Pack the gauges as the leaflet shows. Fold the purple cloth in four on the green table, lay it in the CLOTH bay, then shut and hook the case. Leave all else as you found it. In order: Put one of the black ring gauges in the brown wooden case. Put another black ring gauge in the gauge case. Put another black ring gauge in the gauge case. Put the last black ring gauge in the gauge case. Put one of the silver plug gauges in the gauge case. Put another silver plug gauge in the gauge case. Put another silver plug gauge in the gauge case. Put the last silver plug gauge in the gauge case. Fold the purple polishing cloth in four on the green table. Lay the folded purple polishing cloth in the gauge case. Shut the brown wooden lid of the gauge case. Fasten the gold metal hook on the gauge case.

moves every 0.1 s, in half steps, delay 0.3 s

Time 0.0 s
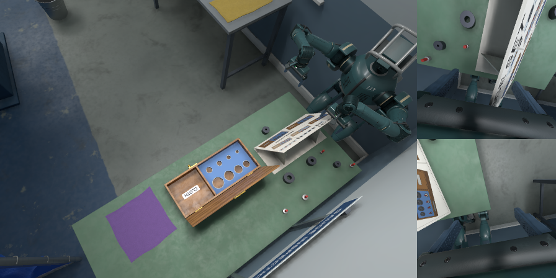C566 R637817486500600499443500582110e648796553 L678817413501600500443501582110e745786389

hold
R500498500 L500498500
R500490500e500490500 L500490500e500490500
R500480500e500480500 L500480500e500480500
R500470500e500468500 L500470500e500468500
R500462500e500462500 L500462500e500462500
R500452500e499456498 L500452500e499456503
R500448500e501454497 L500448500e499454503
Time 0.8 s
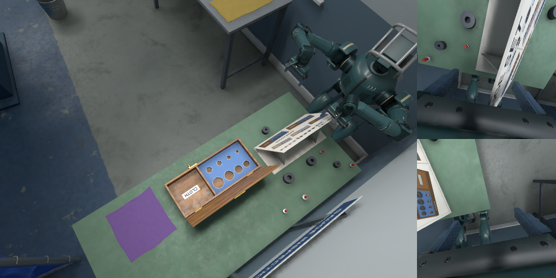C566 R637815487500600499443500582110e648794553 L678815413501600500443501582110e745784389

R500450500e501454497 L500450500e499454503
R500456500e500456500 L500456500e500456500
R500456500e500456500 L500456500e500456500
R500458500e500458500 L500458500e500456500
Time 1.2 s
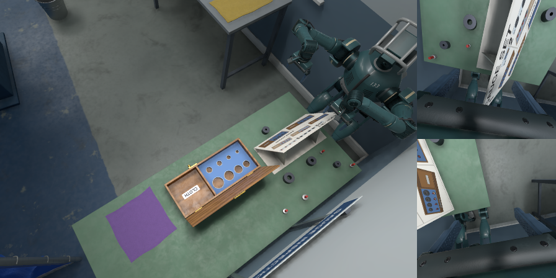C566 R637806487500600499443500582110e648785553 L678805413501600500443500582110e744775389

R500458500e500458500 L500458500e500458500
R500460500e500458500 L500460500e500458500
R500458500e500458500 L500458500e500458500
R500458500e500458500 L500458500e500458500
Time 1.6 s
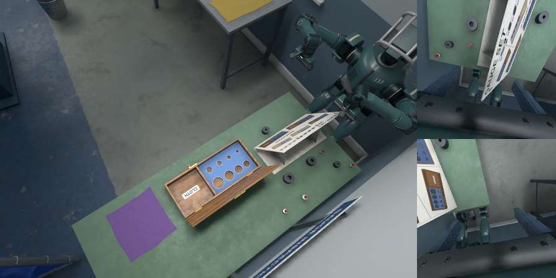C566 R637795487500600499443500582110e648774553 L678795413501600500443500582110e744763389

R500456500e500458500 L500456500e500458500
R500458500e500458500 L500458500e500458500
R500462500e500460500 L500460500e499460498
R500460500e500458500 L500460500e499458498
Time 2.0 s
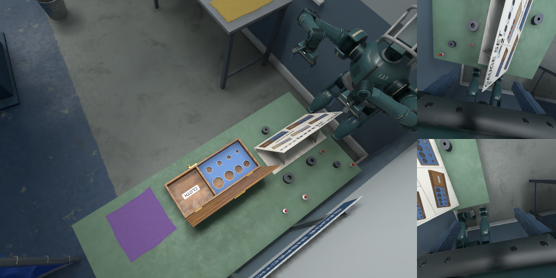C566 R637787487500600500443500582110e648767553 L678787413501600500443500582110e744757389

R500458500e500456500 L500458500e500456500
R500456500e500456500 L500458500e500456500
R500456500e500456500 L500456500e500456500
R500456500e500456500 L500456500e500456500
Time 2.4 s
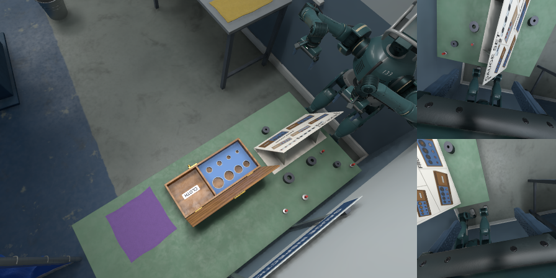C566 R637777487500600500443500582110e648756553 L677777413501600500443501582110e744745389

R500458500e500456500 L500456500e500456500
R500456500e500456500 L500456500e500456500
R500456500e500456500 L500456500e500456500
R500460500e500458500 L500460500e499458498
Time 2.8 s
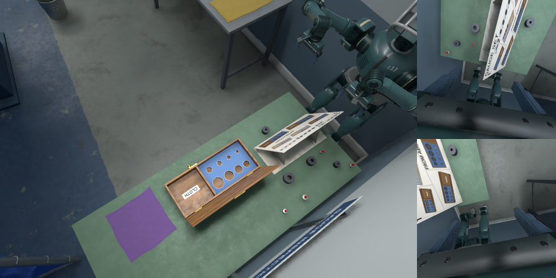C566 R637768487500600500443500582110e648747553 L677768413501600500443500582110e744736389

R500468500e499460503 L500466500e501460496
R500476500e499470504 L500476500e501470496
R500486500e501484502 L500488500e501484497
hold
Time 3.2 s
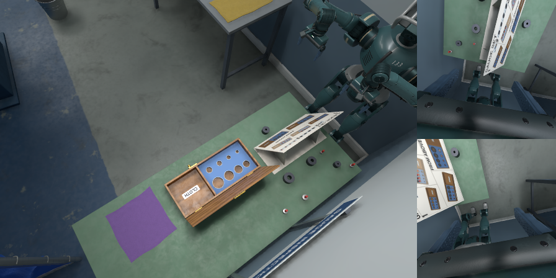C566 R637759487500600500443500582110e648738553 L678759413501600500443501582110e744727389

hold
hold
hold
hold
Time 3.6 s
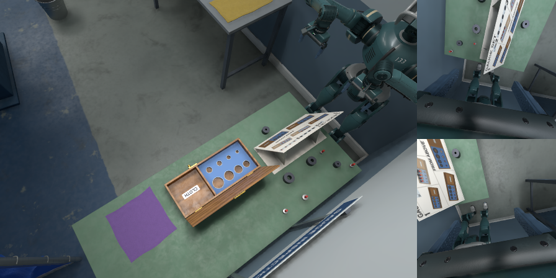C566 R637757487500600499443500582110e648736553 L678757413501600500443501582110e745725388

B501498500
B501495500
B502491501
B503488501
B504485501
B505482501
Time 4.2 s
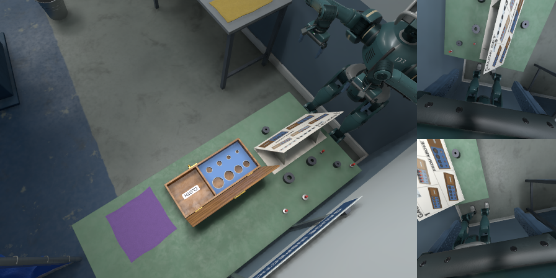C566 R636757487500600500443500582110e646736554 L677757414501600500443500582110e743725390

B506480502
B506477502
B507475502
B507472503
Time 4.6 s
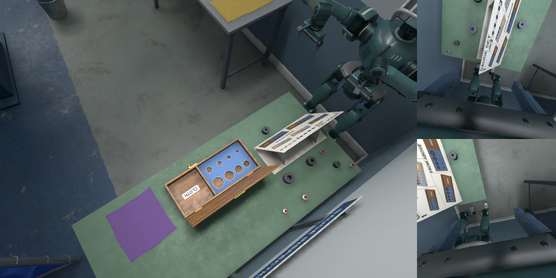C566 R631757491500600500443500582110e640736559 L672757418501600500443500582110e738725394

B508470503
B509468503
B509467503
B509465503
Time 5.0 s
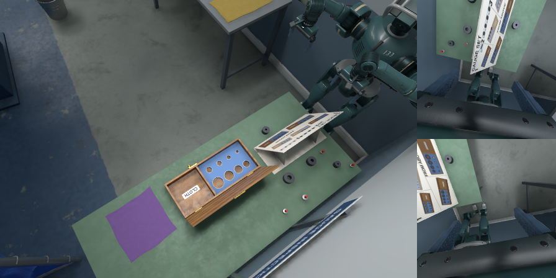C566 R622757498500600500442500582110e631736565 L664757425501600500442500582110e730725402

B510463503
B511462503
B511461503
B511460503
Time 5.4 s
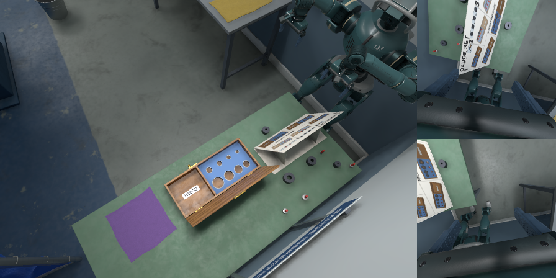C566 R613757505500600500442500581110e622736572 L654757432501600500442500581110e722725409

B511459504
B511459504
B511459503
B511459503
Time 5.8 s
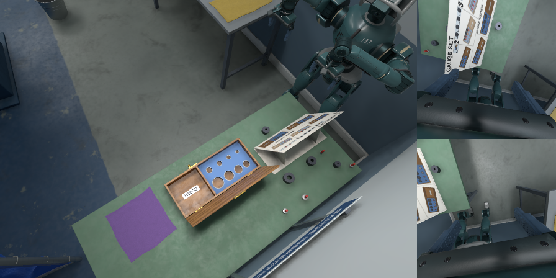C566 R598757515500600500441500581110e605736584 L640757443501600500441500581110e706725422

B511459504
B511460504
B511460503
B510461503
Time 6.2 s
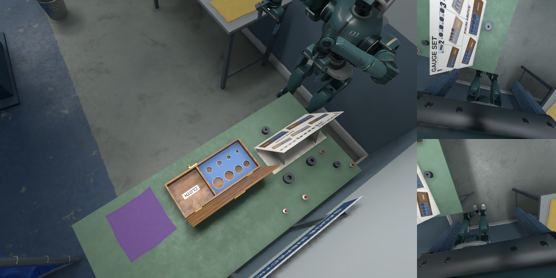C566 R584757525500600499440500580110e590736594 L627757453501600500440500580110e694725433

B510463503
B510465503
B509466503
B509468503
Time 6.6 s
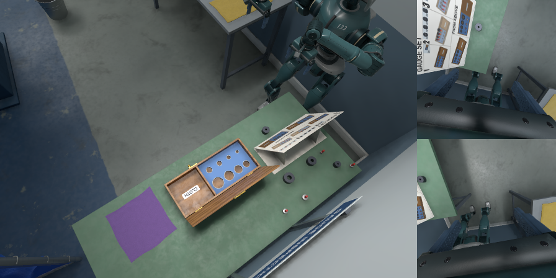C566 R570757535500600499439500579110e576736603 L614757463501600500439501580110e681725443

B508470503
B508472502
B507474502
B506477502
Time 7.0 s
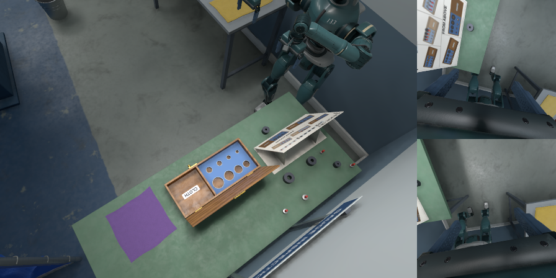C566 R559757542500600499438500579110e565736610 L604757471501600500439501579110e671725452

B505479502
B505482501
B504485501
B503488501
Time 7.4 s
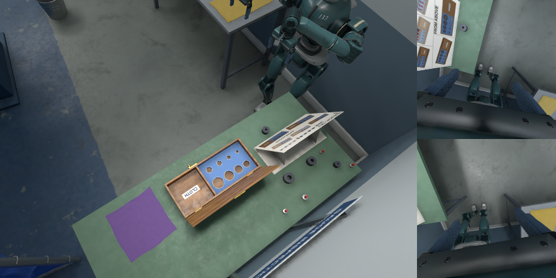C566 R550757548500600499438500578110e556736616 L595757477501600500438501579110e663725458

B502491501
B502494501
hold
hold
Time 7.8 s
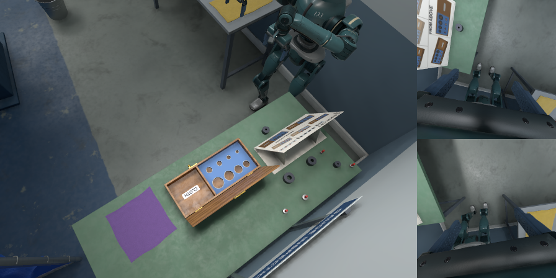C566 R546757551500600499438500578110e552736618 L591757481501600500438501578110e660725461

B501499500
B503499501
B504499502
B505499503
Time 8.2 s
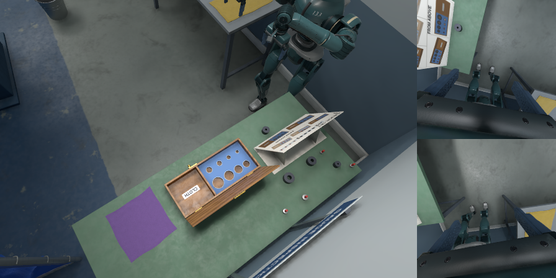C566 R545757552500600499438500578110e551736619 L590757481501600500438500578110e659725462

B506498504
B508497504
B508497504
B509498505
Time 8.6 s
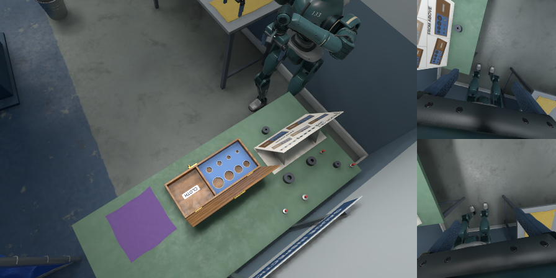C566 R543757550500600499437500578110e548736617 L589757480501600500437500578110e657725461

B510498506
B510497506
B510497506
B510497505
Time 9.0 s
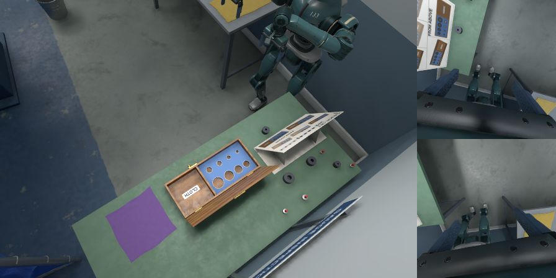C566 R540757547500600499436500577110e544736614 L587757478501600500436501577110e655725459

B511497505
B511497506
B510497506
B509498505
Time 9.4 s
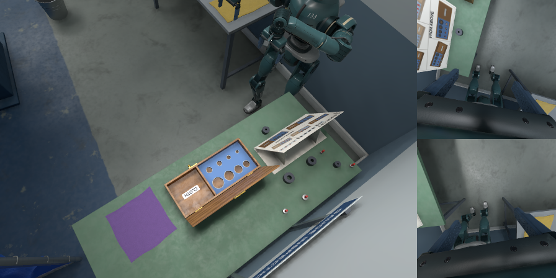C566 R536757544500600499435500576110e539736610 L584757475501600500435500576110e653725457

B509498505
B508498505
B507498504
B506498503
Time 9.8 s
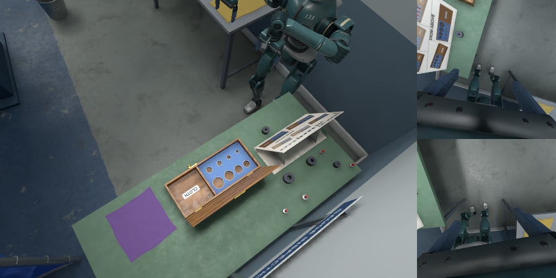C566 R533757540500600499434500575110e536736607 L582757472501600500434500575110e652725456

B505498503
B504499502
hold
hold
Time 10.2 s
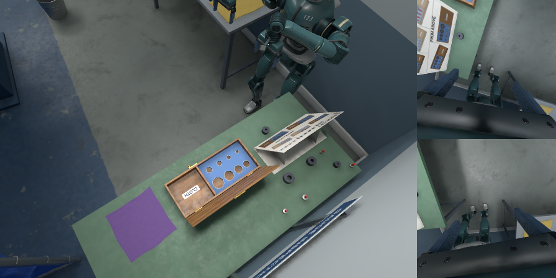C566 R530757537500600499433500574110e532736604 L580757469501600500433500574110e650725454

hold
hold
hold
hold
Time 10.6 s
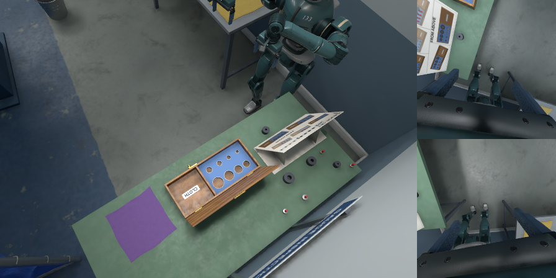C566 R530757536500600499433500574110e531736604 L580757469501600500433500574110e650725453

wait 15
B501499500
B503495503
B508488506
B513480510
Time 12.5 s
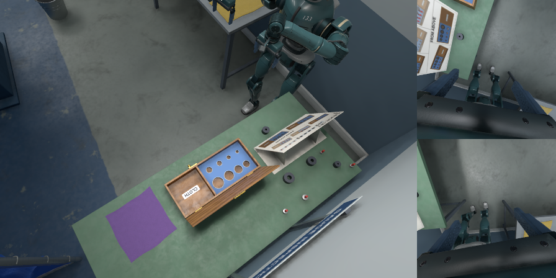C566 R530757536500600499433500574110e531736604 L580757469501600500433500574110e650725453

B518474513
B521469515
B522467516
B522467517
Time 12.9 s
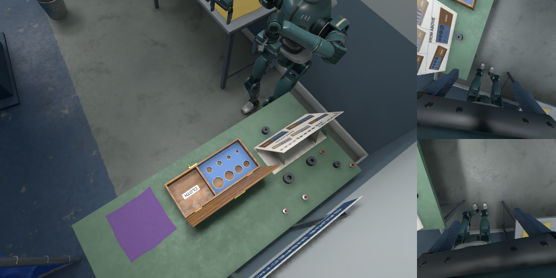C566 R524757535500600499431500572110e522736603 L575757469500600500431500573110e644725455

B521469516
B519472514
B515477511
B511484508
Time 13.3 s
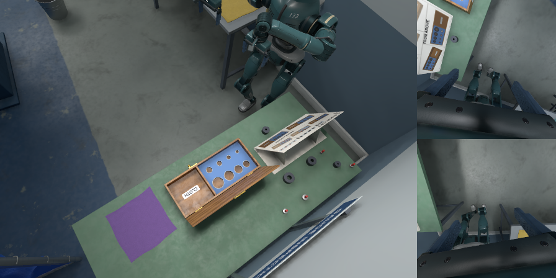C566 R511757533500600499428500570110e508736601 L565757469501600500428500570110e636725458

B506492505
B505496504
B513495508
B527489517
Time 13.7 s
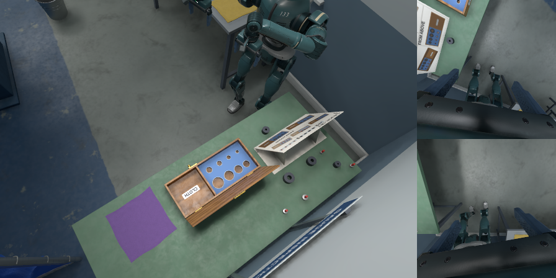C566 R499757531500600499426501567110e495736598 L556757469501600500426501567110e627725461

B540483525
B550479531
B556477534
B558476536
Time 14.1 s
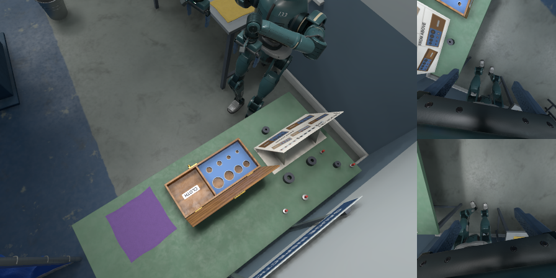C566 R495756524500600499423500564110e484736588 L553756464500600500424500565110e622725456

B555477534
B548480530
B538484524
B526489517
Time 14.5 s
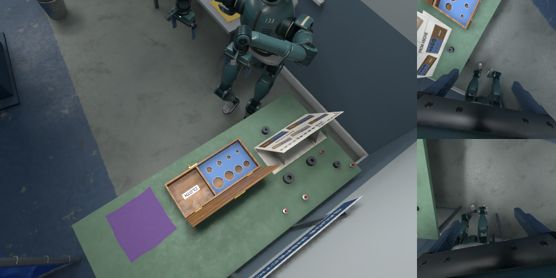C566 R479757503500600499418500557110e466736569 L543757448501600500418500558110e614725449

B513495508
B508500505
B516503510
B531505519
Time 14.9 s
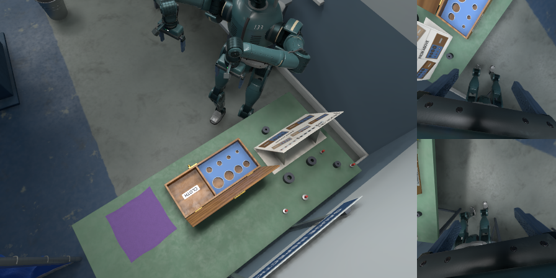C566 R468757485500600500414500551110e450736550 L535757434501600500414500551110e606725440

B546507527
B556509533
B561510536
B562510537
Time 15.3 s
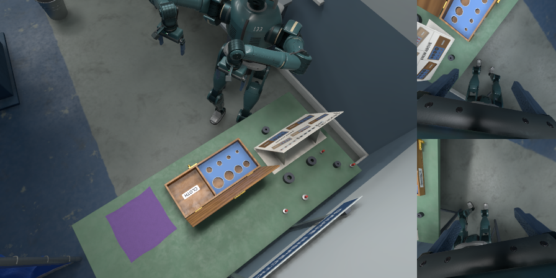C566 R468756477500600499413501549110e447736540 L536756429500600500413501549110e607725435

B558510535
B551509531
B541507525
B528504517
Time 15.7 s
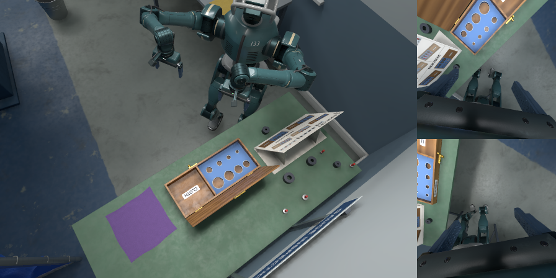C566 R466757441500600499408500540110e440736504 L540757400501600500408500540110e609725415

B513502509
hold
hold
hold
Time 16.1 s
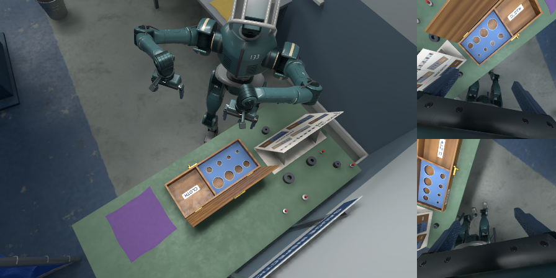C566 R468757414500600500405500532110e437736474 L545757379501600501405500532110e613725400

hold
hold
hold
hold
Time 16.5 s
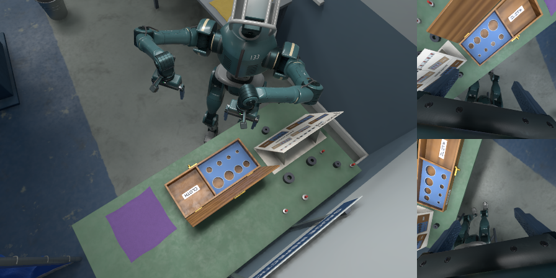C566 R469757416500600499405500532110e437736475 L545757381501600500405500532110e613725401

L507502515500500500460e513490507
L515510527500500500460e528484510
L526540532500500500460e545500503
L534574527500500500464e554524492
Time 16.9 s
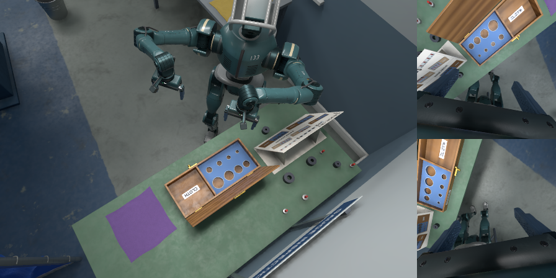C566 R469757415500600499405500532110e437736475 L545757381501600500405500532110e614725401

L537596518e555538487
L538600509500498500500
L539600503500496500500
L538600501502494499500
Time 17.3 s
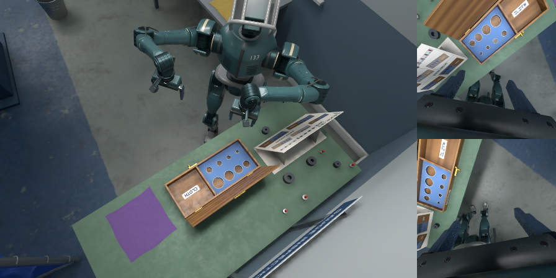C566 R469757415500600499405500532110e437736475 L550765386501600500405501532082e622726401

L539600498
L540600500500496500500
L542600502500494500500
L543598503501494502500
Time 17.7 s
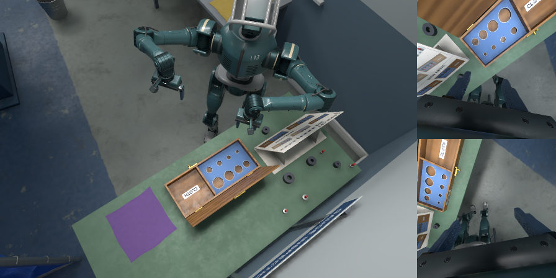C566 R469757415500600499405500532110e437736475 L559789387501600500404501529064e634738398

L545596505501494502500
L547596511498494501500
L549594516
L551590524500496500500
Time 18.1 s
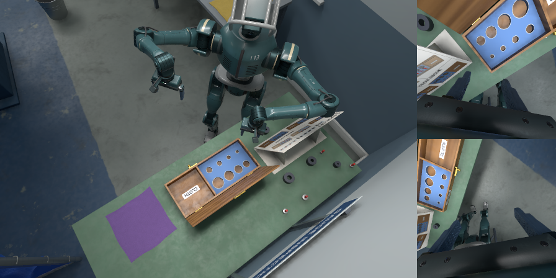C566 R469757415500600499405500532110e437736475 L566807388500600501404500526064e641746399

L554586533500494500500
L557580543e543530524
L558570553500496500500
L561562561
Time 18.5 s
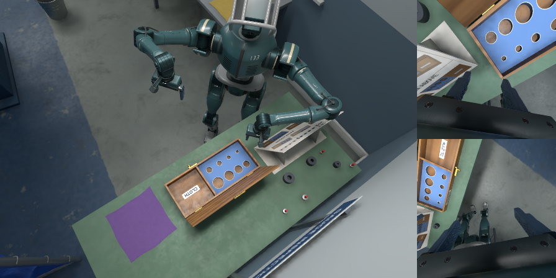C566 R469757415500600500405500532110e437736475 L578829392500600500403500522064e652758402

L561554569
L559548576
L556540579
L552536574
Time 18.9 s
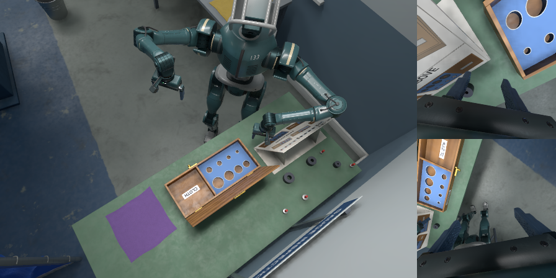C566 R469757415500600499405500532110e437736475 L589842402500600500402500520064e660762408

L539532559
L526526542
L513516521
hold
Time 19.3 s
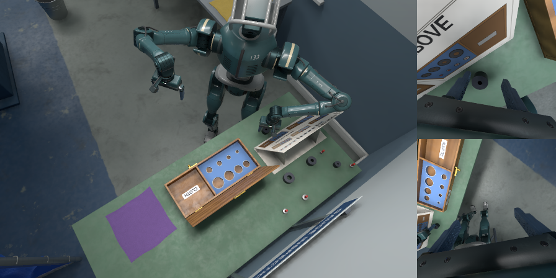C566 R469757415500600500405500532110e437736475 L602852420500600500402500520064e672767419

hold
hold
L498514501
L497530503
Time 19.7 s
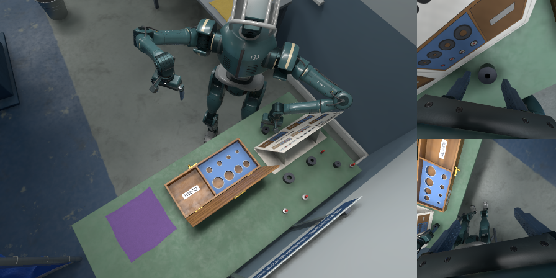C566 R469757415500600500405500532110e437736475 L604855424500600500402500520064e673768421

L497538503
L501534502e492522496
L501520502e499518503
hold
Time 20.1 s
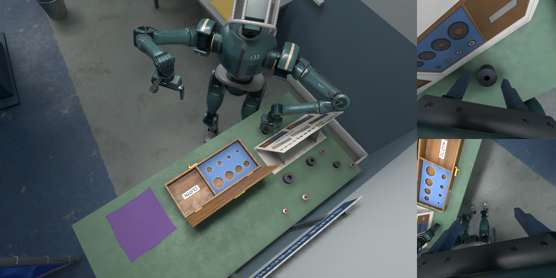C566 R469757415500600500405500532110e437736475 L603858424500600500402500520064e671770419

hold
hold
L500500500500500500470
hold
hold
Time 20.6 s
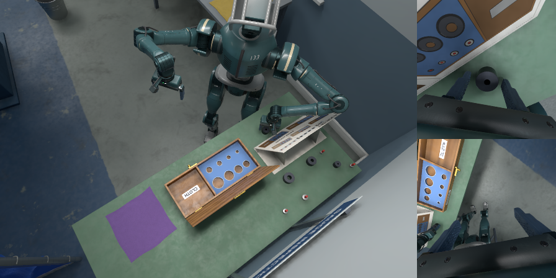C566 R469757415500600499405500532110e437736475 L603862424500600500402500520064e671773419

hold
hold
hold
hold
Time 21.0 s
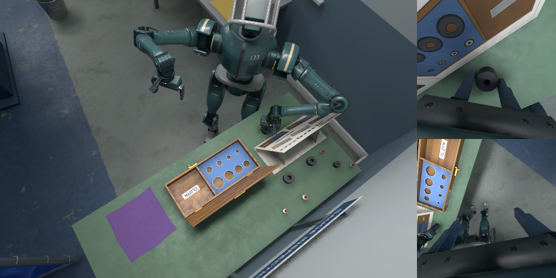C566 R469757415500600499405500532110e437736475 L603862424500600500402500520044e671773419

hold
L490488486
L478478469
L460472445
L446472433
L433466426500496500500
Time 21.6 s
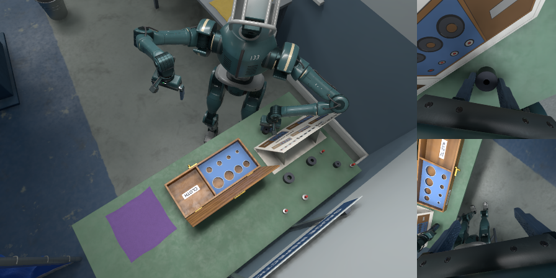C566 R469757415500600500405500532110e437736475 L603861423500600500402500520043e670773418

L426458431498490501500
L427442447498482501500
L429430461498478501500
L433438447500476500500e445476465
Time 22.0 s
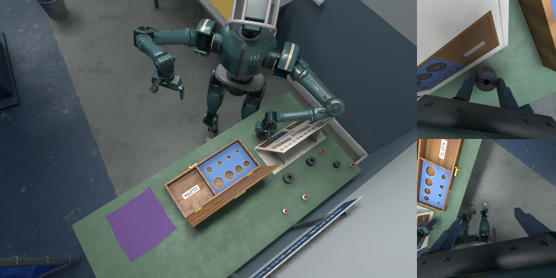C566 R469757415500600500405500532110e437736475 L591855409500600501402500518043e659771407

L438460427500474500500e444480467
L444482408501476502500e446490473
L451498402498480501500e440500475
L454508399498488501500e439506477
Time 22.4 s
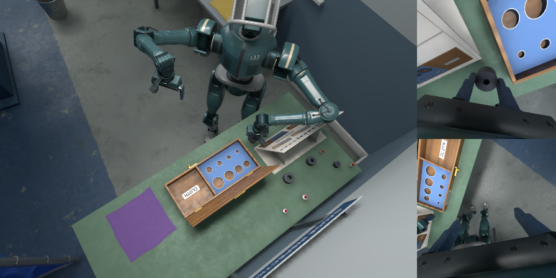C566 R469757415500600499405500532110e437736475 L578843399500600500400501504043e650767401

L457514400498494501500
L461520407
L467528420
L477530440
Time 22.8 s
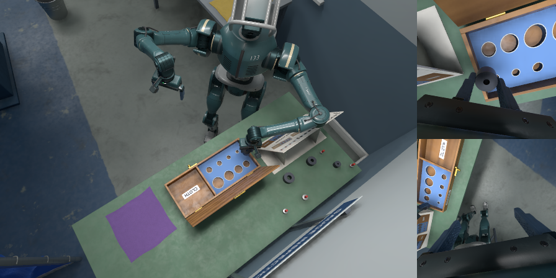C566 R469757415500600500405500532110e437736475 L567842380501600500401501490043e638767396

L489530464
L495520485
hold
hold
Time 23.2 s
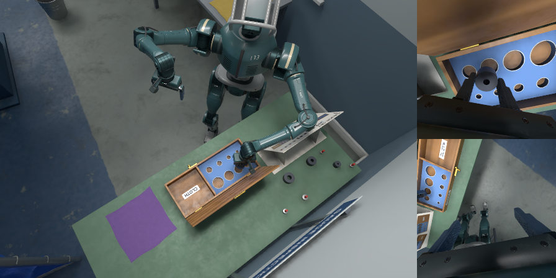C566 R468757415500600500405500532110e437736475 L560849362500600500401500489043e624772393

hold
L501506502
L499516504
L500520506
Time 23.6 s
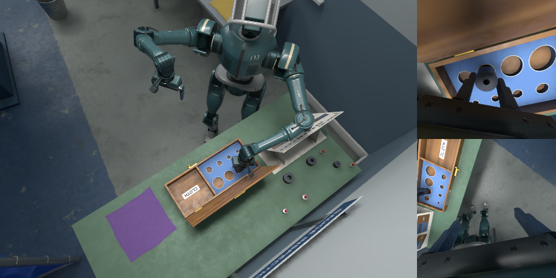C566 R469757415500600500405500532110e437736475 L559851361500600500401500489043e624772393

L499516504
L499510503
hold
L500498500
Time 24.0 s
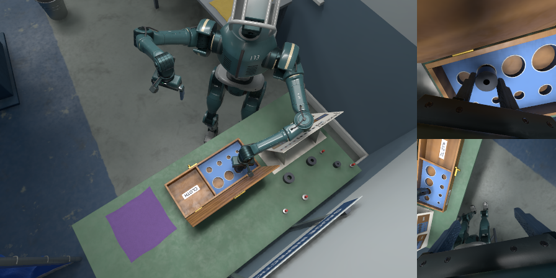C566 R469757415500600500405500532110e437736475 L559854362500600500401500489043e623774393

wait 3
L500500500
L500504500
L498506501
L498506501
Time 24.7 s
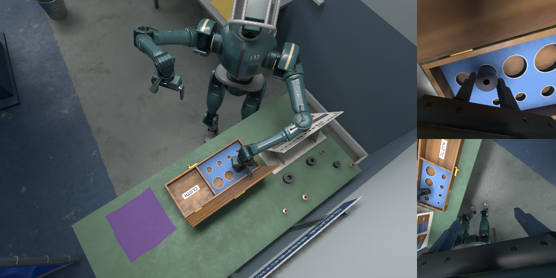C566 R469757415500600500405500532110e437736475 L559855362500600500401500489043e623774393

L500506500
L502506499
L500508500
L500508500
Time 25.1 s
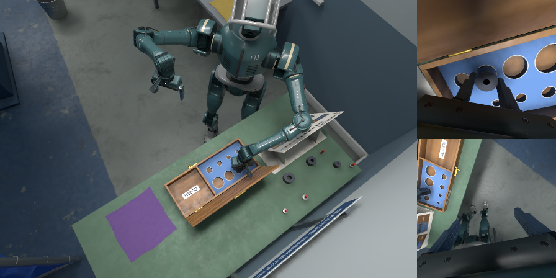C566 R469757415500600500405500532110e437736475 L559856362500600500401500489043e623775393

L501510502
L500510500
L498508501
hold
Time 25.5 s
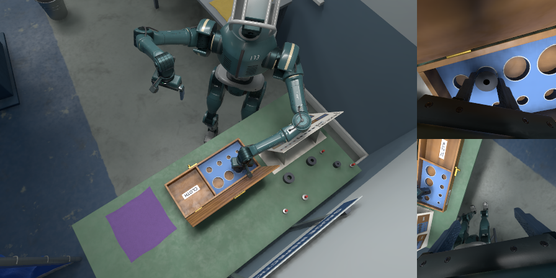C566 R469757415500600500405500532110e437736475 L559858362500600500401500489043e622776393

L500500500
hold
hold
L500498500500500500511
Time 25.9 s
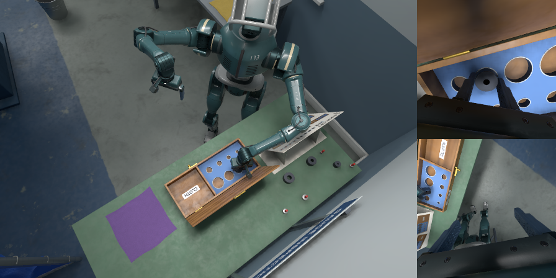C566 R469757415500600500405500532110e437736475 L559860362500600500401500489043e622777393

hold
hold
hold
hold
hold
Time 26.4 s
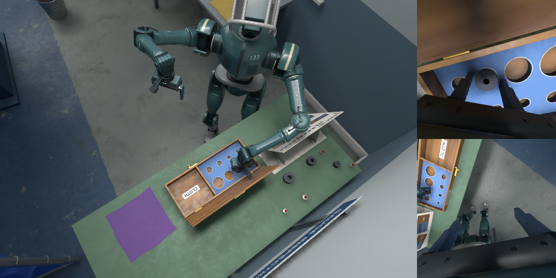C566 R469757415500600500405500532110e437736475 L559860362500600500401500489054e622777393

L500492500
L502470499
L502440499500498500500
L506414500500496500500
L512398498500494500500
L518392497502492499500
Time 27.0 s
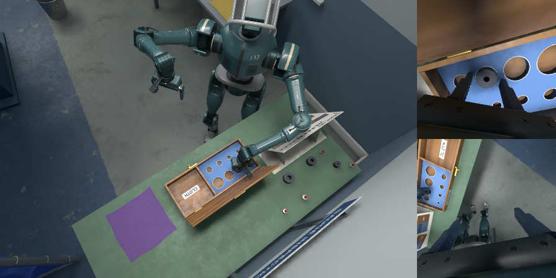C566 R469757415500600500405500532110e437736475 L559854362500600500401500489054e623774393

Re500502500 L524392495503492501500e528444504
L531394492502492499500
L539396490500492500500
L546402492500492500500
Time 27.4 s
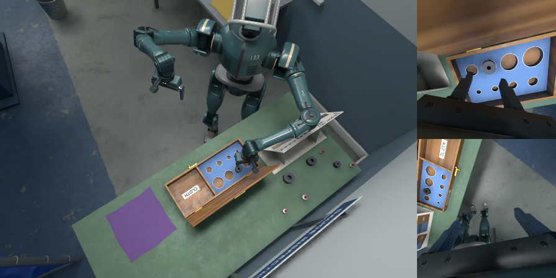C566 R469757415500600499405500532110e437736475 L563832361500600500401500484054e630763393

L558408491500490500500
L566414490502490499500
L576422489502490499500
L587434490500490500500
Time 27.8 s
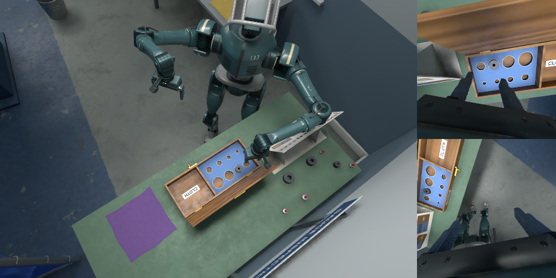C566 R469757415500600500405500532110e437736475 L572811359500600499403499477054e638754396

L596448493500490500500
L604464497502490499500
L609482500501490497500e563498541
L610500504499490498500
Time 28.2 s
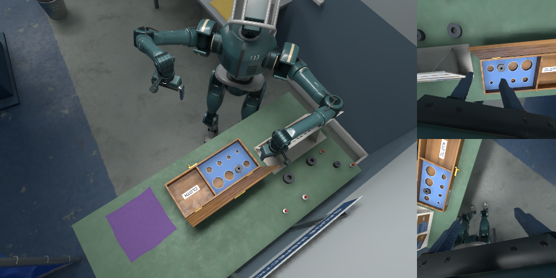C566 R469757415500600500405500532110e437736475 L590797357499600500405499470054e651750402

L609514506500488500500
L608526511500488500500
L605536514502490499500
L601542515502490499500
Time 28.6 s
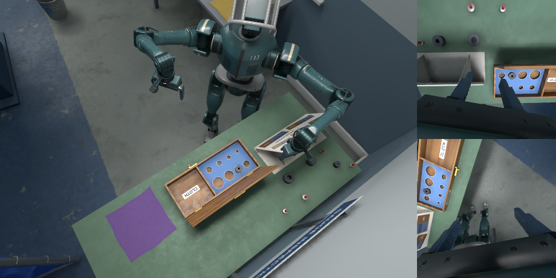C566 R469757415500600500405500532110e437736475 L610795358500600500407500464054e661751410

L599548515500488500500
L598552518499488498500
L594556519499490498500
L592558520500490500500
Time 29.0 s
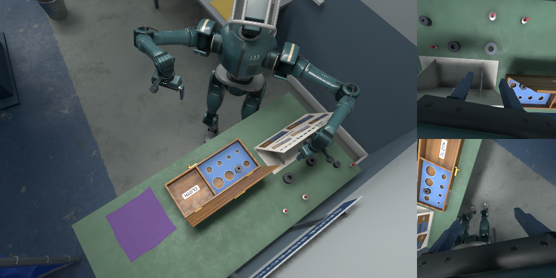C566 R469757415500600500405500532110e437736475 L632802361499600500410499457054e673756421

L591562518500490500500
L591562518500490500500
L589564518499490498500
L588566519499490498500
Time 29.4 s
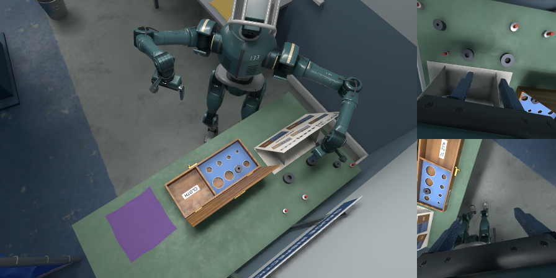C566 R469757415500600499405500532110e437736475 L654816365499600500414499449054e682762435

L587566517500490500500
L589566517500490500500
L588566515500492500500
L590566512499492498500
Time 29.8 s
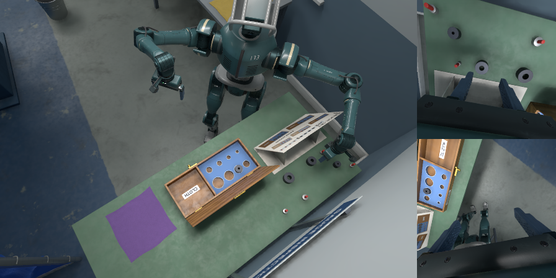C566 R469757415500600499405500532110e437736475 L672830369500600500418500443054e685763443

L588564506499492498500
L588562500500494500500
L579556497500494500500
L555546494
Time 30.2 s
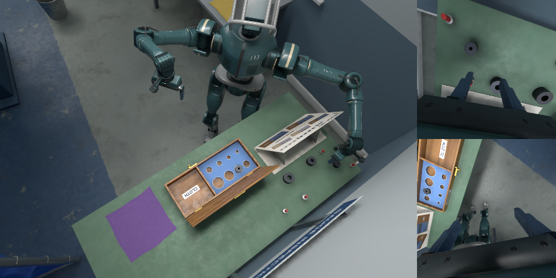C566 R469757415500600499405500532110e437736475 L689842372500600500421500439054e685764443

L531534492497498499500
L513518494
hold
hold
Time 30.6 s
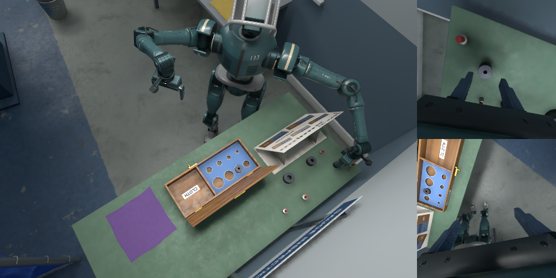C566 R469757415500600499405500532110e437736475 L703854371499600500423500436054e682766435

L497514505
L497530509
L496538508
L499534503
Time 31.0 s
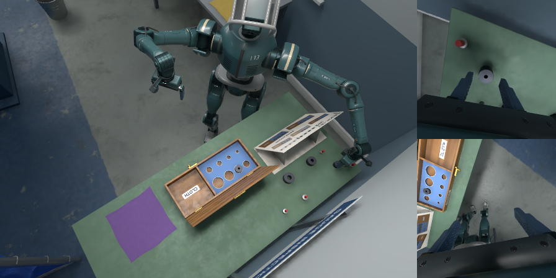C566 R469757415500600499405500532110e437736475 L704855371500600500423500436054e682766435

L500522500
L500508500
hold
hold
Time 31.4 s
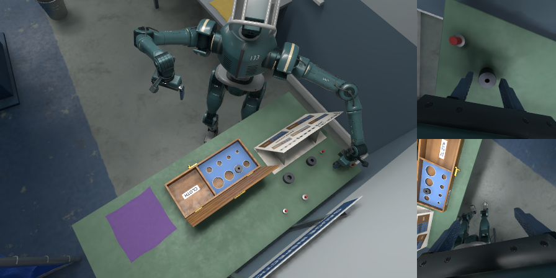C566 R469757415500600500405500532110e437736475 L703862372500600500423500436054e681768433

L500500500500500500472
hold
hold
hold
hold
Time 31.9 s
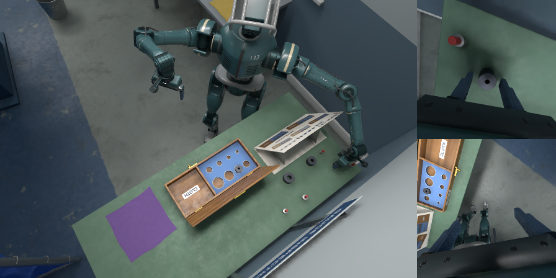C566 R469757415500600500405500532110e437736475 L703862372500600500423500436052e680768432

hold
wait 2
L496486487
L489468470
L467452454
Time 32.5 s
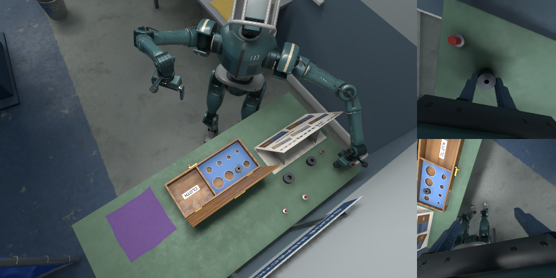C566 R469757415500600500405500532110e437736475 L703862372500600500423500436036e680768432

L447442451
L430432457
L423426467
L418422479501502502500
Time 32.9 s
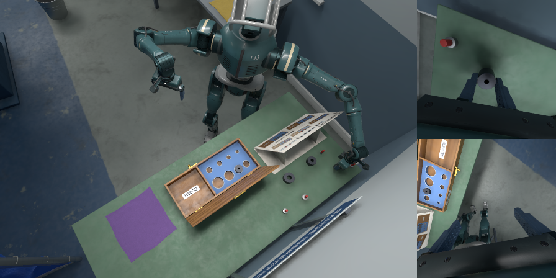C566 R469757415500600500405500532110e437736475 L699855365500600500423500436036e680768431

L418422486501506502500
L415422491500510500500
L415422495500512500500
L416424499502514499500
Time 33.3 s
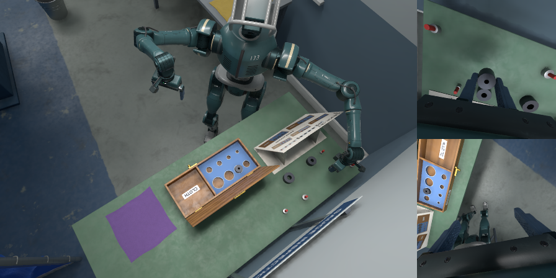C566 R469757415500600500405500532110e437736475 L681838359500600500422500437036e680764432

L414426499503516501500
L412426500501516502500
L411426502500518500500
L411428504500518500500e482480476
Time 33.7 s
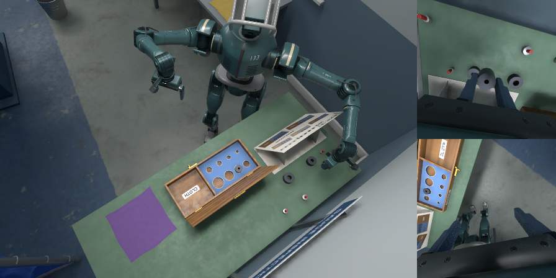C566 R469757415500600500405500532110e437736475 L665824358500600500417500444036e680763432

L409432505501518502500e481478472
L406434506501518502500e475476466
L404438509500520500500
L402440509500520500500
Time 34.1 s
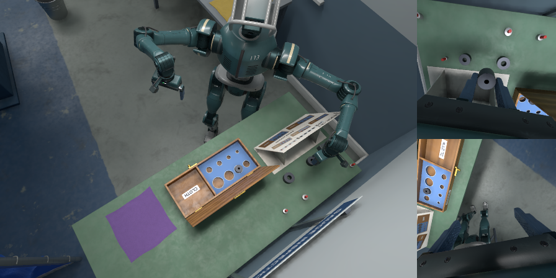C566 R469757415500600500405500532110e437736475 L644807358500600500410500456036e677759426

L401446512500520500500
L395454513500520500500
L393466514500520500500
L390482517502518499500e449478457
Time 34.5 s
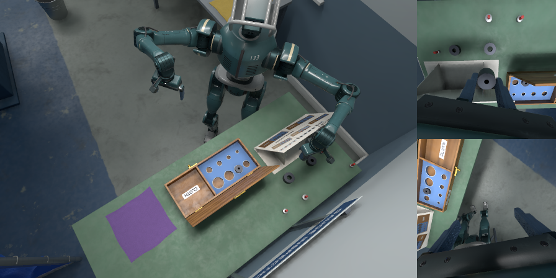C566 R469757415500600500405500532110e437736475 L624795360500600500405500470036e670754418

L390498517500518500500e445480458
L395520518501518502500e446492460
L402542520501518502500e450500465
L414566518500516500500e455516468
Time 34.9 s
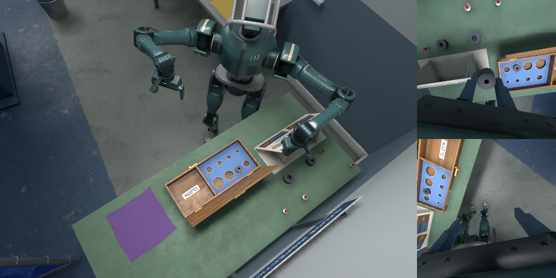C566 R469757415500600500405500532110e437736475 L601791363501600500401501483036e659750409

L426580517500516500500e458524471
L440592514500514500500e463530476
L452598513498514501500e469534480
L461606510500512500500e469540482
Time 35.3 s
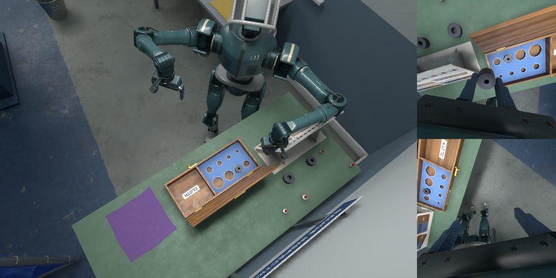C566 R469757415500600500405500532110e437736475 L584801367501600501400501494036e651750403

L469608508500510500500e470542484
L476610505e478546490
L483608505e479546492
L490604503e482546495
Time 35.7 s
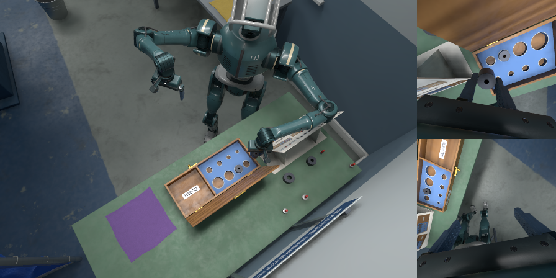C566 R469757415500600500405500532110e437736475 L574825369501600501400501504036e642760397

L494594502e480542496
L498574501e489532499
L500552500
L499524498
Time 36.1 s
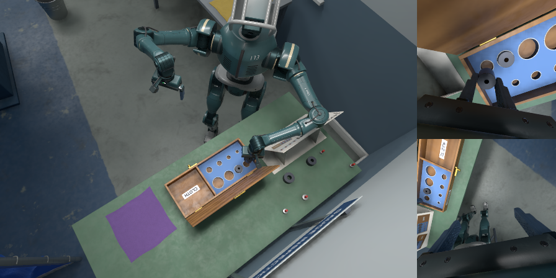C566 R469757415500600499405500532110e437736475 L571847370501600500400501505036e638769396

hold
L500498500
hold
hold
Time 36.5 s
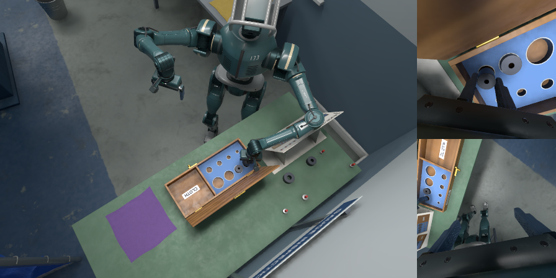C566 R469757415500600500405500532110e437736475 L571854370501600500400501505036e636773396

hold
L500500500
L500504500
L500506500
L500508500
L500508500
L500508500
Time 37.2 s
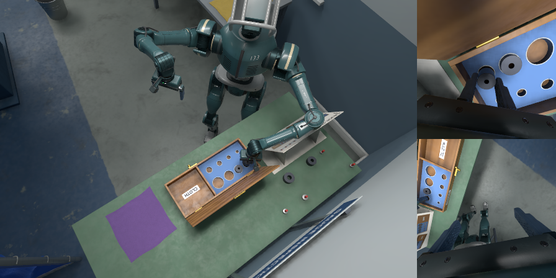C566 R469757415500600500405500532110e437736475 L571855370501600500400501505036e636773396

L500506500
L500506500
L500508500
L500508500
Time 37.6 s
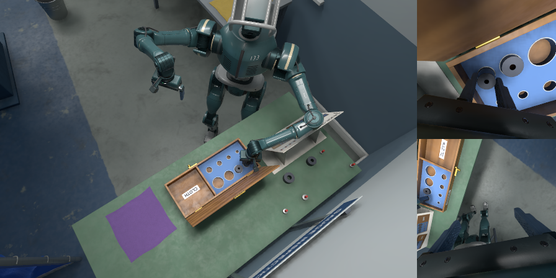C566 R469757415500600500405500532110e437736475 L571857370501600500400501505036e636774396

L500510500
L500510500
L500508500
L500504500
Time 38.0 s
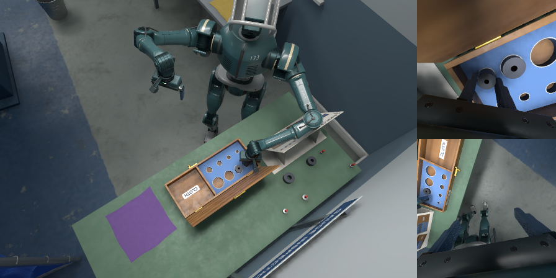C566 R469757415500600500405500532110e437736475 L571858370501600500400501505036e635775396

hold
hold
L500500500500500500511
hold
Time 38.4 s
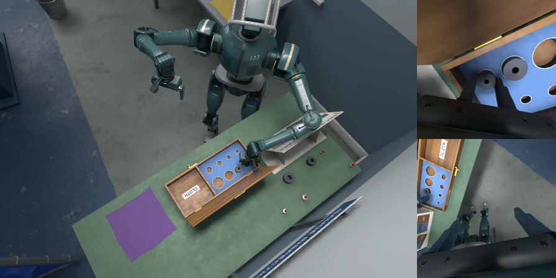C566 R469757415500600500405500532110e437736475 L571860370501600500400501505036e635776396

hold
hold
hold
hold
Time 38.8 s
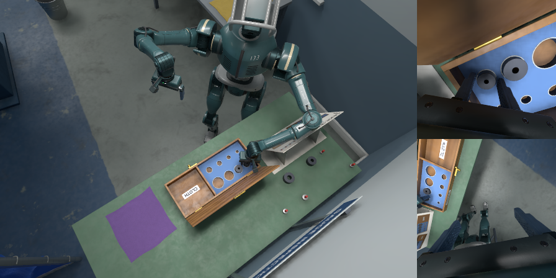C566 R469757415500600500405500532110e437736475 L571860370501600500400501505047e635776396

L501498502
L500480500
L500456500
L501426497
L501404497
L505392494500494500500
L506390492500486500500
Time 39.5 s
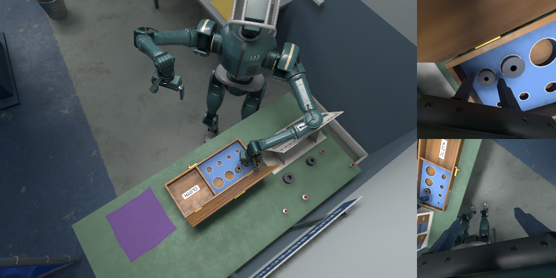C566 R469757415500600500405500532110e437736475 L571856370501600500400501505047e636774396

Re499500498 L509390487500480500500e514448504
L510390486502478499500
L517390482502476499500
L525394478500474500500
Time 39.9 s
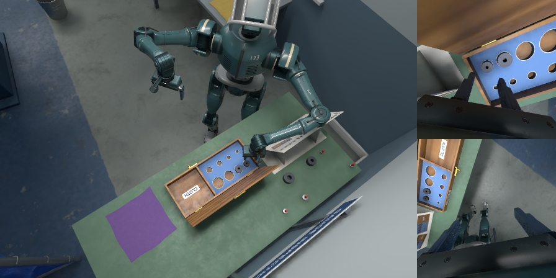C566 R469757415500600500405500532110e437736475 L572835369500600500400500500047e640765396

L536400474500472500500
L549408470500470500500
L567426467500468500500
L584444466500466500500
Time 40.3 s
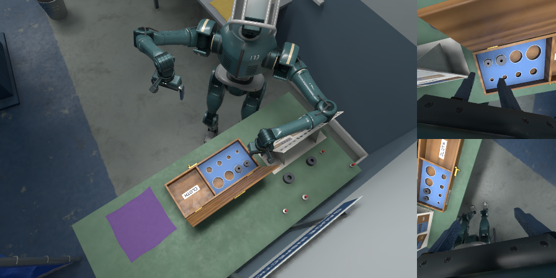C566 R469757415500600500405500532110e437736475 L575812365500600500401500483047e643755398

L599468469500466500500e549490529
L607490473500466500500e554500533
L609510481500466500500e557512537
L607522486500466500500e556518539
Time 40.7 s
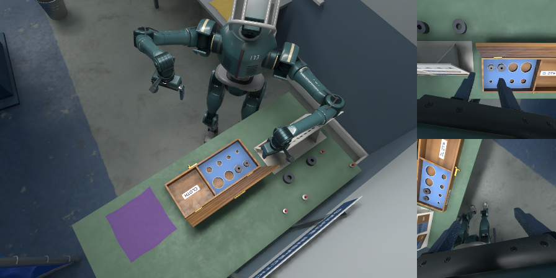C566 R468757415500600500405500532110e437736475 L588796359500600500408500461047e649750402

L606534492500464500500e555520542
L604540497500464500500
L602546504500464500500
L599552509500466500500
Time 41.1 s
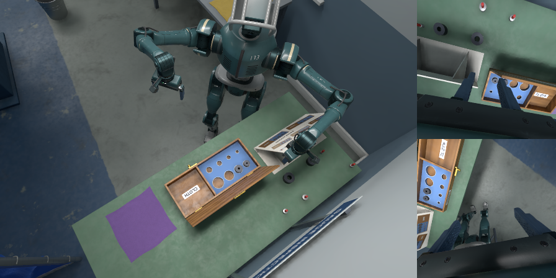C566 R469757415500600499405500532110e437736475 L614797354500600500423500437047e664753412

L595554517499466498500
L593558522499466498500
L587562532500468500500
L581566538500468500500
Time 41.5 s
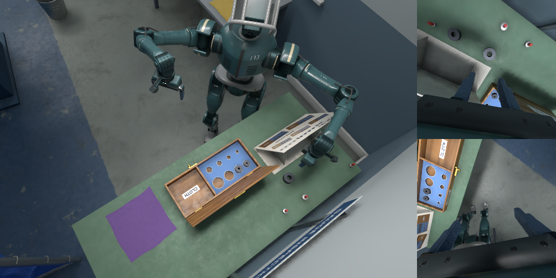C566 R469757415500600499405500532110e437736475 L635807355499600500441500419047e674758422

L574570542500470500500
L567576546500472500500
L557584547500472500500
L547588544500474500500
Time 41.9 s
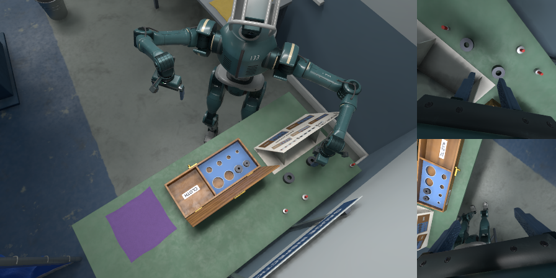C566 R469757415500600500405500532110e437736475 L651818361500600500460500408047e680761431

L537594537500476500500
L527596527500478500500
L515584516500484500500
L506562506500492500500
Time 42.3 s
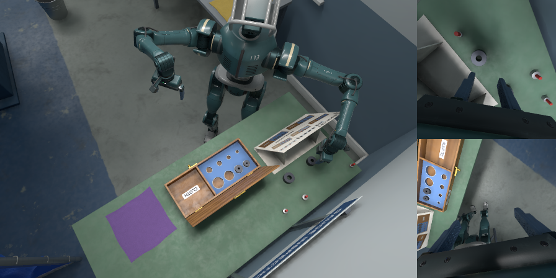C566 R469757415500600500405500532110e437736475 L664838372500600500481500402047e685764442

L501534502
hold
hold
L500500500
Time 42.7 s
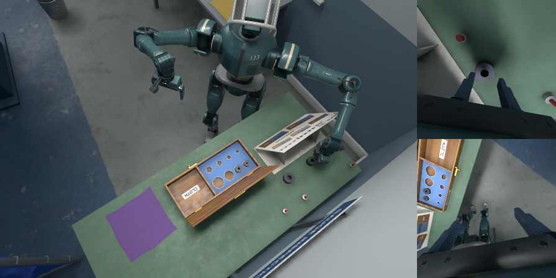C566 R469757415500600500405500532110e437736475 L667854375500600500491500400047e684765440

L500502500500498500524
L499514504
L497528509
L498536507
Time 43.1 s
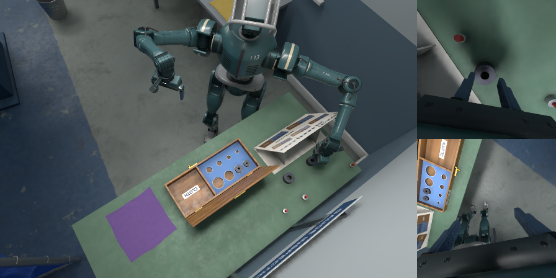C566 R469757415500600500405500532110e437736475 L667855375500600500491500400047e684765440

L499536503
L500526500
L500510500
hold
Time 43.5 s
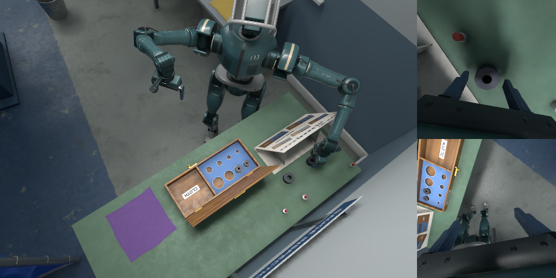C566 R469757415500600500405500532110e437736475 L666860376500600500492500400071e684765439

hold
L500500500499502498471
hold
L500500500500500500500
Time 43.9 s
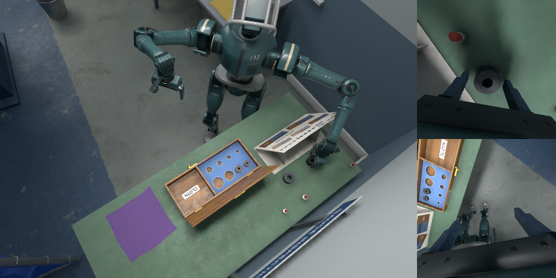C566 R469757415500600499405500532110e437736475 L666863377500600500492500400071e683766437

hold
hold
hold
hold
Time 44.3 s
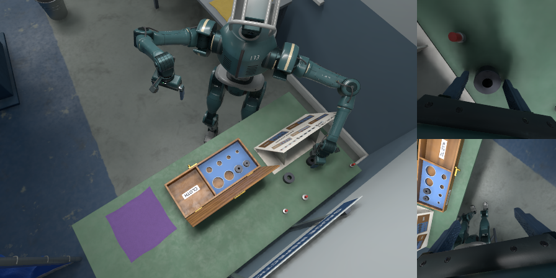C566 R469757415500600500405500532110e437736475 L666863377500600500491500400068e683766437

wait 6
L501500502
hold
hold
hold
L500480500
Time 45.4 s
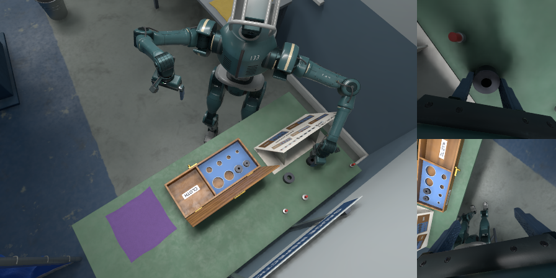C566 R469757415500600500405500532110e437736475 L666863377500600500491500400051e683766437

L497456499
L491426492
L484406490
L476396484
L469398480
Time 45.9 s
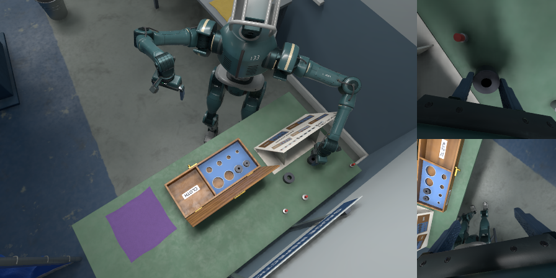C566 R469757415500600500405500532110e437736475 L666857377500600500491500400051e684765439

L458400473
L451404469
L441410466
L437416465
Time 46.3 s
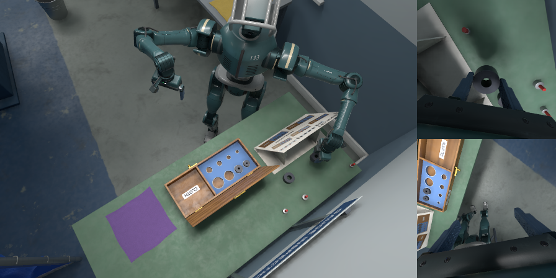C566 R469757415500600500405500532110e437736475 L660834372500600500491500400051e685763442

Re500500500 L432420462e473482448
L428424464e468476443
L424426463e463476442
L419432467e456474440
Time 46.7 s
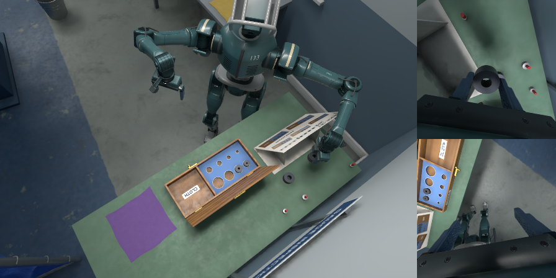C566 R469757415500600500405500532110e437736475 L647816365500600500491500400051e681762432

L415436470
L412438473
L407444476
L402452482
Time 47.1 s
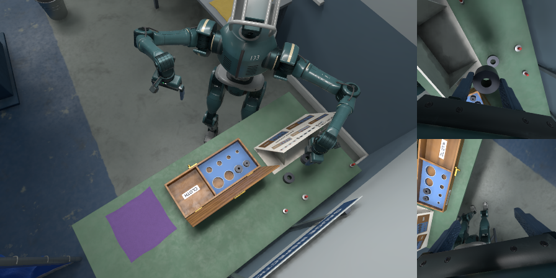C566 R469757415500600500405500532110e437737475 L633804358501600500491500400051e674757423

L398462488499502503500
L395474491
L393490493500502500500
L392504496500502500500e429486459
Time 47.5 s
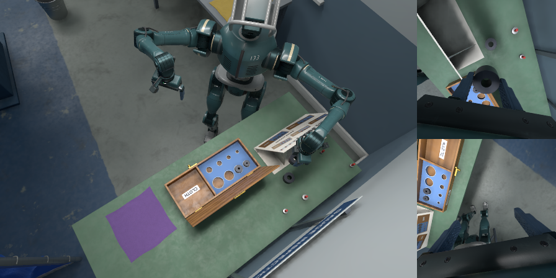C566 R469757415500600500405500532110e437737475 L613793354501600500491500400051e663752411

L393520500e430494463
L398532500500502500500e432500469
L404544500
L406552500498502501500
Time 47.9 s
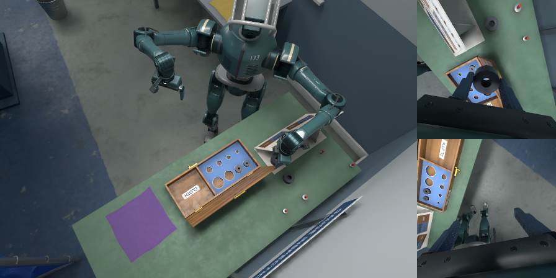C566 R469757415500600500405500532110e437736475 L590792352500600500490500401051e649749402

L413562502498502501500
L419570502500502500500
L427576502500502500500
L435582499
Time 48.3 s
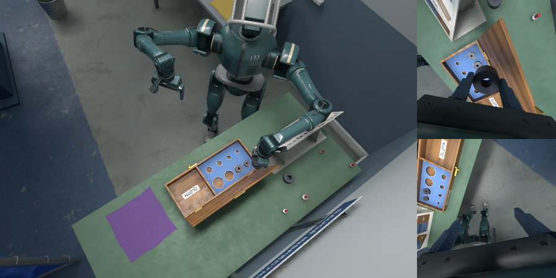C566 R469757415500600500405500532110e437736475 L568804352500600500488500401051e631752394

L442588501499502503500
L450594501
L460600500500502500500
L470600499
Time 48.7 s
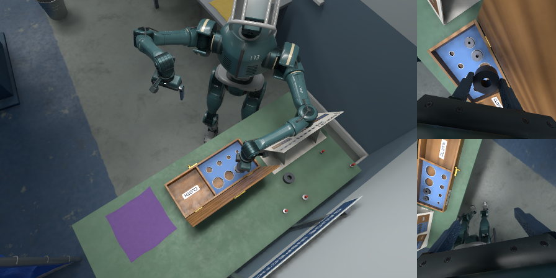C566 R469757415500600500405500532110e437736475 L554822352500600500487500401051e618760391

L479596500500502500500
L487588500498502501500
L496568499
L499546498
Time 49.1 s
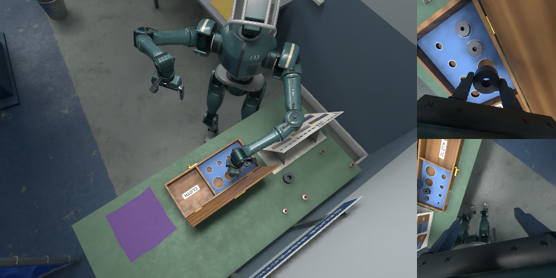C566 R468757415500600500405500532110e437736475 L546843353500600500486500401051e608771392

L500522500
hold
hold
hold
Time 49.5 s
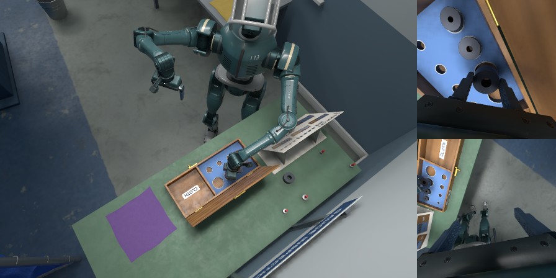C566 R469757415500600500405500532110e437736475 L545854352500600500485500401051e605777393

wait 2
L502498499
L502502499
L502506499
L501506502
L501506502
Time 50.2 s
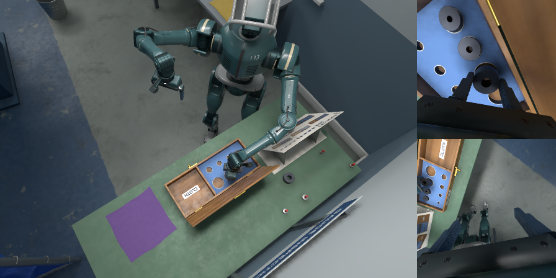C566 R469757415500600500405500532110e437736475 L546855352500600500485500401051e606777393

L500504500
L500504500
L500506500
L500508500
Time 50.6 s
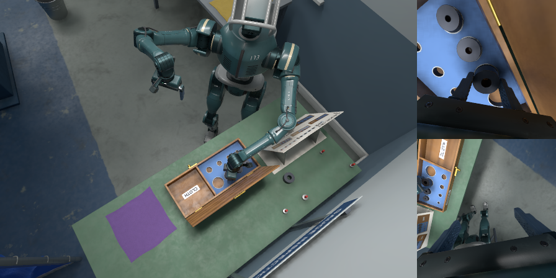C566 R469757415500600500405500532110e437736475 L546857353500600500485500401051e605778393

L500508500
L500508500
L500510500
L500508500
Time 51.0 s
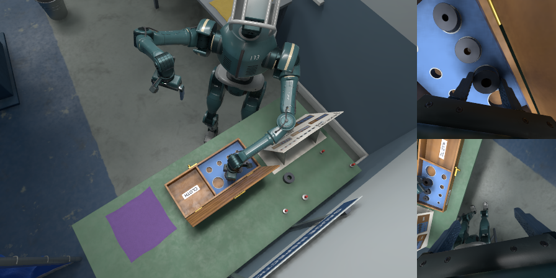C566 R469757415500600500405500532110e437736475 L546858352500600500485500401051e605779393

hold
L500498500
hold
hold
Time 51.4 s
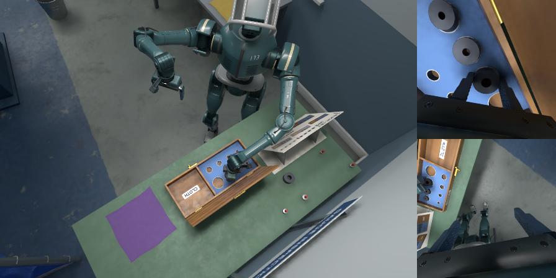C566 R469757415500600500405500532110e437736475 L546861353500600500485500401051e604780394

L500498500500500500511
hold
hold
hold
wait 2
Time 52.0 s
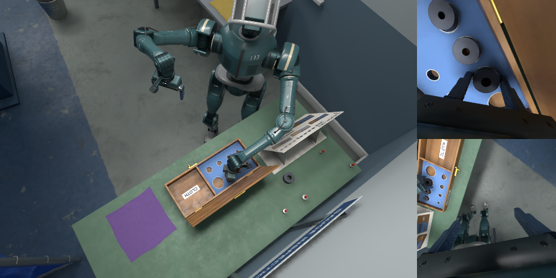C566 R469757415500600499405500532110e437736475 L546860352500600500485500401062e604780394

L501492502
L501472502
L502444499
L506418500
L513400500500498500500e530440489
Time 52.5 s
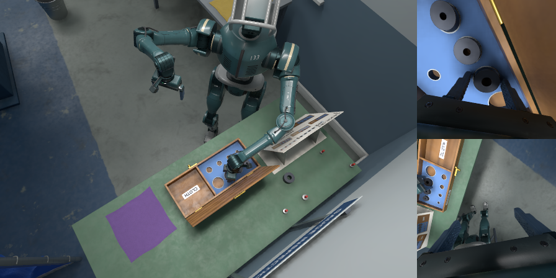C566 R469757415500600500405500532110e437736475 L546858353500600500485500401062e605779393

L520394502501494497500
L528396502501486497500
L536398501501478496500
L542398502501472496500
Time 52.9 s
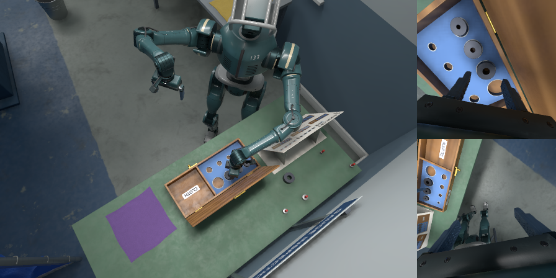C566 R469757415500600499405500532110e437736475 L548839353500600499487499401062e611768391

L549402502502468493500
L555406502502466493500
L559412503502464493500
L566416503502464493500
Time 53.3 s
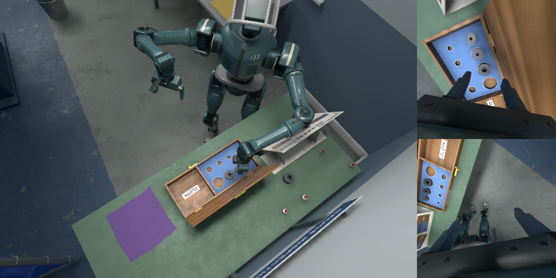C566 R469757415500600500405500532110e437736475 L557817353504600500506500400062e620757392

L570420502504464492500
L573424500504464492500
L579428499504464492500
L583432497504466492500
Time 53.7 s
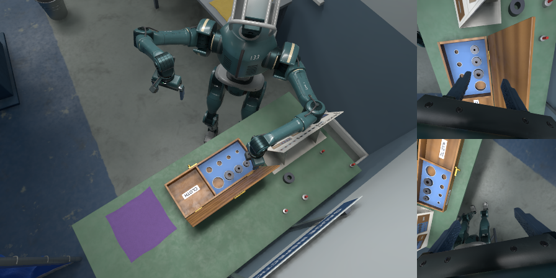C566 R469757415500600500405500532110e437736475 L570799353508600503532500405062e628749394

L589436496505468494500e541466523
L592446494503472495500e544462528
L600460490503480497500e545462530
L601484488501486497500e548480527
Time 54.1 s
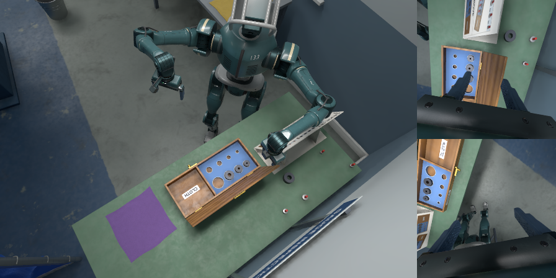C566 R469757415500600500405500532110e437736475 L585786353511599507552500414062e635744397

L598518486e551504522
L590548487
L576572489
L561588494
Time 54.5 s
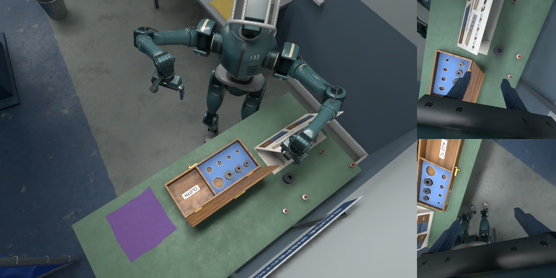C566 R469757415500600499405500532110e437736475 L606780351512599510563500423062e645738403

L547596498
L539602498
L533604498
L527606500
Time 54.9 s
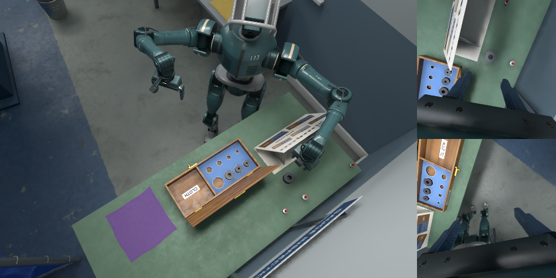C566 R469757415500600500405500532110e437736475 L622798349512599510563500423062e656746407

L521606500
L516606499500500500500
L513606500
L508606500
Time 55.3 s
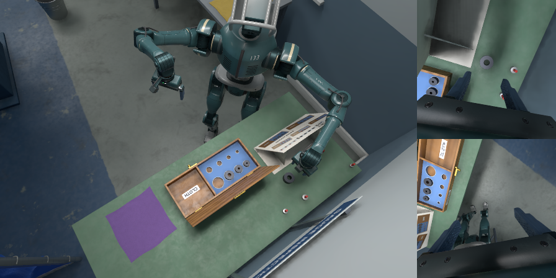C566 R469757415500600499405500532110e437736475 L627818349512599510563500423062e659753408

L506604500
L504594499
L502572499
L500548500
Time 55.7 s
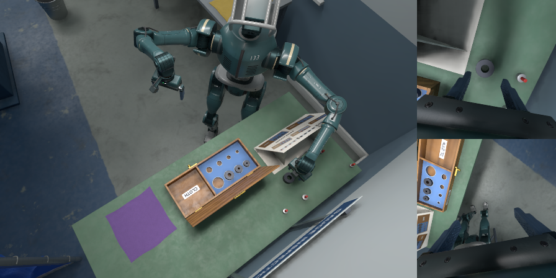C566 R469757415500600499405500532110e437736475 L630843350512599511563501423062e657763406

L500522500
hold
hold
hold
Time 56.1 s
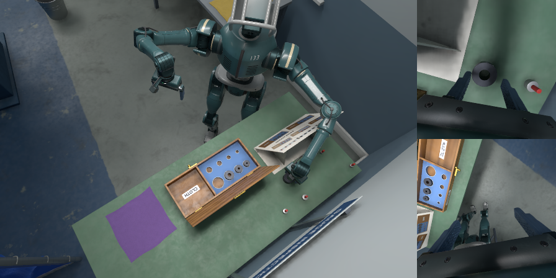C566 R469757415500600500405500532110e437736475 L630854350512599511563501423062e655767405

hold
hold
L499500498
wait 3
L498516507500500500517
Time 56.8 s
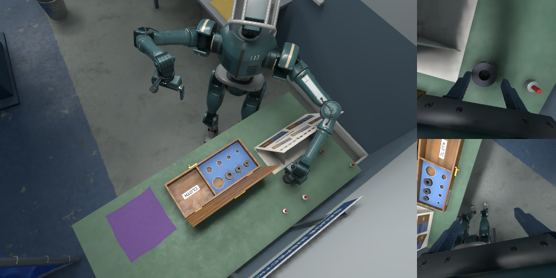C566 R469757415500600500405500532110e437736475 L630854349512599510563500423062e655768404

L497532511
L499540509
L499536503
L500522500
hold
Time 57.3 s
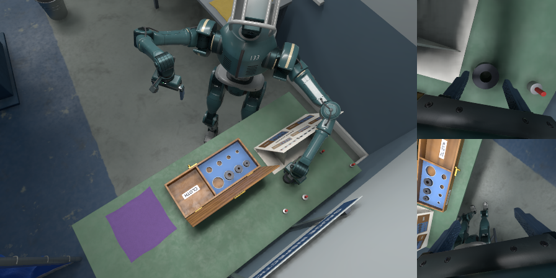C566 R469757415500600500405500532110e437736475 L630857350512599510563500423075e655769404

L500500500
hold
L500500500500500500471
hold
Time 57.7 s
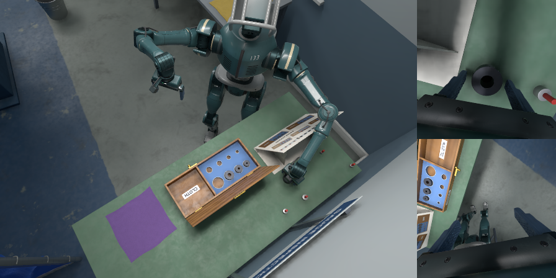C566 R469757415500600500405500532110e437736475 L630862351512599510563500423079e654771404

hold
hold
hold
hold
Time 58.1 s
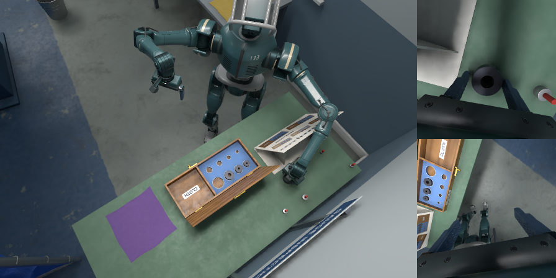C566 R469757415500600500405500532110e437736475 L630862351512599510563500423064e654771404

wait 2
L497478499500504500500e502480499
L497454499500510500500e509472501
L496424493500518500500
L493404492500524500500
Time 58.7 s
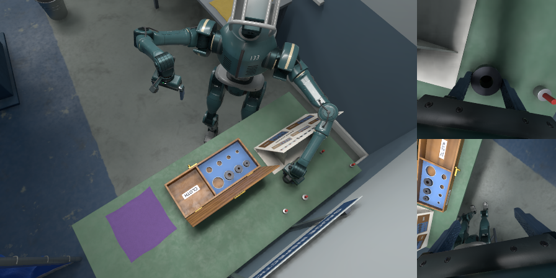C566 R469757415500600500405500532110e437736475 L630862351512599510563500422059e654771404

L488390483500530500500
L483390478500532500500
L477394474500534500500
L472396471500536500500
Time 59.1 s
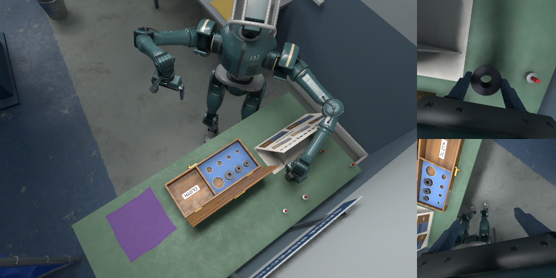C566 R469757415500600500405500532110e437737475 L629846349513599508551500414059e656765405

L467400466499538498500
L462406466499538498500
L458414465500538500500
L456420465498538501500e457464482
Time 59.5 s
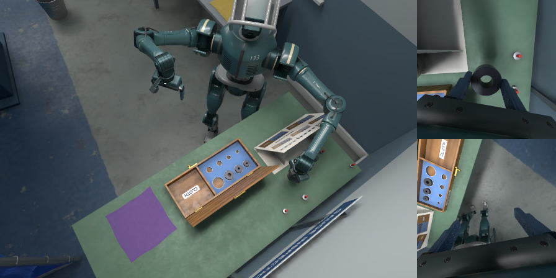C566 R469757415500600500405500532110e437737475 L623822343516599504524500403059e654756404

L451424469498538501500
L446426475500538500500
L438432482500538500500
L434440491499538498500
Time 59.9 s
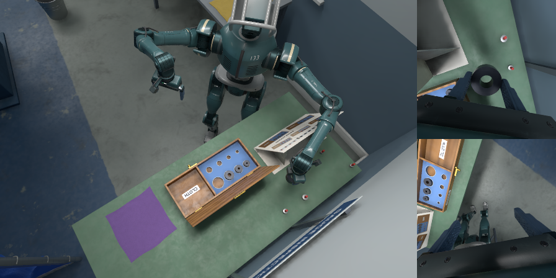C566 R469757415500600500405500532110e437737475 L614805335516599500497500400059e645749400

L429450507497538499500
L427458522498536501500
L428472537500536500500
L428484543500538500500
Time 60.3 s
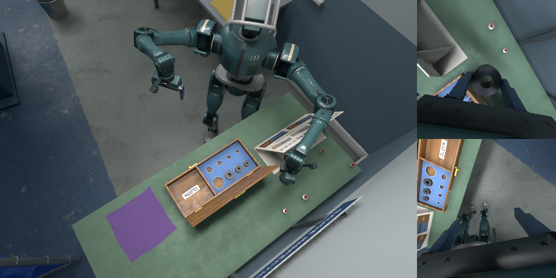C566 R469757415500600500405500532110e437737475 L602794333516599496473500404059e637745398

L427498548500538500500
L427508548500538500500
L428518545500538500500e482496495
L428524539500538500500
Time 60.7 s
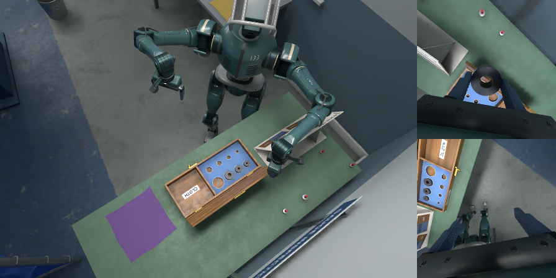C566 R469757415500600500405500532110e437737475 L585790342514599491445500417059e633742397

L426532531500538500500
L424538524500538500500
L422544512500538500500
L423548503500536500500
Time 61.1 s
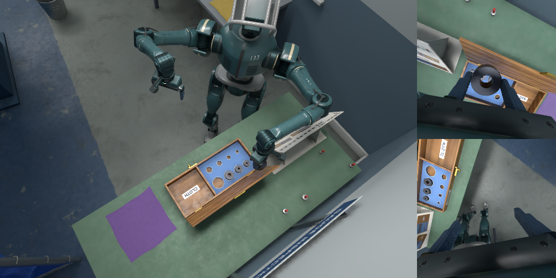C566 R469757415500600500405500532110e437736475 L572794349511599488426500433059e630741396

L427554495500536500500
L427558489500538500500
L430564484500538500500
L431570481500538500500
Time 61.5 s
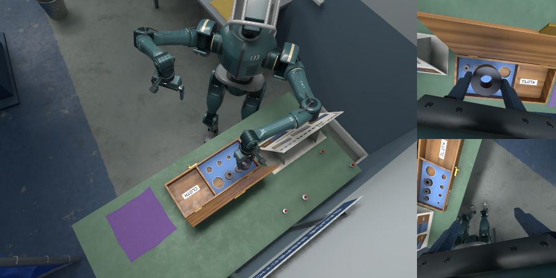C566 R469757415500600500405500532110e437736475 L554806351507599485409500458059e617747393

L437578480498538501500
L443586478498536501500
L452592479498534501500
L461596481500534500500
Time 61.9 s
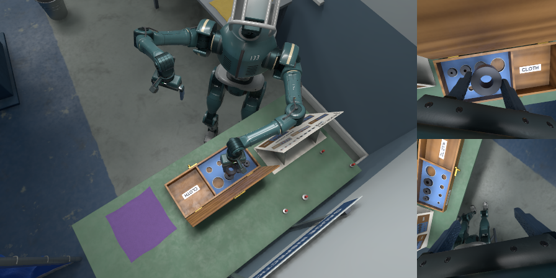C566 R469757415500600500405500532110e437736475 L539822347503599485401500485059e603757392

L472592485500530500500
L482586489498524501500
L492566494498518501500
L497546497498512501500
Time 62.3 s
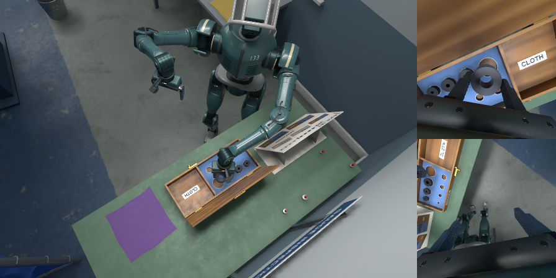C566 R468757415500600500405500532110e437736475 L531842343499599485400500509059e591770395

L501522497
L500506500500502500500
hold
hold
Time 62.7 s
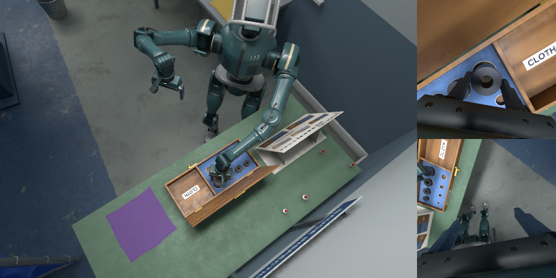C566 R469757415500600500405500532110e437736475 L529853342497599484402499518059e587776397

L502498499
L503500497
L505504496
L503506497
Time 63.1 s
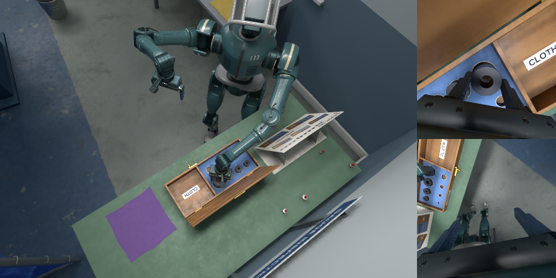C566 R469757415500600500405500532110e437736475 L529854342497599484402500519059e587777397

L501508497
L498506501
L498504501
L500502500
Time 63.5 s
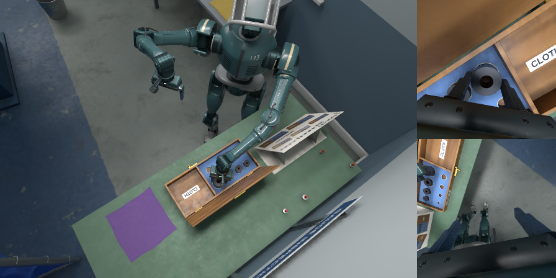C566 R469757415500600500405500532110e437736475 L530855342497599484402500519059e587778397

L500504500
L500506500
L500496500
hold
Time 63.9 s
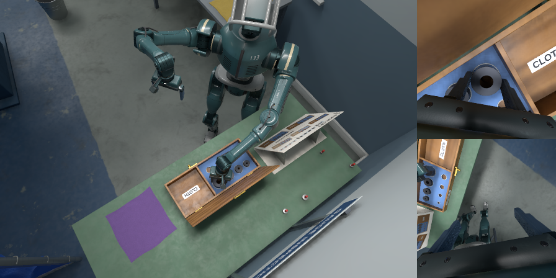C566 R469757415500600500405500532110e437736475 L530857342497599484402499519059e585780398

hold
L501496502
hold
hold
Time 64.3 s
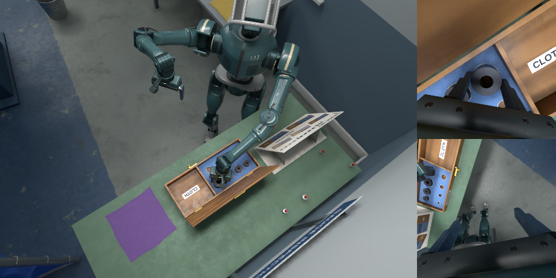C566 R469757415500600500405500532110e437736475 L530857341497599484402500519059e585780398

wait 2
L499494498
L499496496
L497500499
L498504501
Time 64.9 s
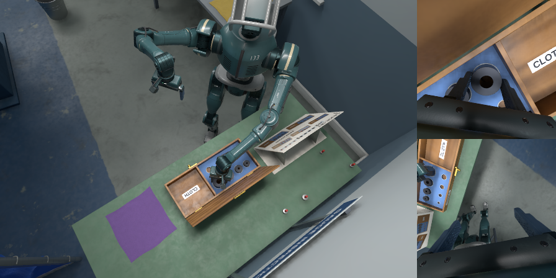C566 R469757415500600500405500532110e437736475 L530857341497599484402500519059e586779398

L501506502
L500496500
hold
L500496500
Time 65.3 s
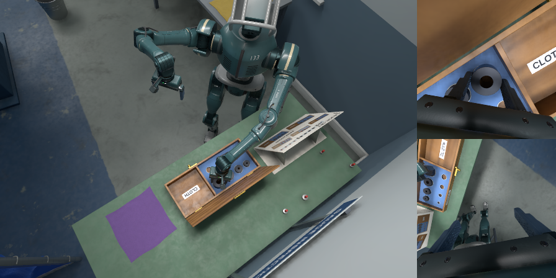C566 R469757415500600499405500532110e437736475 L530857341497599484402500519059e584780398

hold
hold
hold
hold
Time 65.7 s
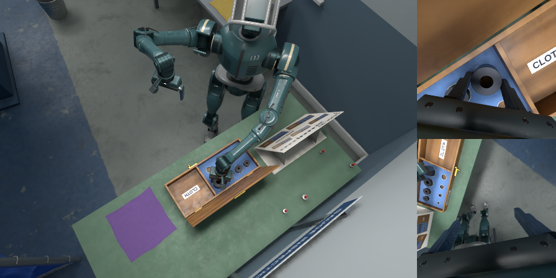C566 R469757415500600500405500532110e437737475 L530857341497599484402499519059e585780398

hold
L499494498
L499496498
L497500499
L498504501
L500506500
L500496500
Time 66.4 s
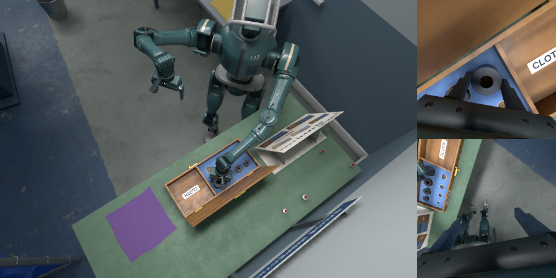C566 R469757415500600500405500532110e437736475 L530857341497599484402500519059e584780398

hold
L500496500
hold
hold
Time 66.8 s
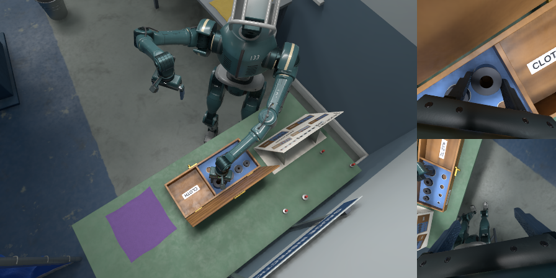C566 R469757415500600500405500532110e437736475 L530857341497599484402500519059e584780399

hold
L501496502
L501496504
L502494506
hold
L501498502
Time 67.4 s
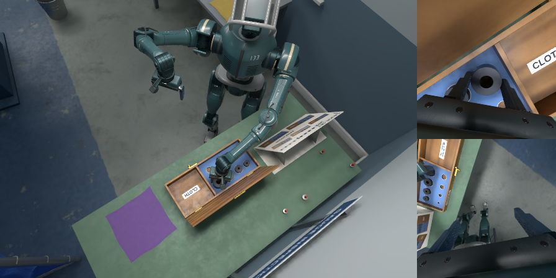C566 R469757415500600500405500532110e437736475 L530857341497599484402500519059e585780398

L499500503
L499502503
L498504501
L500506500
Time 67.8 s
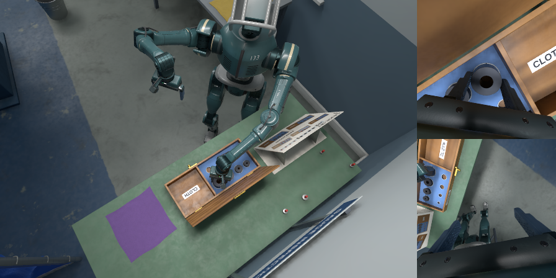C566 R469757415500600500405500532110e437736475 L530857342497599484402500519059e586779398

L500506500
L500506500
L500508500
L500506500
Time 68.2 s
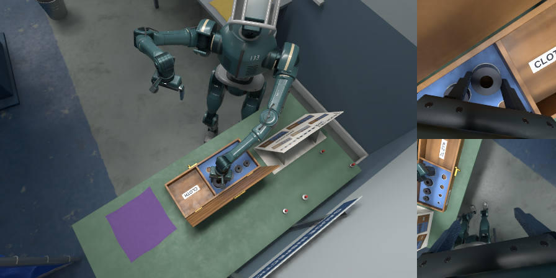C566 R469757415500600500405500532110e437736475 L530858342497599485402499519059e585780398

hold
hold
L500496500
hold
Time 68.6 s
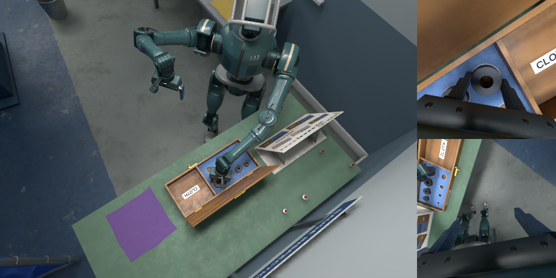C566 R469757415500600500405500532110e437736475 L530860342496599484402499519059e584782399

L500496500
hold
L500496500500500500511
L500500500
hold
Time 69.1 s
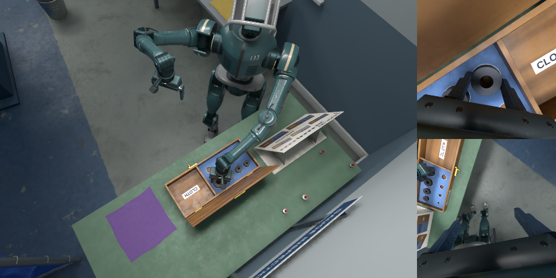C566 R469757415500600500405500532110e437736475 L530860342497599485402500519059e584782399

hold
hold
L500500500
hold
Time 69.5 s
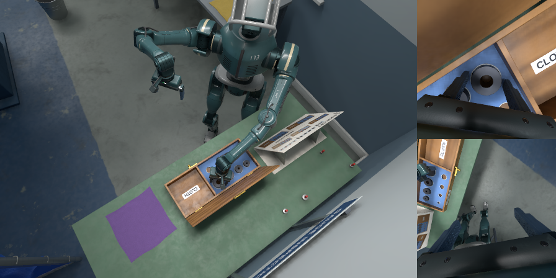C566 R469757415500600500405500532110e437736475 L530860342497599485402500519070e584782399

L501486502
L501464502
L506436500
L513412500
L521398500498496501500
L530396501496494501500
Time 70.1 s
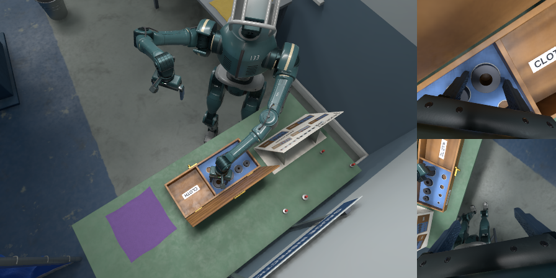C566 R469757415500600500405500532110e437736475 L530855342497599484402500519070e588777397

L538398501494490500500
L546400500494488500500
L554404500492486500500
L563408499490484501500
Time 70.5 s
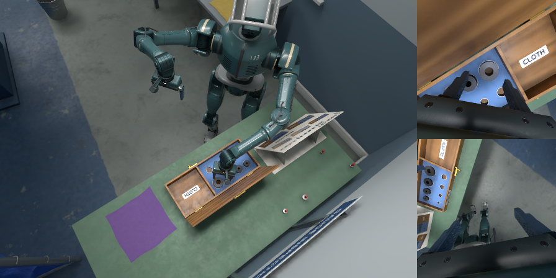C566 R469757415500600500405500532110e437736475 L535834342497598482401500516070e600764392

L571414499490484501500
L577420499492484500500
L584428499491484499500
L588434500489482499500
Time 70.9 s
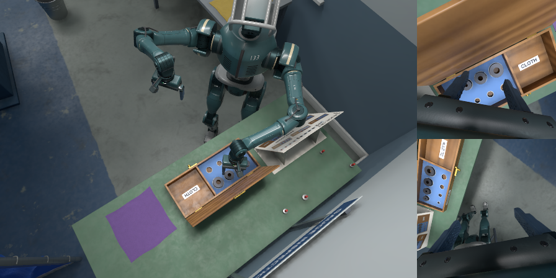C566 R469757415500600500405500532110e437736475 L547814342498597474400500505070e616752392

L594440500489482499500
L599448501489484499500
L602460500491486497500e579482532
L607472500491486497500e578490535
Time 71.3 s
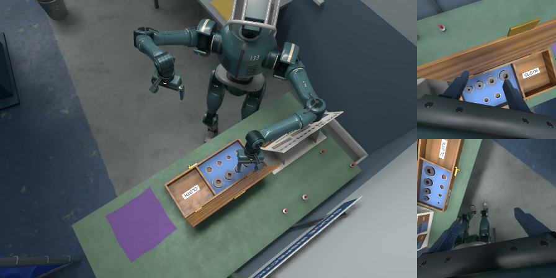C566 R469757415500600500405500532110e437736475 L562801342502595468400500495070e628746395

L609488500493486498500e579502538
L610502497495488497500
L608518496497492499500
L605532493
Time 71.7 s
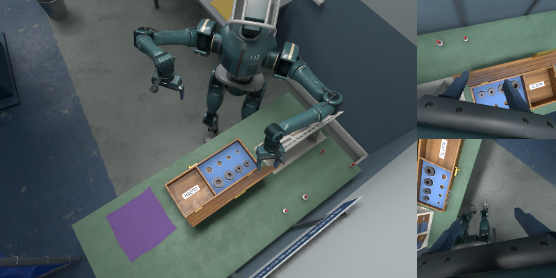C566 R469757415500600500405500532110e437736475 L586791342507592460402500482070e650743403

L599546488
L593556484499500498500
L588562479
L584566474
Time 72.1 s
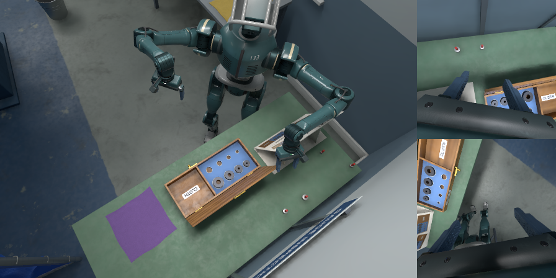C566 R469757415500600500405500532110e437736475 L606795342509591459402500478070e661748410

L580566467
L576568462
L572572461e503514501
L567578460
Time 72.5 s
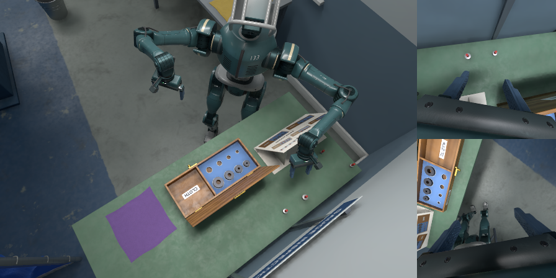C566 R469757415500600499405500532110e437736475 L625807338510591459402501478070e669755417

L559582461
L551588463
L541592469
L528594475
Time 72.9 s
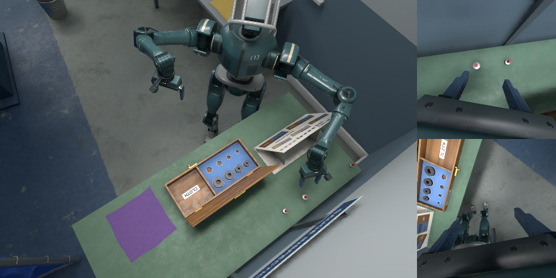C566 R469757415500600499405500532110e437736475 L642825329510591459402501478070e669760416

L516584485
L506566492
L501540497
L497516499
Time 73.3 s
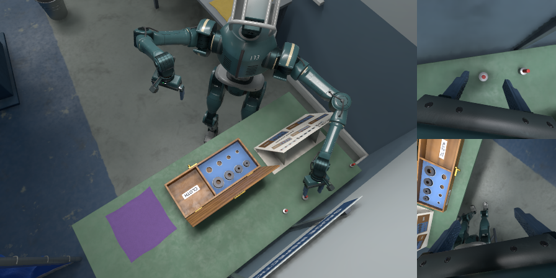C566 R469757415500600499405500532110e437736475 L650844323510591459402501478070e664766411

L497502499
hold
L500500500500500500461
L499512503
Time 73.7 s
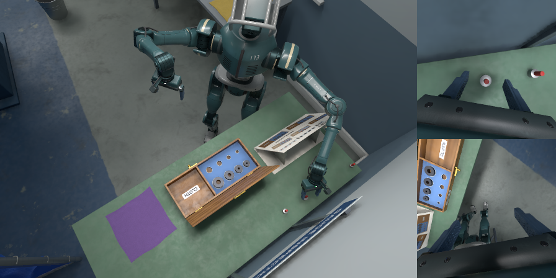C566 R469757415500600500405500532110e437736475 L650851322510591459402500478070e662768410

L495530506
L495544506
L499546503
L500534500
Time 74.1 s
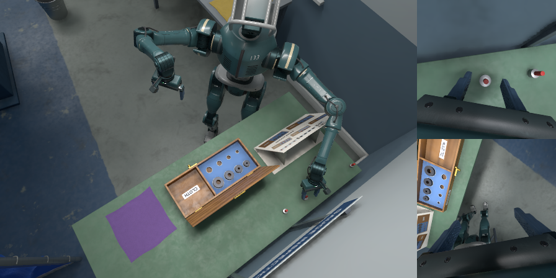C566 R469757415500600499405500532110e437736475 L650853322510591459402500478056e662769410

hold
hold
hold
hold
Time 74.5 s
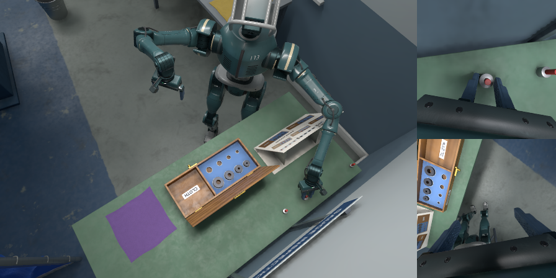C566 R469757415500600500405500532110e437736475 L650861323510591459402500478031e660773409

L500500500500500500469
hold
hold
hold
hold
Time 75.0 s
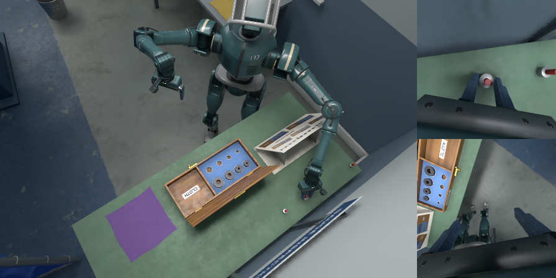C566 R469757415500600500405500532110e437736475 L650861323510591459402500478023e660773409

hold
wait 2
L498478501
L496454501e515474508
L492426500e521460514
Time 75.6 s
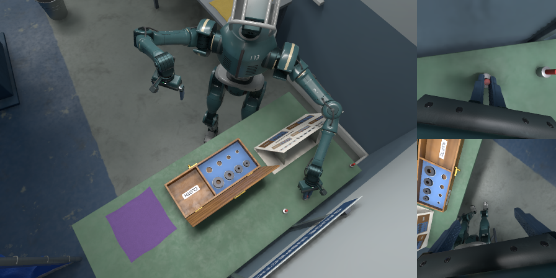C566 R469757415500600500405500532110e437736475 L650861323510591459402500478011e660773409

L487410504e524458518
L475398506
L465396509
L455398510
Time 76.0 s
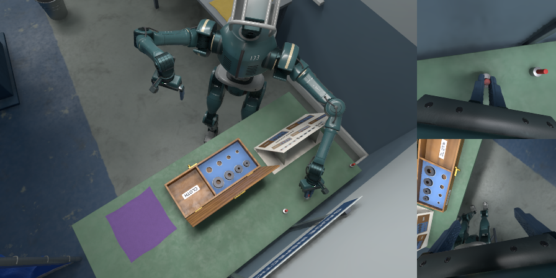C566 R469757415500600500405500532110e437737475 L649850323509591459402500478011e664766411

L447400512
L440406514
L432412517
L424418519
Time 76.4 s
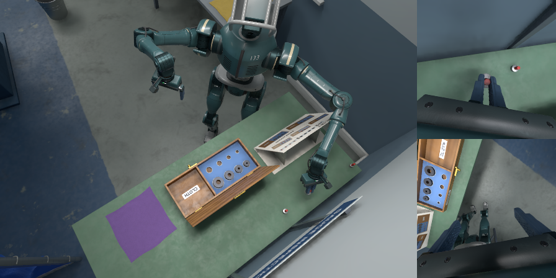C566 R469757415500600500405500532110e437737475 L641829325510591459402500478011e667759414

L420422520e479466486
L415428522e474464483
L411432523e469466480
L410440526e464470478
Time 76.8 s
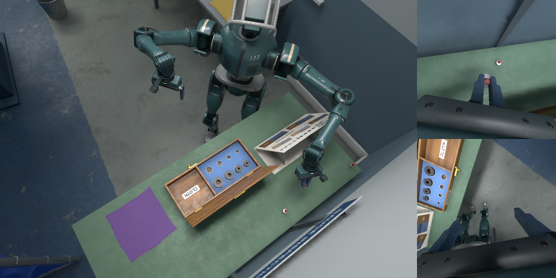C566 R469757415500600500405500532110e437737475 L629812328510591459402501478011e665755413

L406446529e459470477
L404454534e455472476
L402462536e451470477
L400476541
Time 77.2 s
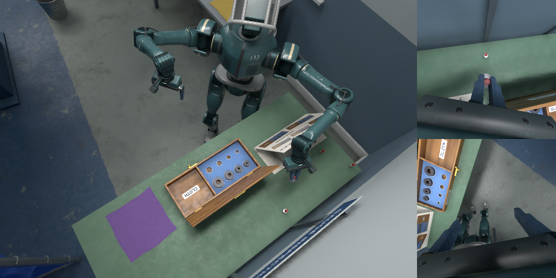C566 R469757415500600500405500532110e437736475 L608797334510591459402501478011e656747407

L398490544
L401510545501502502500
L403528545
L406542542
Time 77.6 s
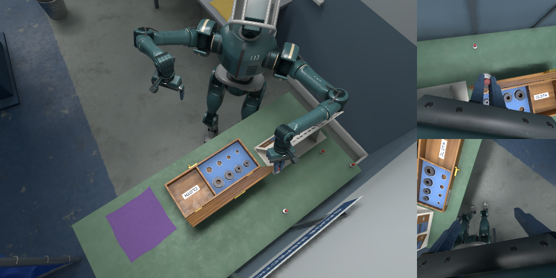C566 R469757415500600500405500532110e437736475 L587790341510591459402501478011e645741402

L407552537
L407556531
L408558526
L408560522e412518485
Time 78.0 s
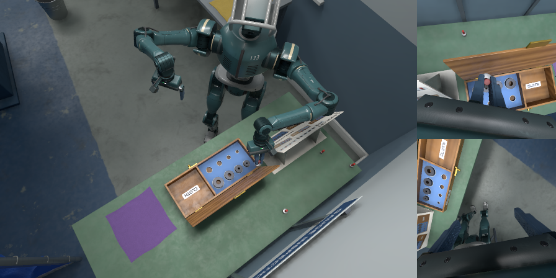C566 R469757415500600500405500532110e437736475 L570795349509591459402500478011e635742398

L409562518
L411564517
L415568516
L420574512
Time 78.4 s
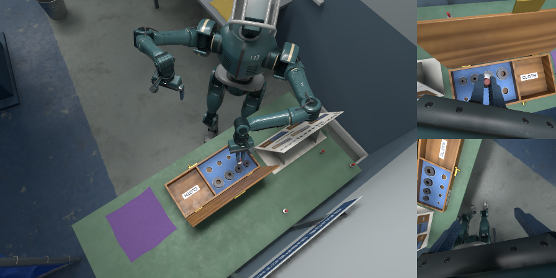C566 R469757415500600500405500532110e437736475 L550808355509591459402500478011e618746393

L424580511
L431586509
L443592505
L459592504
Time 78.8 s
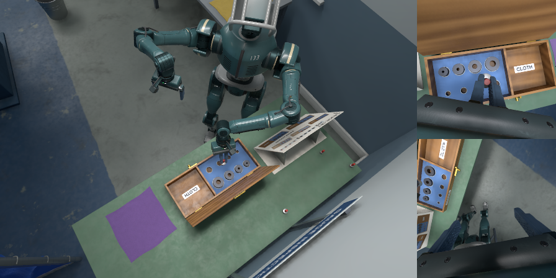C566 R469757415500600500405500532110e437736475 L532822358509591459402500478011e599754393

L471588503
L485570500
L494550500
L499526498
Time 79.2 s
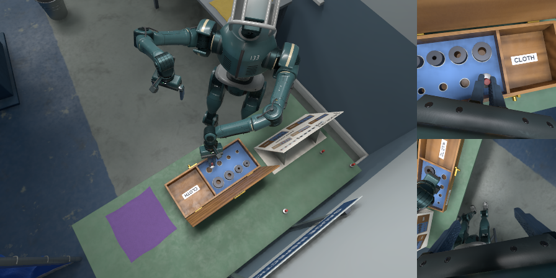C566 R469757415500600500405500532110e437737475 L519843360509591459402500478011e582769397

L500508500
hold
hold
hold
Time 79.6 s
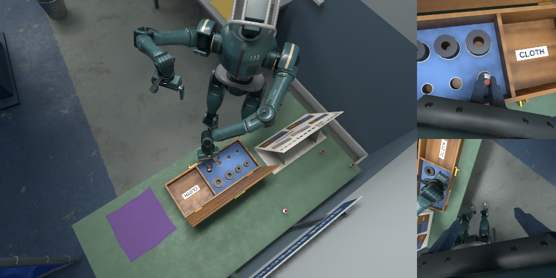C566 R469757415500600500405500532110e437737475 L517852360509591459402500479011e580773399

L501502497
L503508495
L503510497
L502510499
L500508500
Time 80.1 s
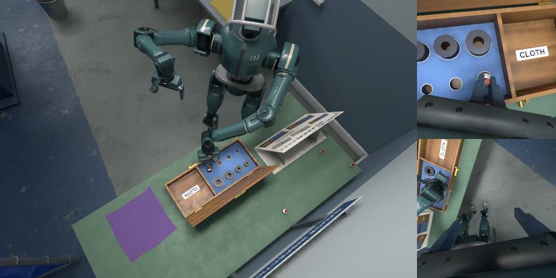C566 R469757415500600500405500532110e437737475 L518852360509591459402500479011e581773399

L500508500
L500506500
L500508500
L500508500
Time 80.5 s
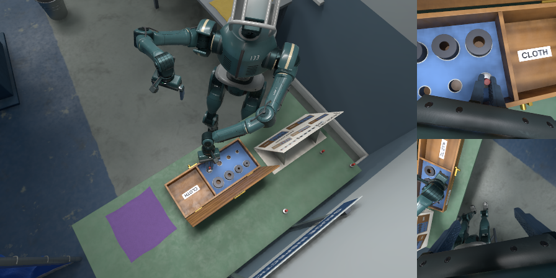C566 R469757415500600500405500532110e437737475 L518855359509591459402500479011e580775399

L500510500
L500510500
L500512500
L500510500
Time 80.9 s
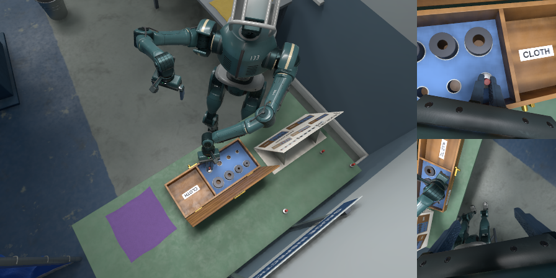C566 R469757415500600500405500532110e437737475 L518857359509591459402500479011e580776400

hold
hold
L500502500500500500518
hold
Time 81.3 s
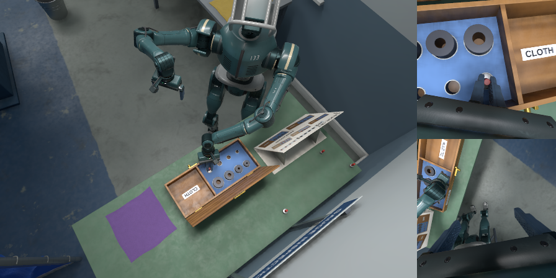C566 R469757415500600500405500532110e437737475 L518859359509591459402500479011e579777400

hold
hold
hold
hold
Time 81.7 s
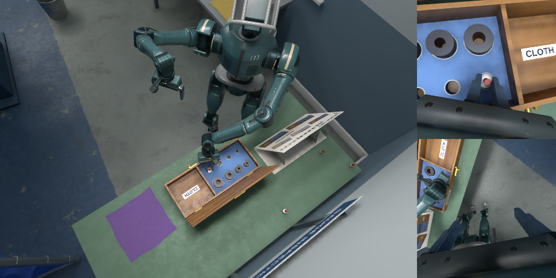C566 R469757415500600500405500532110e437737475 L518859359509591459402500479029e579778400

L500490500
L500468500
L504440499
L512414498
L522398497
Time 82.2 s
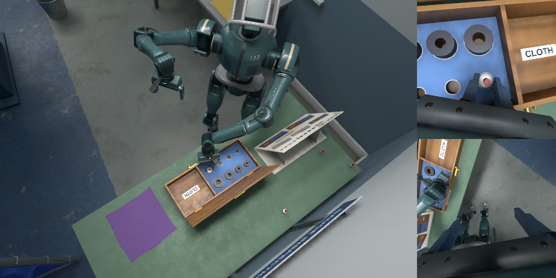C566 R469757415500600500405500532110e437737475 L518856359509591459402500479029e580776399

L530392497
L541396496
L551400495
L560406492
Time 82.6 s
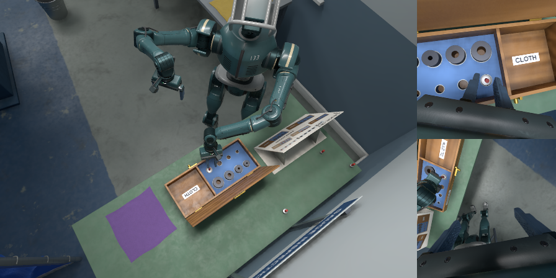C566 R469757415500600500405500532110e437737475 L522836359509591458402500479029e588763395

L570412491
L579420490
L587428490
L593436490
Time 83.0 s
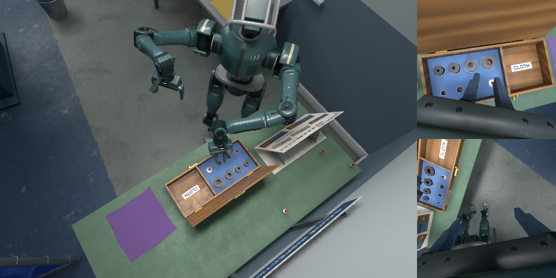C566 R469757415500600500405500532110e437737475 L534816357509591458402500479029e602751393

L600444490
L601452490
L606460490
L608468492502498499500
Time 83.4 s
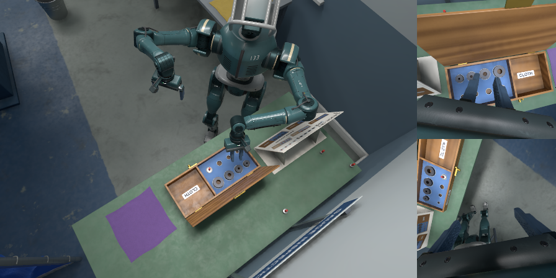C566 R469757415500600500405500532110e437737475 L551804356509591459402500479029e617745393

L611478493502494499500e592496534
L613486492504486501500e585500537
L613494494504480501500
L616500496506478500500
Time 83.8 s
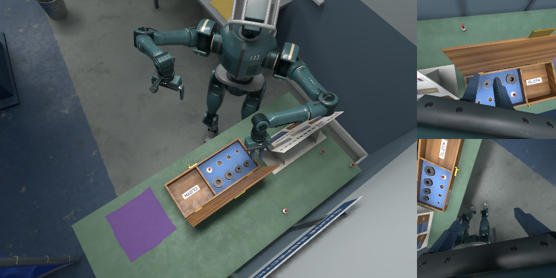C566 R469757415500600500405500532110e437737475 L576795354509591459403500477029e642742400

L616508496507476502500
L615514498507474502500
L613518499507472502500
L613522499507472502500
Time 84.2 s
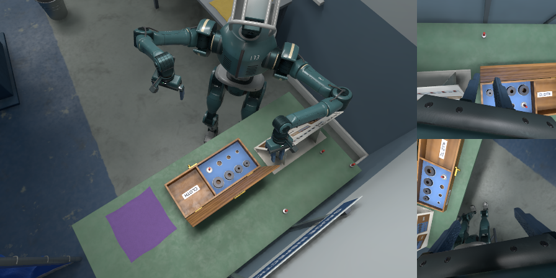C566 R469757415500600500405500532110e437736475 L600795353514593465407499463029e658745409

L611526501508472504500
L611530501508474504500
L609532502505474503500
L607536502505478503500
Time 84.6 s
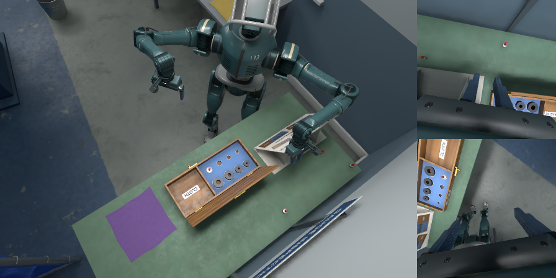C566 R469757415500600500405500532110e437736475 L621799353517594472415500447029e667750416

L606538503503482503500
L607540502503488501500
L606542505
L604544505500498500500
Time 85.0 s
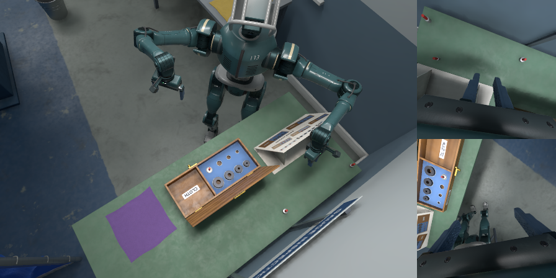C566 R469757415500600500405500532110e437736475 L646807354519596479426500432029e678757428

L602544506
L603546508
L604548510
L602548510
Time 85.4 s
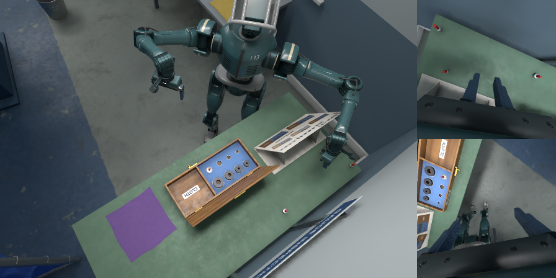C566 R469757415500600499405500532110e437736475 L668816355519596480428500430029e683762437

L600548513
L601548517
L601548521
L599548524e502510512
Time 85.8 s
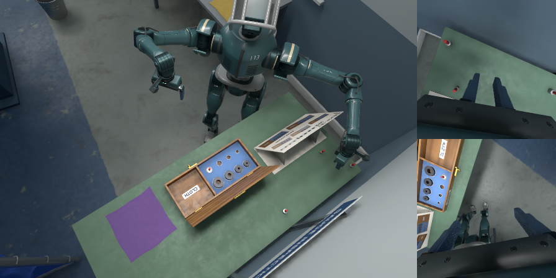C566 R469757415500600499405500532110e437736475 L687825357519596480428500430029e685763442

Re501496502 L597550529e502510508
L591552530499500498500
L584558535
L569562533
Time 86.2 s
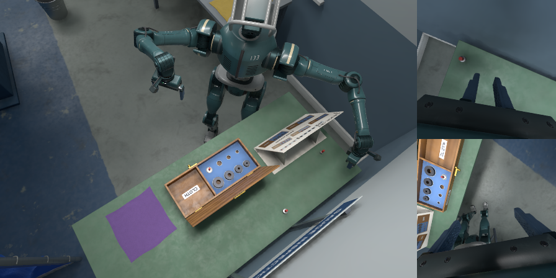C566 R469757415500600500405500532110e437736475 L711837362519596480428500430029e686765445

L544554522
L522542510
L508522504
hold
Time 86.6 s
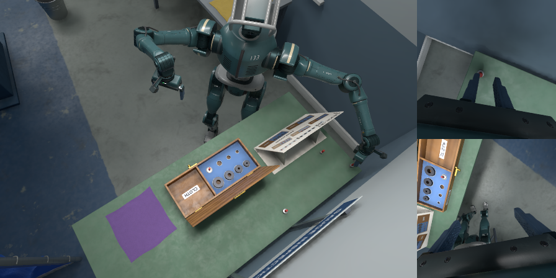C566 R469757415500600499405500532110e437736475 L725848369519596480428500430029e685765442

hold
L499516503500500500503
L497534505
L499544504
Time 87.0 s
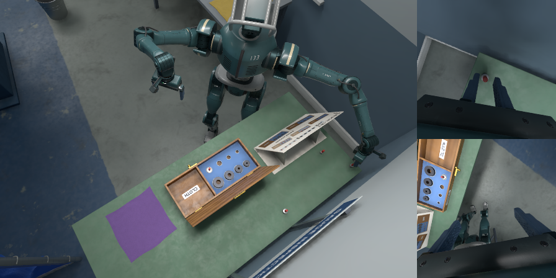C566 R469757415500600499405500532110e437736475 L726851369519596480428500430029e684765440

L501540502
L500524500
hold
L501500502
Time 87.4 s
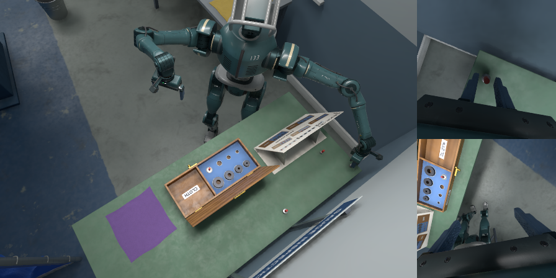C566 R469757415500600500405500532110e437736475 L726858370519596480428500430032e683766437

hold
hold
hold
L498502501
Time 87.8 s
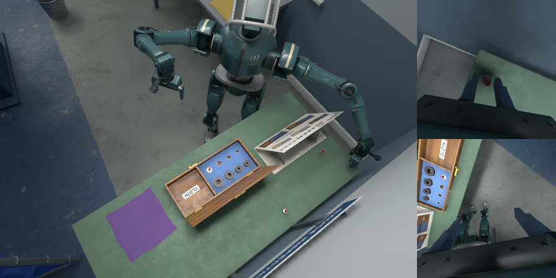C566 R469757415500600500405500532110e437736475 L726860370519596480428500430032e682767435

L497502499
hold
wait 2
L500500500500500500468
hold
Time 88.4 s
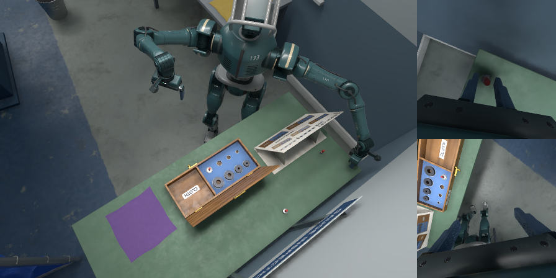C566 R469757415500600500405500532110e437736475 L725861370519596480428500430032e682767435

hold
hold
hold
hold
hold
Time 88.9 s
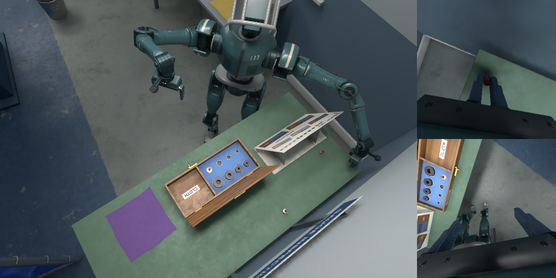C566 R469757415500600500405500532110e437736475 L725861370519596480428500430012e682767435

hold
L487488491
L471474480
L445460471
L426452471
L415444474
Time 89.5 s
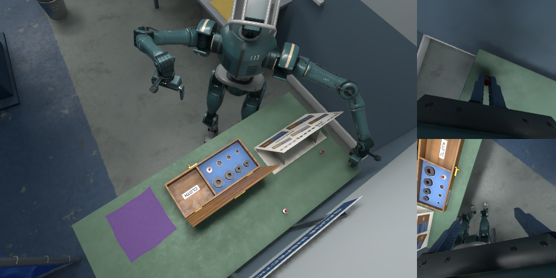C566 R469757415500600500405500532110e437736475 L724859369519596480428500431011e682766436

L411440482
L409434488
L410430494
L412428500
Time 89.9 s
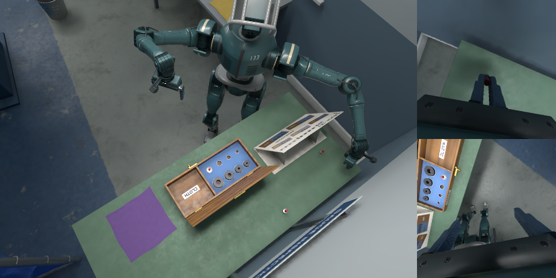C566 R469757415500600500405500532110e437736475 L708848363520596480428500430011e685765443

L413428502
L413430502
L411430504
L408430506
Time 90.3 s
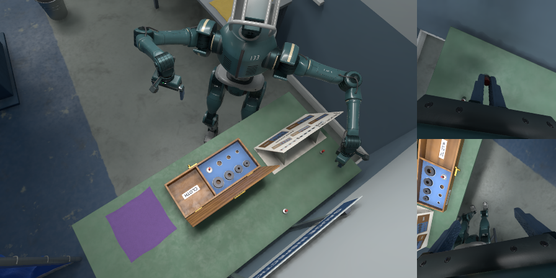C566 R469757415500600500405500532110e437736475 L690834362520596480428500430011e686765447

L408432507
L408432507
L407434510
L405436511
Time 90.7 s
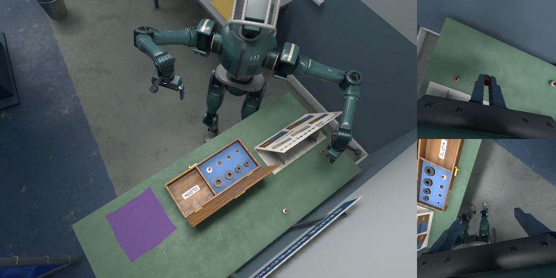C566 R469757415500600500405500532110e437736475 L671818363520596480428500430011e686764444

L405438511
L403442511
L401444512
L399448512
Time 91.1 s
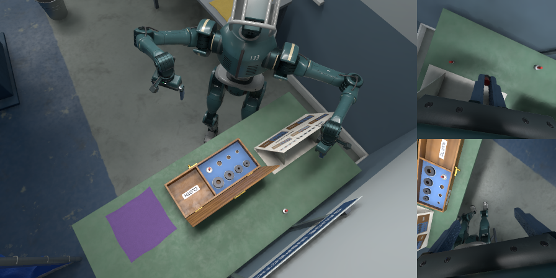C566 R469757415500600500405500532110e437736475 L652805365520596480428500430011e683761436

L397452513501502502500e460460445
L395458513e453460443
L393464514e444462440
L390476515e437466440
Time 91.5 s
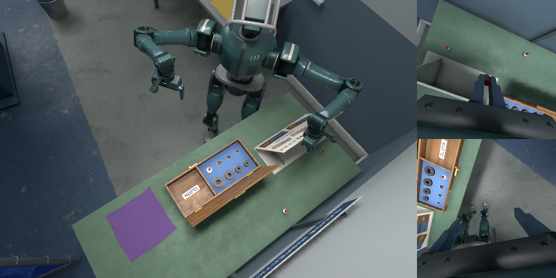C566 R469757415500600500405500532110e437736475 L631793367520596480428500430011e675754425

L390484515e430466442
L388494516e424470444
L388506518e421474449
L390520517e416484451
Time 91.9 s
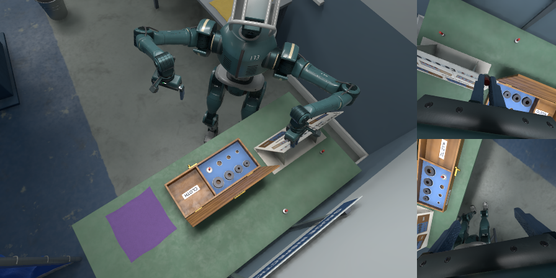C566 R469757415500600500405500532110e437736475 L608787370520596480428500431011e662747412

L394532516
L397546513
L404556513
L410566513
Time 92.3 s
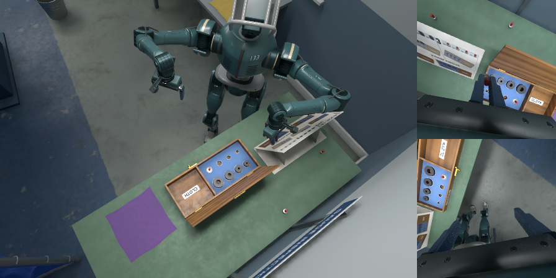C566 R469757415500600500405500532110e437736475 L585789374520596480428500431011e645743401

L418574513
L426584510
L435592507
L444598507e442544489
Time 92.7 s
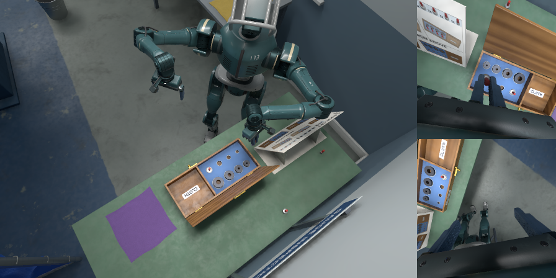C566 R469757415500600500405500532110e437736475 L565801376520596480428500431011e628747394

L454602506500500500500e443546492
L464606505e453550496
L472608504
L480604502
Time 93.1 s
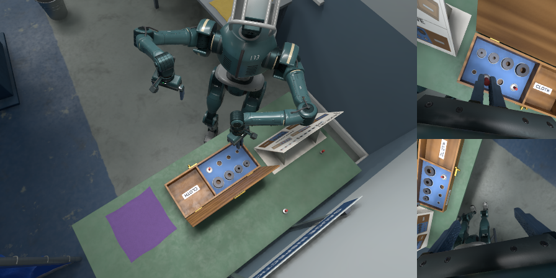C566 R469757415500600500405500532110e437736475 L552821378519596480428500431011e614756391

L487594500
L494574502
L498552501
L500526500
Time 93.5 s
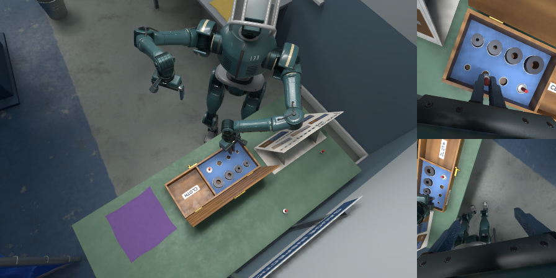C566 R469757415500600500405500532110e437736475 L547840379520596480428501431011e608765391

L500508500
hold
L500500500
hold
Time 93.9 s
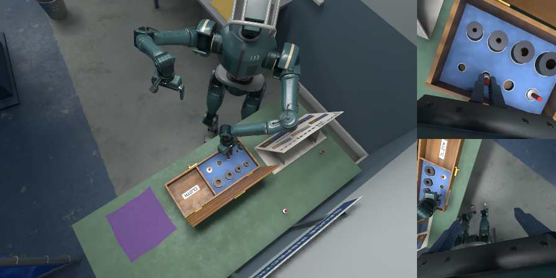C566 R469757415500600500405500532110e437736475 L546852379519596480428500431011e605772392

L501504497
L501508497
L501510497
L500508500
L500508500
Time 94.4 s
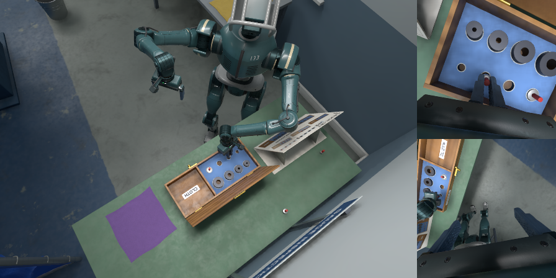C566 R469757415500600500405500532110e437736475 L546853379519596480428500431011e605772392

L500508500
L500508500
L500508500
L500510500
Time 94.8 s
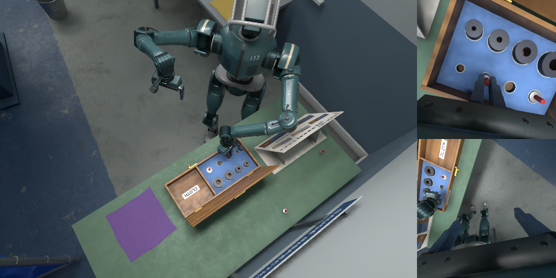C566 R469757415500600500405500532110e437736475 L546855379519596480428500431011e605773392

L500512500
L500512500
L500510500
L500508500
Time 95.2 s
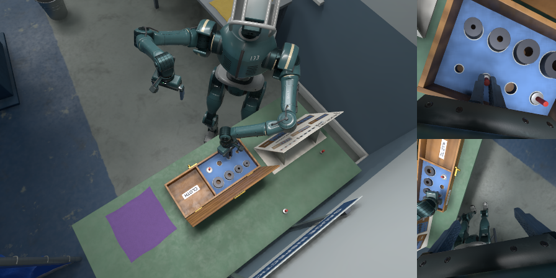C566 R469757415500600500405500532110e437736475 L546857379519596480428500431011e605774392

hold
hold
L500500500
hold
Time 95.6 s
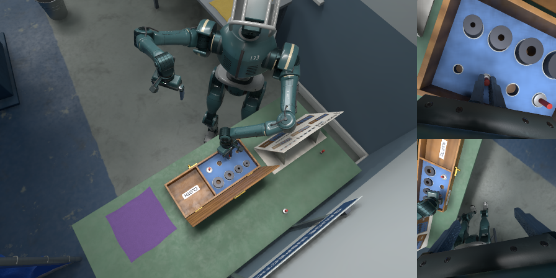C566 R469757415500600499405500532110e437736475 L546859379519596480428500431011e604775393

hold
hold
hold
hold
L500500500500500500518
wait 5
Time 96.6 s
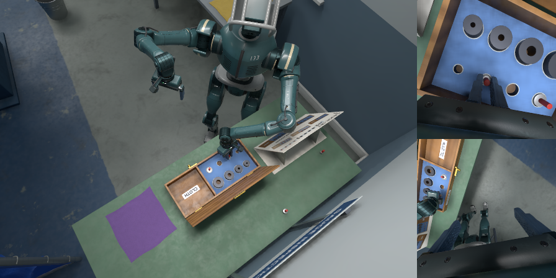C566 R469757415500600500405500532110e437736475 L546859379519596480428500431020e605775393

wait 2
L500490500
L500466500
L503438497
L506414494
L511398488500498500500
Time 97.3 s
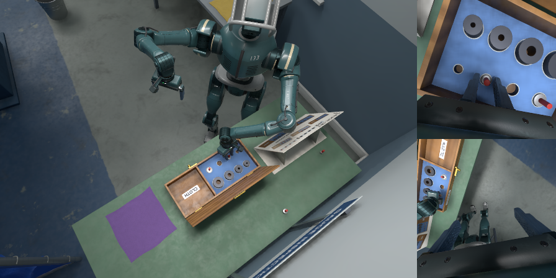C566 R469757415500600500405500532110e437736475 L546857379519596480428500431029e605774392

L516392483500494500500
L523394478500488500500
L530398474500482500500
L539400469502478499500
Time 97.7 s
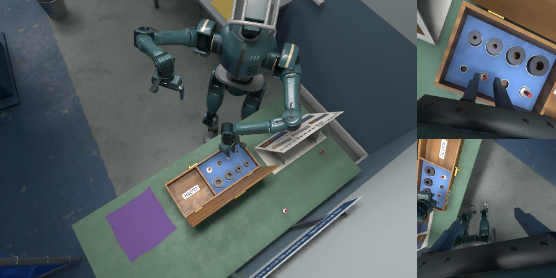C566 R469757415500600500405500532110e437736475 L547841377519596480428500431029e609766391

L546406465501474497500
L553412461499472498500
L560420458500470500500
L571428457500470500500
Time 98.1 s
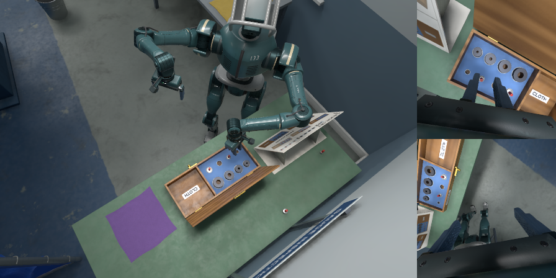C566 R469757415500600500405500532110e437736475 L555817371521596483438500421029e617753392

L581438458499468498500
L588448460499466498500
L596460464499466498500e554474519
L604474470500466500500e560468525
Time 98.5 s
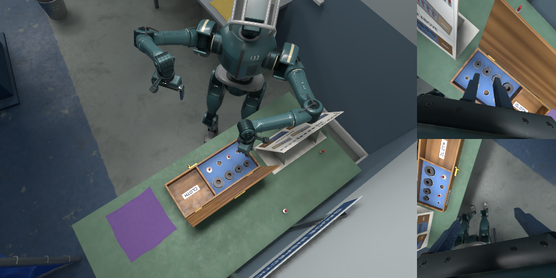C566 R469757415500600500405500532110e437736475 L568801363525596488457500410029e627747394

L608486477500464500500
L609498485500462500500
L610508491499462498500
L610516497499462498500
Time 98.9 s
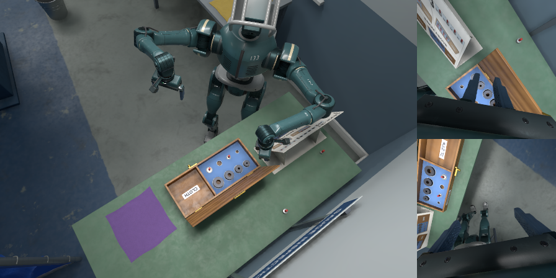C566 R469757415500600499405500532110e437736475 L589793356528596495481500402029e639743399

L607524502501462497500
L605530507501462497500
L604534510499462498500
L603538516500462500500
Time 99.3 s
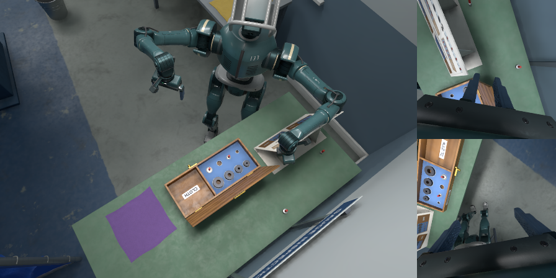C566 R469757415500600500405500532110e437736475 L612795354529596502508500400029e653746405

L602540519500462500500
L599544522500462500500
L596546525499464498500
L595548531501464497500
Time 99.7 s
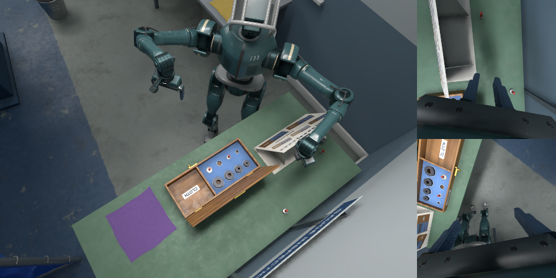C566 R469757415500600499405500532110e437736475 L633802357527596511536500407029e665752413

L592550534502466499500
L590554539500466500500
L584556543500468500500
L580556549500468500500
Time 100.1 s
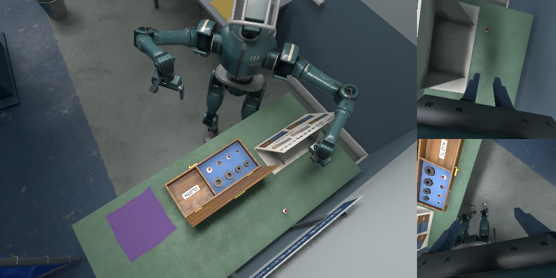C566 R469757415500600500405500532110e437736475 L651811362525595517556500417029e672756420

L575558554500470500500
L569562560499472498500
L559568563501472497500
L548576561502474499500
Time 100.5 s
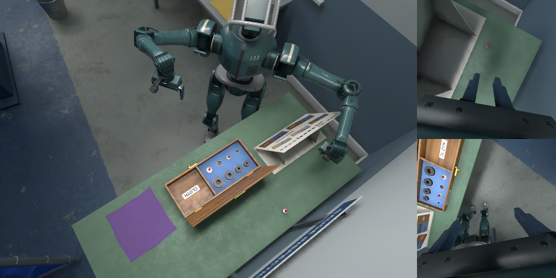C566 R469757415500600500405500532110e437736475 L671824373519595523576500435029e681762434

L535582552500478500500
L523580541500482500500
L510566524
L503544510500496500500
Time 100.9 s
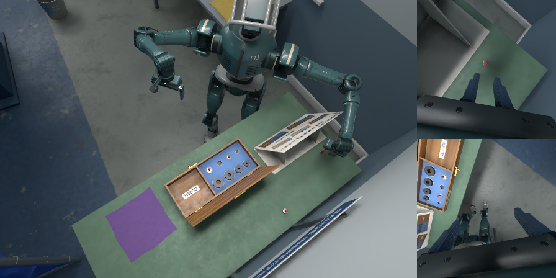C566 R469757415500600499405500532110e437736475 L683839385515595527587500451029e685765442

L501520502
hold
hold
hold
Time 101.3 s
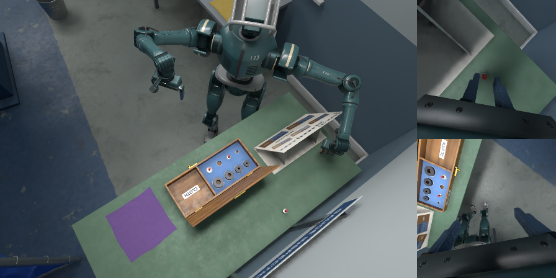C566 R469757415500600500405500532110e437736475 L685851390513595528590500457029e685765442

hold
hold
L499498498
hold
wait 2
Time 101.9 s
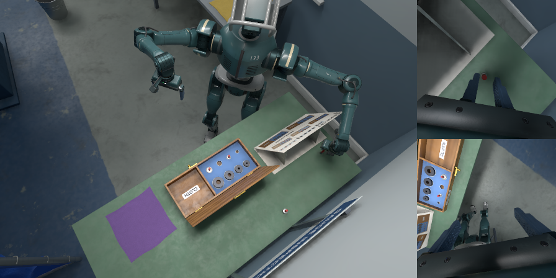C566 R469757415500600500405500532110e437736475 L685851390513595528590500457029e685765442

L498520507500500500503
L498538513
L497548511
L499544504
L500528500
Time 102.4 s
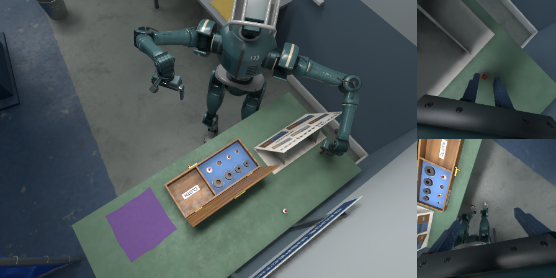C566 R469757415500600499405500532110e437736475 L684854391513595528590500457032e685766441

hold
hold
hold
L499500498500500500468
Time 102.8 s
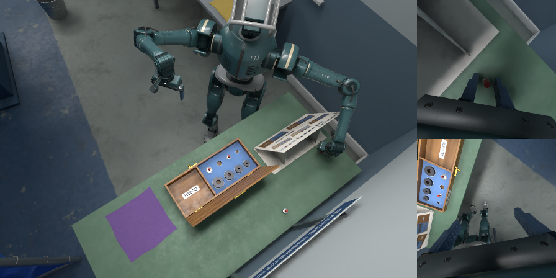C566 R469757415500600500405500532110e437736475 L684861392513595528590500457032e683766438

hold
L500500500
hold
hold
hold
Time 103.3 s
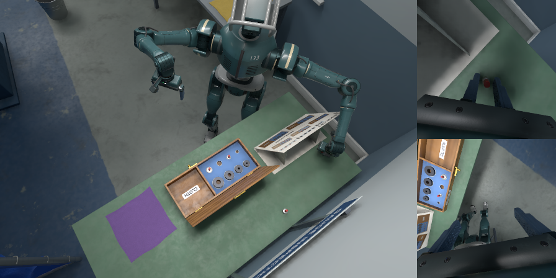C566 R469757415500600500405500532110e437736475 L684861392513595528590500457023e683766438

hold
hold
L499480496500504500500
L496458487500508500500
L490438468500514500500
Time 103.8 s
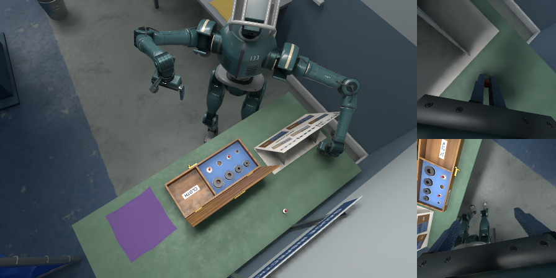C566 R469757415500600500405500532110e437736475 L684861392513595528590500457011e683766438

L486430448500520500500
L477430432500526500500
L468434424500528500500
L460436418500532500500
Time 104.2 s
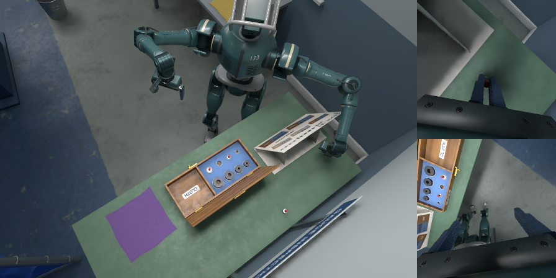C566 R469757415500600499405500532110e437736475 L683851387515595527587500451011e684766440

Re500500500 L452440420499534498500e465482442
L445440425499536498500
L441440430500536500500
L436442442500536500500
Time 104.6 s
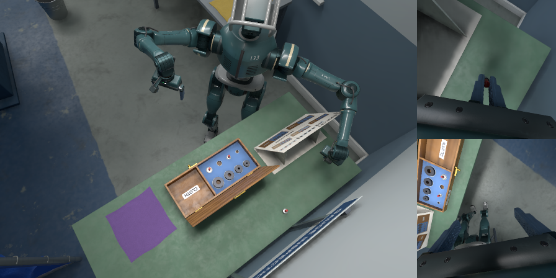C566 R469757415500600500405500532110e437736475 L675836369521595522572500431011e678763428

L428440451500538500500
L425440460500538500500
L423442467500538500500
L421444476500538500500
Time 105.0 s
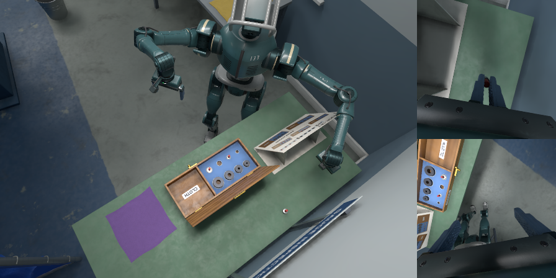C566 R469757415500600500405500532110e437736475 L662824356526595516551500414011e671759418

L419444483500538500500
L417446490500538500500
L415448495500538500500
L412450500500536500500
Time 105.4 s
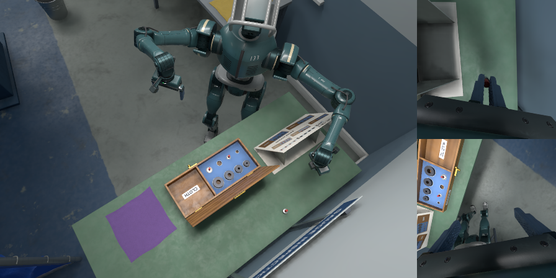C566 R469757415500600500405500532110e437736475 L645811350530595508525500403011e665755412

L409452503500536500500e467468481
L407456510500538500500e464470480
L404458515500538500500
L402464522500536500500
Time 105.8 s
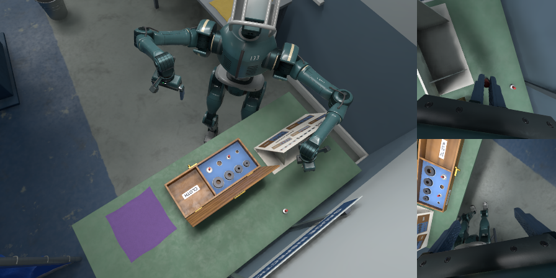C566 R469757415500600500405500532110e437736475 L629802350531595500502500400011e660752409

L399470525500536500500
L397480534500534500500
L397490540501532502500
L402504547501530502500e455486483
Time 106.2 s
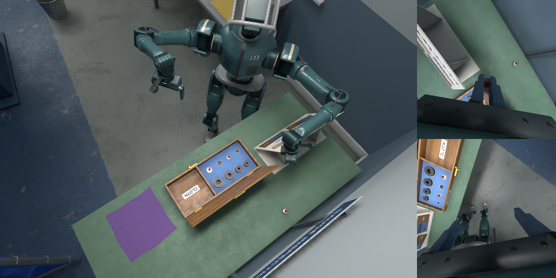C566 R469757415500600500405500532110e437736475 L606793354530595491472500404011e650745404

L407518552500526500500
L414534554500522500500
L419548556500516500500
L430560557
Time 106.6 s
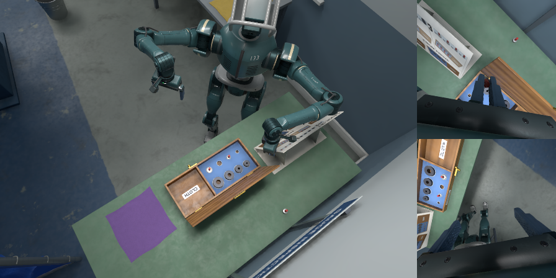C566 R469757415500600500405500532110e437736475 L585794363527595484451500413011e641743400

L437570555
L446580550503500501500
L454588548
L462594541
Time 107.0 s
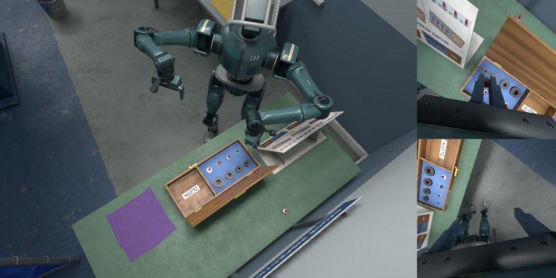C566 R469757415500600500405500532110e437736475 L570805375526595482445499416011e630746395

L469598535e461542489
L475602529e466546492
L482604522e465550494
L488600516
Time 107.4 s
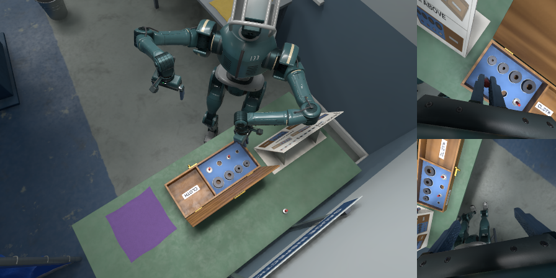C566 R469757415500600500405500532110e437736475 L562825384526595483445500416011e621755392

L492590509
L497572505
L499548503
L500524500
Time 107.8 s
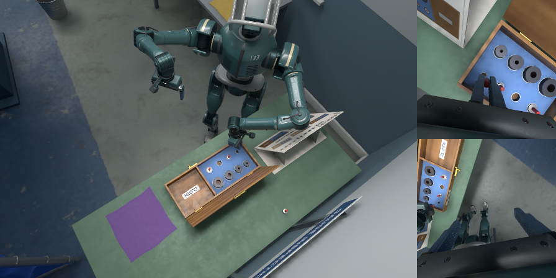C566 R469757415500600499405500532110e437736475 L559843387526595483445500416011e616763391

L500508500
hold
hold
L502500499
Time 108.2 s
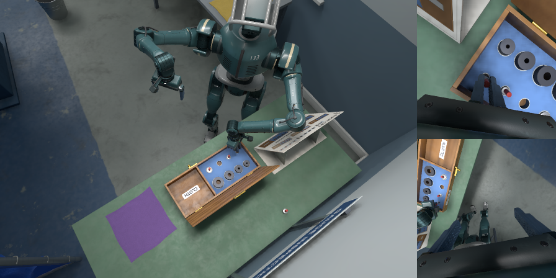C566 R469757415500600500405500532110e437736475 L559852388526595483445500416011e613770392

L503504497
L505510496
L504510499
L502510499
L500508500
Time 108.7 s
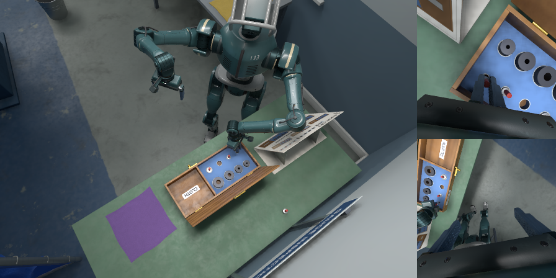C566 R469757415500600500405500532110e437736475 L559853388526595483445500416011e614770392

L500508500
L500508500
L500510500
L500510500
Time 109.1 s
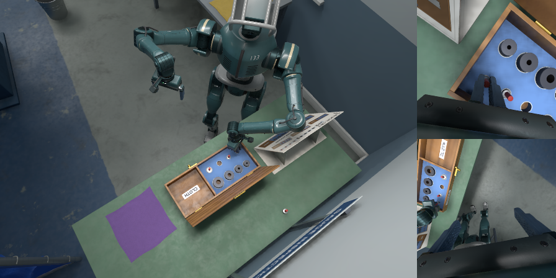C566 R469757415500600500405500532110e437736475 L559855387526595483445500416011e614771392

L500510500
L500510500
L500512500
L500510500
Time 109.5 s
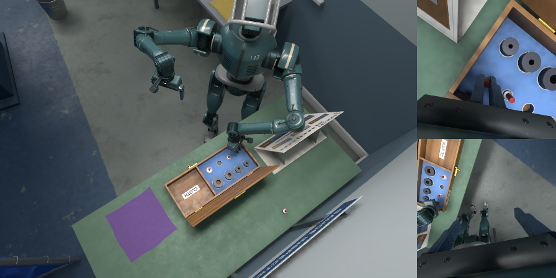C566 R469757415500600500405500532110e437736475 L560857387526595483445500416011e613772392

hold
L500500500
hold
hold
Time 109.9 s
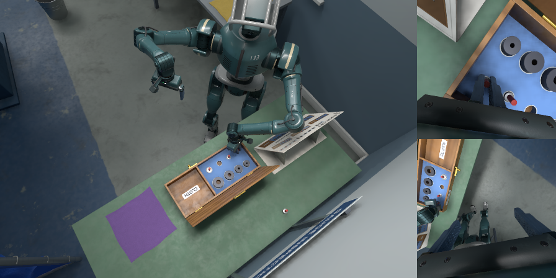C566 R469757415500600500405500532110e437736475 L560859387526595483445500416011e613773392

hold
hold
hold
L500500500500500500518
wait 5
L500498500
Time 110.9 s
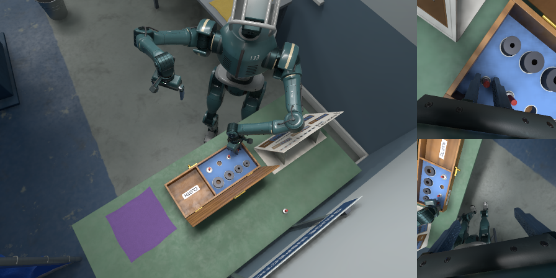C566 R469757415500600500405500532110e437736475 L560859387526595483445500416029e613773392

L500482500
L500460500
L504438499
L509424495
L527424485501506502500
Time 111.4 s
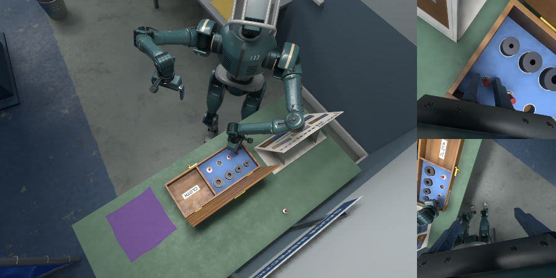C566 R469757415500600500405500532110e437736475 L560855387526595483445500416029e614771392

L549432476504512505500
L564444470507516508500
L571456466507518508500
L562470470506514506500
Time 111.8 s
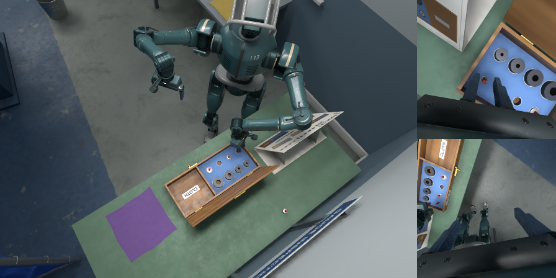C566 R468757415500600500405500532110e437736475 L563842385524595483443500418029e619764392

L545478478503510503500
L525488486501506502500
hold
L502500499
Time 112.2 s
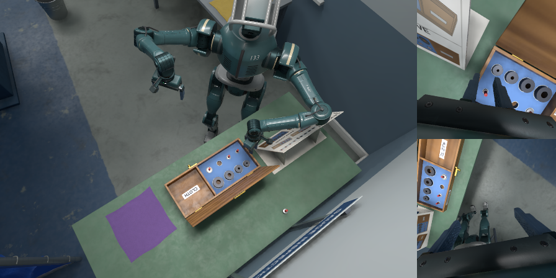C566 R469757415500600499405500532110e437736475 L578833379516597485434500425029e641758397

hold
hold
B504497499
B511491498
B520484497
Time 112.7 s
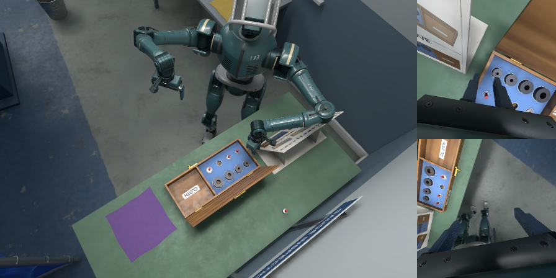C566 R469757415500600500405500532110e437736475 L579832378516598485433499426029e642758397

B529477496
B536471495
B541467494
B544465493
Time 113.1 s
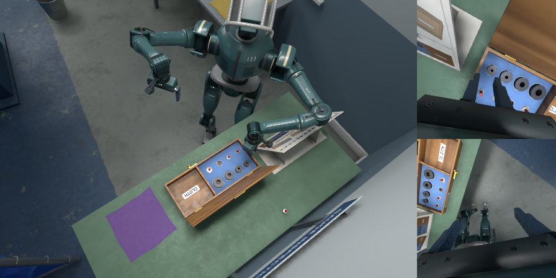C566 R460757411500600499406500533110e429736471 L570832373516598484432499426029e633758392

B544466493
B541468494
B536471495
B530475495
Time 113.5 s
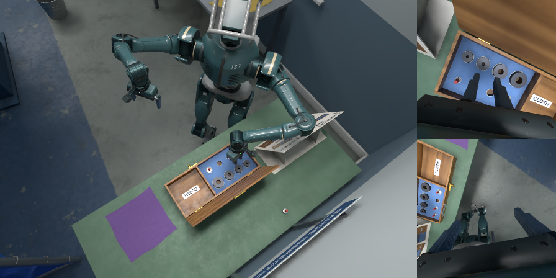C566 R442757402500600499406500534110e415736464 L551832362516598484431499428029e618758382

B523481496
B514489498
hold
hold
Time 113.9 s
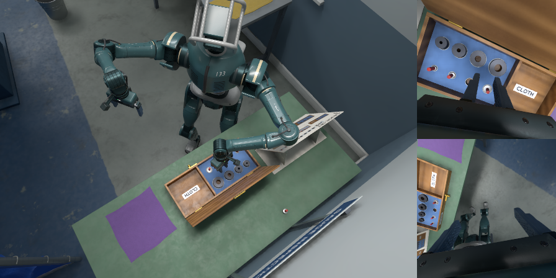C566 R424757393500600500407500536110e397736455 L533832352515597484430499429029e599758370

hold
hold
hold
hold
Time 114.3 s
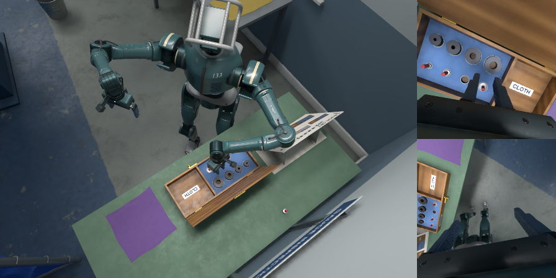C566 R422757392500600499407500536110e393736453 L531832351515598484430499429029e595758367

hold
hold
hold
L504476499500500500503
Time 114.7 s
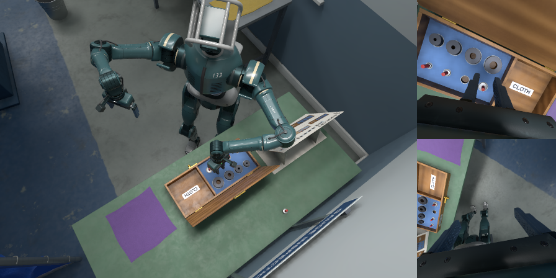C566 R422757392500600499407500536110e393736453 L531832351515598484430499429029e595758367

L510450499
L528424496
L547416490
L566416484500506500500
L578424482499512498500
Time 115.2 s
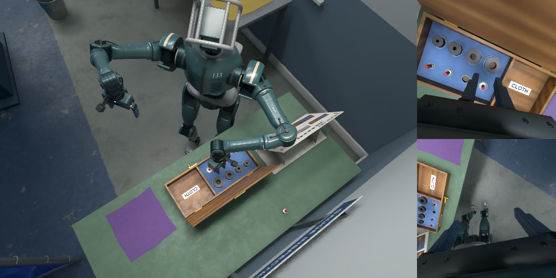C566 R422757392500600500407500536110e393736453 L531827350515598484430499429032e596756368

L588434479499520496500
L593442475496526495500
L596448472496532495500
L597454470494534495500
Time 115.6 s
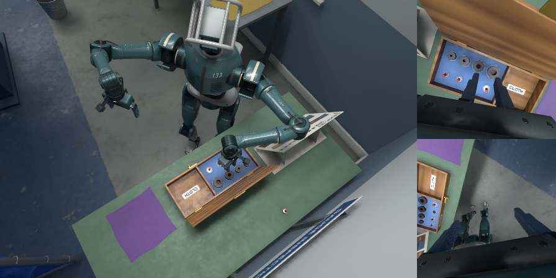C566 R422757392500600500407500536110e393736453 L544810348514597483427499432032e609751375

L598458465494534495500
L599466461494532495500
L596480452495530497500
L591502443497524497500
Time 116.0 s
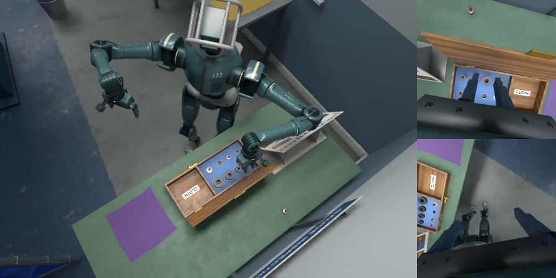C566 R422757392500600500407500536110e393736453 L564799342513597477414499449032e624753388

L583526437499514496500
L576546435
L571560438
L570566441
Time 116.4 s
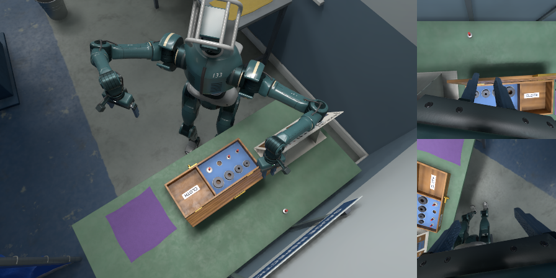C566 R422757392500600499407500536110e393736453 L584794332509596472405499468032e633757398

L568572443e494504495
L565576446e493500490
L560580450
L555586456
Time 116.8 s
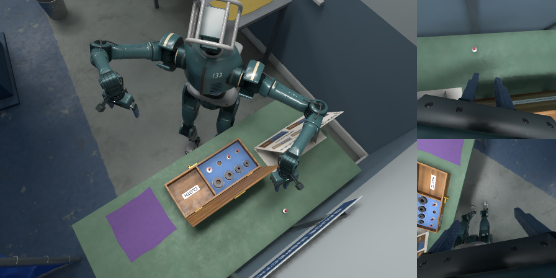C566 R422757392500600499407500536110e393736453 L601808318509596472404500471032e633760399

L546594461
L540600467
L530602474
L519600481
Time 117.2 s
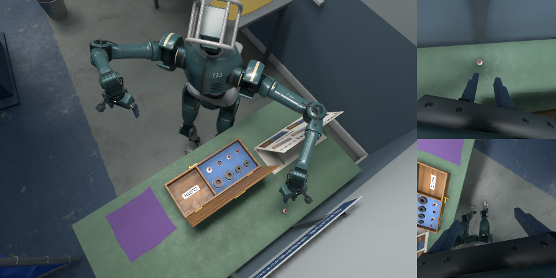C566 R422757392500600499407500536110e393736453 L613822309509596472404500471032e631760396

L509584489
L503562495498500501500
L499532498e491504490
hold
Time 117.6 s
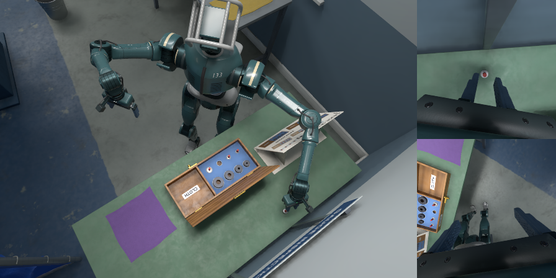C566 R422757392500600499407500536110e393736453 L621845304509596472404500471032e625766388

hold
hold
hold
hold
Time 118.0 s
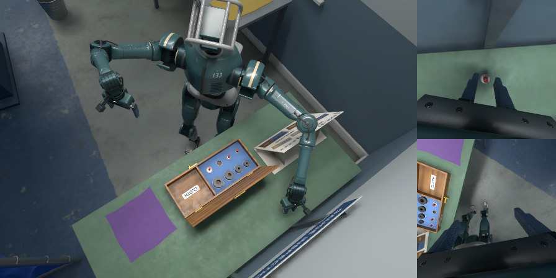C566 R422757392500600500407500536110e393736453 L621851303509595471404500471032e624766387

L501502502
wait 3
L497520503
L495540506
L497548505
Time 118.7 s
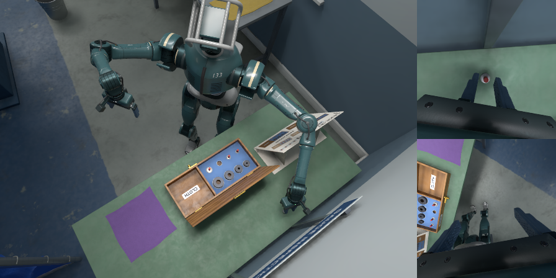C566 R422757392500600499407500536110e393736453 L621851303509595471404500471032e624766387

L501542502
L500526500
hold
hold
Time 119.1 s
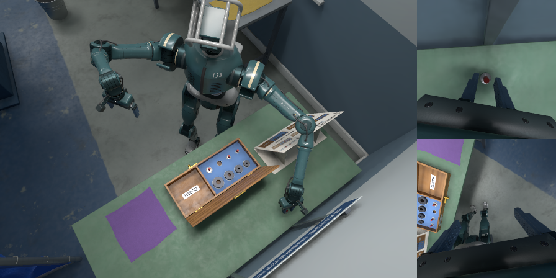C566 R422757392500600500407500536110e393736453 L620858304509595471404500470032e623769385

hold
L500500500500500500468
hold
L500500500
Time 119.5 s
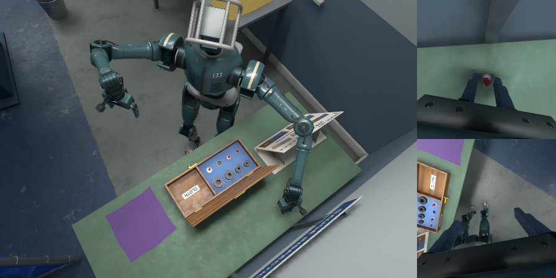C566 R422757392500600499407500536110e393736453 L620861304509595471404500471032e621770385

hold
hold
hold
hold
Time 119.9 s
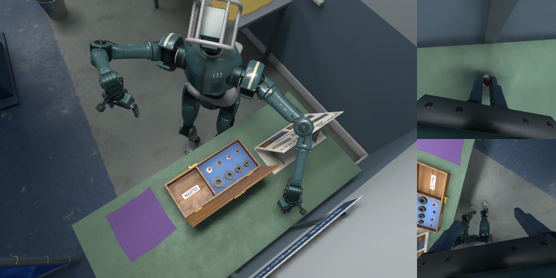C566 R422757392500600500407500536110e393736453 L620861304509595471404500471012e621770385

hold
L501480502
L499456503
L496428501
L491412505
L486398509500496500500
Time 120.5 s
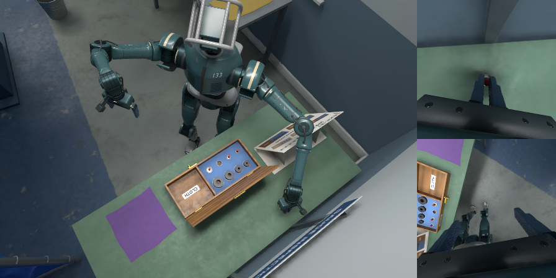C566 R422757392500600500407500536110e393736453 L620858304509595471404500470011e623768386

L481396514500492500500
L476396518500492500500
L469398522502492499500
L461402524502490499500
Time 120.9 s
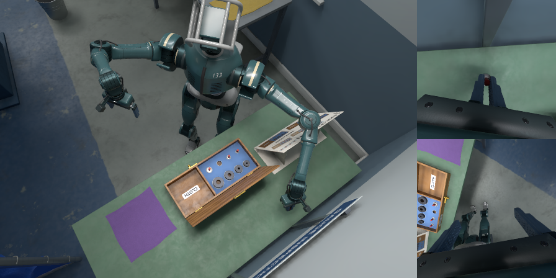C566 R422757392500600500407500536110e393736453 L618842305509595471405500470011e628764391

L456404528500488500500
L450410534500488500500
L445414538501488502500e499478504
L438422542503488501500e497480497
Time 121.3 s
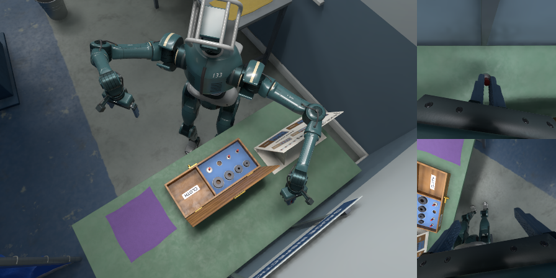C566 R422757392500600500407500536110e393736453 L611819310512595472407500463011e632760396

L431426547503486501500e494482494
L426438552502486499500
L422446553500486500500
L416462559502486499500
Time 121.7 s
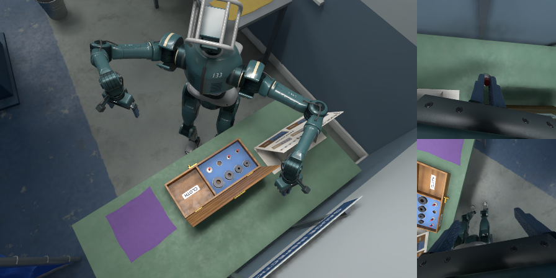C566 R422757392500600500407500536110e393736453 L600801318514595473411500454011e632756397

L413476563503486501500
L411494563503488501500
L413510563501488502500
L415530564502486499500e469484468
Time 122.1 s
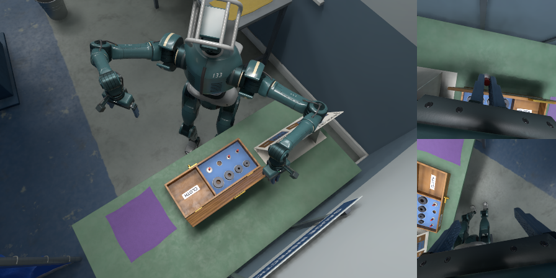C566 R422757392500600500407500536110e393736453 L583791330517595475416500445011e629753393

L419542563502486499500e464484465
L423552562501488502500e462488466
L428558558501488502500
L431564555501488502500
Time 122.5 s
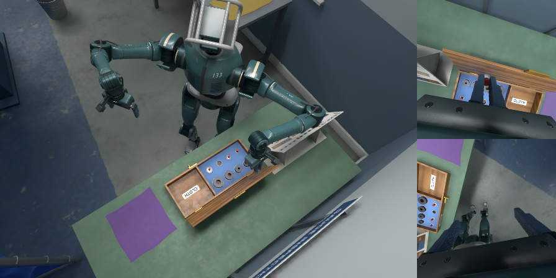C566 R422757392500600500407500536110e393736453 L566794343520595476422501438011e622750386

L433568554502488499500
L436574551500490500500
L441578547501490502500
L448584543501490502500e438524463
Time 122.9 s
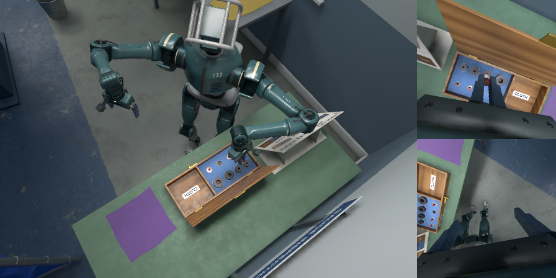C566 R422757392500600500407500536110e393736453 L551806355521595478428500431011e612750377

L454590539501490502500e435530466
L462594533500494500500
L468598526500496500500
L478596517
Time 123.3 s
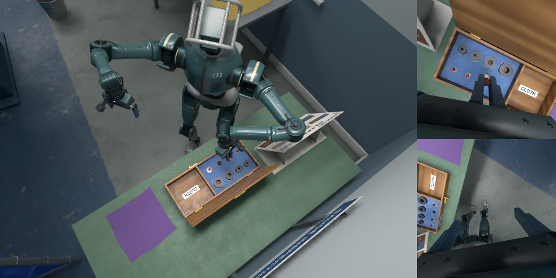C566 R422757392500600500407500536110e393736453 L539823365523595480433500426011e598755369

L486588510
L494568506
L497546503
L498524501
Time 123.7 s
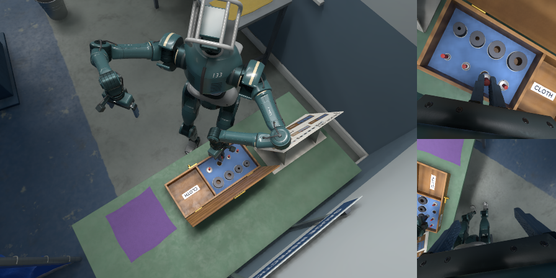C566 R422757392500600500407500536110e393736453 L533844370524595481435501424011e588766365

hold
hold
hold
hold
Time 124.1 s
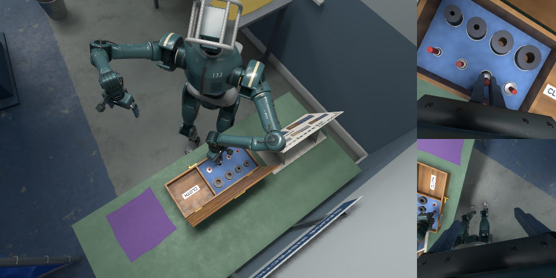C566 R422757392500600500407500536110e393736453 L532853370523595481435500424011e587769365

hold
L502502499
L505508496
L505510496
L501510497
L500508500
L500508500
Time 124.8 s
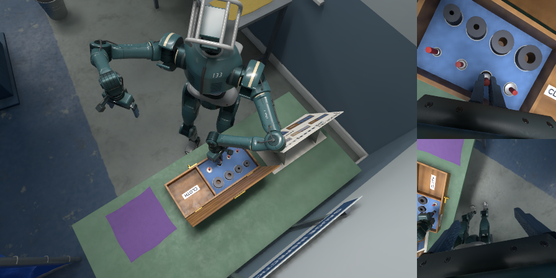C566 R422757392500600500407500536110e393736453 L533853370523595481435500424011e587770365

L500506500
L500508500
L500510500
L500510500
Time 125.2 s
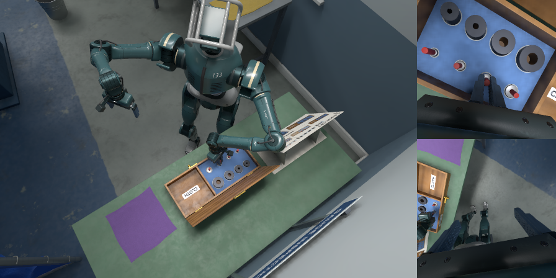C566 R422757392500600500407500536110e393736453 L533855370523595481435500424011e587771365

L500510500
L500512500
L500510500
hold
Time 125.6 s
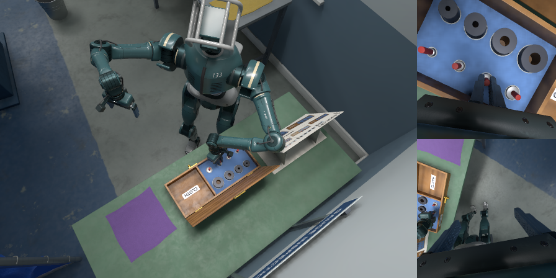C566 R422757392500600500407500536110e393736453 L533857370523595481435500424011e587772365

L500500500
hold
hold
hold
hold
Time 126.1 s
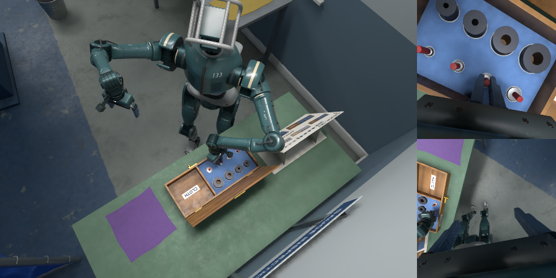C566 R422757392500600500407500536110e393736453 L533859369523595480435500424011e586773365

hold
R501522497500508500460e498500507 L500500500500500500518
R503548495500518500460e495500512
R503568491500526500460e493500517
R503576491500532500460e493504513 L500496500
R505578490500536500460e494514506 L501478502
R505576490500538500460 L498452501
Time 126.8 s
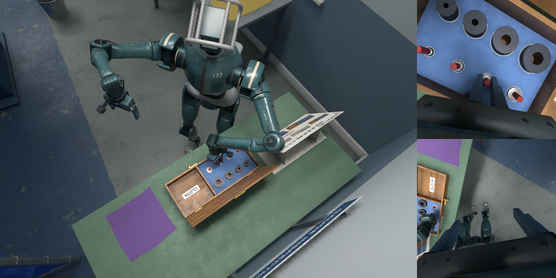C566 R422762392500600500409500542101e393736455 L533859370523595480435500424020e586773365

R503570491500538500466 L496432499
R504568492500538500500 L487426498501498502500
R504566492498538501500 L451448496504490507500
R504564492498538501500 L412476494508482512500
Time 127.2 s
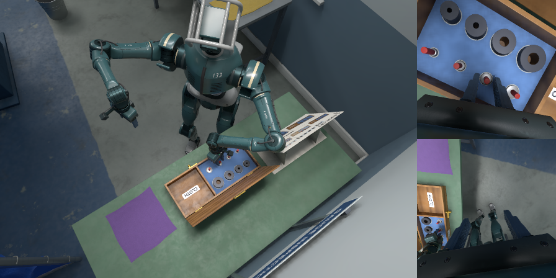C566 R423778389500600500422500563065e391738456 L533854370523595480435500424029e587770365

R502562493499538498500 L391494492509476514500
R504562492499538498500 L386496491510474518500
R506562492500538500500 L384496492510474520500
R506560492500538500500 L386494491510472520500e429512499
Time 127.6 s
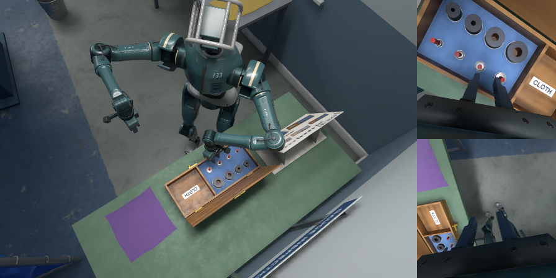C566 R424793388499600500446500584040e390744455 L520843369519597486442499419029e579767363

R504560492500538500500 L390494490510474520500e432510502
R503562495500538500500 L396494490508478519500
R505566494500538500500 L416496492506484513500
R506566494500538500500 L442498495502490508500
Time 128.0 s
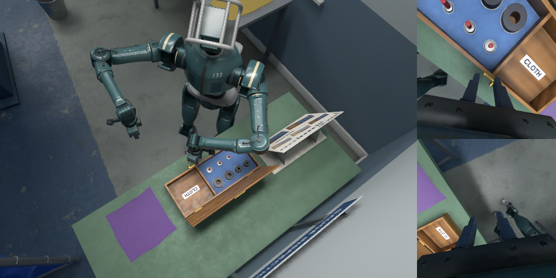C566 R425805386500600500468500595040e390748453 L499842367509599494457499410029e567770363

R508568493498538501500 L470500497501494504500
R508572493498536501500
R506578492500536500500
R501578491500534500500
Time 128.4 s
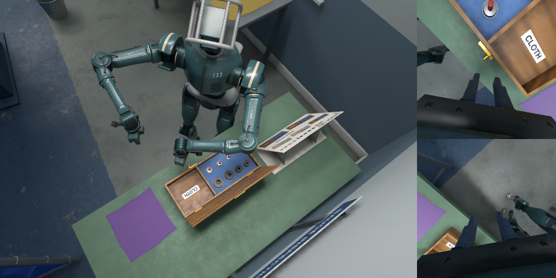C566 R426820385500600500499500600040e390754449 L481841365501600500469500405029e554772364

R500568492500528500500
R498552492500520500500
R498528494
hold
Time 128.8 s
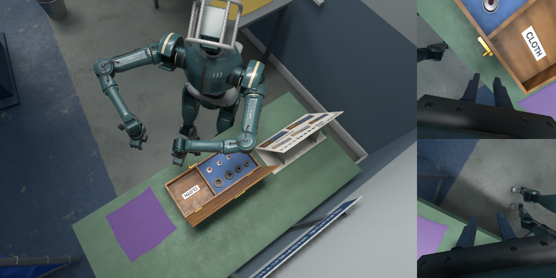C566 R427836383500600500524500597040e392761445 L480841365500600500470500405029e555772364

R500500500498500501500
hold
hold
hold
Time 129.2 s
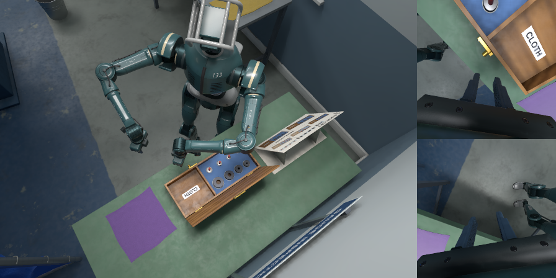C566 R427841382500600500530500595040e392763444 L480841365500600500470500405029e555772364

B501499501
B501497503
B502494506
B504491509
B505489511
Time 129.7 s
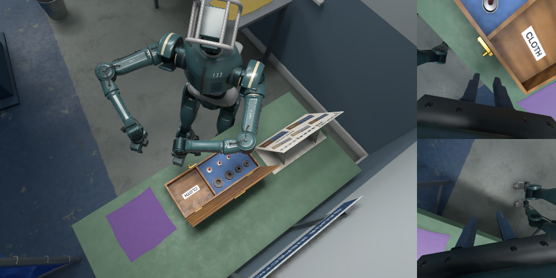C566 R427841382500600500530500595040e392763444 L480841365500600500470500405029e554772364

B506487513
B507484515
B508482517
B509480520
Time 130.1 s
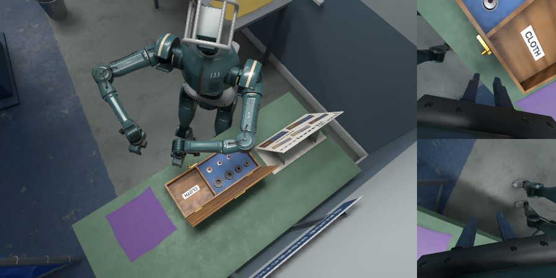C566 R425841379500600500527500596040e389762441 L479841364500600500473500404029e553772365

B510477522
B511475524
B512473526
B513472528
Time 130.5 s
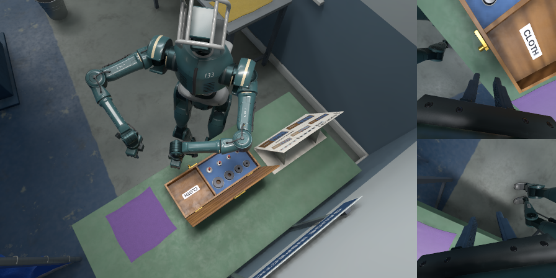C566 R421841374500600500522500598040e383762435 L476841361500600500478500402029e551772366

B514470530
B515469531
B516467533
B516465534
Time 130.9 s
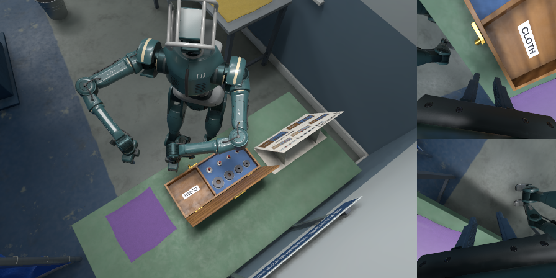C566 R416841364500600500513500599040e372762420 L472841357500600500487500401029e545772368

B517464536
B517463536
B518462538
B518461539
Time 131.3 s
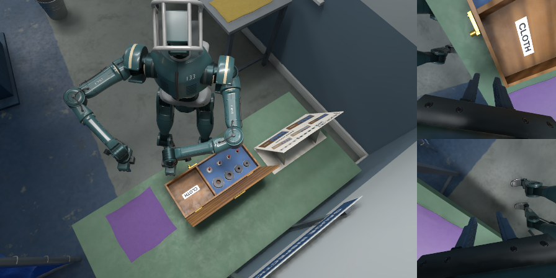C566 R412841353500600500503500600040e362762404 L468841351500600500497500400029e540772370

B519460539
B519460539
B519459540
B519459541
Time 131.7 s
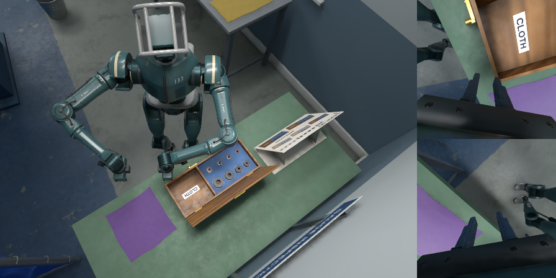C566 R408841340500600500492500600040e352762386 L464841345500600500508500400029e533772371

B520459541
B520459541
B520459541
B519459540
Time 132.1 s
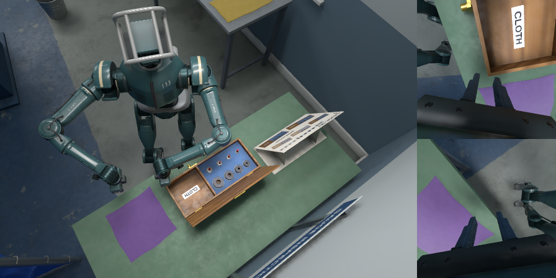C566 R405841326500600500480500598040e345762365 L460841337500600500519500402029e526772372

B519460540
B519460540
B518461539
B518462537
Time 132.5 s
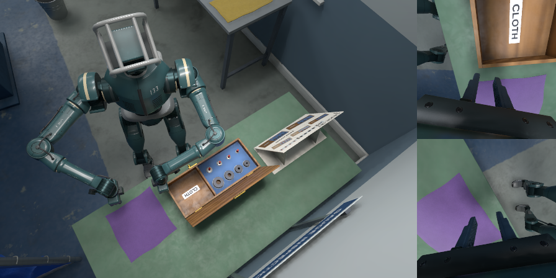C566 R404841312500600500469500595040e340762343 L458841330500600500531500405029e519772372

B517463536
B517464535
B516466535
B515467533
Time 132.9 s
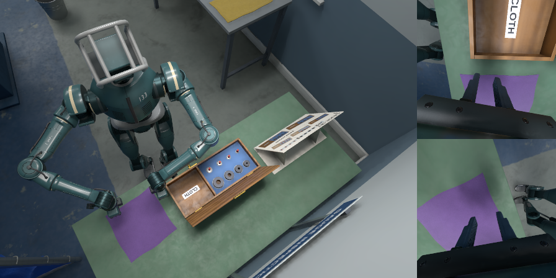C566 R405841299500600500459500591040e338762322 L456841322500600500541500409029e512772371

B515468531
B514470529
B513472528
B512474526
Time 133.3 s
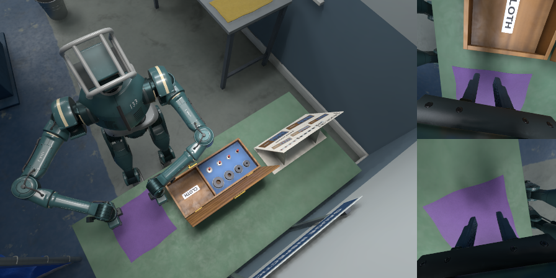C566 R407841287500600500450500587040e337763304 L456841315500600500550500413029e507772369

B511475524
B510477522
B509480520
B508482518
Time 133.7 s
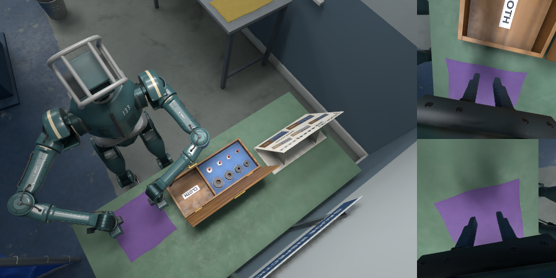C566 R409841279500600500444500583040e338763293 L456841311500600500556500417029e503772368

B507485515
B506487513
B505489511
B504491509
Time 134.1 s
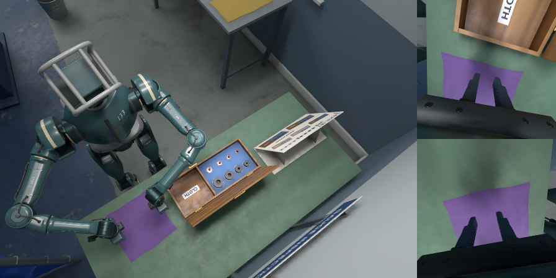C566 R411841272500600500439500579040e340762280 L456841306500600500561500421029e499772366

B502494506
B501497503
hold
hold
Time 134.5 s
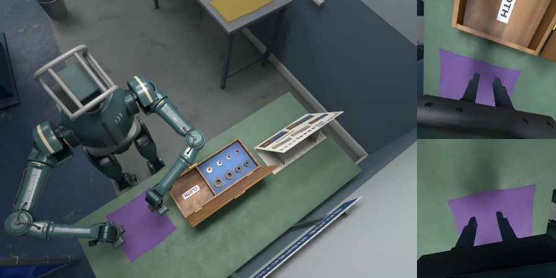C566 R412841269500600500437500578040e341763275 L456841305500600500563500422029e498772366

hold
hold
R492524502500502500500 L492524500500502500511
R485550505500504500500 L484550501500504500500
R479570506500506500500 L478570503500506500500
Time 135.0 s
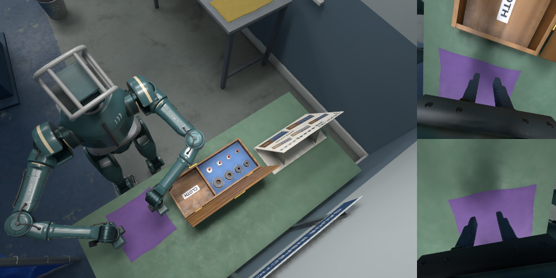C566 R412841269500600500437500578040e341762275 L456841305500600500563500422029e498772366

R480574508500508500500 L480576502500508500500
R485566507 L484568503
R493554504500502500500 L490554501
R496544501 L496542499
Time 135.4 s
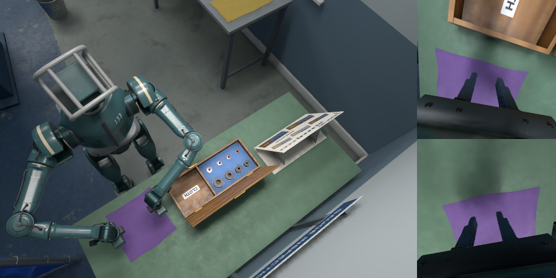C566 R409852270500600500440500580040e340768275 L453852305500600500561500420040e495779364

R498536501 L500536500
R500520500 L500522500
R500508500
L500500500
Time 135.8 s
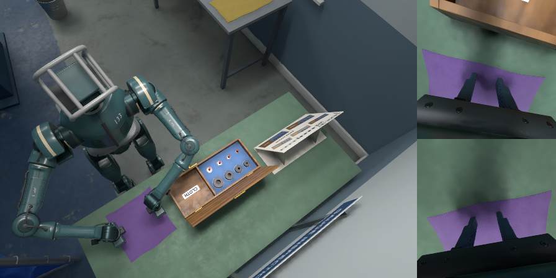C566 R408862271500600500441500581040e341772275 L451862305500600500559500419040e492783363

hold
hold
hold
R500500500 L500502500
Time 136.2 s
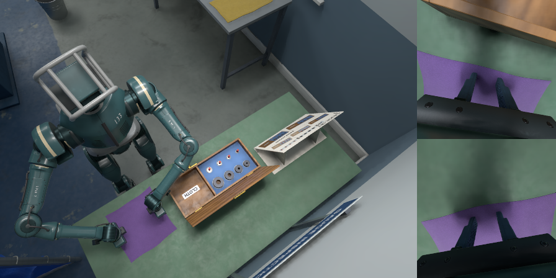C566 R408865271500600500441500581040e342774275 L451865305500600500559500419040e492785363

R500504500 L500504500
R500506500 L500506500
R500506500 L500508500
R500506500
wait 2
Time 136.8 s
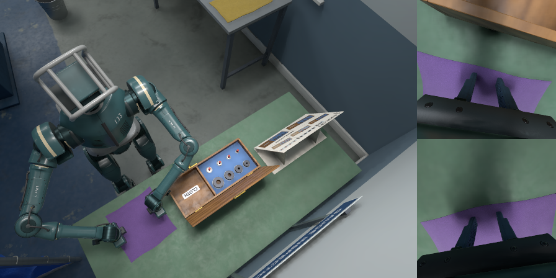C566 R408865271500600500441500581040e342774275 L451865305500600500559500419040e492785363

L500504500
L500506500
L500506500
L500508500
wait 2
R503506501502500499490 L499508498500502500490
R503506501502500499490 L497508499500502500490
R503506501500500500490 L499508498500500500490
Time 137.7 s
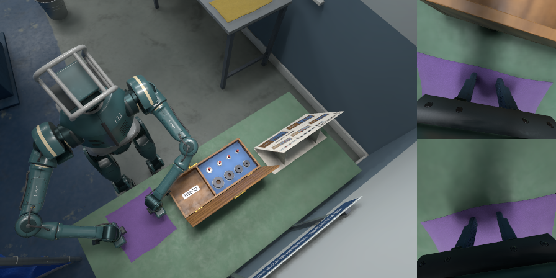C566 R408865271500600500441500581040e342774275 L451866305500600500559500419040e491785363

R501506502501500502490 L500508500500500500490
R501506502501500502490 L500508500500500500490
R498506501502500499490 L500508500500500500490
R498506501502500499490 L500508500500500500492
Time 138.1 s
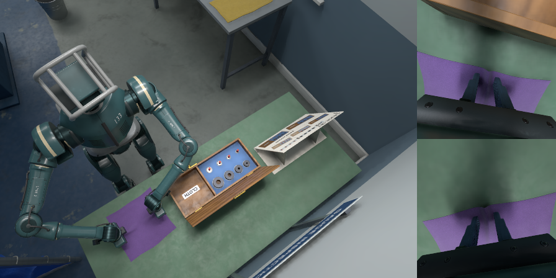C566 R408865271500600499441501581026e343774275 L451866305500600500559500419021e491785363

R498506501500500500494 L500508500500500500495
R498506501500500500495
L501508502
hold
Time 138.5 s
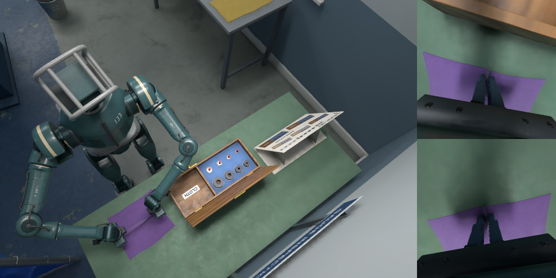C566 R408865271500600500441500581010e342774275 L451866305500600500559500419006e491785363

hold
R503484495 L503486497
R505460490501500502500 L506460494
R510436484 L510436486500500500495
R510426484 L511426488
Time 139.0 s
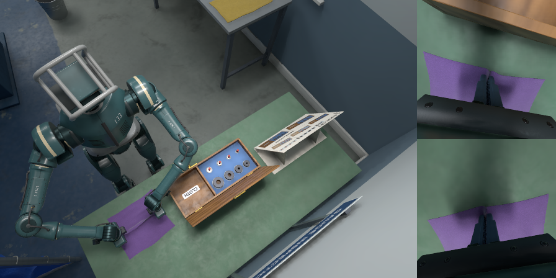C566 R408865271501600500441501581003e342774275 L451866305500600500559500419003e491785363

R511420482 L512420486
R510422484 L512420484
R510422484 L512422484
R509428487 L509428489498500501500
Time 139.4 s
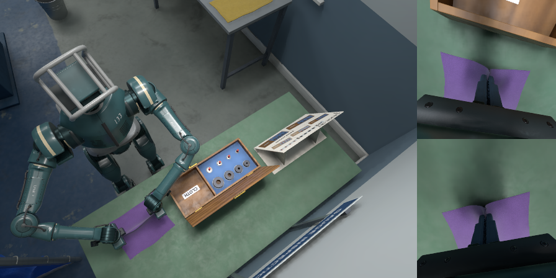C566 R410854268500600500441500581002e341769275 L453855303500600500559500419002e493779363

R497456503495500497500 L498456507495500497500
R482492522489500493500e470488505 L483492526489500493500
R472520538486500490500 L472520538486500490500
R467532544484502488500 L467532544484500488500
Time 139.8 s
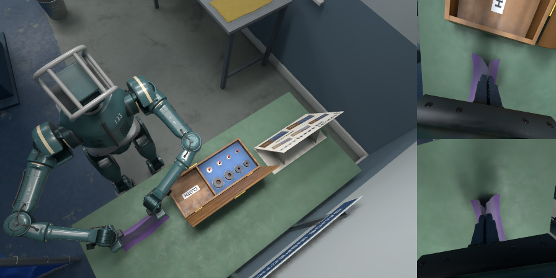C566 R412838265500600500441500581002e340763275 L455839300500600500559500419002e495771363

R466540546484500490500 L468540545486500488500
R468542545484500490500 L468542545486500490500
R467544544486500490500 L470544545486500490500
R469544543486500490500 L469546543484500490500
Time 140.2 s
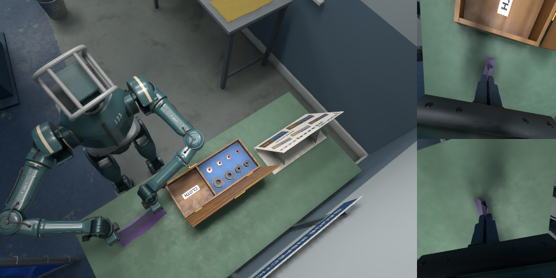C566 R406840273508599489442513580002e329763277 L449841308508599489558486420002e498771365

R469546543486500490500 L469546541484500490500
R469546543484500490500 L469548543486500490500
R471546540484500490500 L471548542486500490500
R472546538486500490500 L473548540486500490500
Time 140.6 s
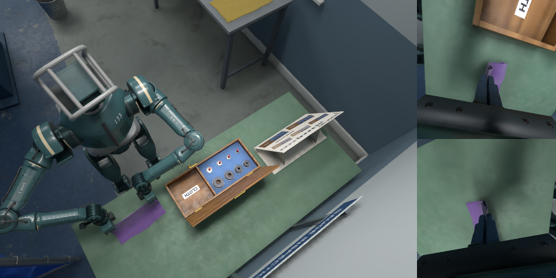C566 R400848281514597480443524579002e324767278 L444849316514597480557475422002e497775366

R477542532489500491500 L475542535489500491500
R481534527491500492500e496524508 L481532527491500492500
R488518516494500495500 L488518516494500495500
hold
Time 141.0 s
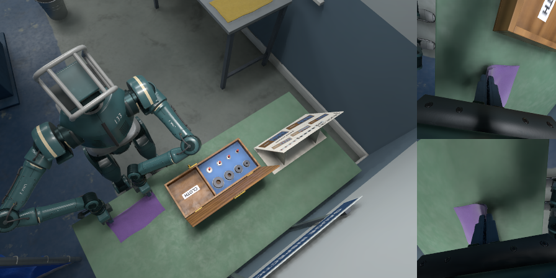C566 R394858290521593470445537575002e319774281 L437859324521593470555463425002e493783364

L500502500
hold
hold
R500500500500500500519 L500500500500500500520
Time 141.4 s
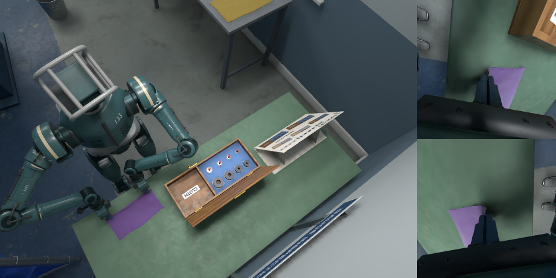C566 R391863293525591466447542574002e318777282 L434863328524591466553458427002e490788363

hold
hold
hold
hold
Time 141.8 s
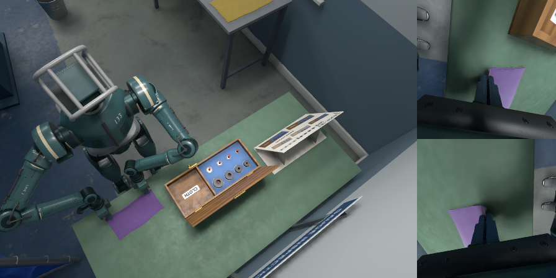C566 R391863293525591466447542574007e318777282 L435864328524591466553458427011e490788363

hold
R500498500 L499496503
R495482506 L496480508
R488464510 L491464513
R481452506 L486458510502506499500
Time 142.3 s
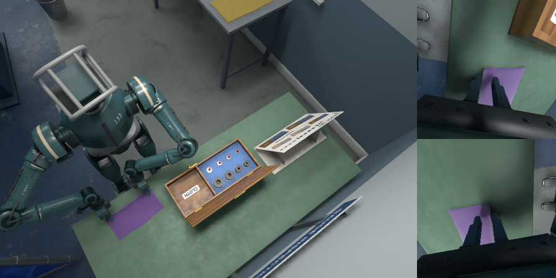C566 R391863293524591466447542574021e318777282 L435864328524591466553458427022e490788363

R472450490503500501500 L485462500504512499500e498470486
R459454462506502505500 L486472490508522498500
R450458440506502506500 L488482483510530499500
R446460427508502506500 L490490476512536498500
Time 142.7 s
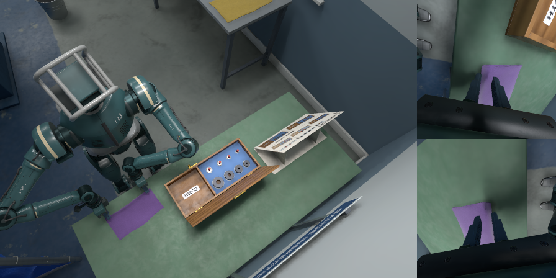C566 R388855294524591466447541574021e311773285 L432856330524591466551458425022e490783362

R445460423508502506500 L490492474512536498500
R442460422508502506500 L489492472510536499500
R443460423508500506500 L489492472510536499500
R445462425508500506500 L492492473510536497500
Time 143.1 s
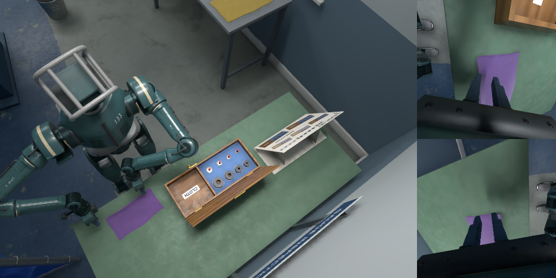C566 R378846282520594471446535577021e296765295 L430853326518593468533464413022e490777360

R449464430506502506500 L490490474510536499500
R460472443506502505500 L490490474512536498500
R471480461 L490492474512536498500
R485490479503500501500 L490492474510536499500
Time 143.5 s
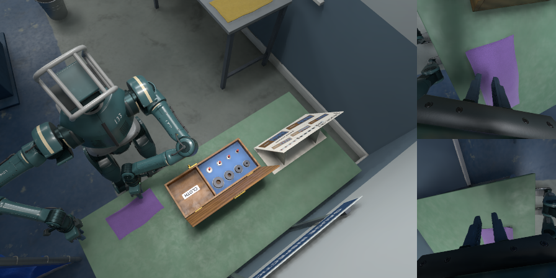C566 R366838266516596476446529579021e289764303 L428851320511595471508470405022e489772358

R494496494501500502500 L492492475510536499500
L492492475510536497500
L492492475511536496500
L490492474512536498500
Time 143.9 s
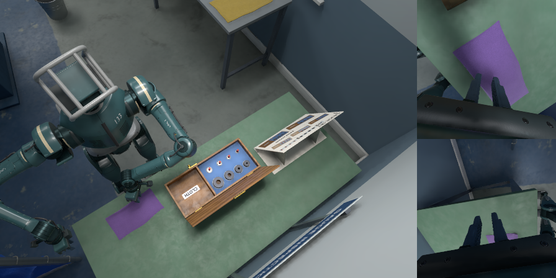C566 R361834258515597479446526580021e288764304 L426850315505597477483478404022e488769356

L492490473510536499500
L492490475510536499500
L492490475511536496500
L490492476511536496500
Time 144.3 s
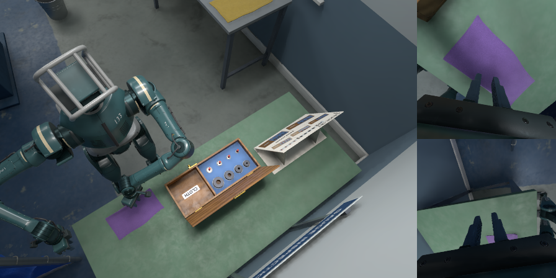C566 R361834259514597478446526580021e288764304 L424848309501599485458487410022e484767353

L490492476510536499500
L493492477510534499500
L495492476510532497500
L494494481508526498500
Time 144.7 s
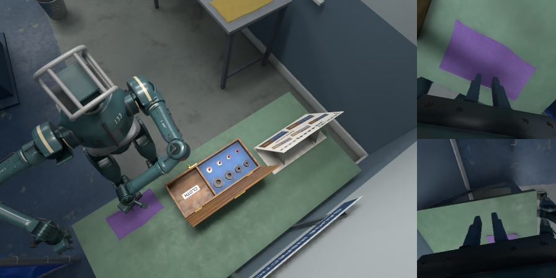C566 R361834259514597478446526580021e288764304 L423846305500600492438493422022e480766351

L496496487506520498500
hold
hold
hold
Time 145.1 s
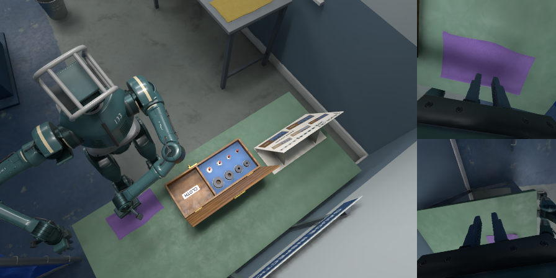C566 R361834259514597478446526580021e288764304 L421845300500600499421499439022e475767348

L498522501500498500538
L497546499
L496564499501496502500
L498566501501494502500
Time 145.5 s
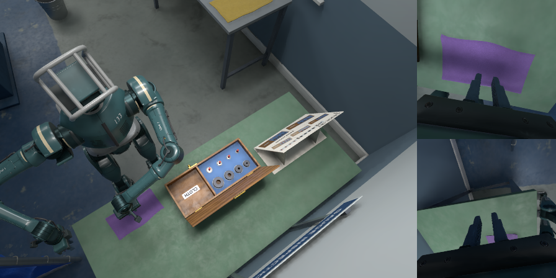C566 R361834259514597478446526580021e288764304 L421845299500600500419500441023e474768348

L498558501
L498546501
L498538501
L500534500
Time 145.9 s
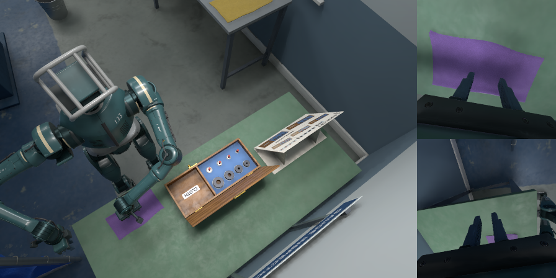C566 R361834259514597478446526580021e288764304 L421857300500600501421500438059e471776348

L502522499
hold
hold
hold
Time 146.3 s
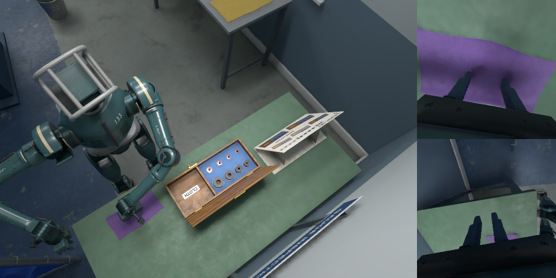C566 R361834259514597478446526580021e288764304 L420865300499600500421500438060e469780348

L500500500
L500504500
L500506500
L498506501
L498508501
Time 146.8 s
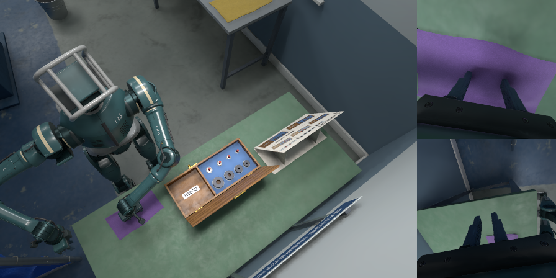C566 R361834259514597478446526580021e288764304 L420866299499600500421500438060e470780348

hold
L500506500500500500497
L500506500498500501490
hold
L501508502500500500509
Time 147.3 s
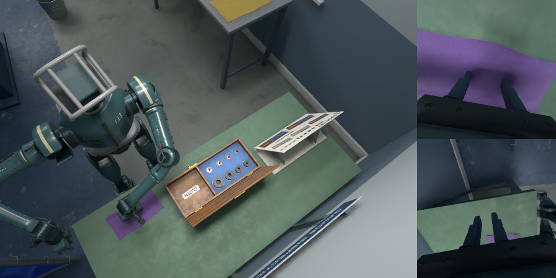C566 R361834259514597478446526580021e288764304 L420866299500600500421500438058e469780348

hold
hold
hold
L499508503500500500490
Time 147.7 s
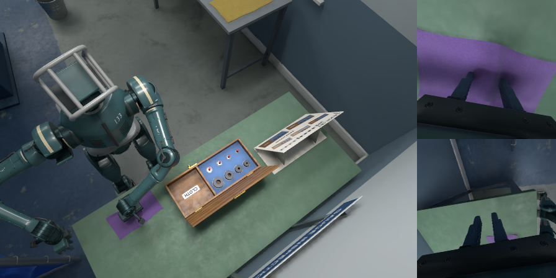C566 R361834259514597478446526580021e288764304 L420866299500600500421500438059e469780348

L499508504500500500490
L499506504501500502490
L501506502501500502490
L498508501500500500490
L498508501500500500490
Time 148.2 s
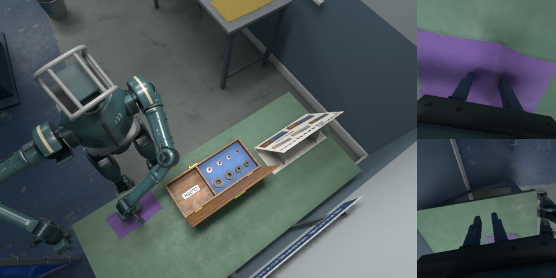C566 R361834259514597478446526580021e288764304 L420866300500600500421500438047e469780348

L499506503500500500490
L501506502500500500490
L500508500500500500490
L500508500500500500490
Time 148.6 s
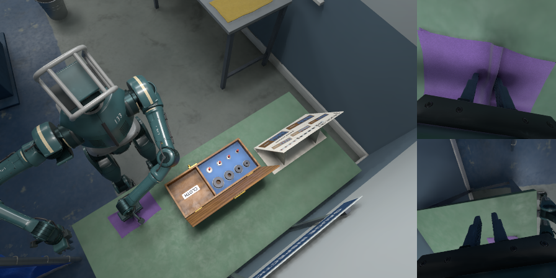C566 R361834259514597478446526580021e288764304 L420866300500600500421500438030e469780348

L501506502500500500491
L503508501500500500494
L503508501500500500495
hold
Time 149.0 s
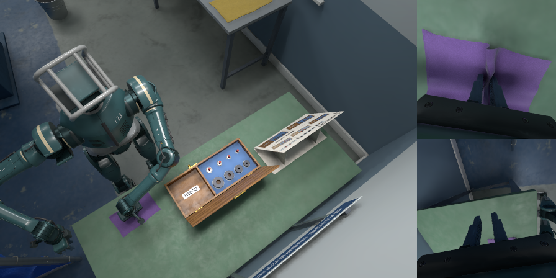C566 R361834259514597478446526580021e288764304 L420866300500600500421500438012e469780348

L503508501
hold
hold
L503484501502500499490
L503458501
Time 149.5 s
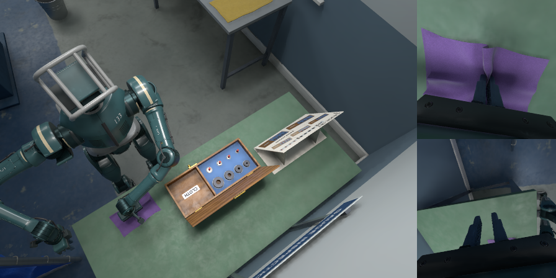C566 R361834259514597478446526580021e288764304 L420866300500600499421500439005e469780348

L502428499501498502500
L500408500
L501398502
L497404505502498499500
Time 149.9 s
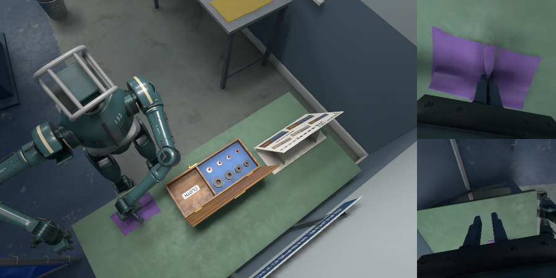C566 R361834258514597479446526580021e288764304 L420858300500600500421500438003e472775348

L497422511502490499500
L495444518502482499500
L493464525500476500500
L492478530500470500500
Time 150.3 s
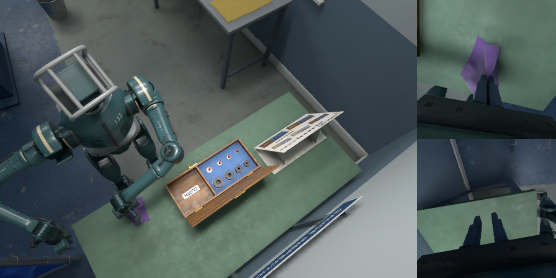C566 R361834259514597478446526580021e288764304 L420840300500600500422500437003e475766348

L491484532500468500500
L492484534503468501500
L494484533501468502500
L493484531500468500500
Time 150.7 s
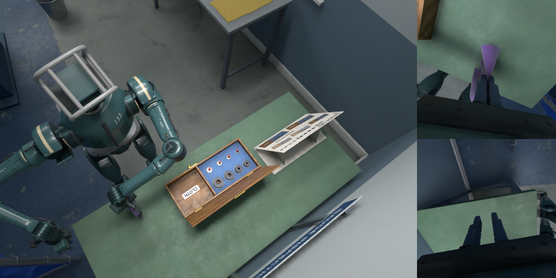C566 R361834259514597478446526580021e288764304 L418832307500600500438500422003e478760350

L491486532500470500500
L492486534502468499500
L494486533500468500500
L493486531500468500500
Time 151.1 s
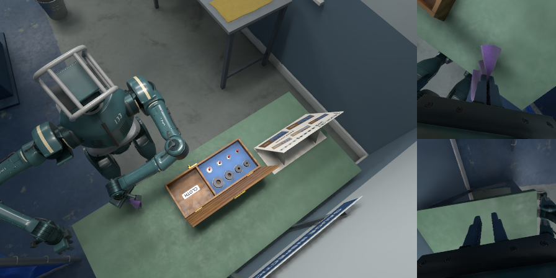C566 R361834259514597478446526580021e288764304 L417829313500600500455500411003e480758351

L492488534500468500500
L492492534502468499500
L492496534500470500500
L492498534501470502500e506488505
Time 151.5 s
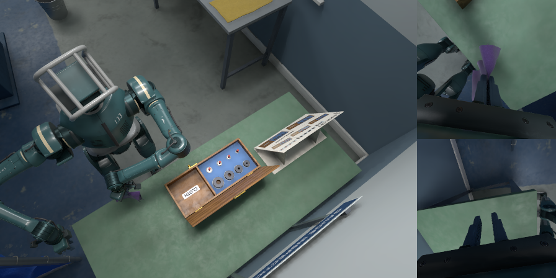C566 R361834259514597478446526580021e288764304 L415826320500600500476500403003e482755352

L492500536501468502500
L492502536500468500500
L492504536502468499500
L492504536502468499500
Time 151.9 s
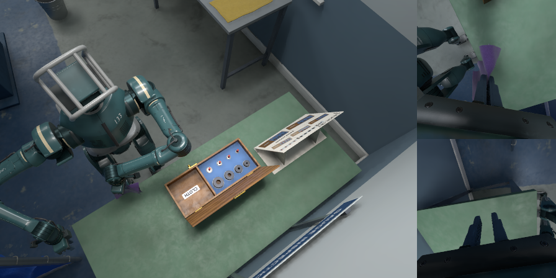C566 R361834259514597478446526580021e288763304 L413826328499600500502500400003e483753353

L493506538500468500500
L493508538500468500500
L492506536500468500500
L492508536501468502500
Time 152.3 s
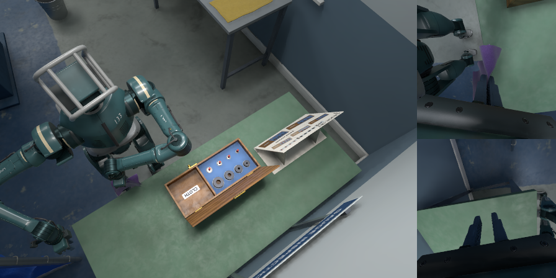C566 R361834259514597478446526580021e288763304 L412826335500600500522500402003e483752353

L492512534500470500500
L491522532502472499500
L494544521503478501500
L500566506506484505500
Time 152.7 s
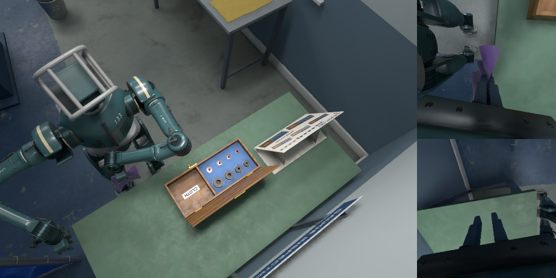C566 R361834259514597478446526580021e288763304 L410828343500600500546500411003e483753353

L516566478509492508500
L533556452513498509500
L542548439516500510500
L543544436516500512500
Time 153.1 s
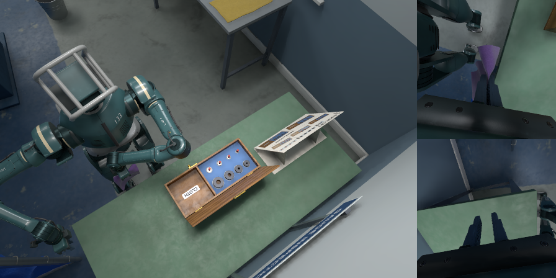C566 R361834259514597478446526580021e288763304 L410840344497600504556505417003e483761353

L543542436514500512500
L543542436514500510500
L543542436516500510500
L543540436515500508500
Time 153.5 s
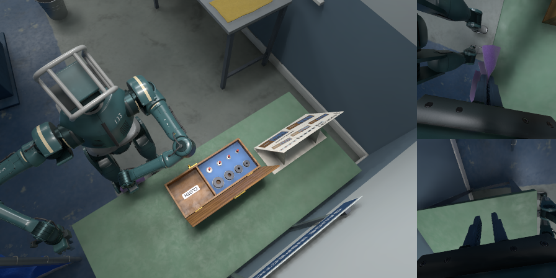C566 R361834259514597478446526580021e288763304 L419849331489598515555519419003e488769356

L542534439511500507500
L539528442506500505500
L539524442503500503500
L537522445503500501500
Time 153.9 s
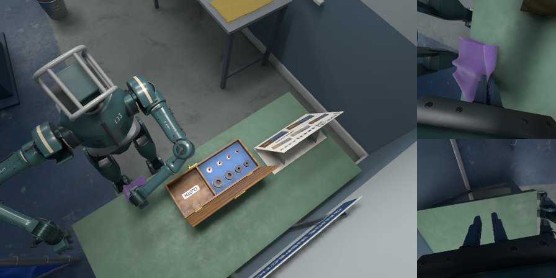C566 R361834259514597478446526580021e288763304 L428858318482595526554531422003e485777356

L533518450
L527514460500500500500
L516508476
L506504492
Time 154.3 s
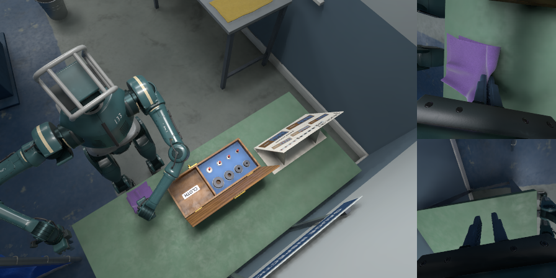C566 R361834259514597478446526580021e288763304 L436862307481594528553534422003e479782353

L500500500500500500500
hold
L500500500500500500540
L500502500500500500540
L500500500500500500536
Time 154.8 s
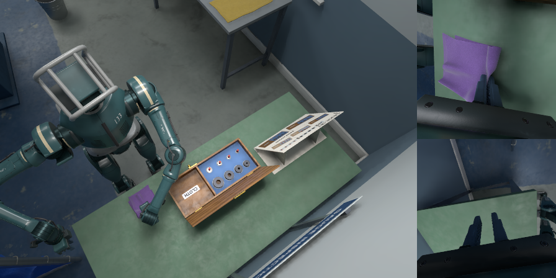C566 R361834259514597478446526580021e288763304 L438863304481594528553534422003e477783352

L500500500
hold
hold
hold
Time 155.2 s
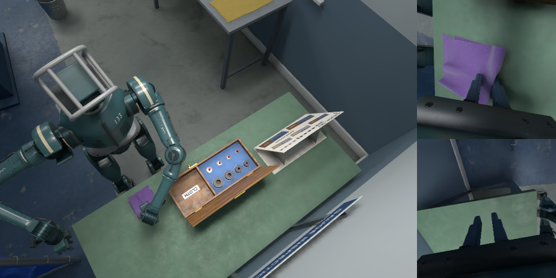C566 R361834259514597478446526580021e288763304 L438864304480594528553534422026e477783352

hold
L499498498
L504482492
L507464489
L507452489
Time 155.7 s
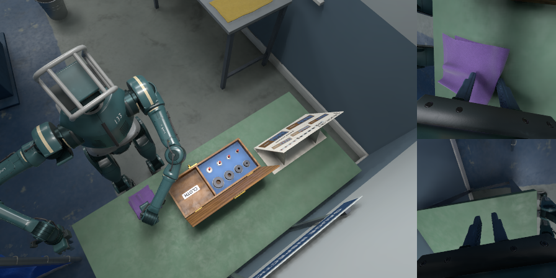C566 R361834259514597478446526580021e288763304 L438863304480594528553534422044e477783352

L505454494497500497500
L501464497489500493500
L499478503482500489500
L495486506479500486500
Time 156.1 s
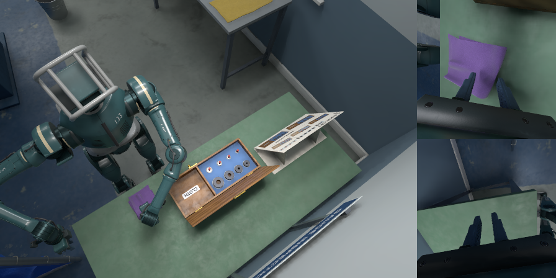C566 R361834259514597478446526580021e288763304 L439856302481594528553534422044e478780352

L494490508479500486500
L493490511479500486500e516464505
L495490510481500487500
L494490508484500488500
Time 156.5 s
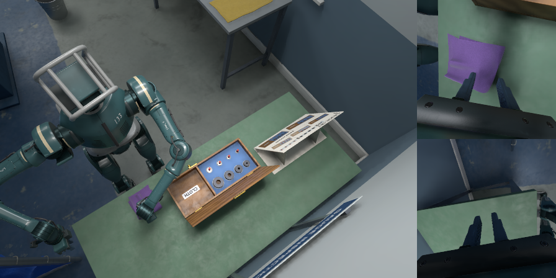C566 R361834259514597478446526580021e288763304 L439851303489598516555519419044e483773354

L494494508487500491500
hold
L500500500497500499500
hold
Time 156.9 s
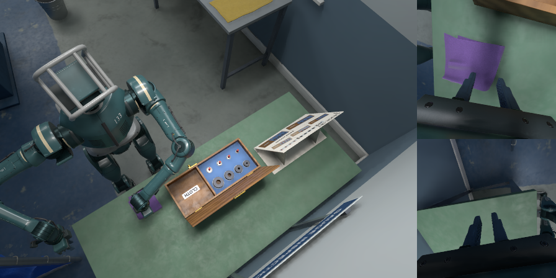C566 R361834259514597478446526580021e288763304 L437849305499600501556502417044e486766355

L500500500
L502502499500500500509
L509516495
L516532491
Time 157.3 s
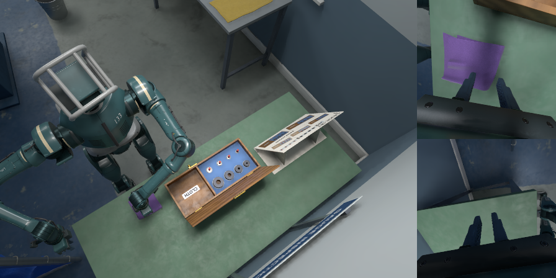C566 R361834259514597478446526580021e288763303 L437849305500600500556500417044e486766355

L518540490
L514542491499500498500
L507542496
L501540497
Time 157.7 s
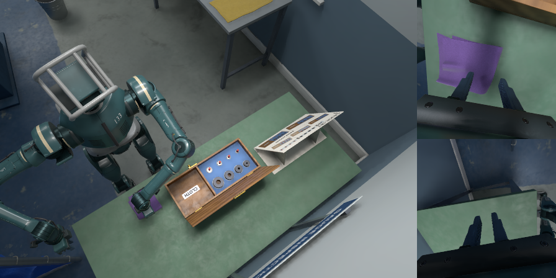C566 R361834259514597478446526580021e288763304 L440855303500600500556500417053e486769355

L501536497500500500500
L500532500
L500520500
hold
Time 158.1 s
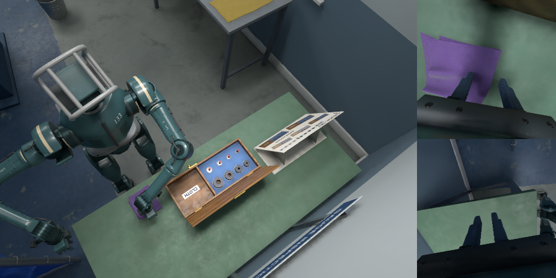C566 R361834259514597478446526580021e288763304 L441862303500600500556500417053e484773355

hold
hold
L502502499
hold
L501504502
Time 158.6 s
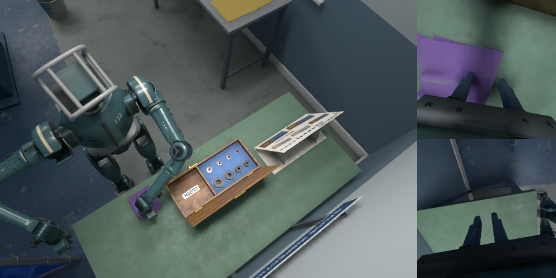C566 R361834259514597478446526580021e288763304 L441866303500600500556500417053e483776354

L500506500
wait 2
L497506505500500500460
L495506510500500500460
L493504513499500498460
L493504513497500499460
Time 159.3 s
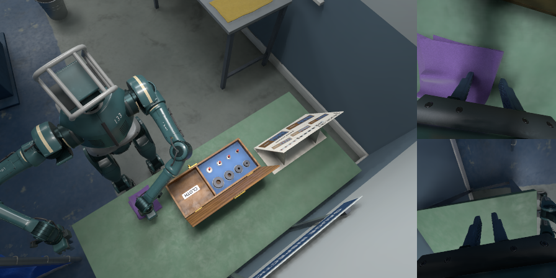C566 R361834259514597478446526580021e288763304 L441866303500600500557500417053e483776354

L491506513
L492506515
L493506513
L495506510
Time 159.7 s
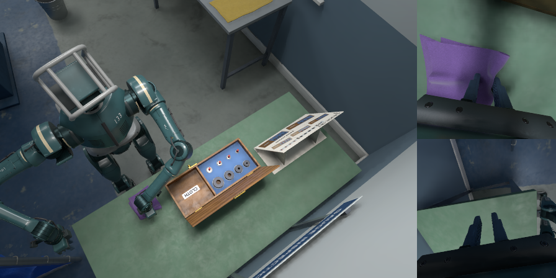C566 R361834259514597478446526580021e288763303 L439866305500600500556500417018e484776355

hold
hold
hold
L497484503502510499500
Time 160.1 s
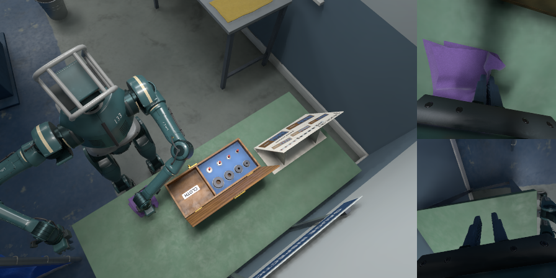C566 R361834259514597478446526580021e288763303 L438866307500600499557499417004e485775355

L497460503502518499500
L497436499500524500500
L500424500500528500500
L502420499500532500500
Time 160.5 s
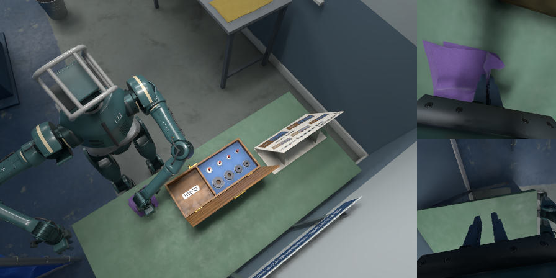C566 R361834259514597478446526580021e288763304 L438865308500600500554500416004e485775355

L504426499502532499500
L506438498502532499500
L510452497500534500500
L510464497500534500500
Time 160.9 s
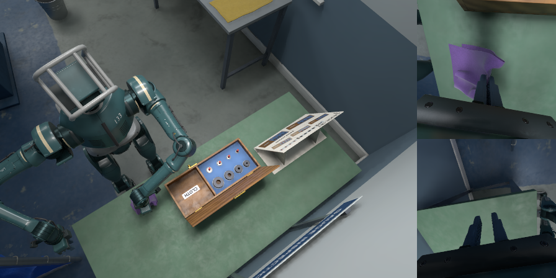C566 R361834259514597478446526580021e288763304 L438848308500600499534499406004e488763356

L511470496502534499500
L511474495502534499500
L513478494500534500500
L515480495500534500500
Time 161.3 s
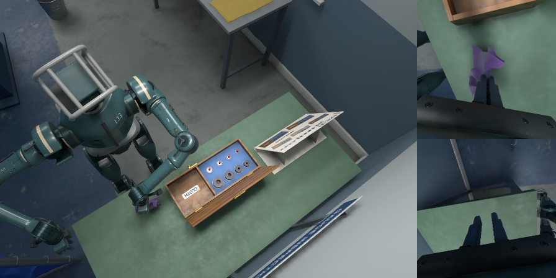C566 R361834259514597478446526580021e288763304 L440838307501600500510500401004e490759358

L515480495500536500500
L515480495500536500500
L515482495500534500500
L515482495500534500500
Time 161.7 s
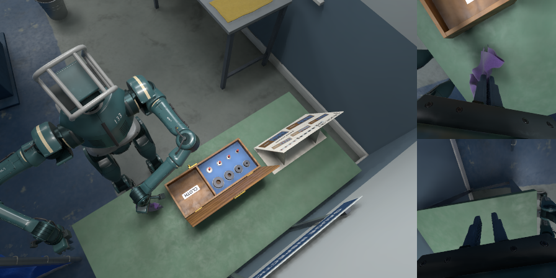C566 R361834259514597478446526580021e288763304 L443834306500600500485500401004e492757359

L515480495500534500500
L515480495500534500500
L515482495499534498500
L518484499501536497500
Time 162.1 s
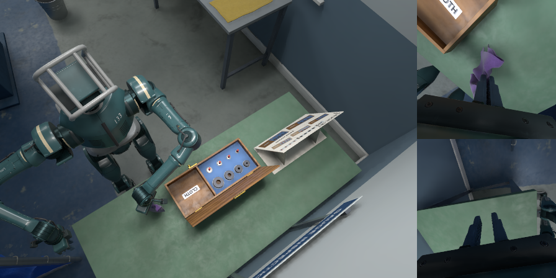C566 R361834259514597478446526580021e288763304 L446830305500600500461500408004e493755361

L524486503502536499500
L537488512500534500500
L550492520500534500500
L559498528500534500500
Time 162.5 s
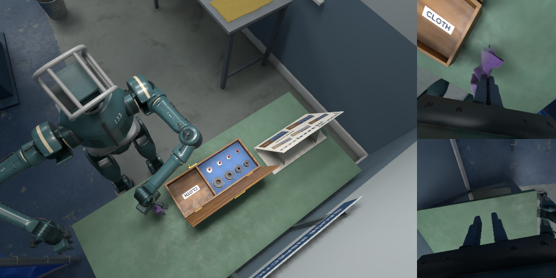C566 R361834259514597478446526580021e288763304 L449826304501600500442501419004e494754362

L563506533500532500500
L563516533500522500500e535498546
L559524534502510499500e529502541
L554530533
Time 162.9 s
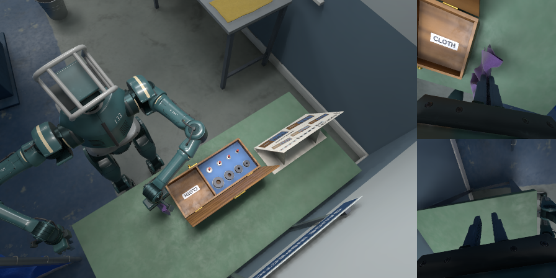C566 R361834259514597478446526580021e288763304 L460825309500600500422500438004e503754371

L553538536
L550540535499502503500
L548540533495502506500
L545540530493500511500
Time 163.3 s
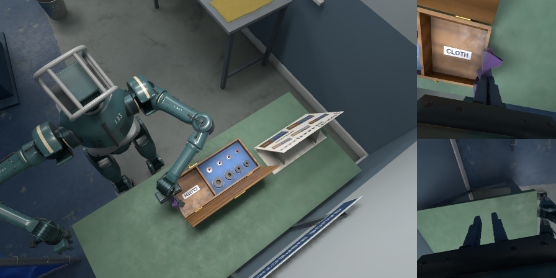C566 R361834259514597478446526580021e288764304 L471829315501600500417501444004e508755378

L542540529490500514500
L542542527488500516500
L542540527487500519500
L539540526489500518500
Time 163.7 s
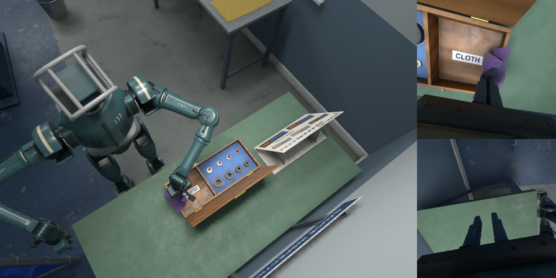C566 R361834259514597478446526580021e288764304 L482839323495600497417494444004e515761392

L539540524488500516500
L534542523488500514500
L532542522490500514500
L532542522490500516500
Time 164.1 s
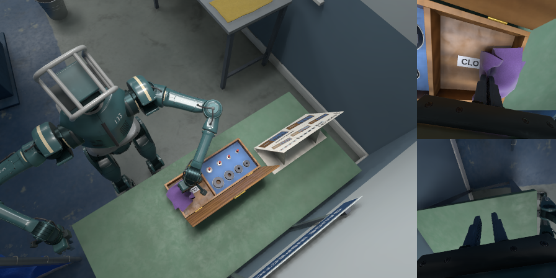C566 R361834259514597478446526580021e288764304 L490847329482598488419479446004e518768405

L531542520490500516500
L529538518491500513500
L524532516493500511500
L514518510
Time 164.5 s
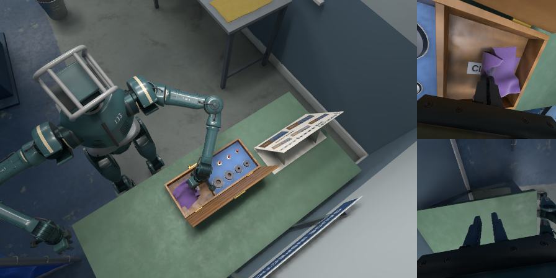C566 R361834259514597478446526580021e288764304 L497856333472594481422466448004e518774413

hold
L500502500500500500500
hold
hold
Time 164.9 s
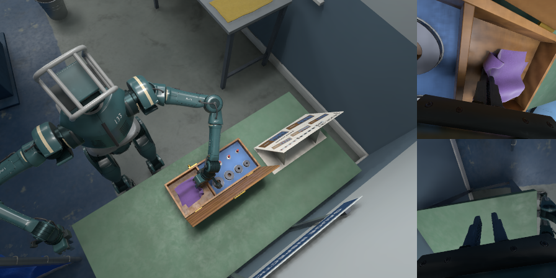C566 R361834259514597478446526580021e288764304 L501861336466591476424458449004e518776416

hold
L500500500500500500520
hold
hold
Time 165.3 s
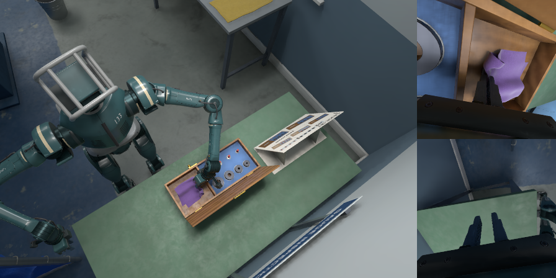C566 R361834259514597478446526580021e288764304 L501861336466591476425458449004e518777416

L500500500
L501498502
L506484505
L511468507
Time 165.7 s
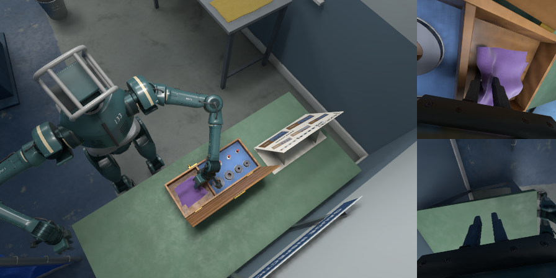C566 R361834259514597478446526580021e288764304 L501861336466591476425458449024e518777416

L516456510e504476520
L518452511e504472520
L519450513
L517452514
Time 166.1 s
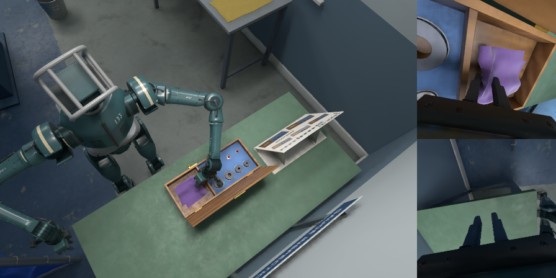C566 R361834259514597478446526580021e288764304 L502857337466591476425458449024e518775417

L516456512
L515464508
L508480504
hold
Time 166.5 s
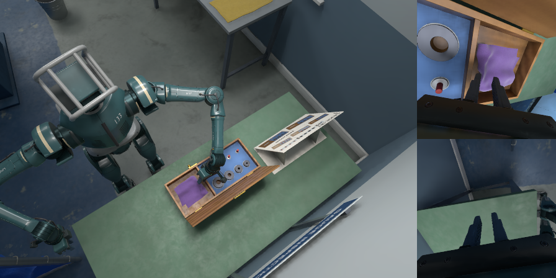C566 R361834259514597478446526580021e288763304 L507846340466591476425458449024e519769423

hold
hold
L511478495498498494540
L524454489498498488540
L536428482499498484540
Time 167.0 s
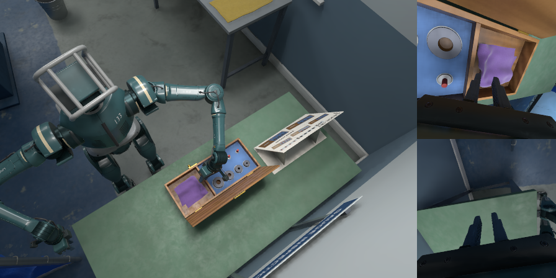C566 R361834259514597478446526580021e288763304 L508843340466591476425458449024e519768424

L545412478500498479540
L551402476499496475540
L551400476497496476500e500458492
L551400476497496476500
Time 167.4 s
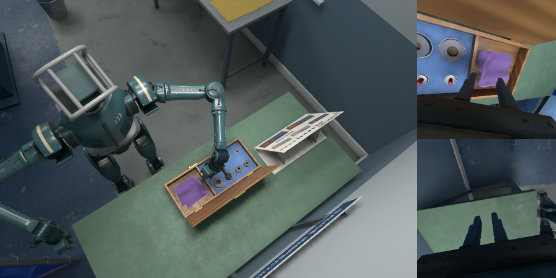C566 R361834259514597478446526580021e288763304 L515830337477594475421467448051e519764424

L553400475499496475500
L551398474499496475500
L552400473499496475500
L556404470497496471500
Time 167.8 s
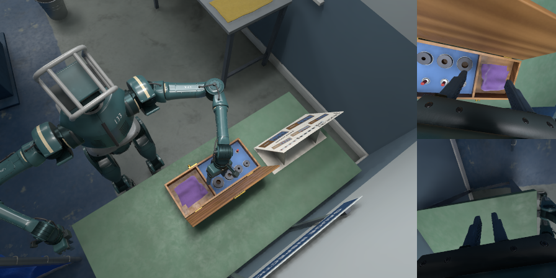C566 R361834259514597478446526580021e288763304 L526809332494596473418480447082e519755422

L560418463497496471500
L559454453498496480500e491472450
L555492447498498488500
L544520453
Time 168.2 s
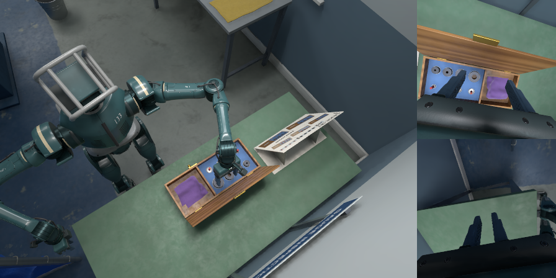C566 R361834259514597478446526580021e288763304 L537789326514595472417495444082e518748415

L529530464
L514522479
hold
hold
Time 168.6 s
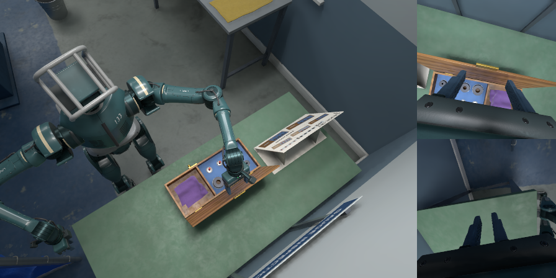C566 R361834259514597478446526580021e288764304 L547790316519594471417499444082e517747404

hold
L503516497501500497492
L506530492
L509538489
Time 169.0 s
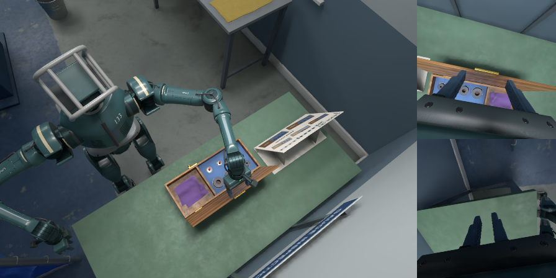C566 R361834259514597478446526580021e288764304 L547791315519594471417499444082e517748403

L509538489
L507536489
L506530492
L503516495
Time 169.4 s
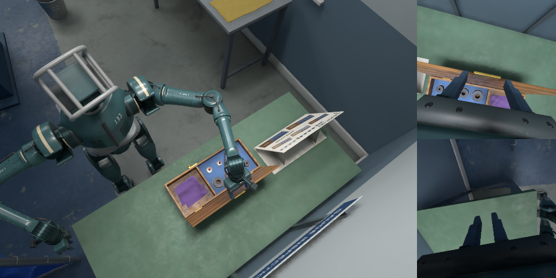C566 R361834259514597478446526580021e288764304 L549798313520594472417501444074e517751401

L501506497
hold
hold
L500500500500498500479
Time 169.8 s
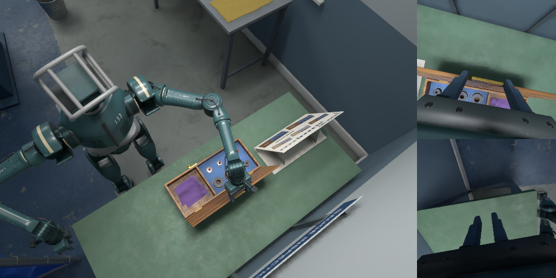C566 R361834259514597478446526580021e288764304 L549802312520594472417501444074e517752400

hold
L500500500500500500500
L501498502
hold
hold
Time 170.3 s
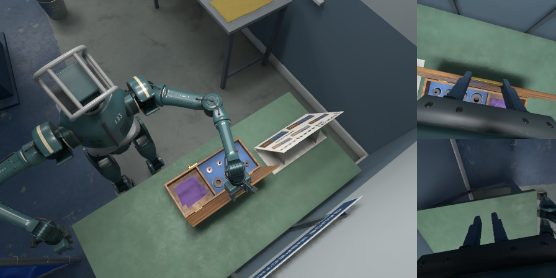C566 R361834259514597478446526580021e288764304 L549803312520594472418500443060e516752399

L491494518
L479488534
L465484555500502500504
L455486570
L448492581500502500500
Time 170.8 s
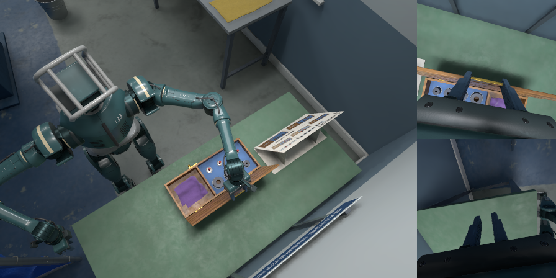C566 R361834258514597479446526580021e288764304 L547801315520594471418500443060e517752404

L445498586
L444508589500500500500e497506591
L445518586500500500490e492508588
L445528586500500500504
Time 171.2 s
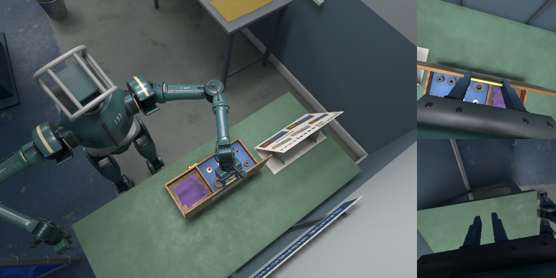C566 R361834259514597479446526580021e288764304 L537799330521593470417500444060e519752422

L446536584500500500500
L449546579
L452554575500500500500
L455562572
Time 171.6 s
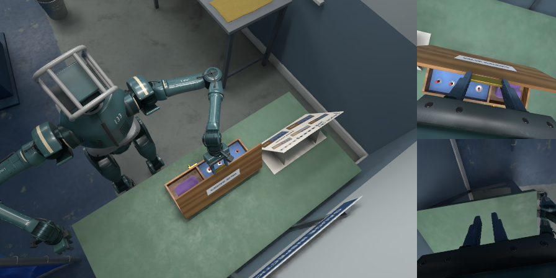C566 R361834258514597479446526580021e288763304 L525805347522592469417501444060e516756440

L460570567498500501500
L464576559
L467582556500500500500
L473588548500500500500
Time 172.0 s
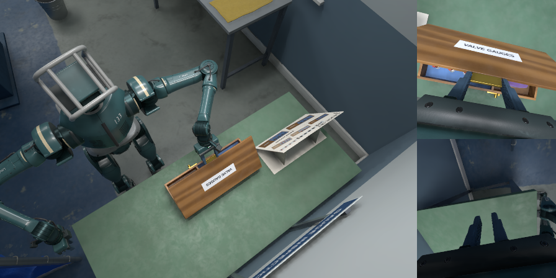C566 R361834258514597479446526580021e288763304 L516815360522592468417501444060e512760451

L477590541498500501490
L485584532498500501504
L489576524500500500500
L493560517
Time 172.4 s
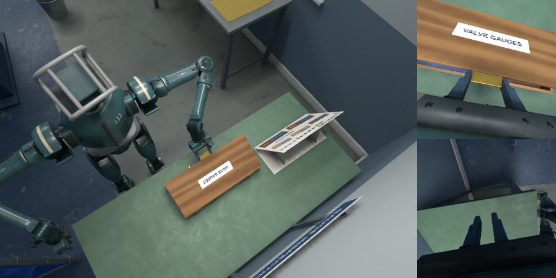C566 R361834259514597478446526580021e288763304 L509835371524591466418500443060e507764461

L498544513
L499532511
L500526508
L500520508
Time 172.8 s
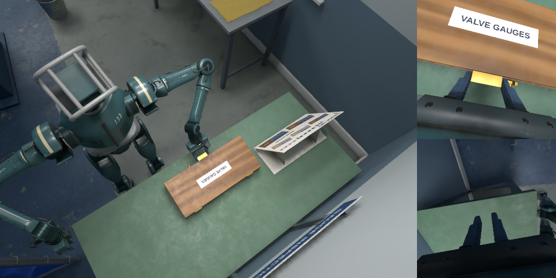C566 R361834258514597478446526580021e288763304 L507847373524591465417500444060e507765460

L500514506
L502512506
L502510506
L502508506
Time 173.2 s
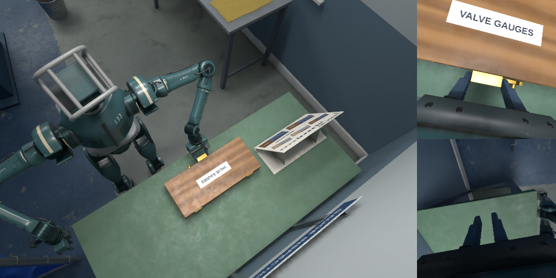C566 R361834258514597478446526580021e288763304 L506852374524591465417500444060e509766458

L502508506
L502508506500500500500
L502508506
L502508506
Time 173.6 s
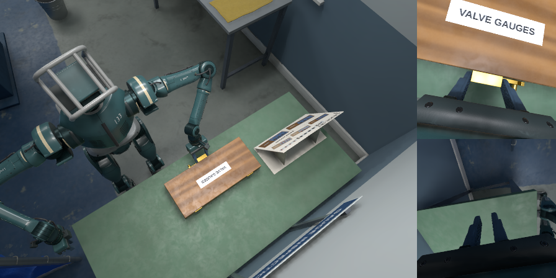C566 R361834258514597478446526580021e288763304 L506853374524591465417500444060e509766457

L502508506
L502508506
L502510506
hold
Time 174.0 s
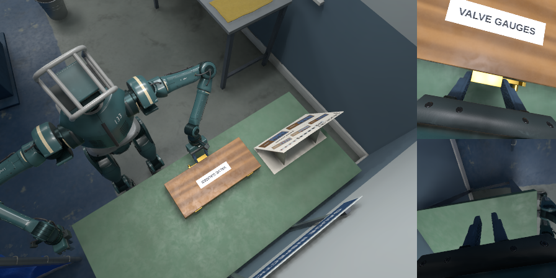C566 R361834258514597478446526580021e288763304 L506854374524590464417500444060e509766457

hold
L500500500500500500500
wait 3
L502500499500500500510
hold
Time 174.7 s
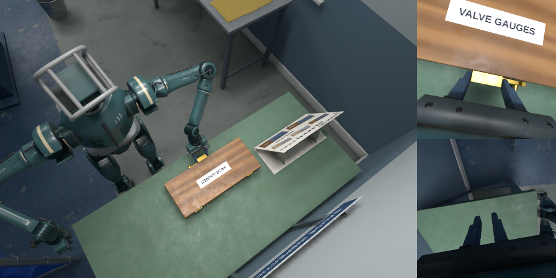C566 R361834259514597478446526580021e288764304 L506854374524590464417500444060e509766457

hold
hold
L497496503
L494482508503500501500
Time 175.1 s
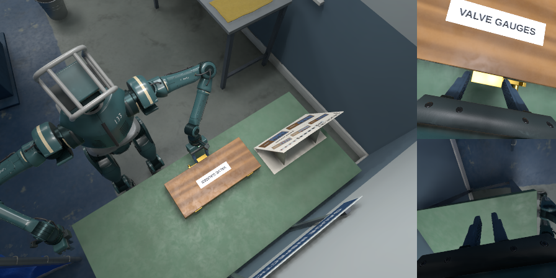C566 R361834259514597478446526580021e288763304 L507854374525590464418500443070e509766457

L490472507507500502500
L481472500513498502500
L469480489520498502500
L461490481524498503500
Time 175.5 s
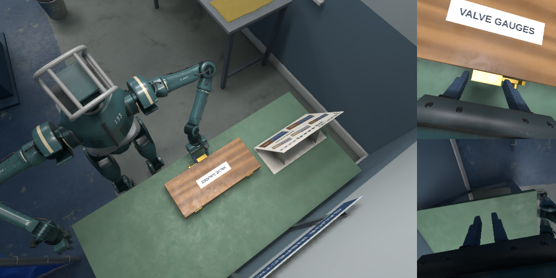C566 R361834259514597478446526580021e288763304 L506852375524591465418500443070e508766458

L457496478528498502500
L458504479528498502500
L459508481526498502500
L457514484526498502500
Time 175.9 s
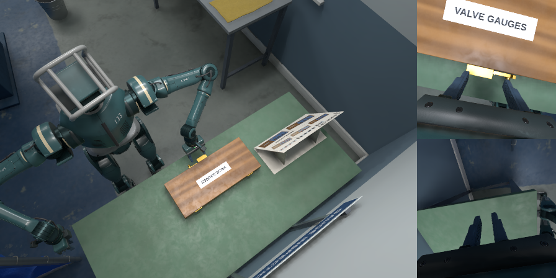C566 R361834259514597478446526580021e288763304 L499848372523595479418507443070e514767446

L460516485524498503500e511506400
L464514486521498502500e508504416
L476510489515498502500e500508439
L486506496
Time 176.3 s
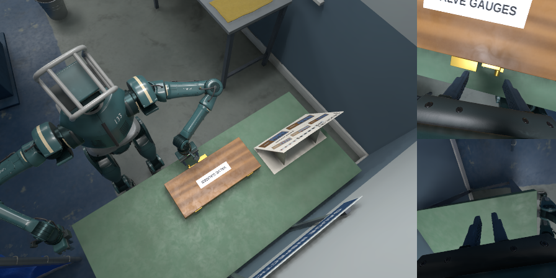C566 R361834259514597478446526580021e288763304 L491850369522598496419516444070e518769430

hold
L501500502500500500500
L500500500
L502506499500500500460
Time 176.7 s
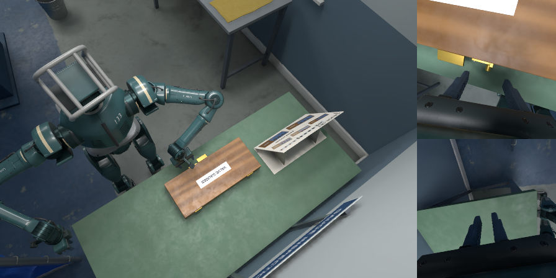C566 R361834259514597478446526580021e288763304 L486852367520598507419521445070e519770418

L505516496500500500460
L507526496499500498461
L507528496
L505528496
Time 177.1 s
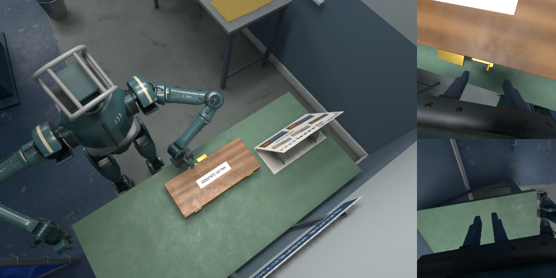C566 R361834259514597478446526580021e288763304 L486852367521598507419521445066e519770418

L506528500
L507528502
L507526502
L504520501
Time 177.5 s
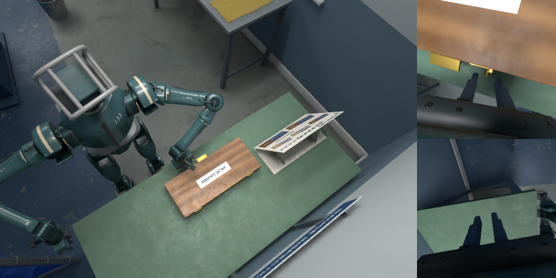C566 R361834259514597478446526580021e288763304 L488859366521597507419521445027e519774416

L502510499
hold
L500500500
hold
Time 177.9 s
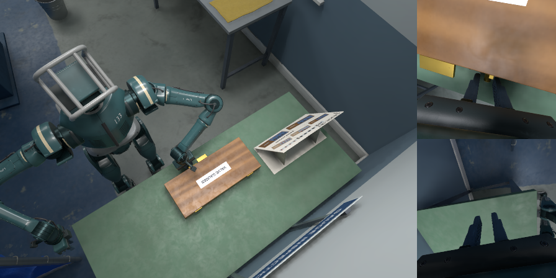C566 R361834259514597478446526580021e288763304 L489863366521597507419521445027e518775416

L500500500500500500483
hold
hold
hold
hold
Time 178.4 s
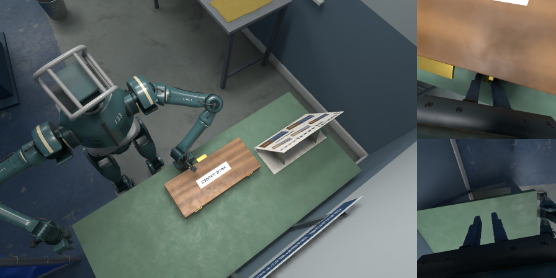C566 R361834259514597478446526580021e288763304 L489863366521598507419521445014e518775416

hold
L501498502503500495500
L503496501504500492500
L503494501505500490500
L503492503507500489500
L503492503507500487500
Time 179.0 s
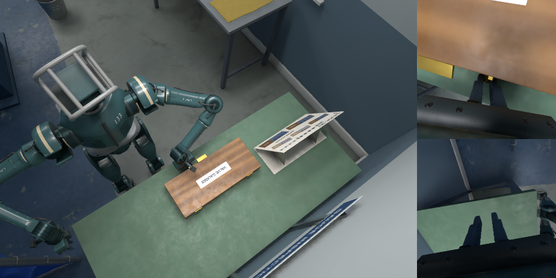C566 R361834259514597478446526580021e288763304 L489863366523597507420523445014e518775415

L503492503507500487500
L503494503509500489500
L504494505509500489500
L504494505507500489500
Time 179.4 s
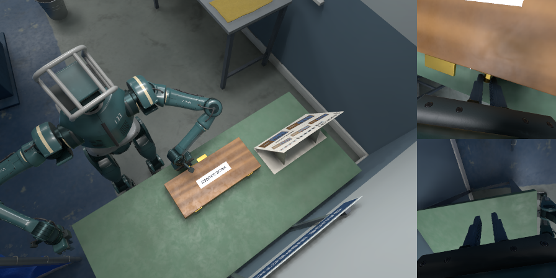C566 R361834258514597478446526580021e288763304 L489862366531594512422532447014e518776410

L506494505507500489500
L506494505509498489500
L506492506509498487500
L509490508509500487500
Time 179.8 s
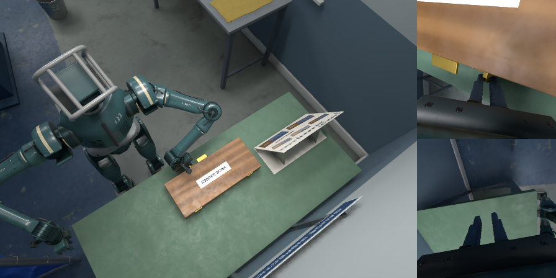C566 R361834258514597478446526580021e288763304 L489861366536592516424539448014e517777406

L509488508509500489500
L511486509509498489500
L514484510507498489500
L519480513507500489500
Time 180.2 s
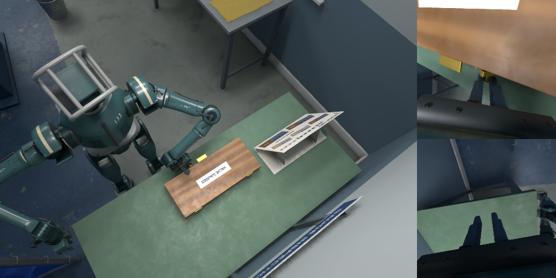C566 R361834258514597478446526580021e288763304 L490859367544587521427548451014e516777401

L519480515506500492500
L514486510
hold
hold
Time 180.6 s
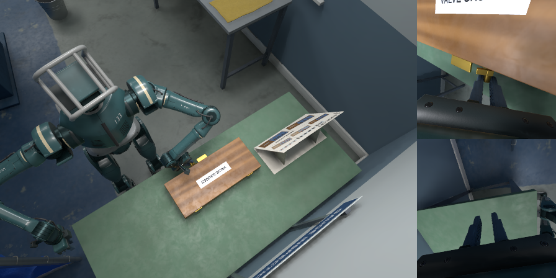C566 R361834259514597478446526580021e288763304 L493855369549583525431555453014e516775400

L501500502
L501500502500500500518
hold
hold
hold
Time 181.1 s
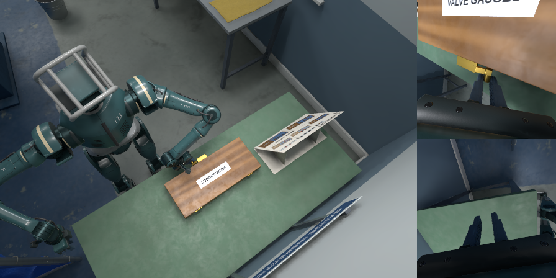C566 R361834259514597478446526580021e288763304 L493854370550583525431555453014e516775401

L500498500
L506494505502500499500
L511490509
L516488512
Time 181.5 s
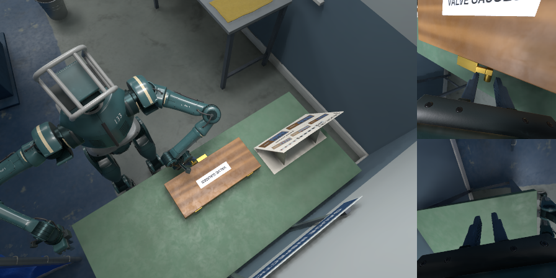C566 R361834259514597478446526580021e288763304 L493854370550583525431555453032e516775401

L518490511
L521494512499498498500
L519498513
L513500509
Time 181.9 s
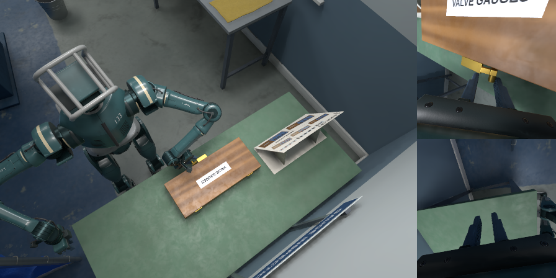C566 R361834259514597478446526580021e288763304 L496852372550583526431556454032e517773405

hold
hold
hold
L495488497
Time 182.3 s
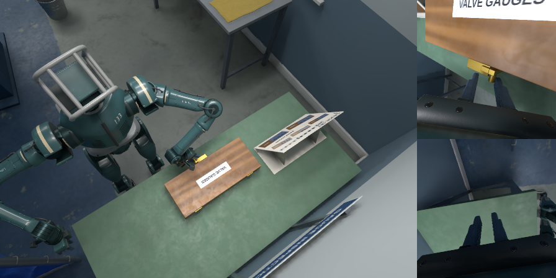C566 R361834258514597478446526580021e288763304 L498852373550583526431556453033e518772408

L483474493
L476462489498500501500
L476460489497500505500
L482458495493500513500
L488454502488500521500
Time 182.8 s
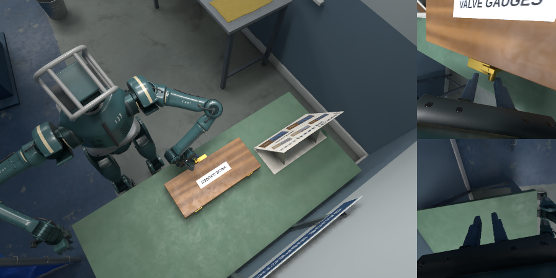C566 R361834259514597478446526580021e288763304 L497850373550583526432556453032e518772406

L489452505484500524500
L489450505484500524500
L490450503486500523500
L490452503486498523500
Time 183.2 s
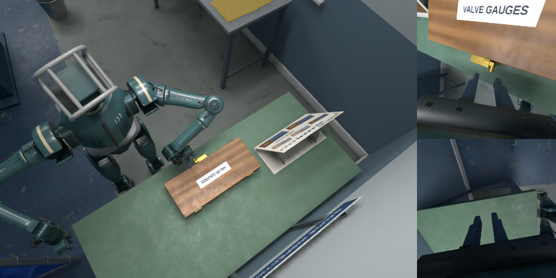C566 R361834258514597478446526580021e288763304 L493839372541589520426545450032e519766415

L493460504489498520500
L495470504491500513500
L498484501496500508500
L499496498499500503500
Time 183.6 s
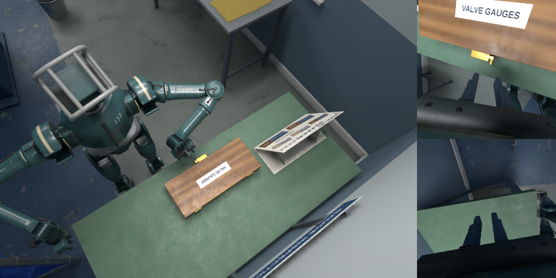C566 R361834259514597478446526580021e288763304 L491829372525596510421527445032e519761429

L500500500
hold
hold
hold
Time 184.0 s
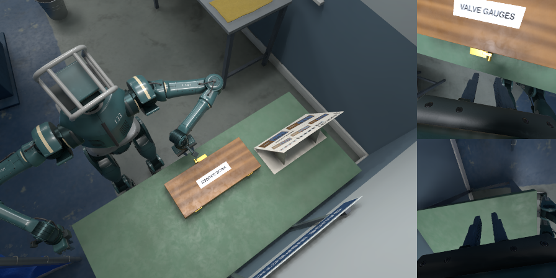C566 R361834259514597478446526580021e288763304 L490826373521598508419521445032e518761432

hold
hold
hold
hold
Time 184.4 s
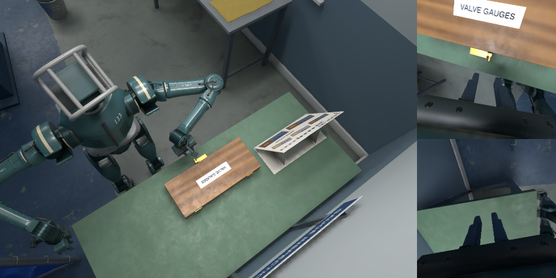C566 R361834259514597478446526580021e288763304 L490826373521598508419522445032e518761432

hold
hold
hold
hold
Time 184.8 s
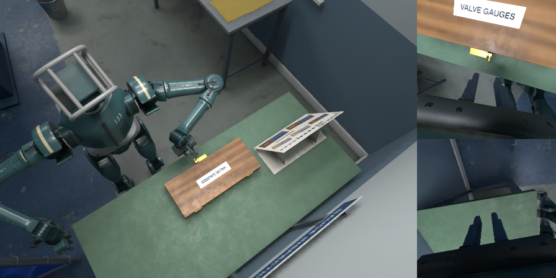C566 R361834259514597478446526580021e288763304 L490826373521598508420522445032e518761432

done
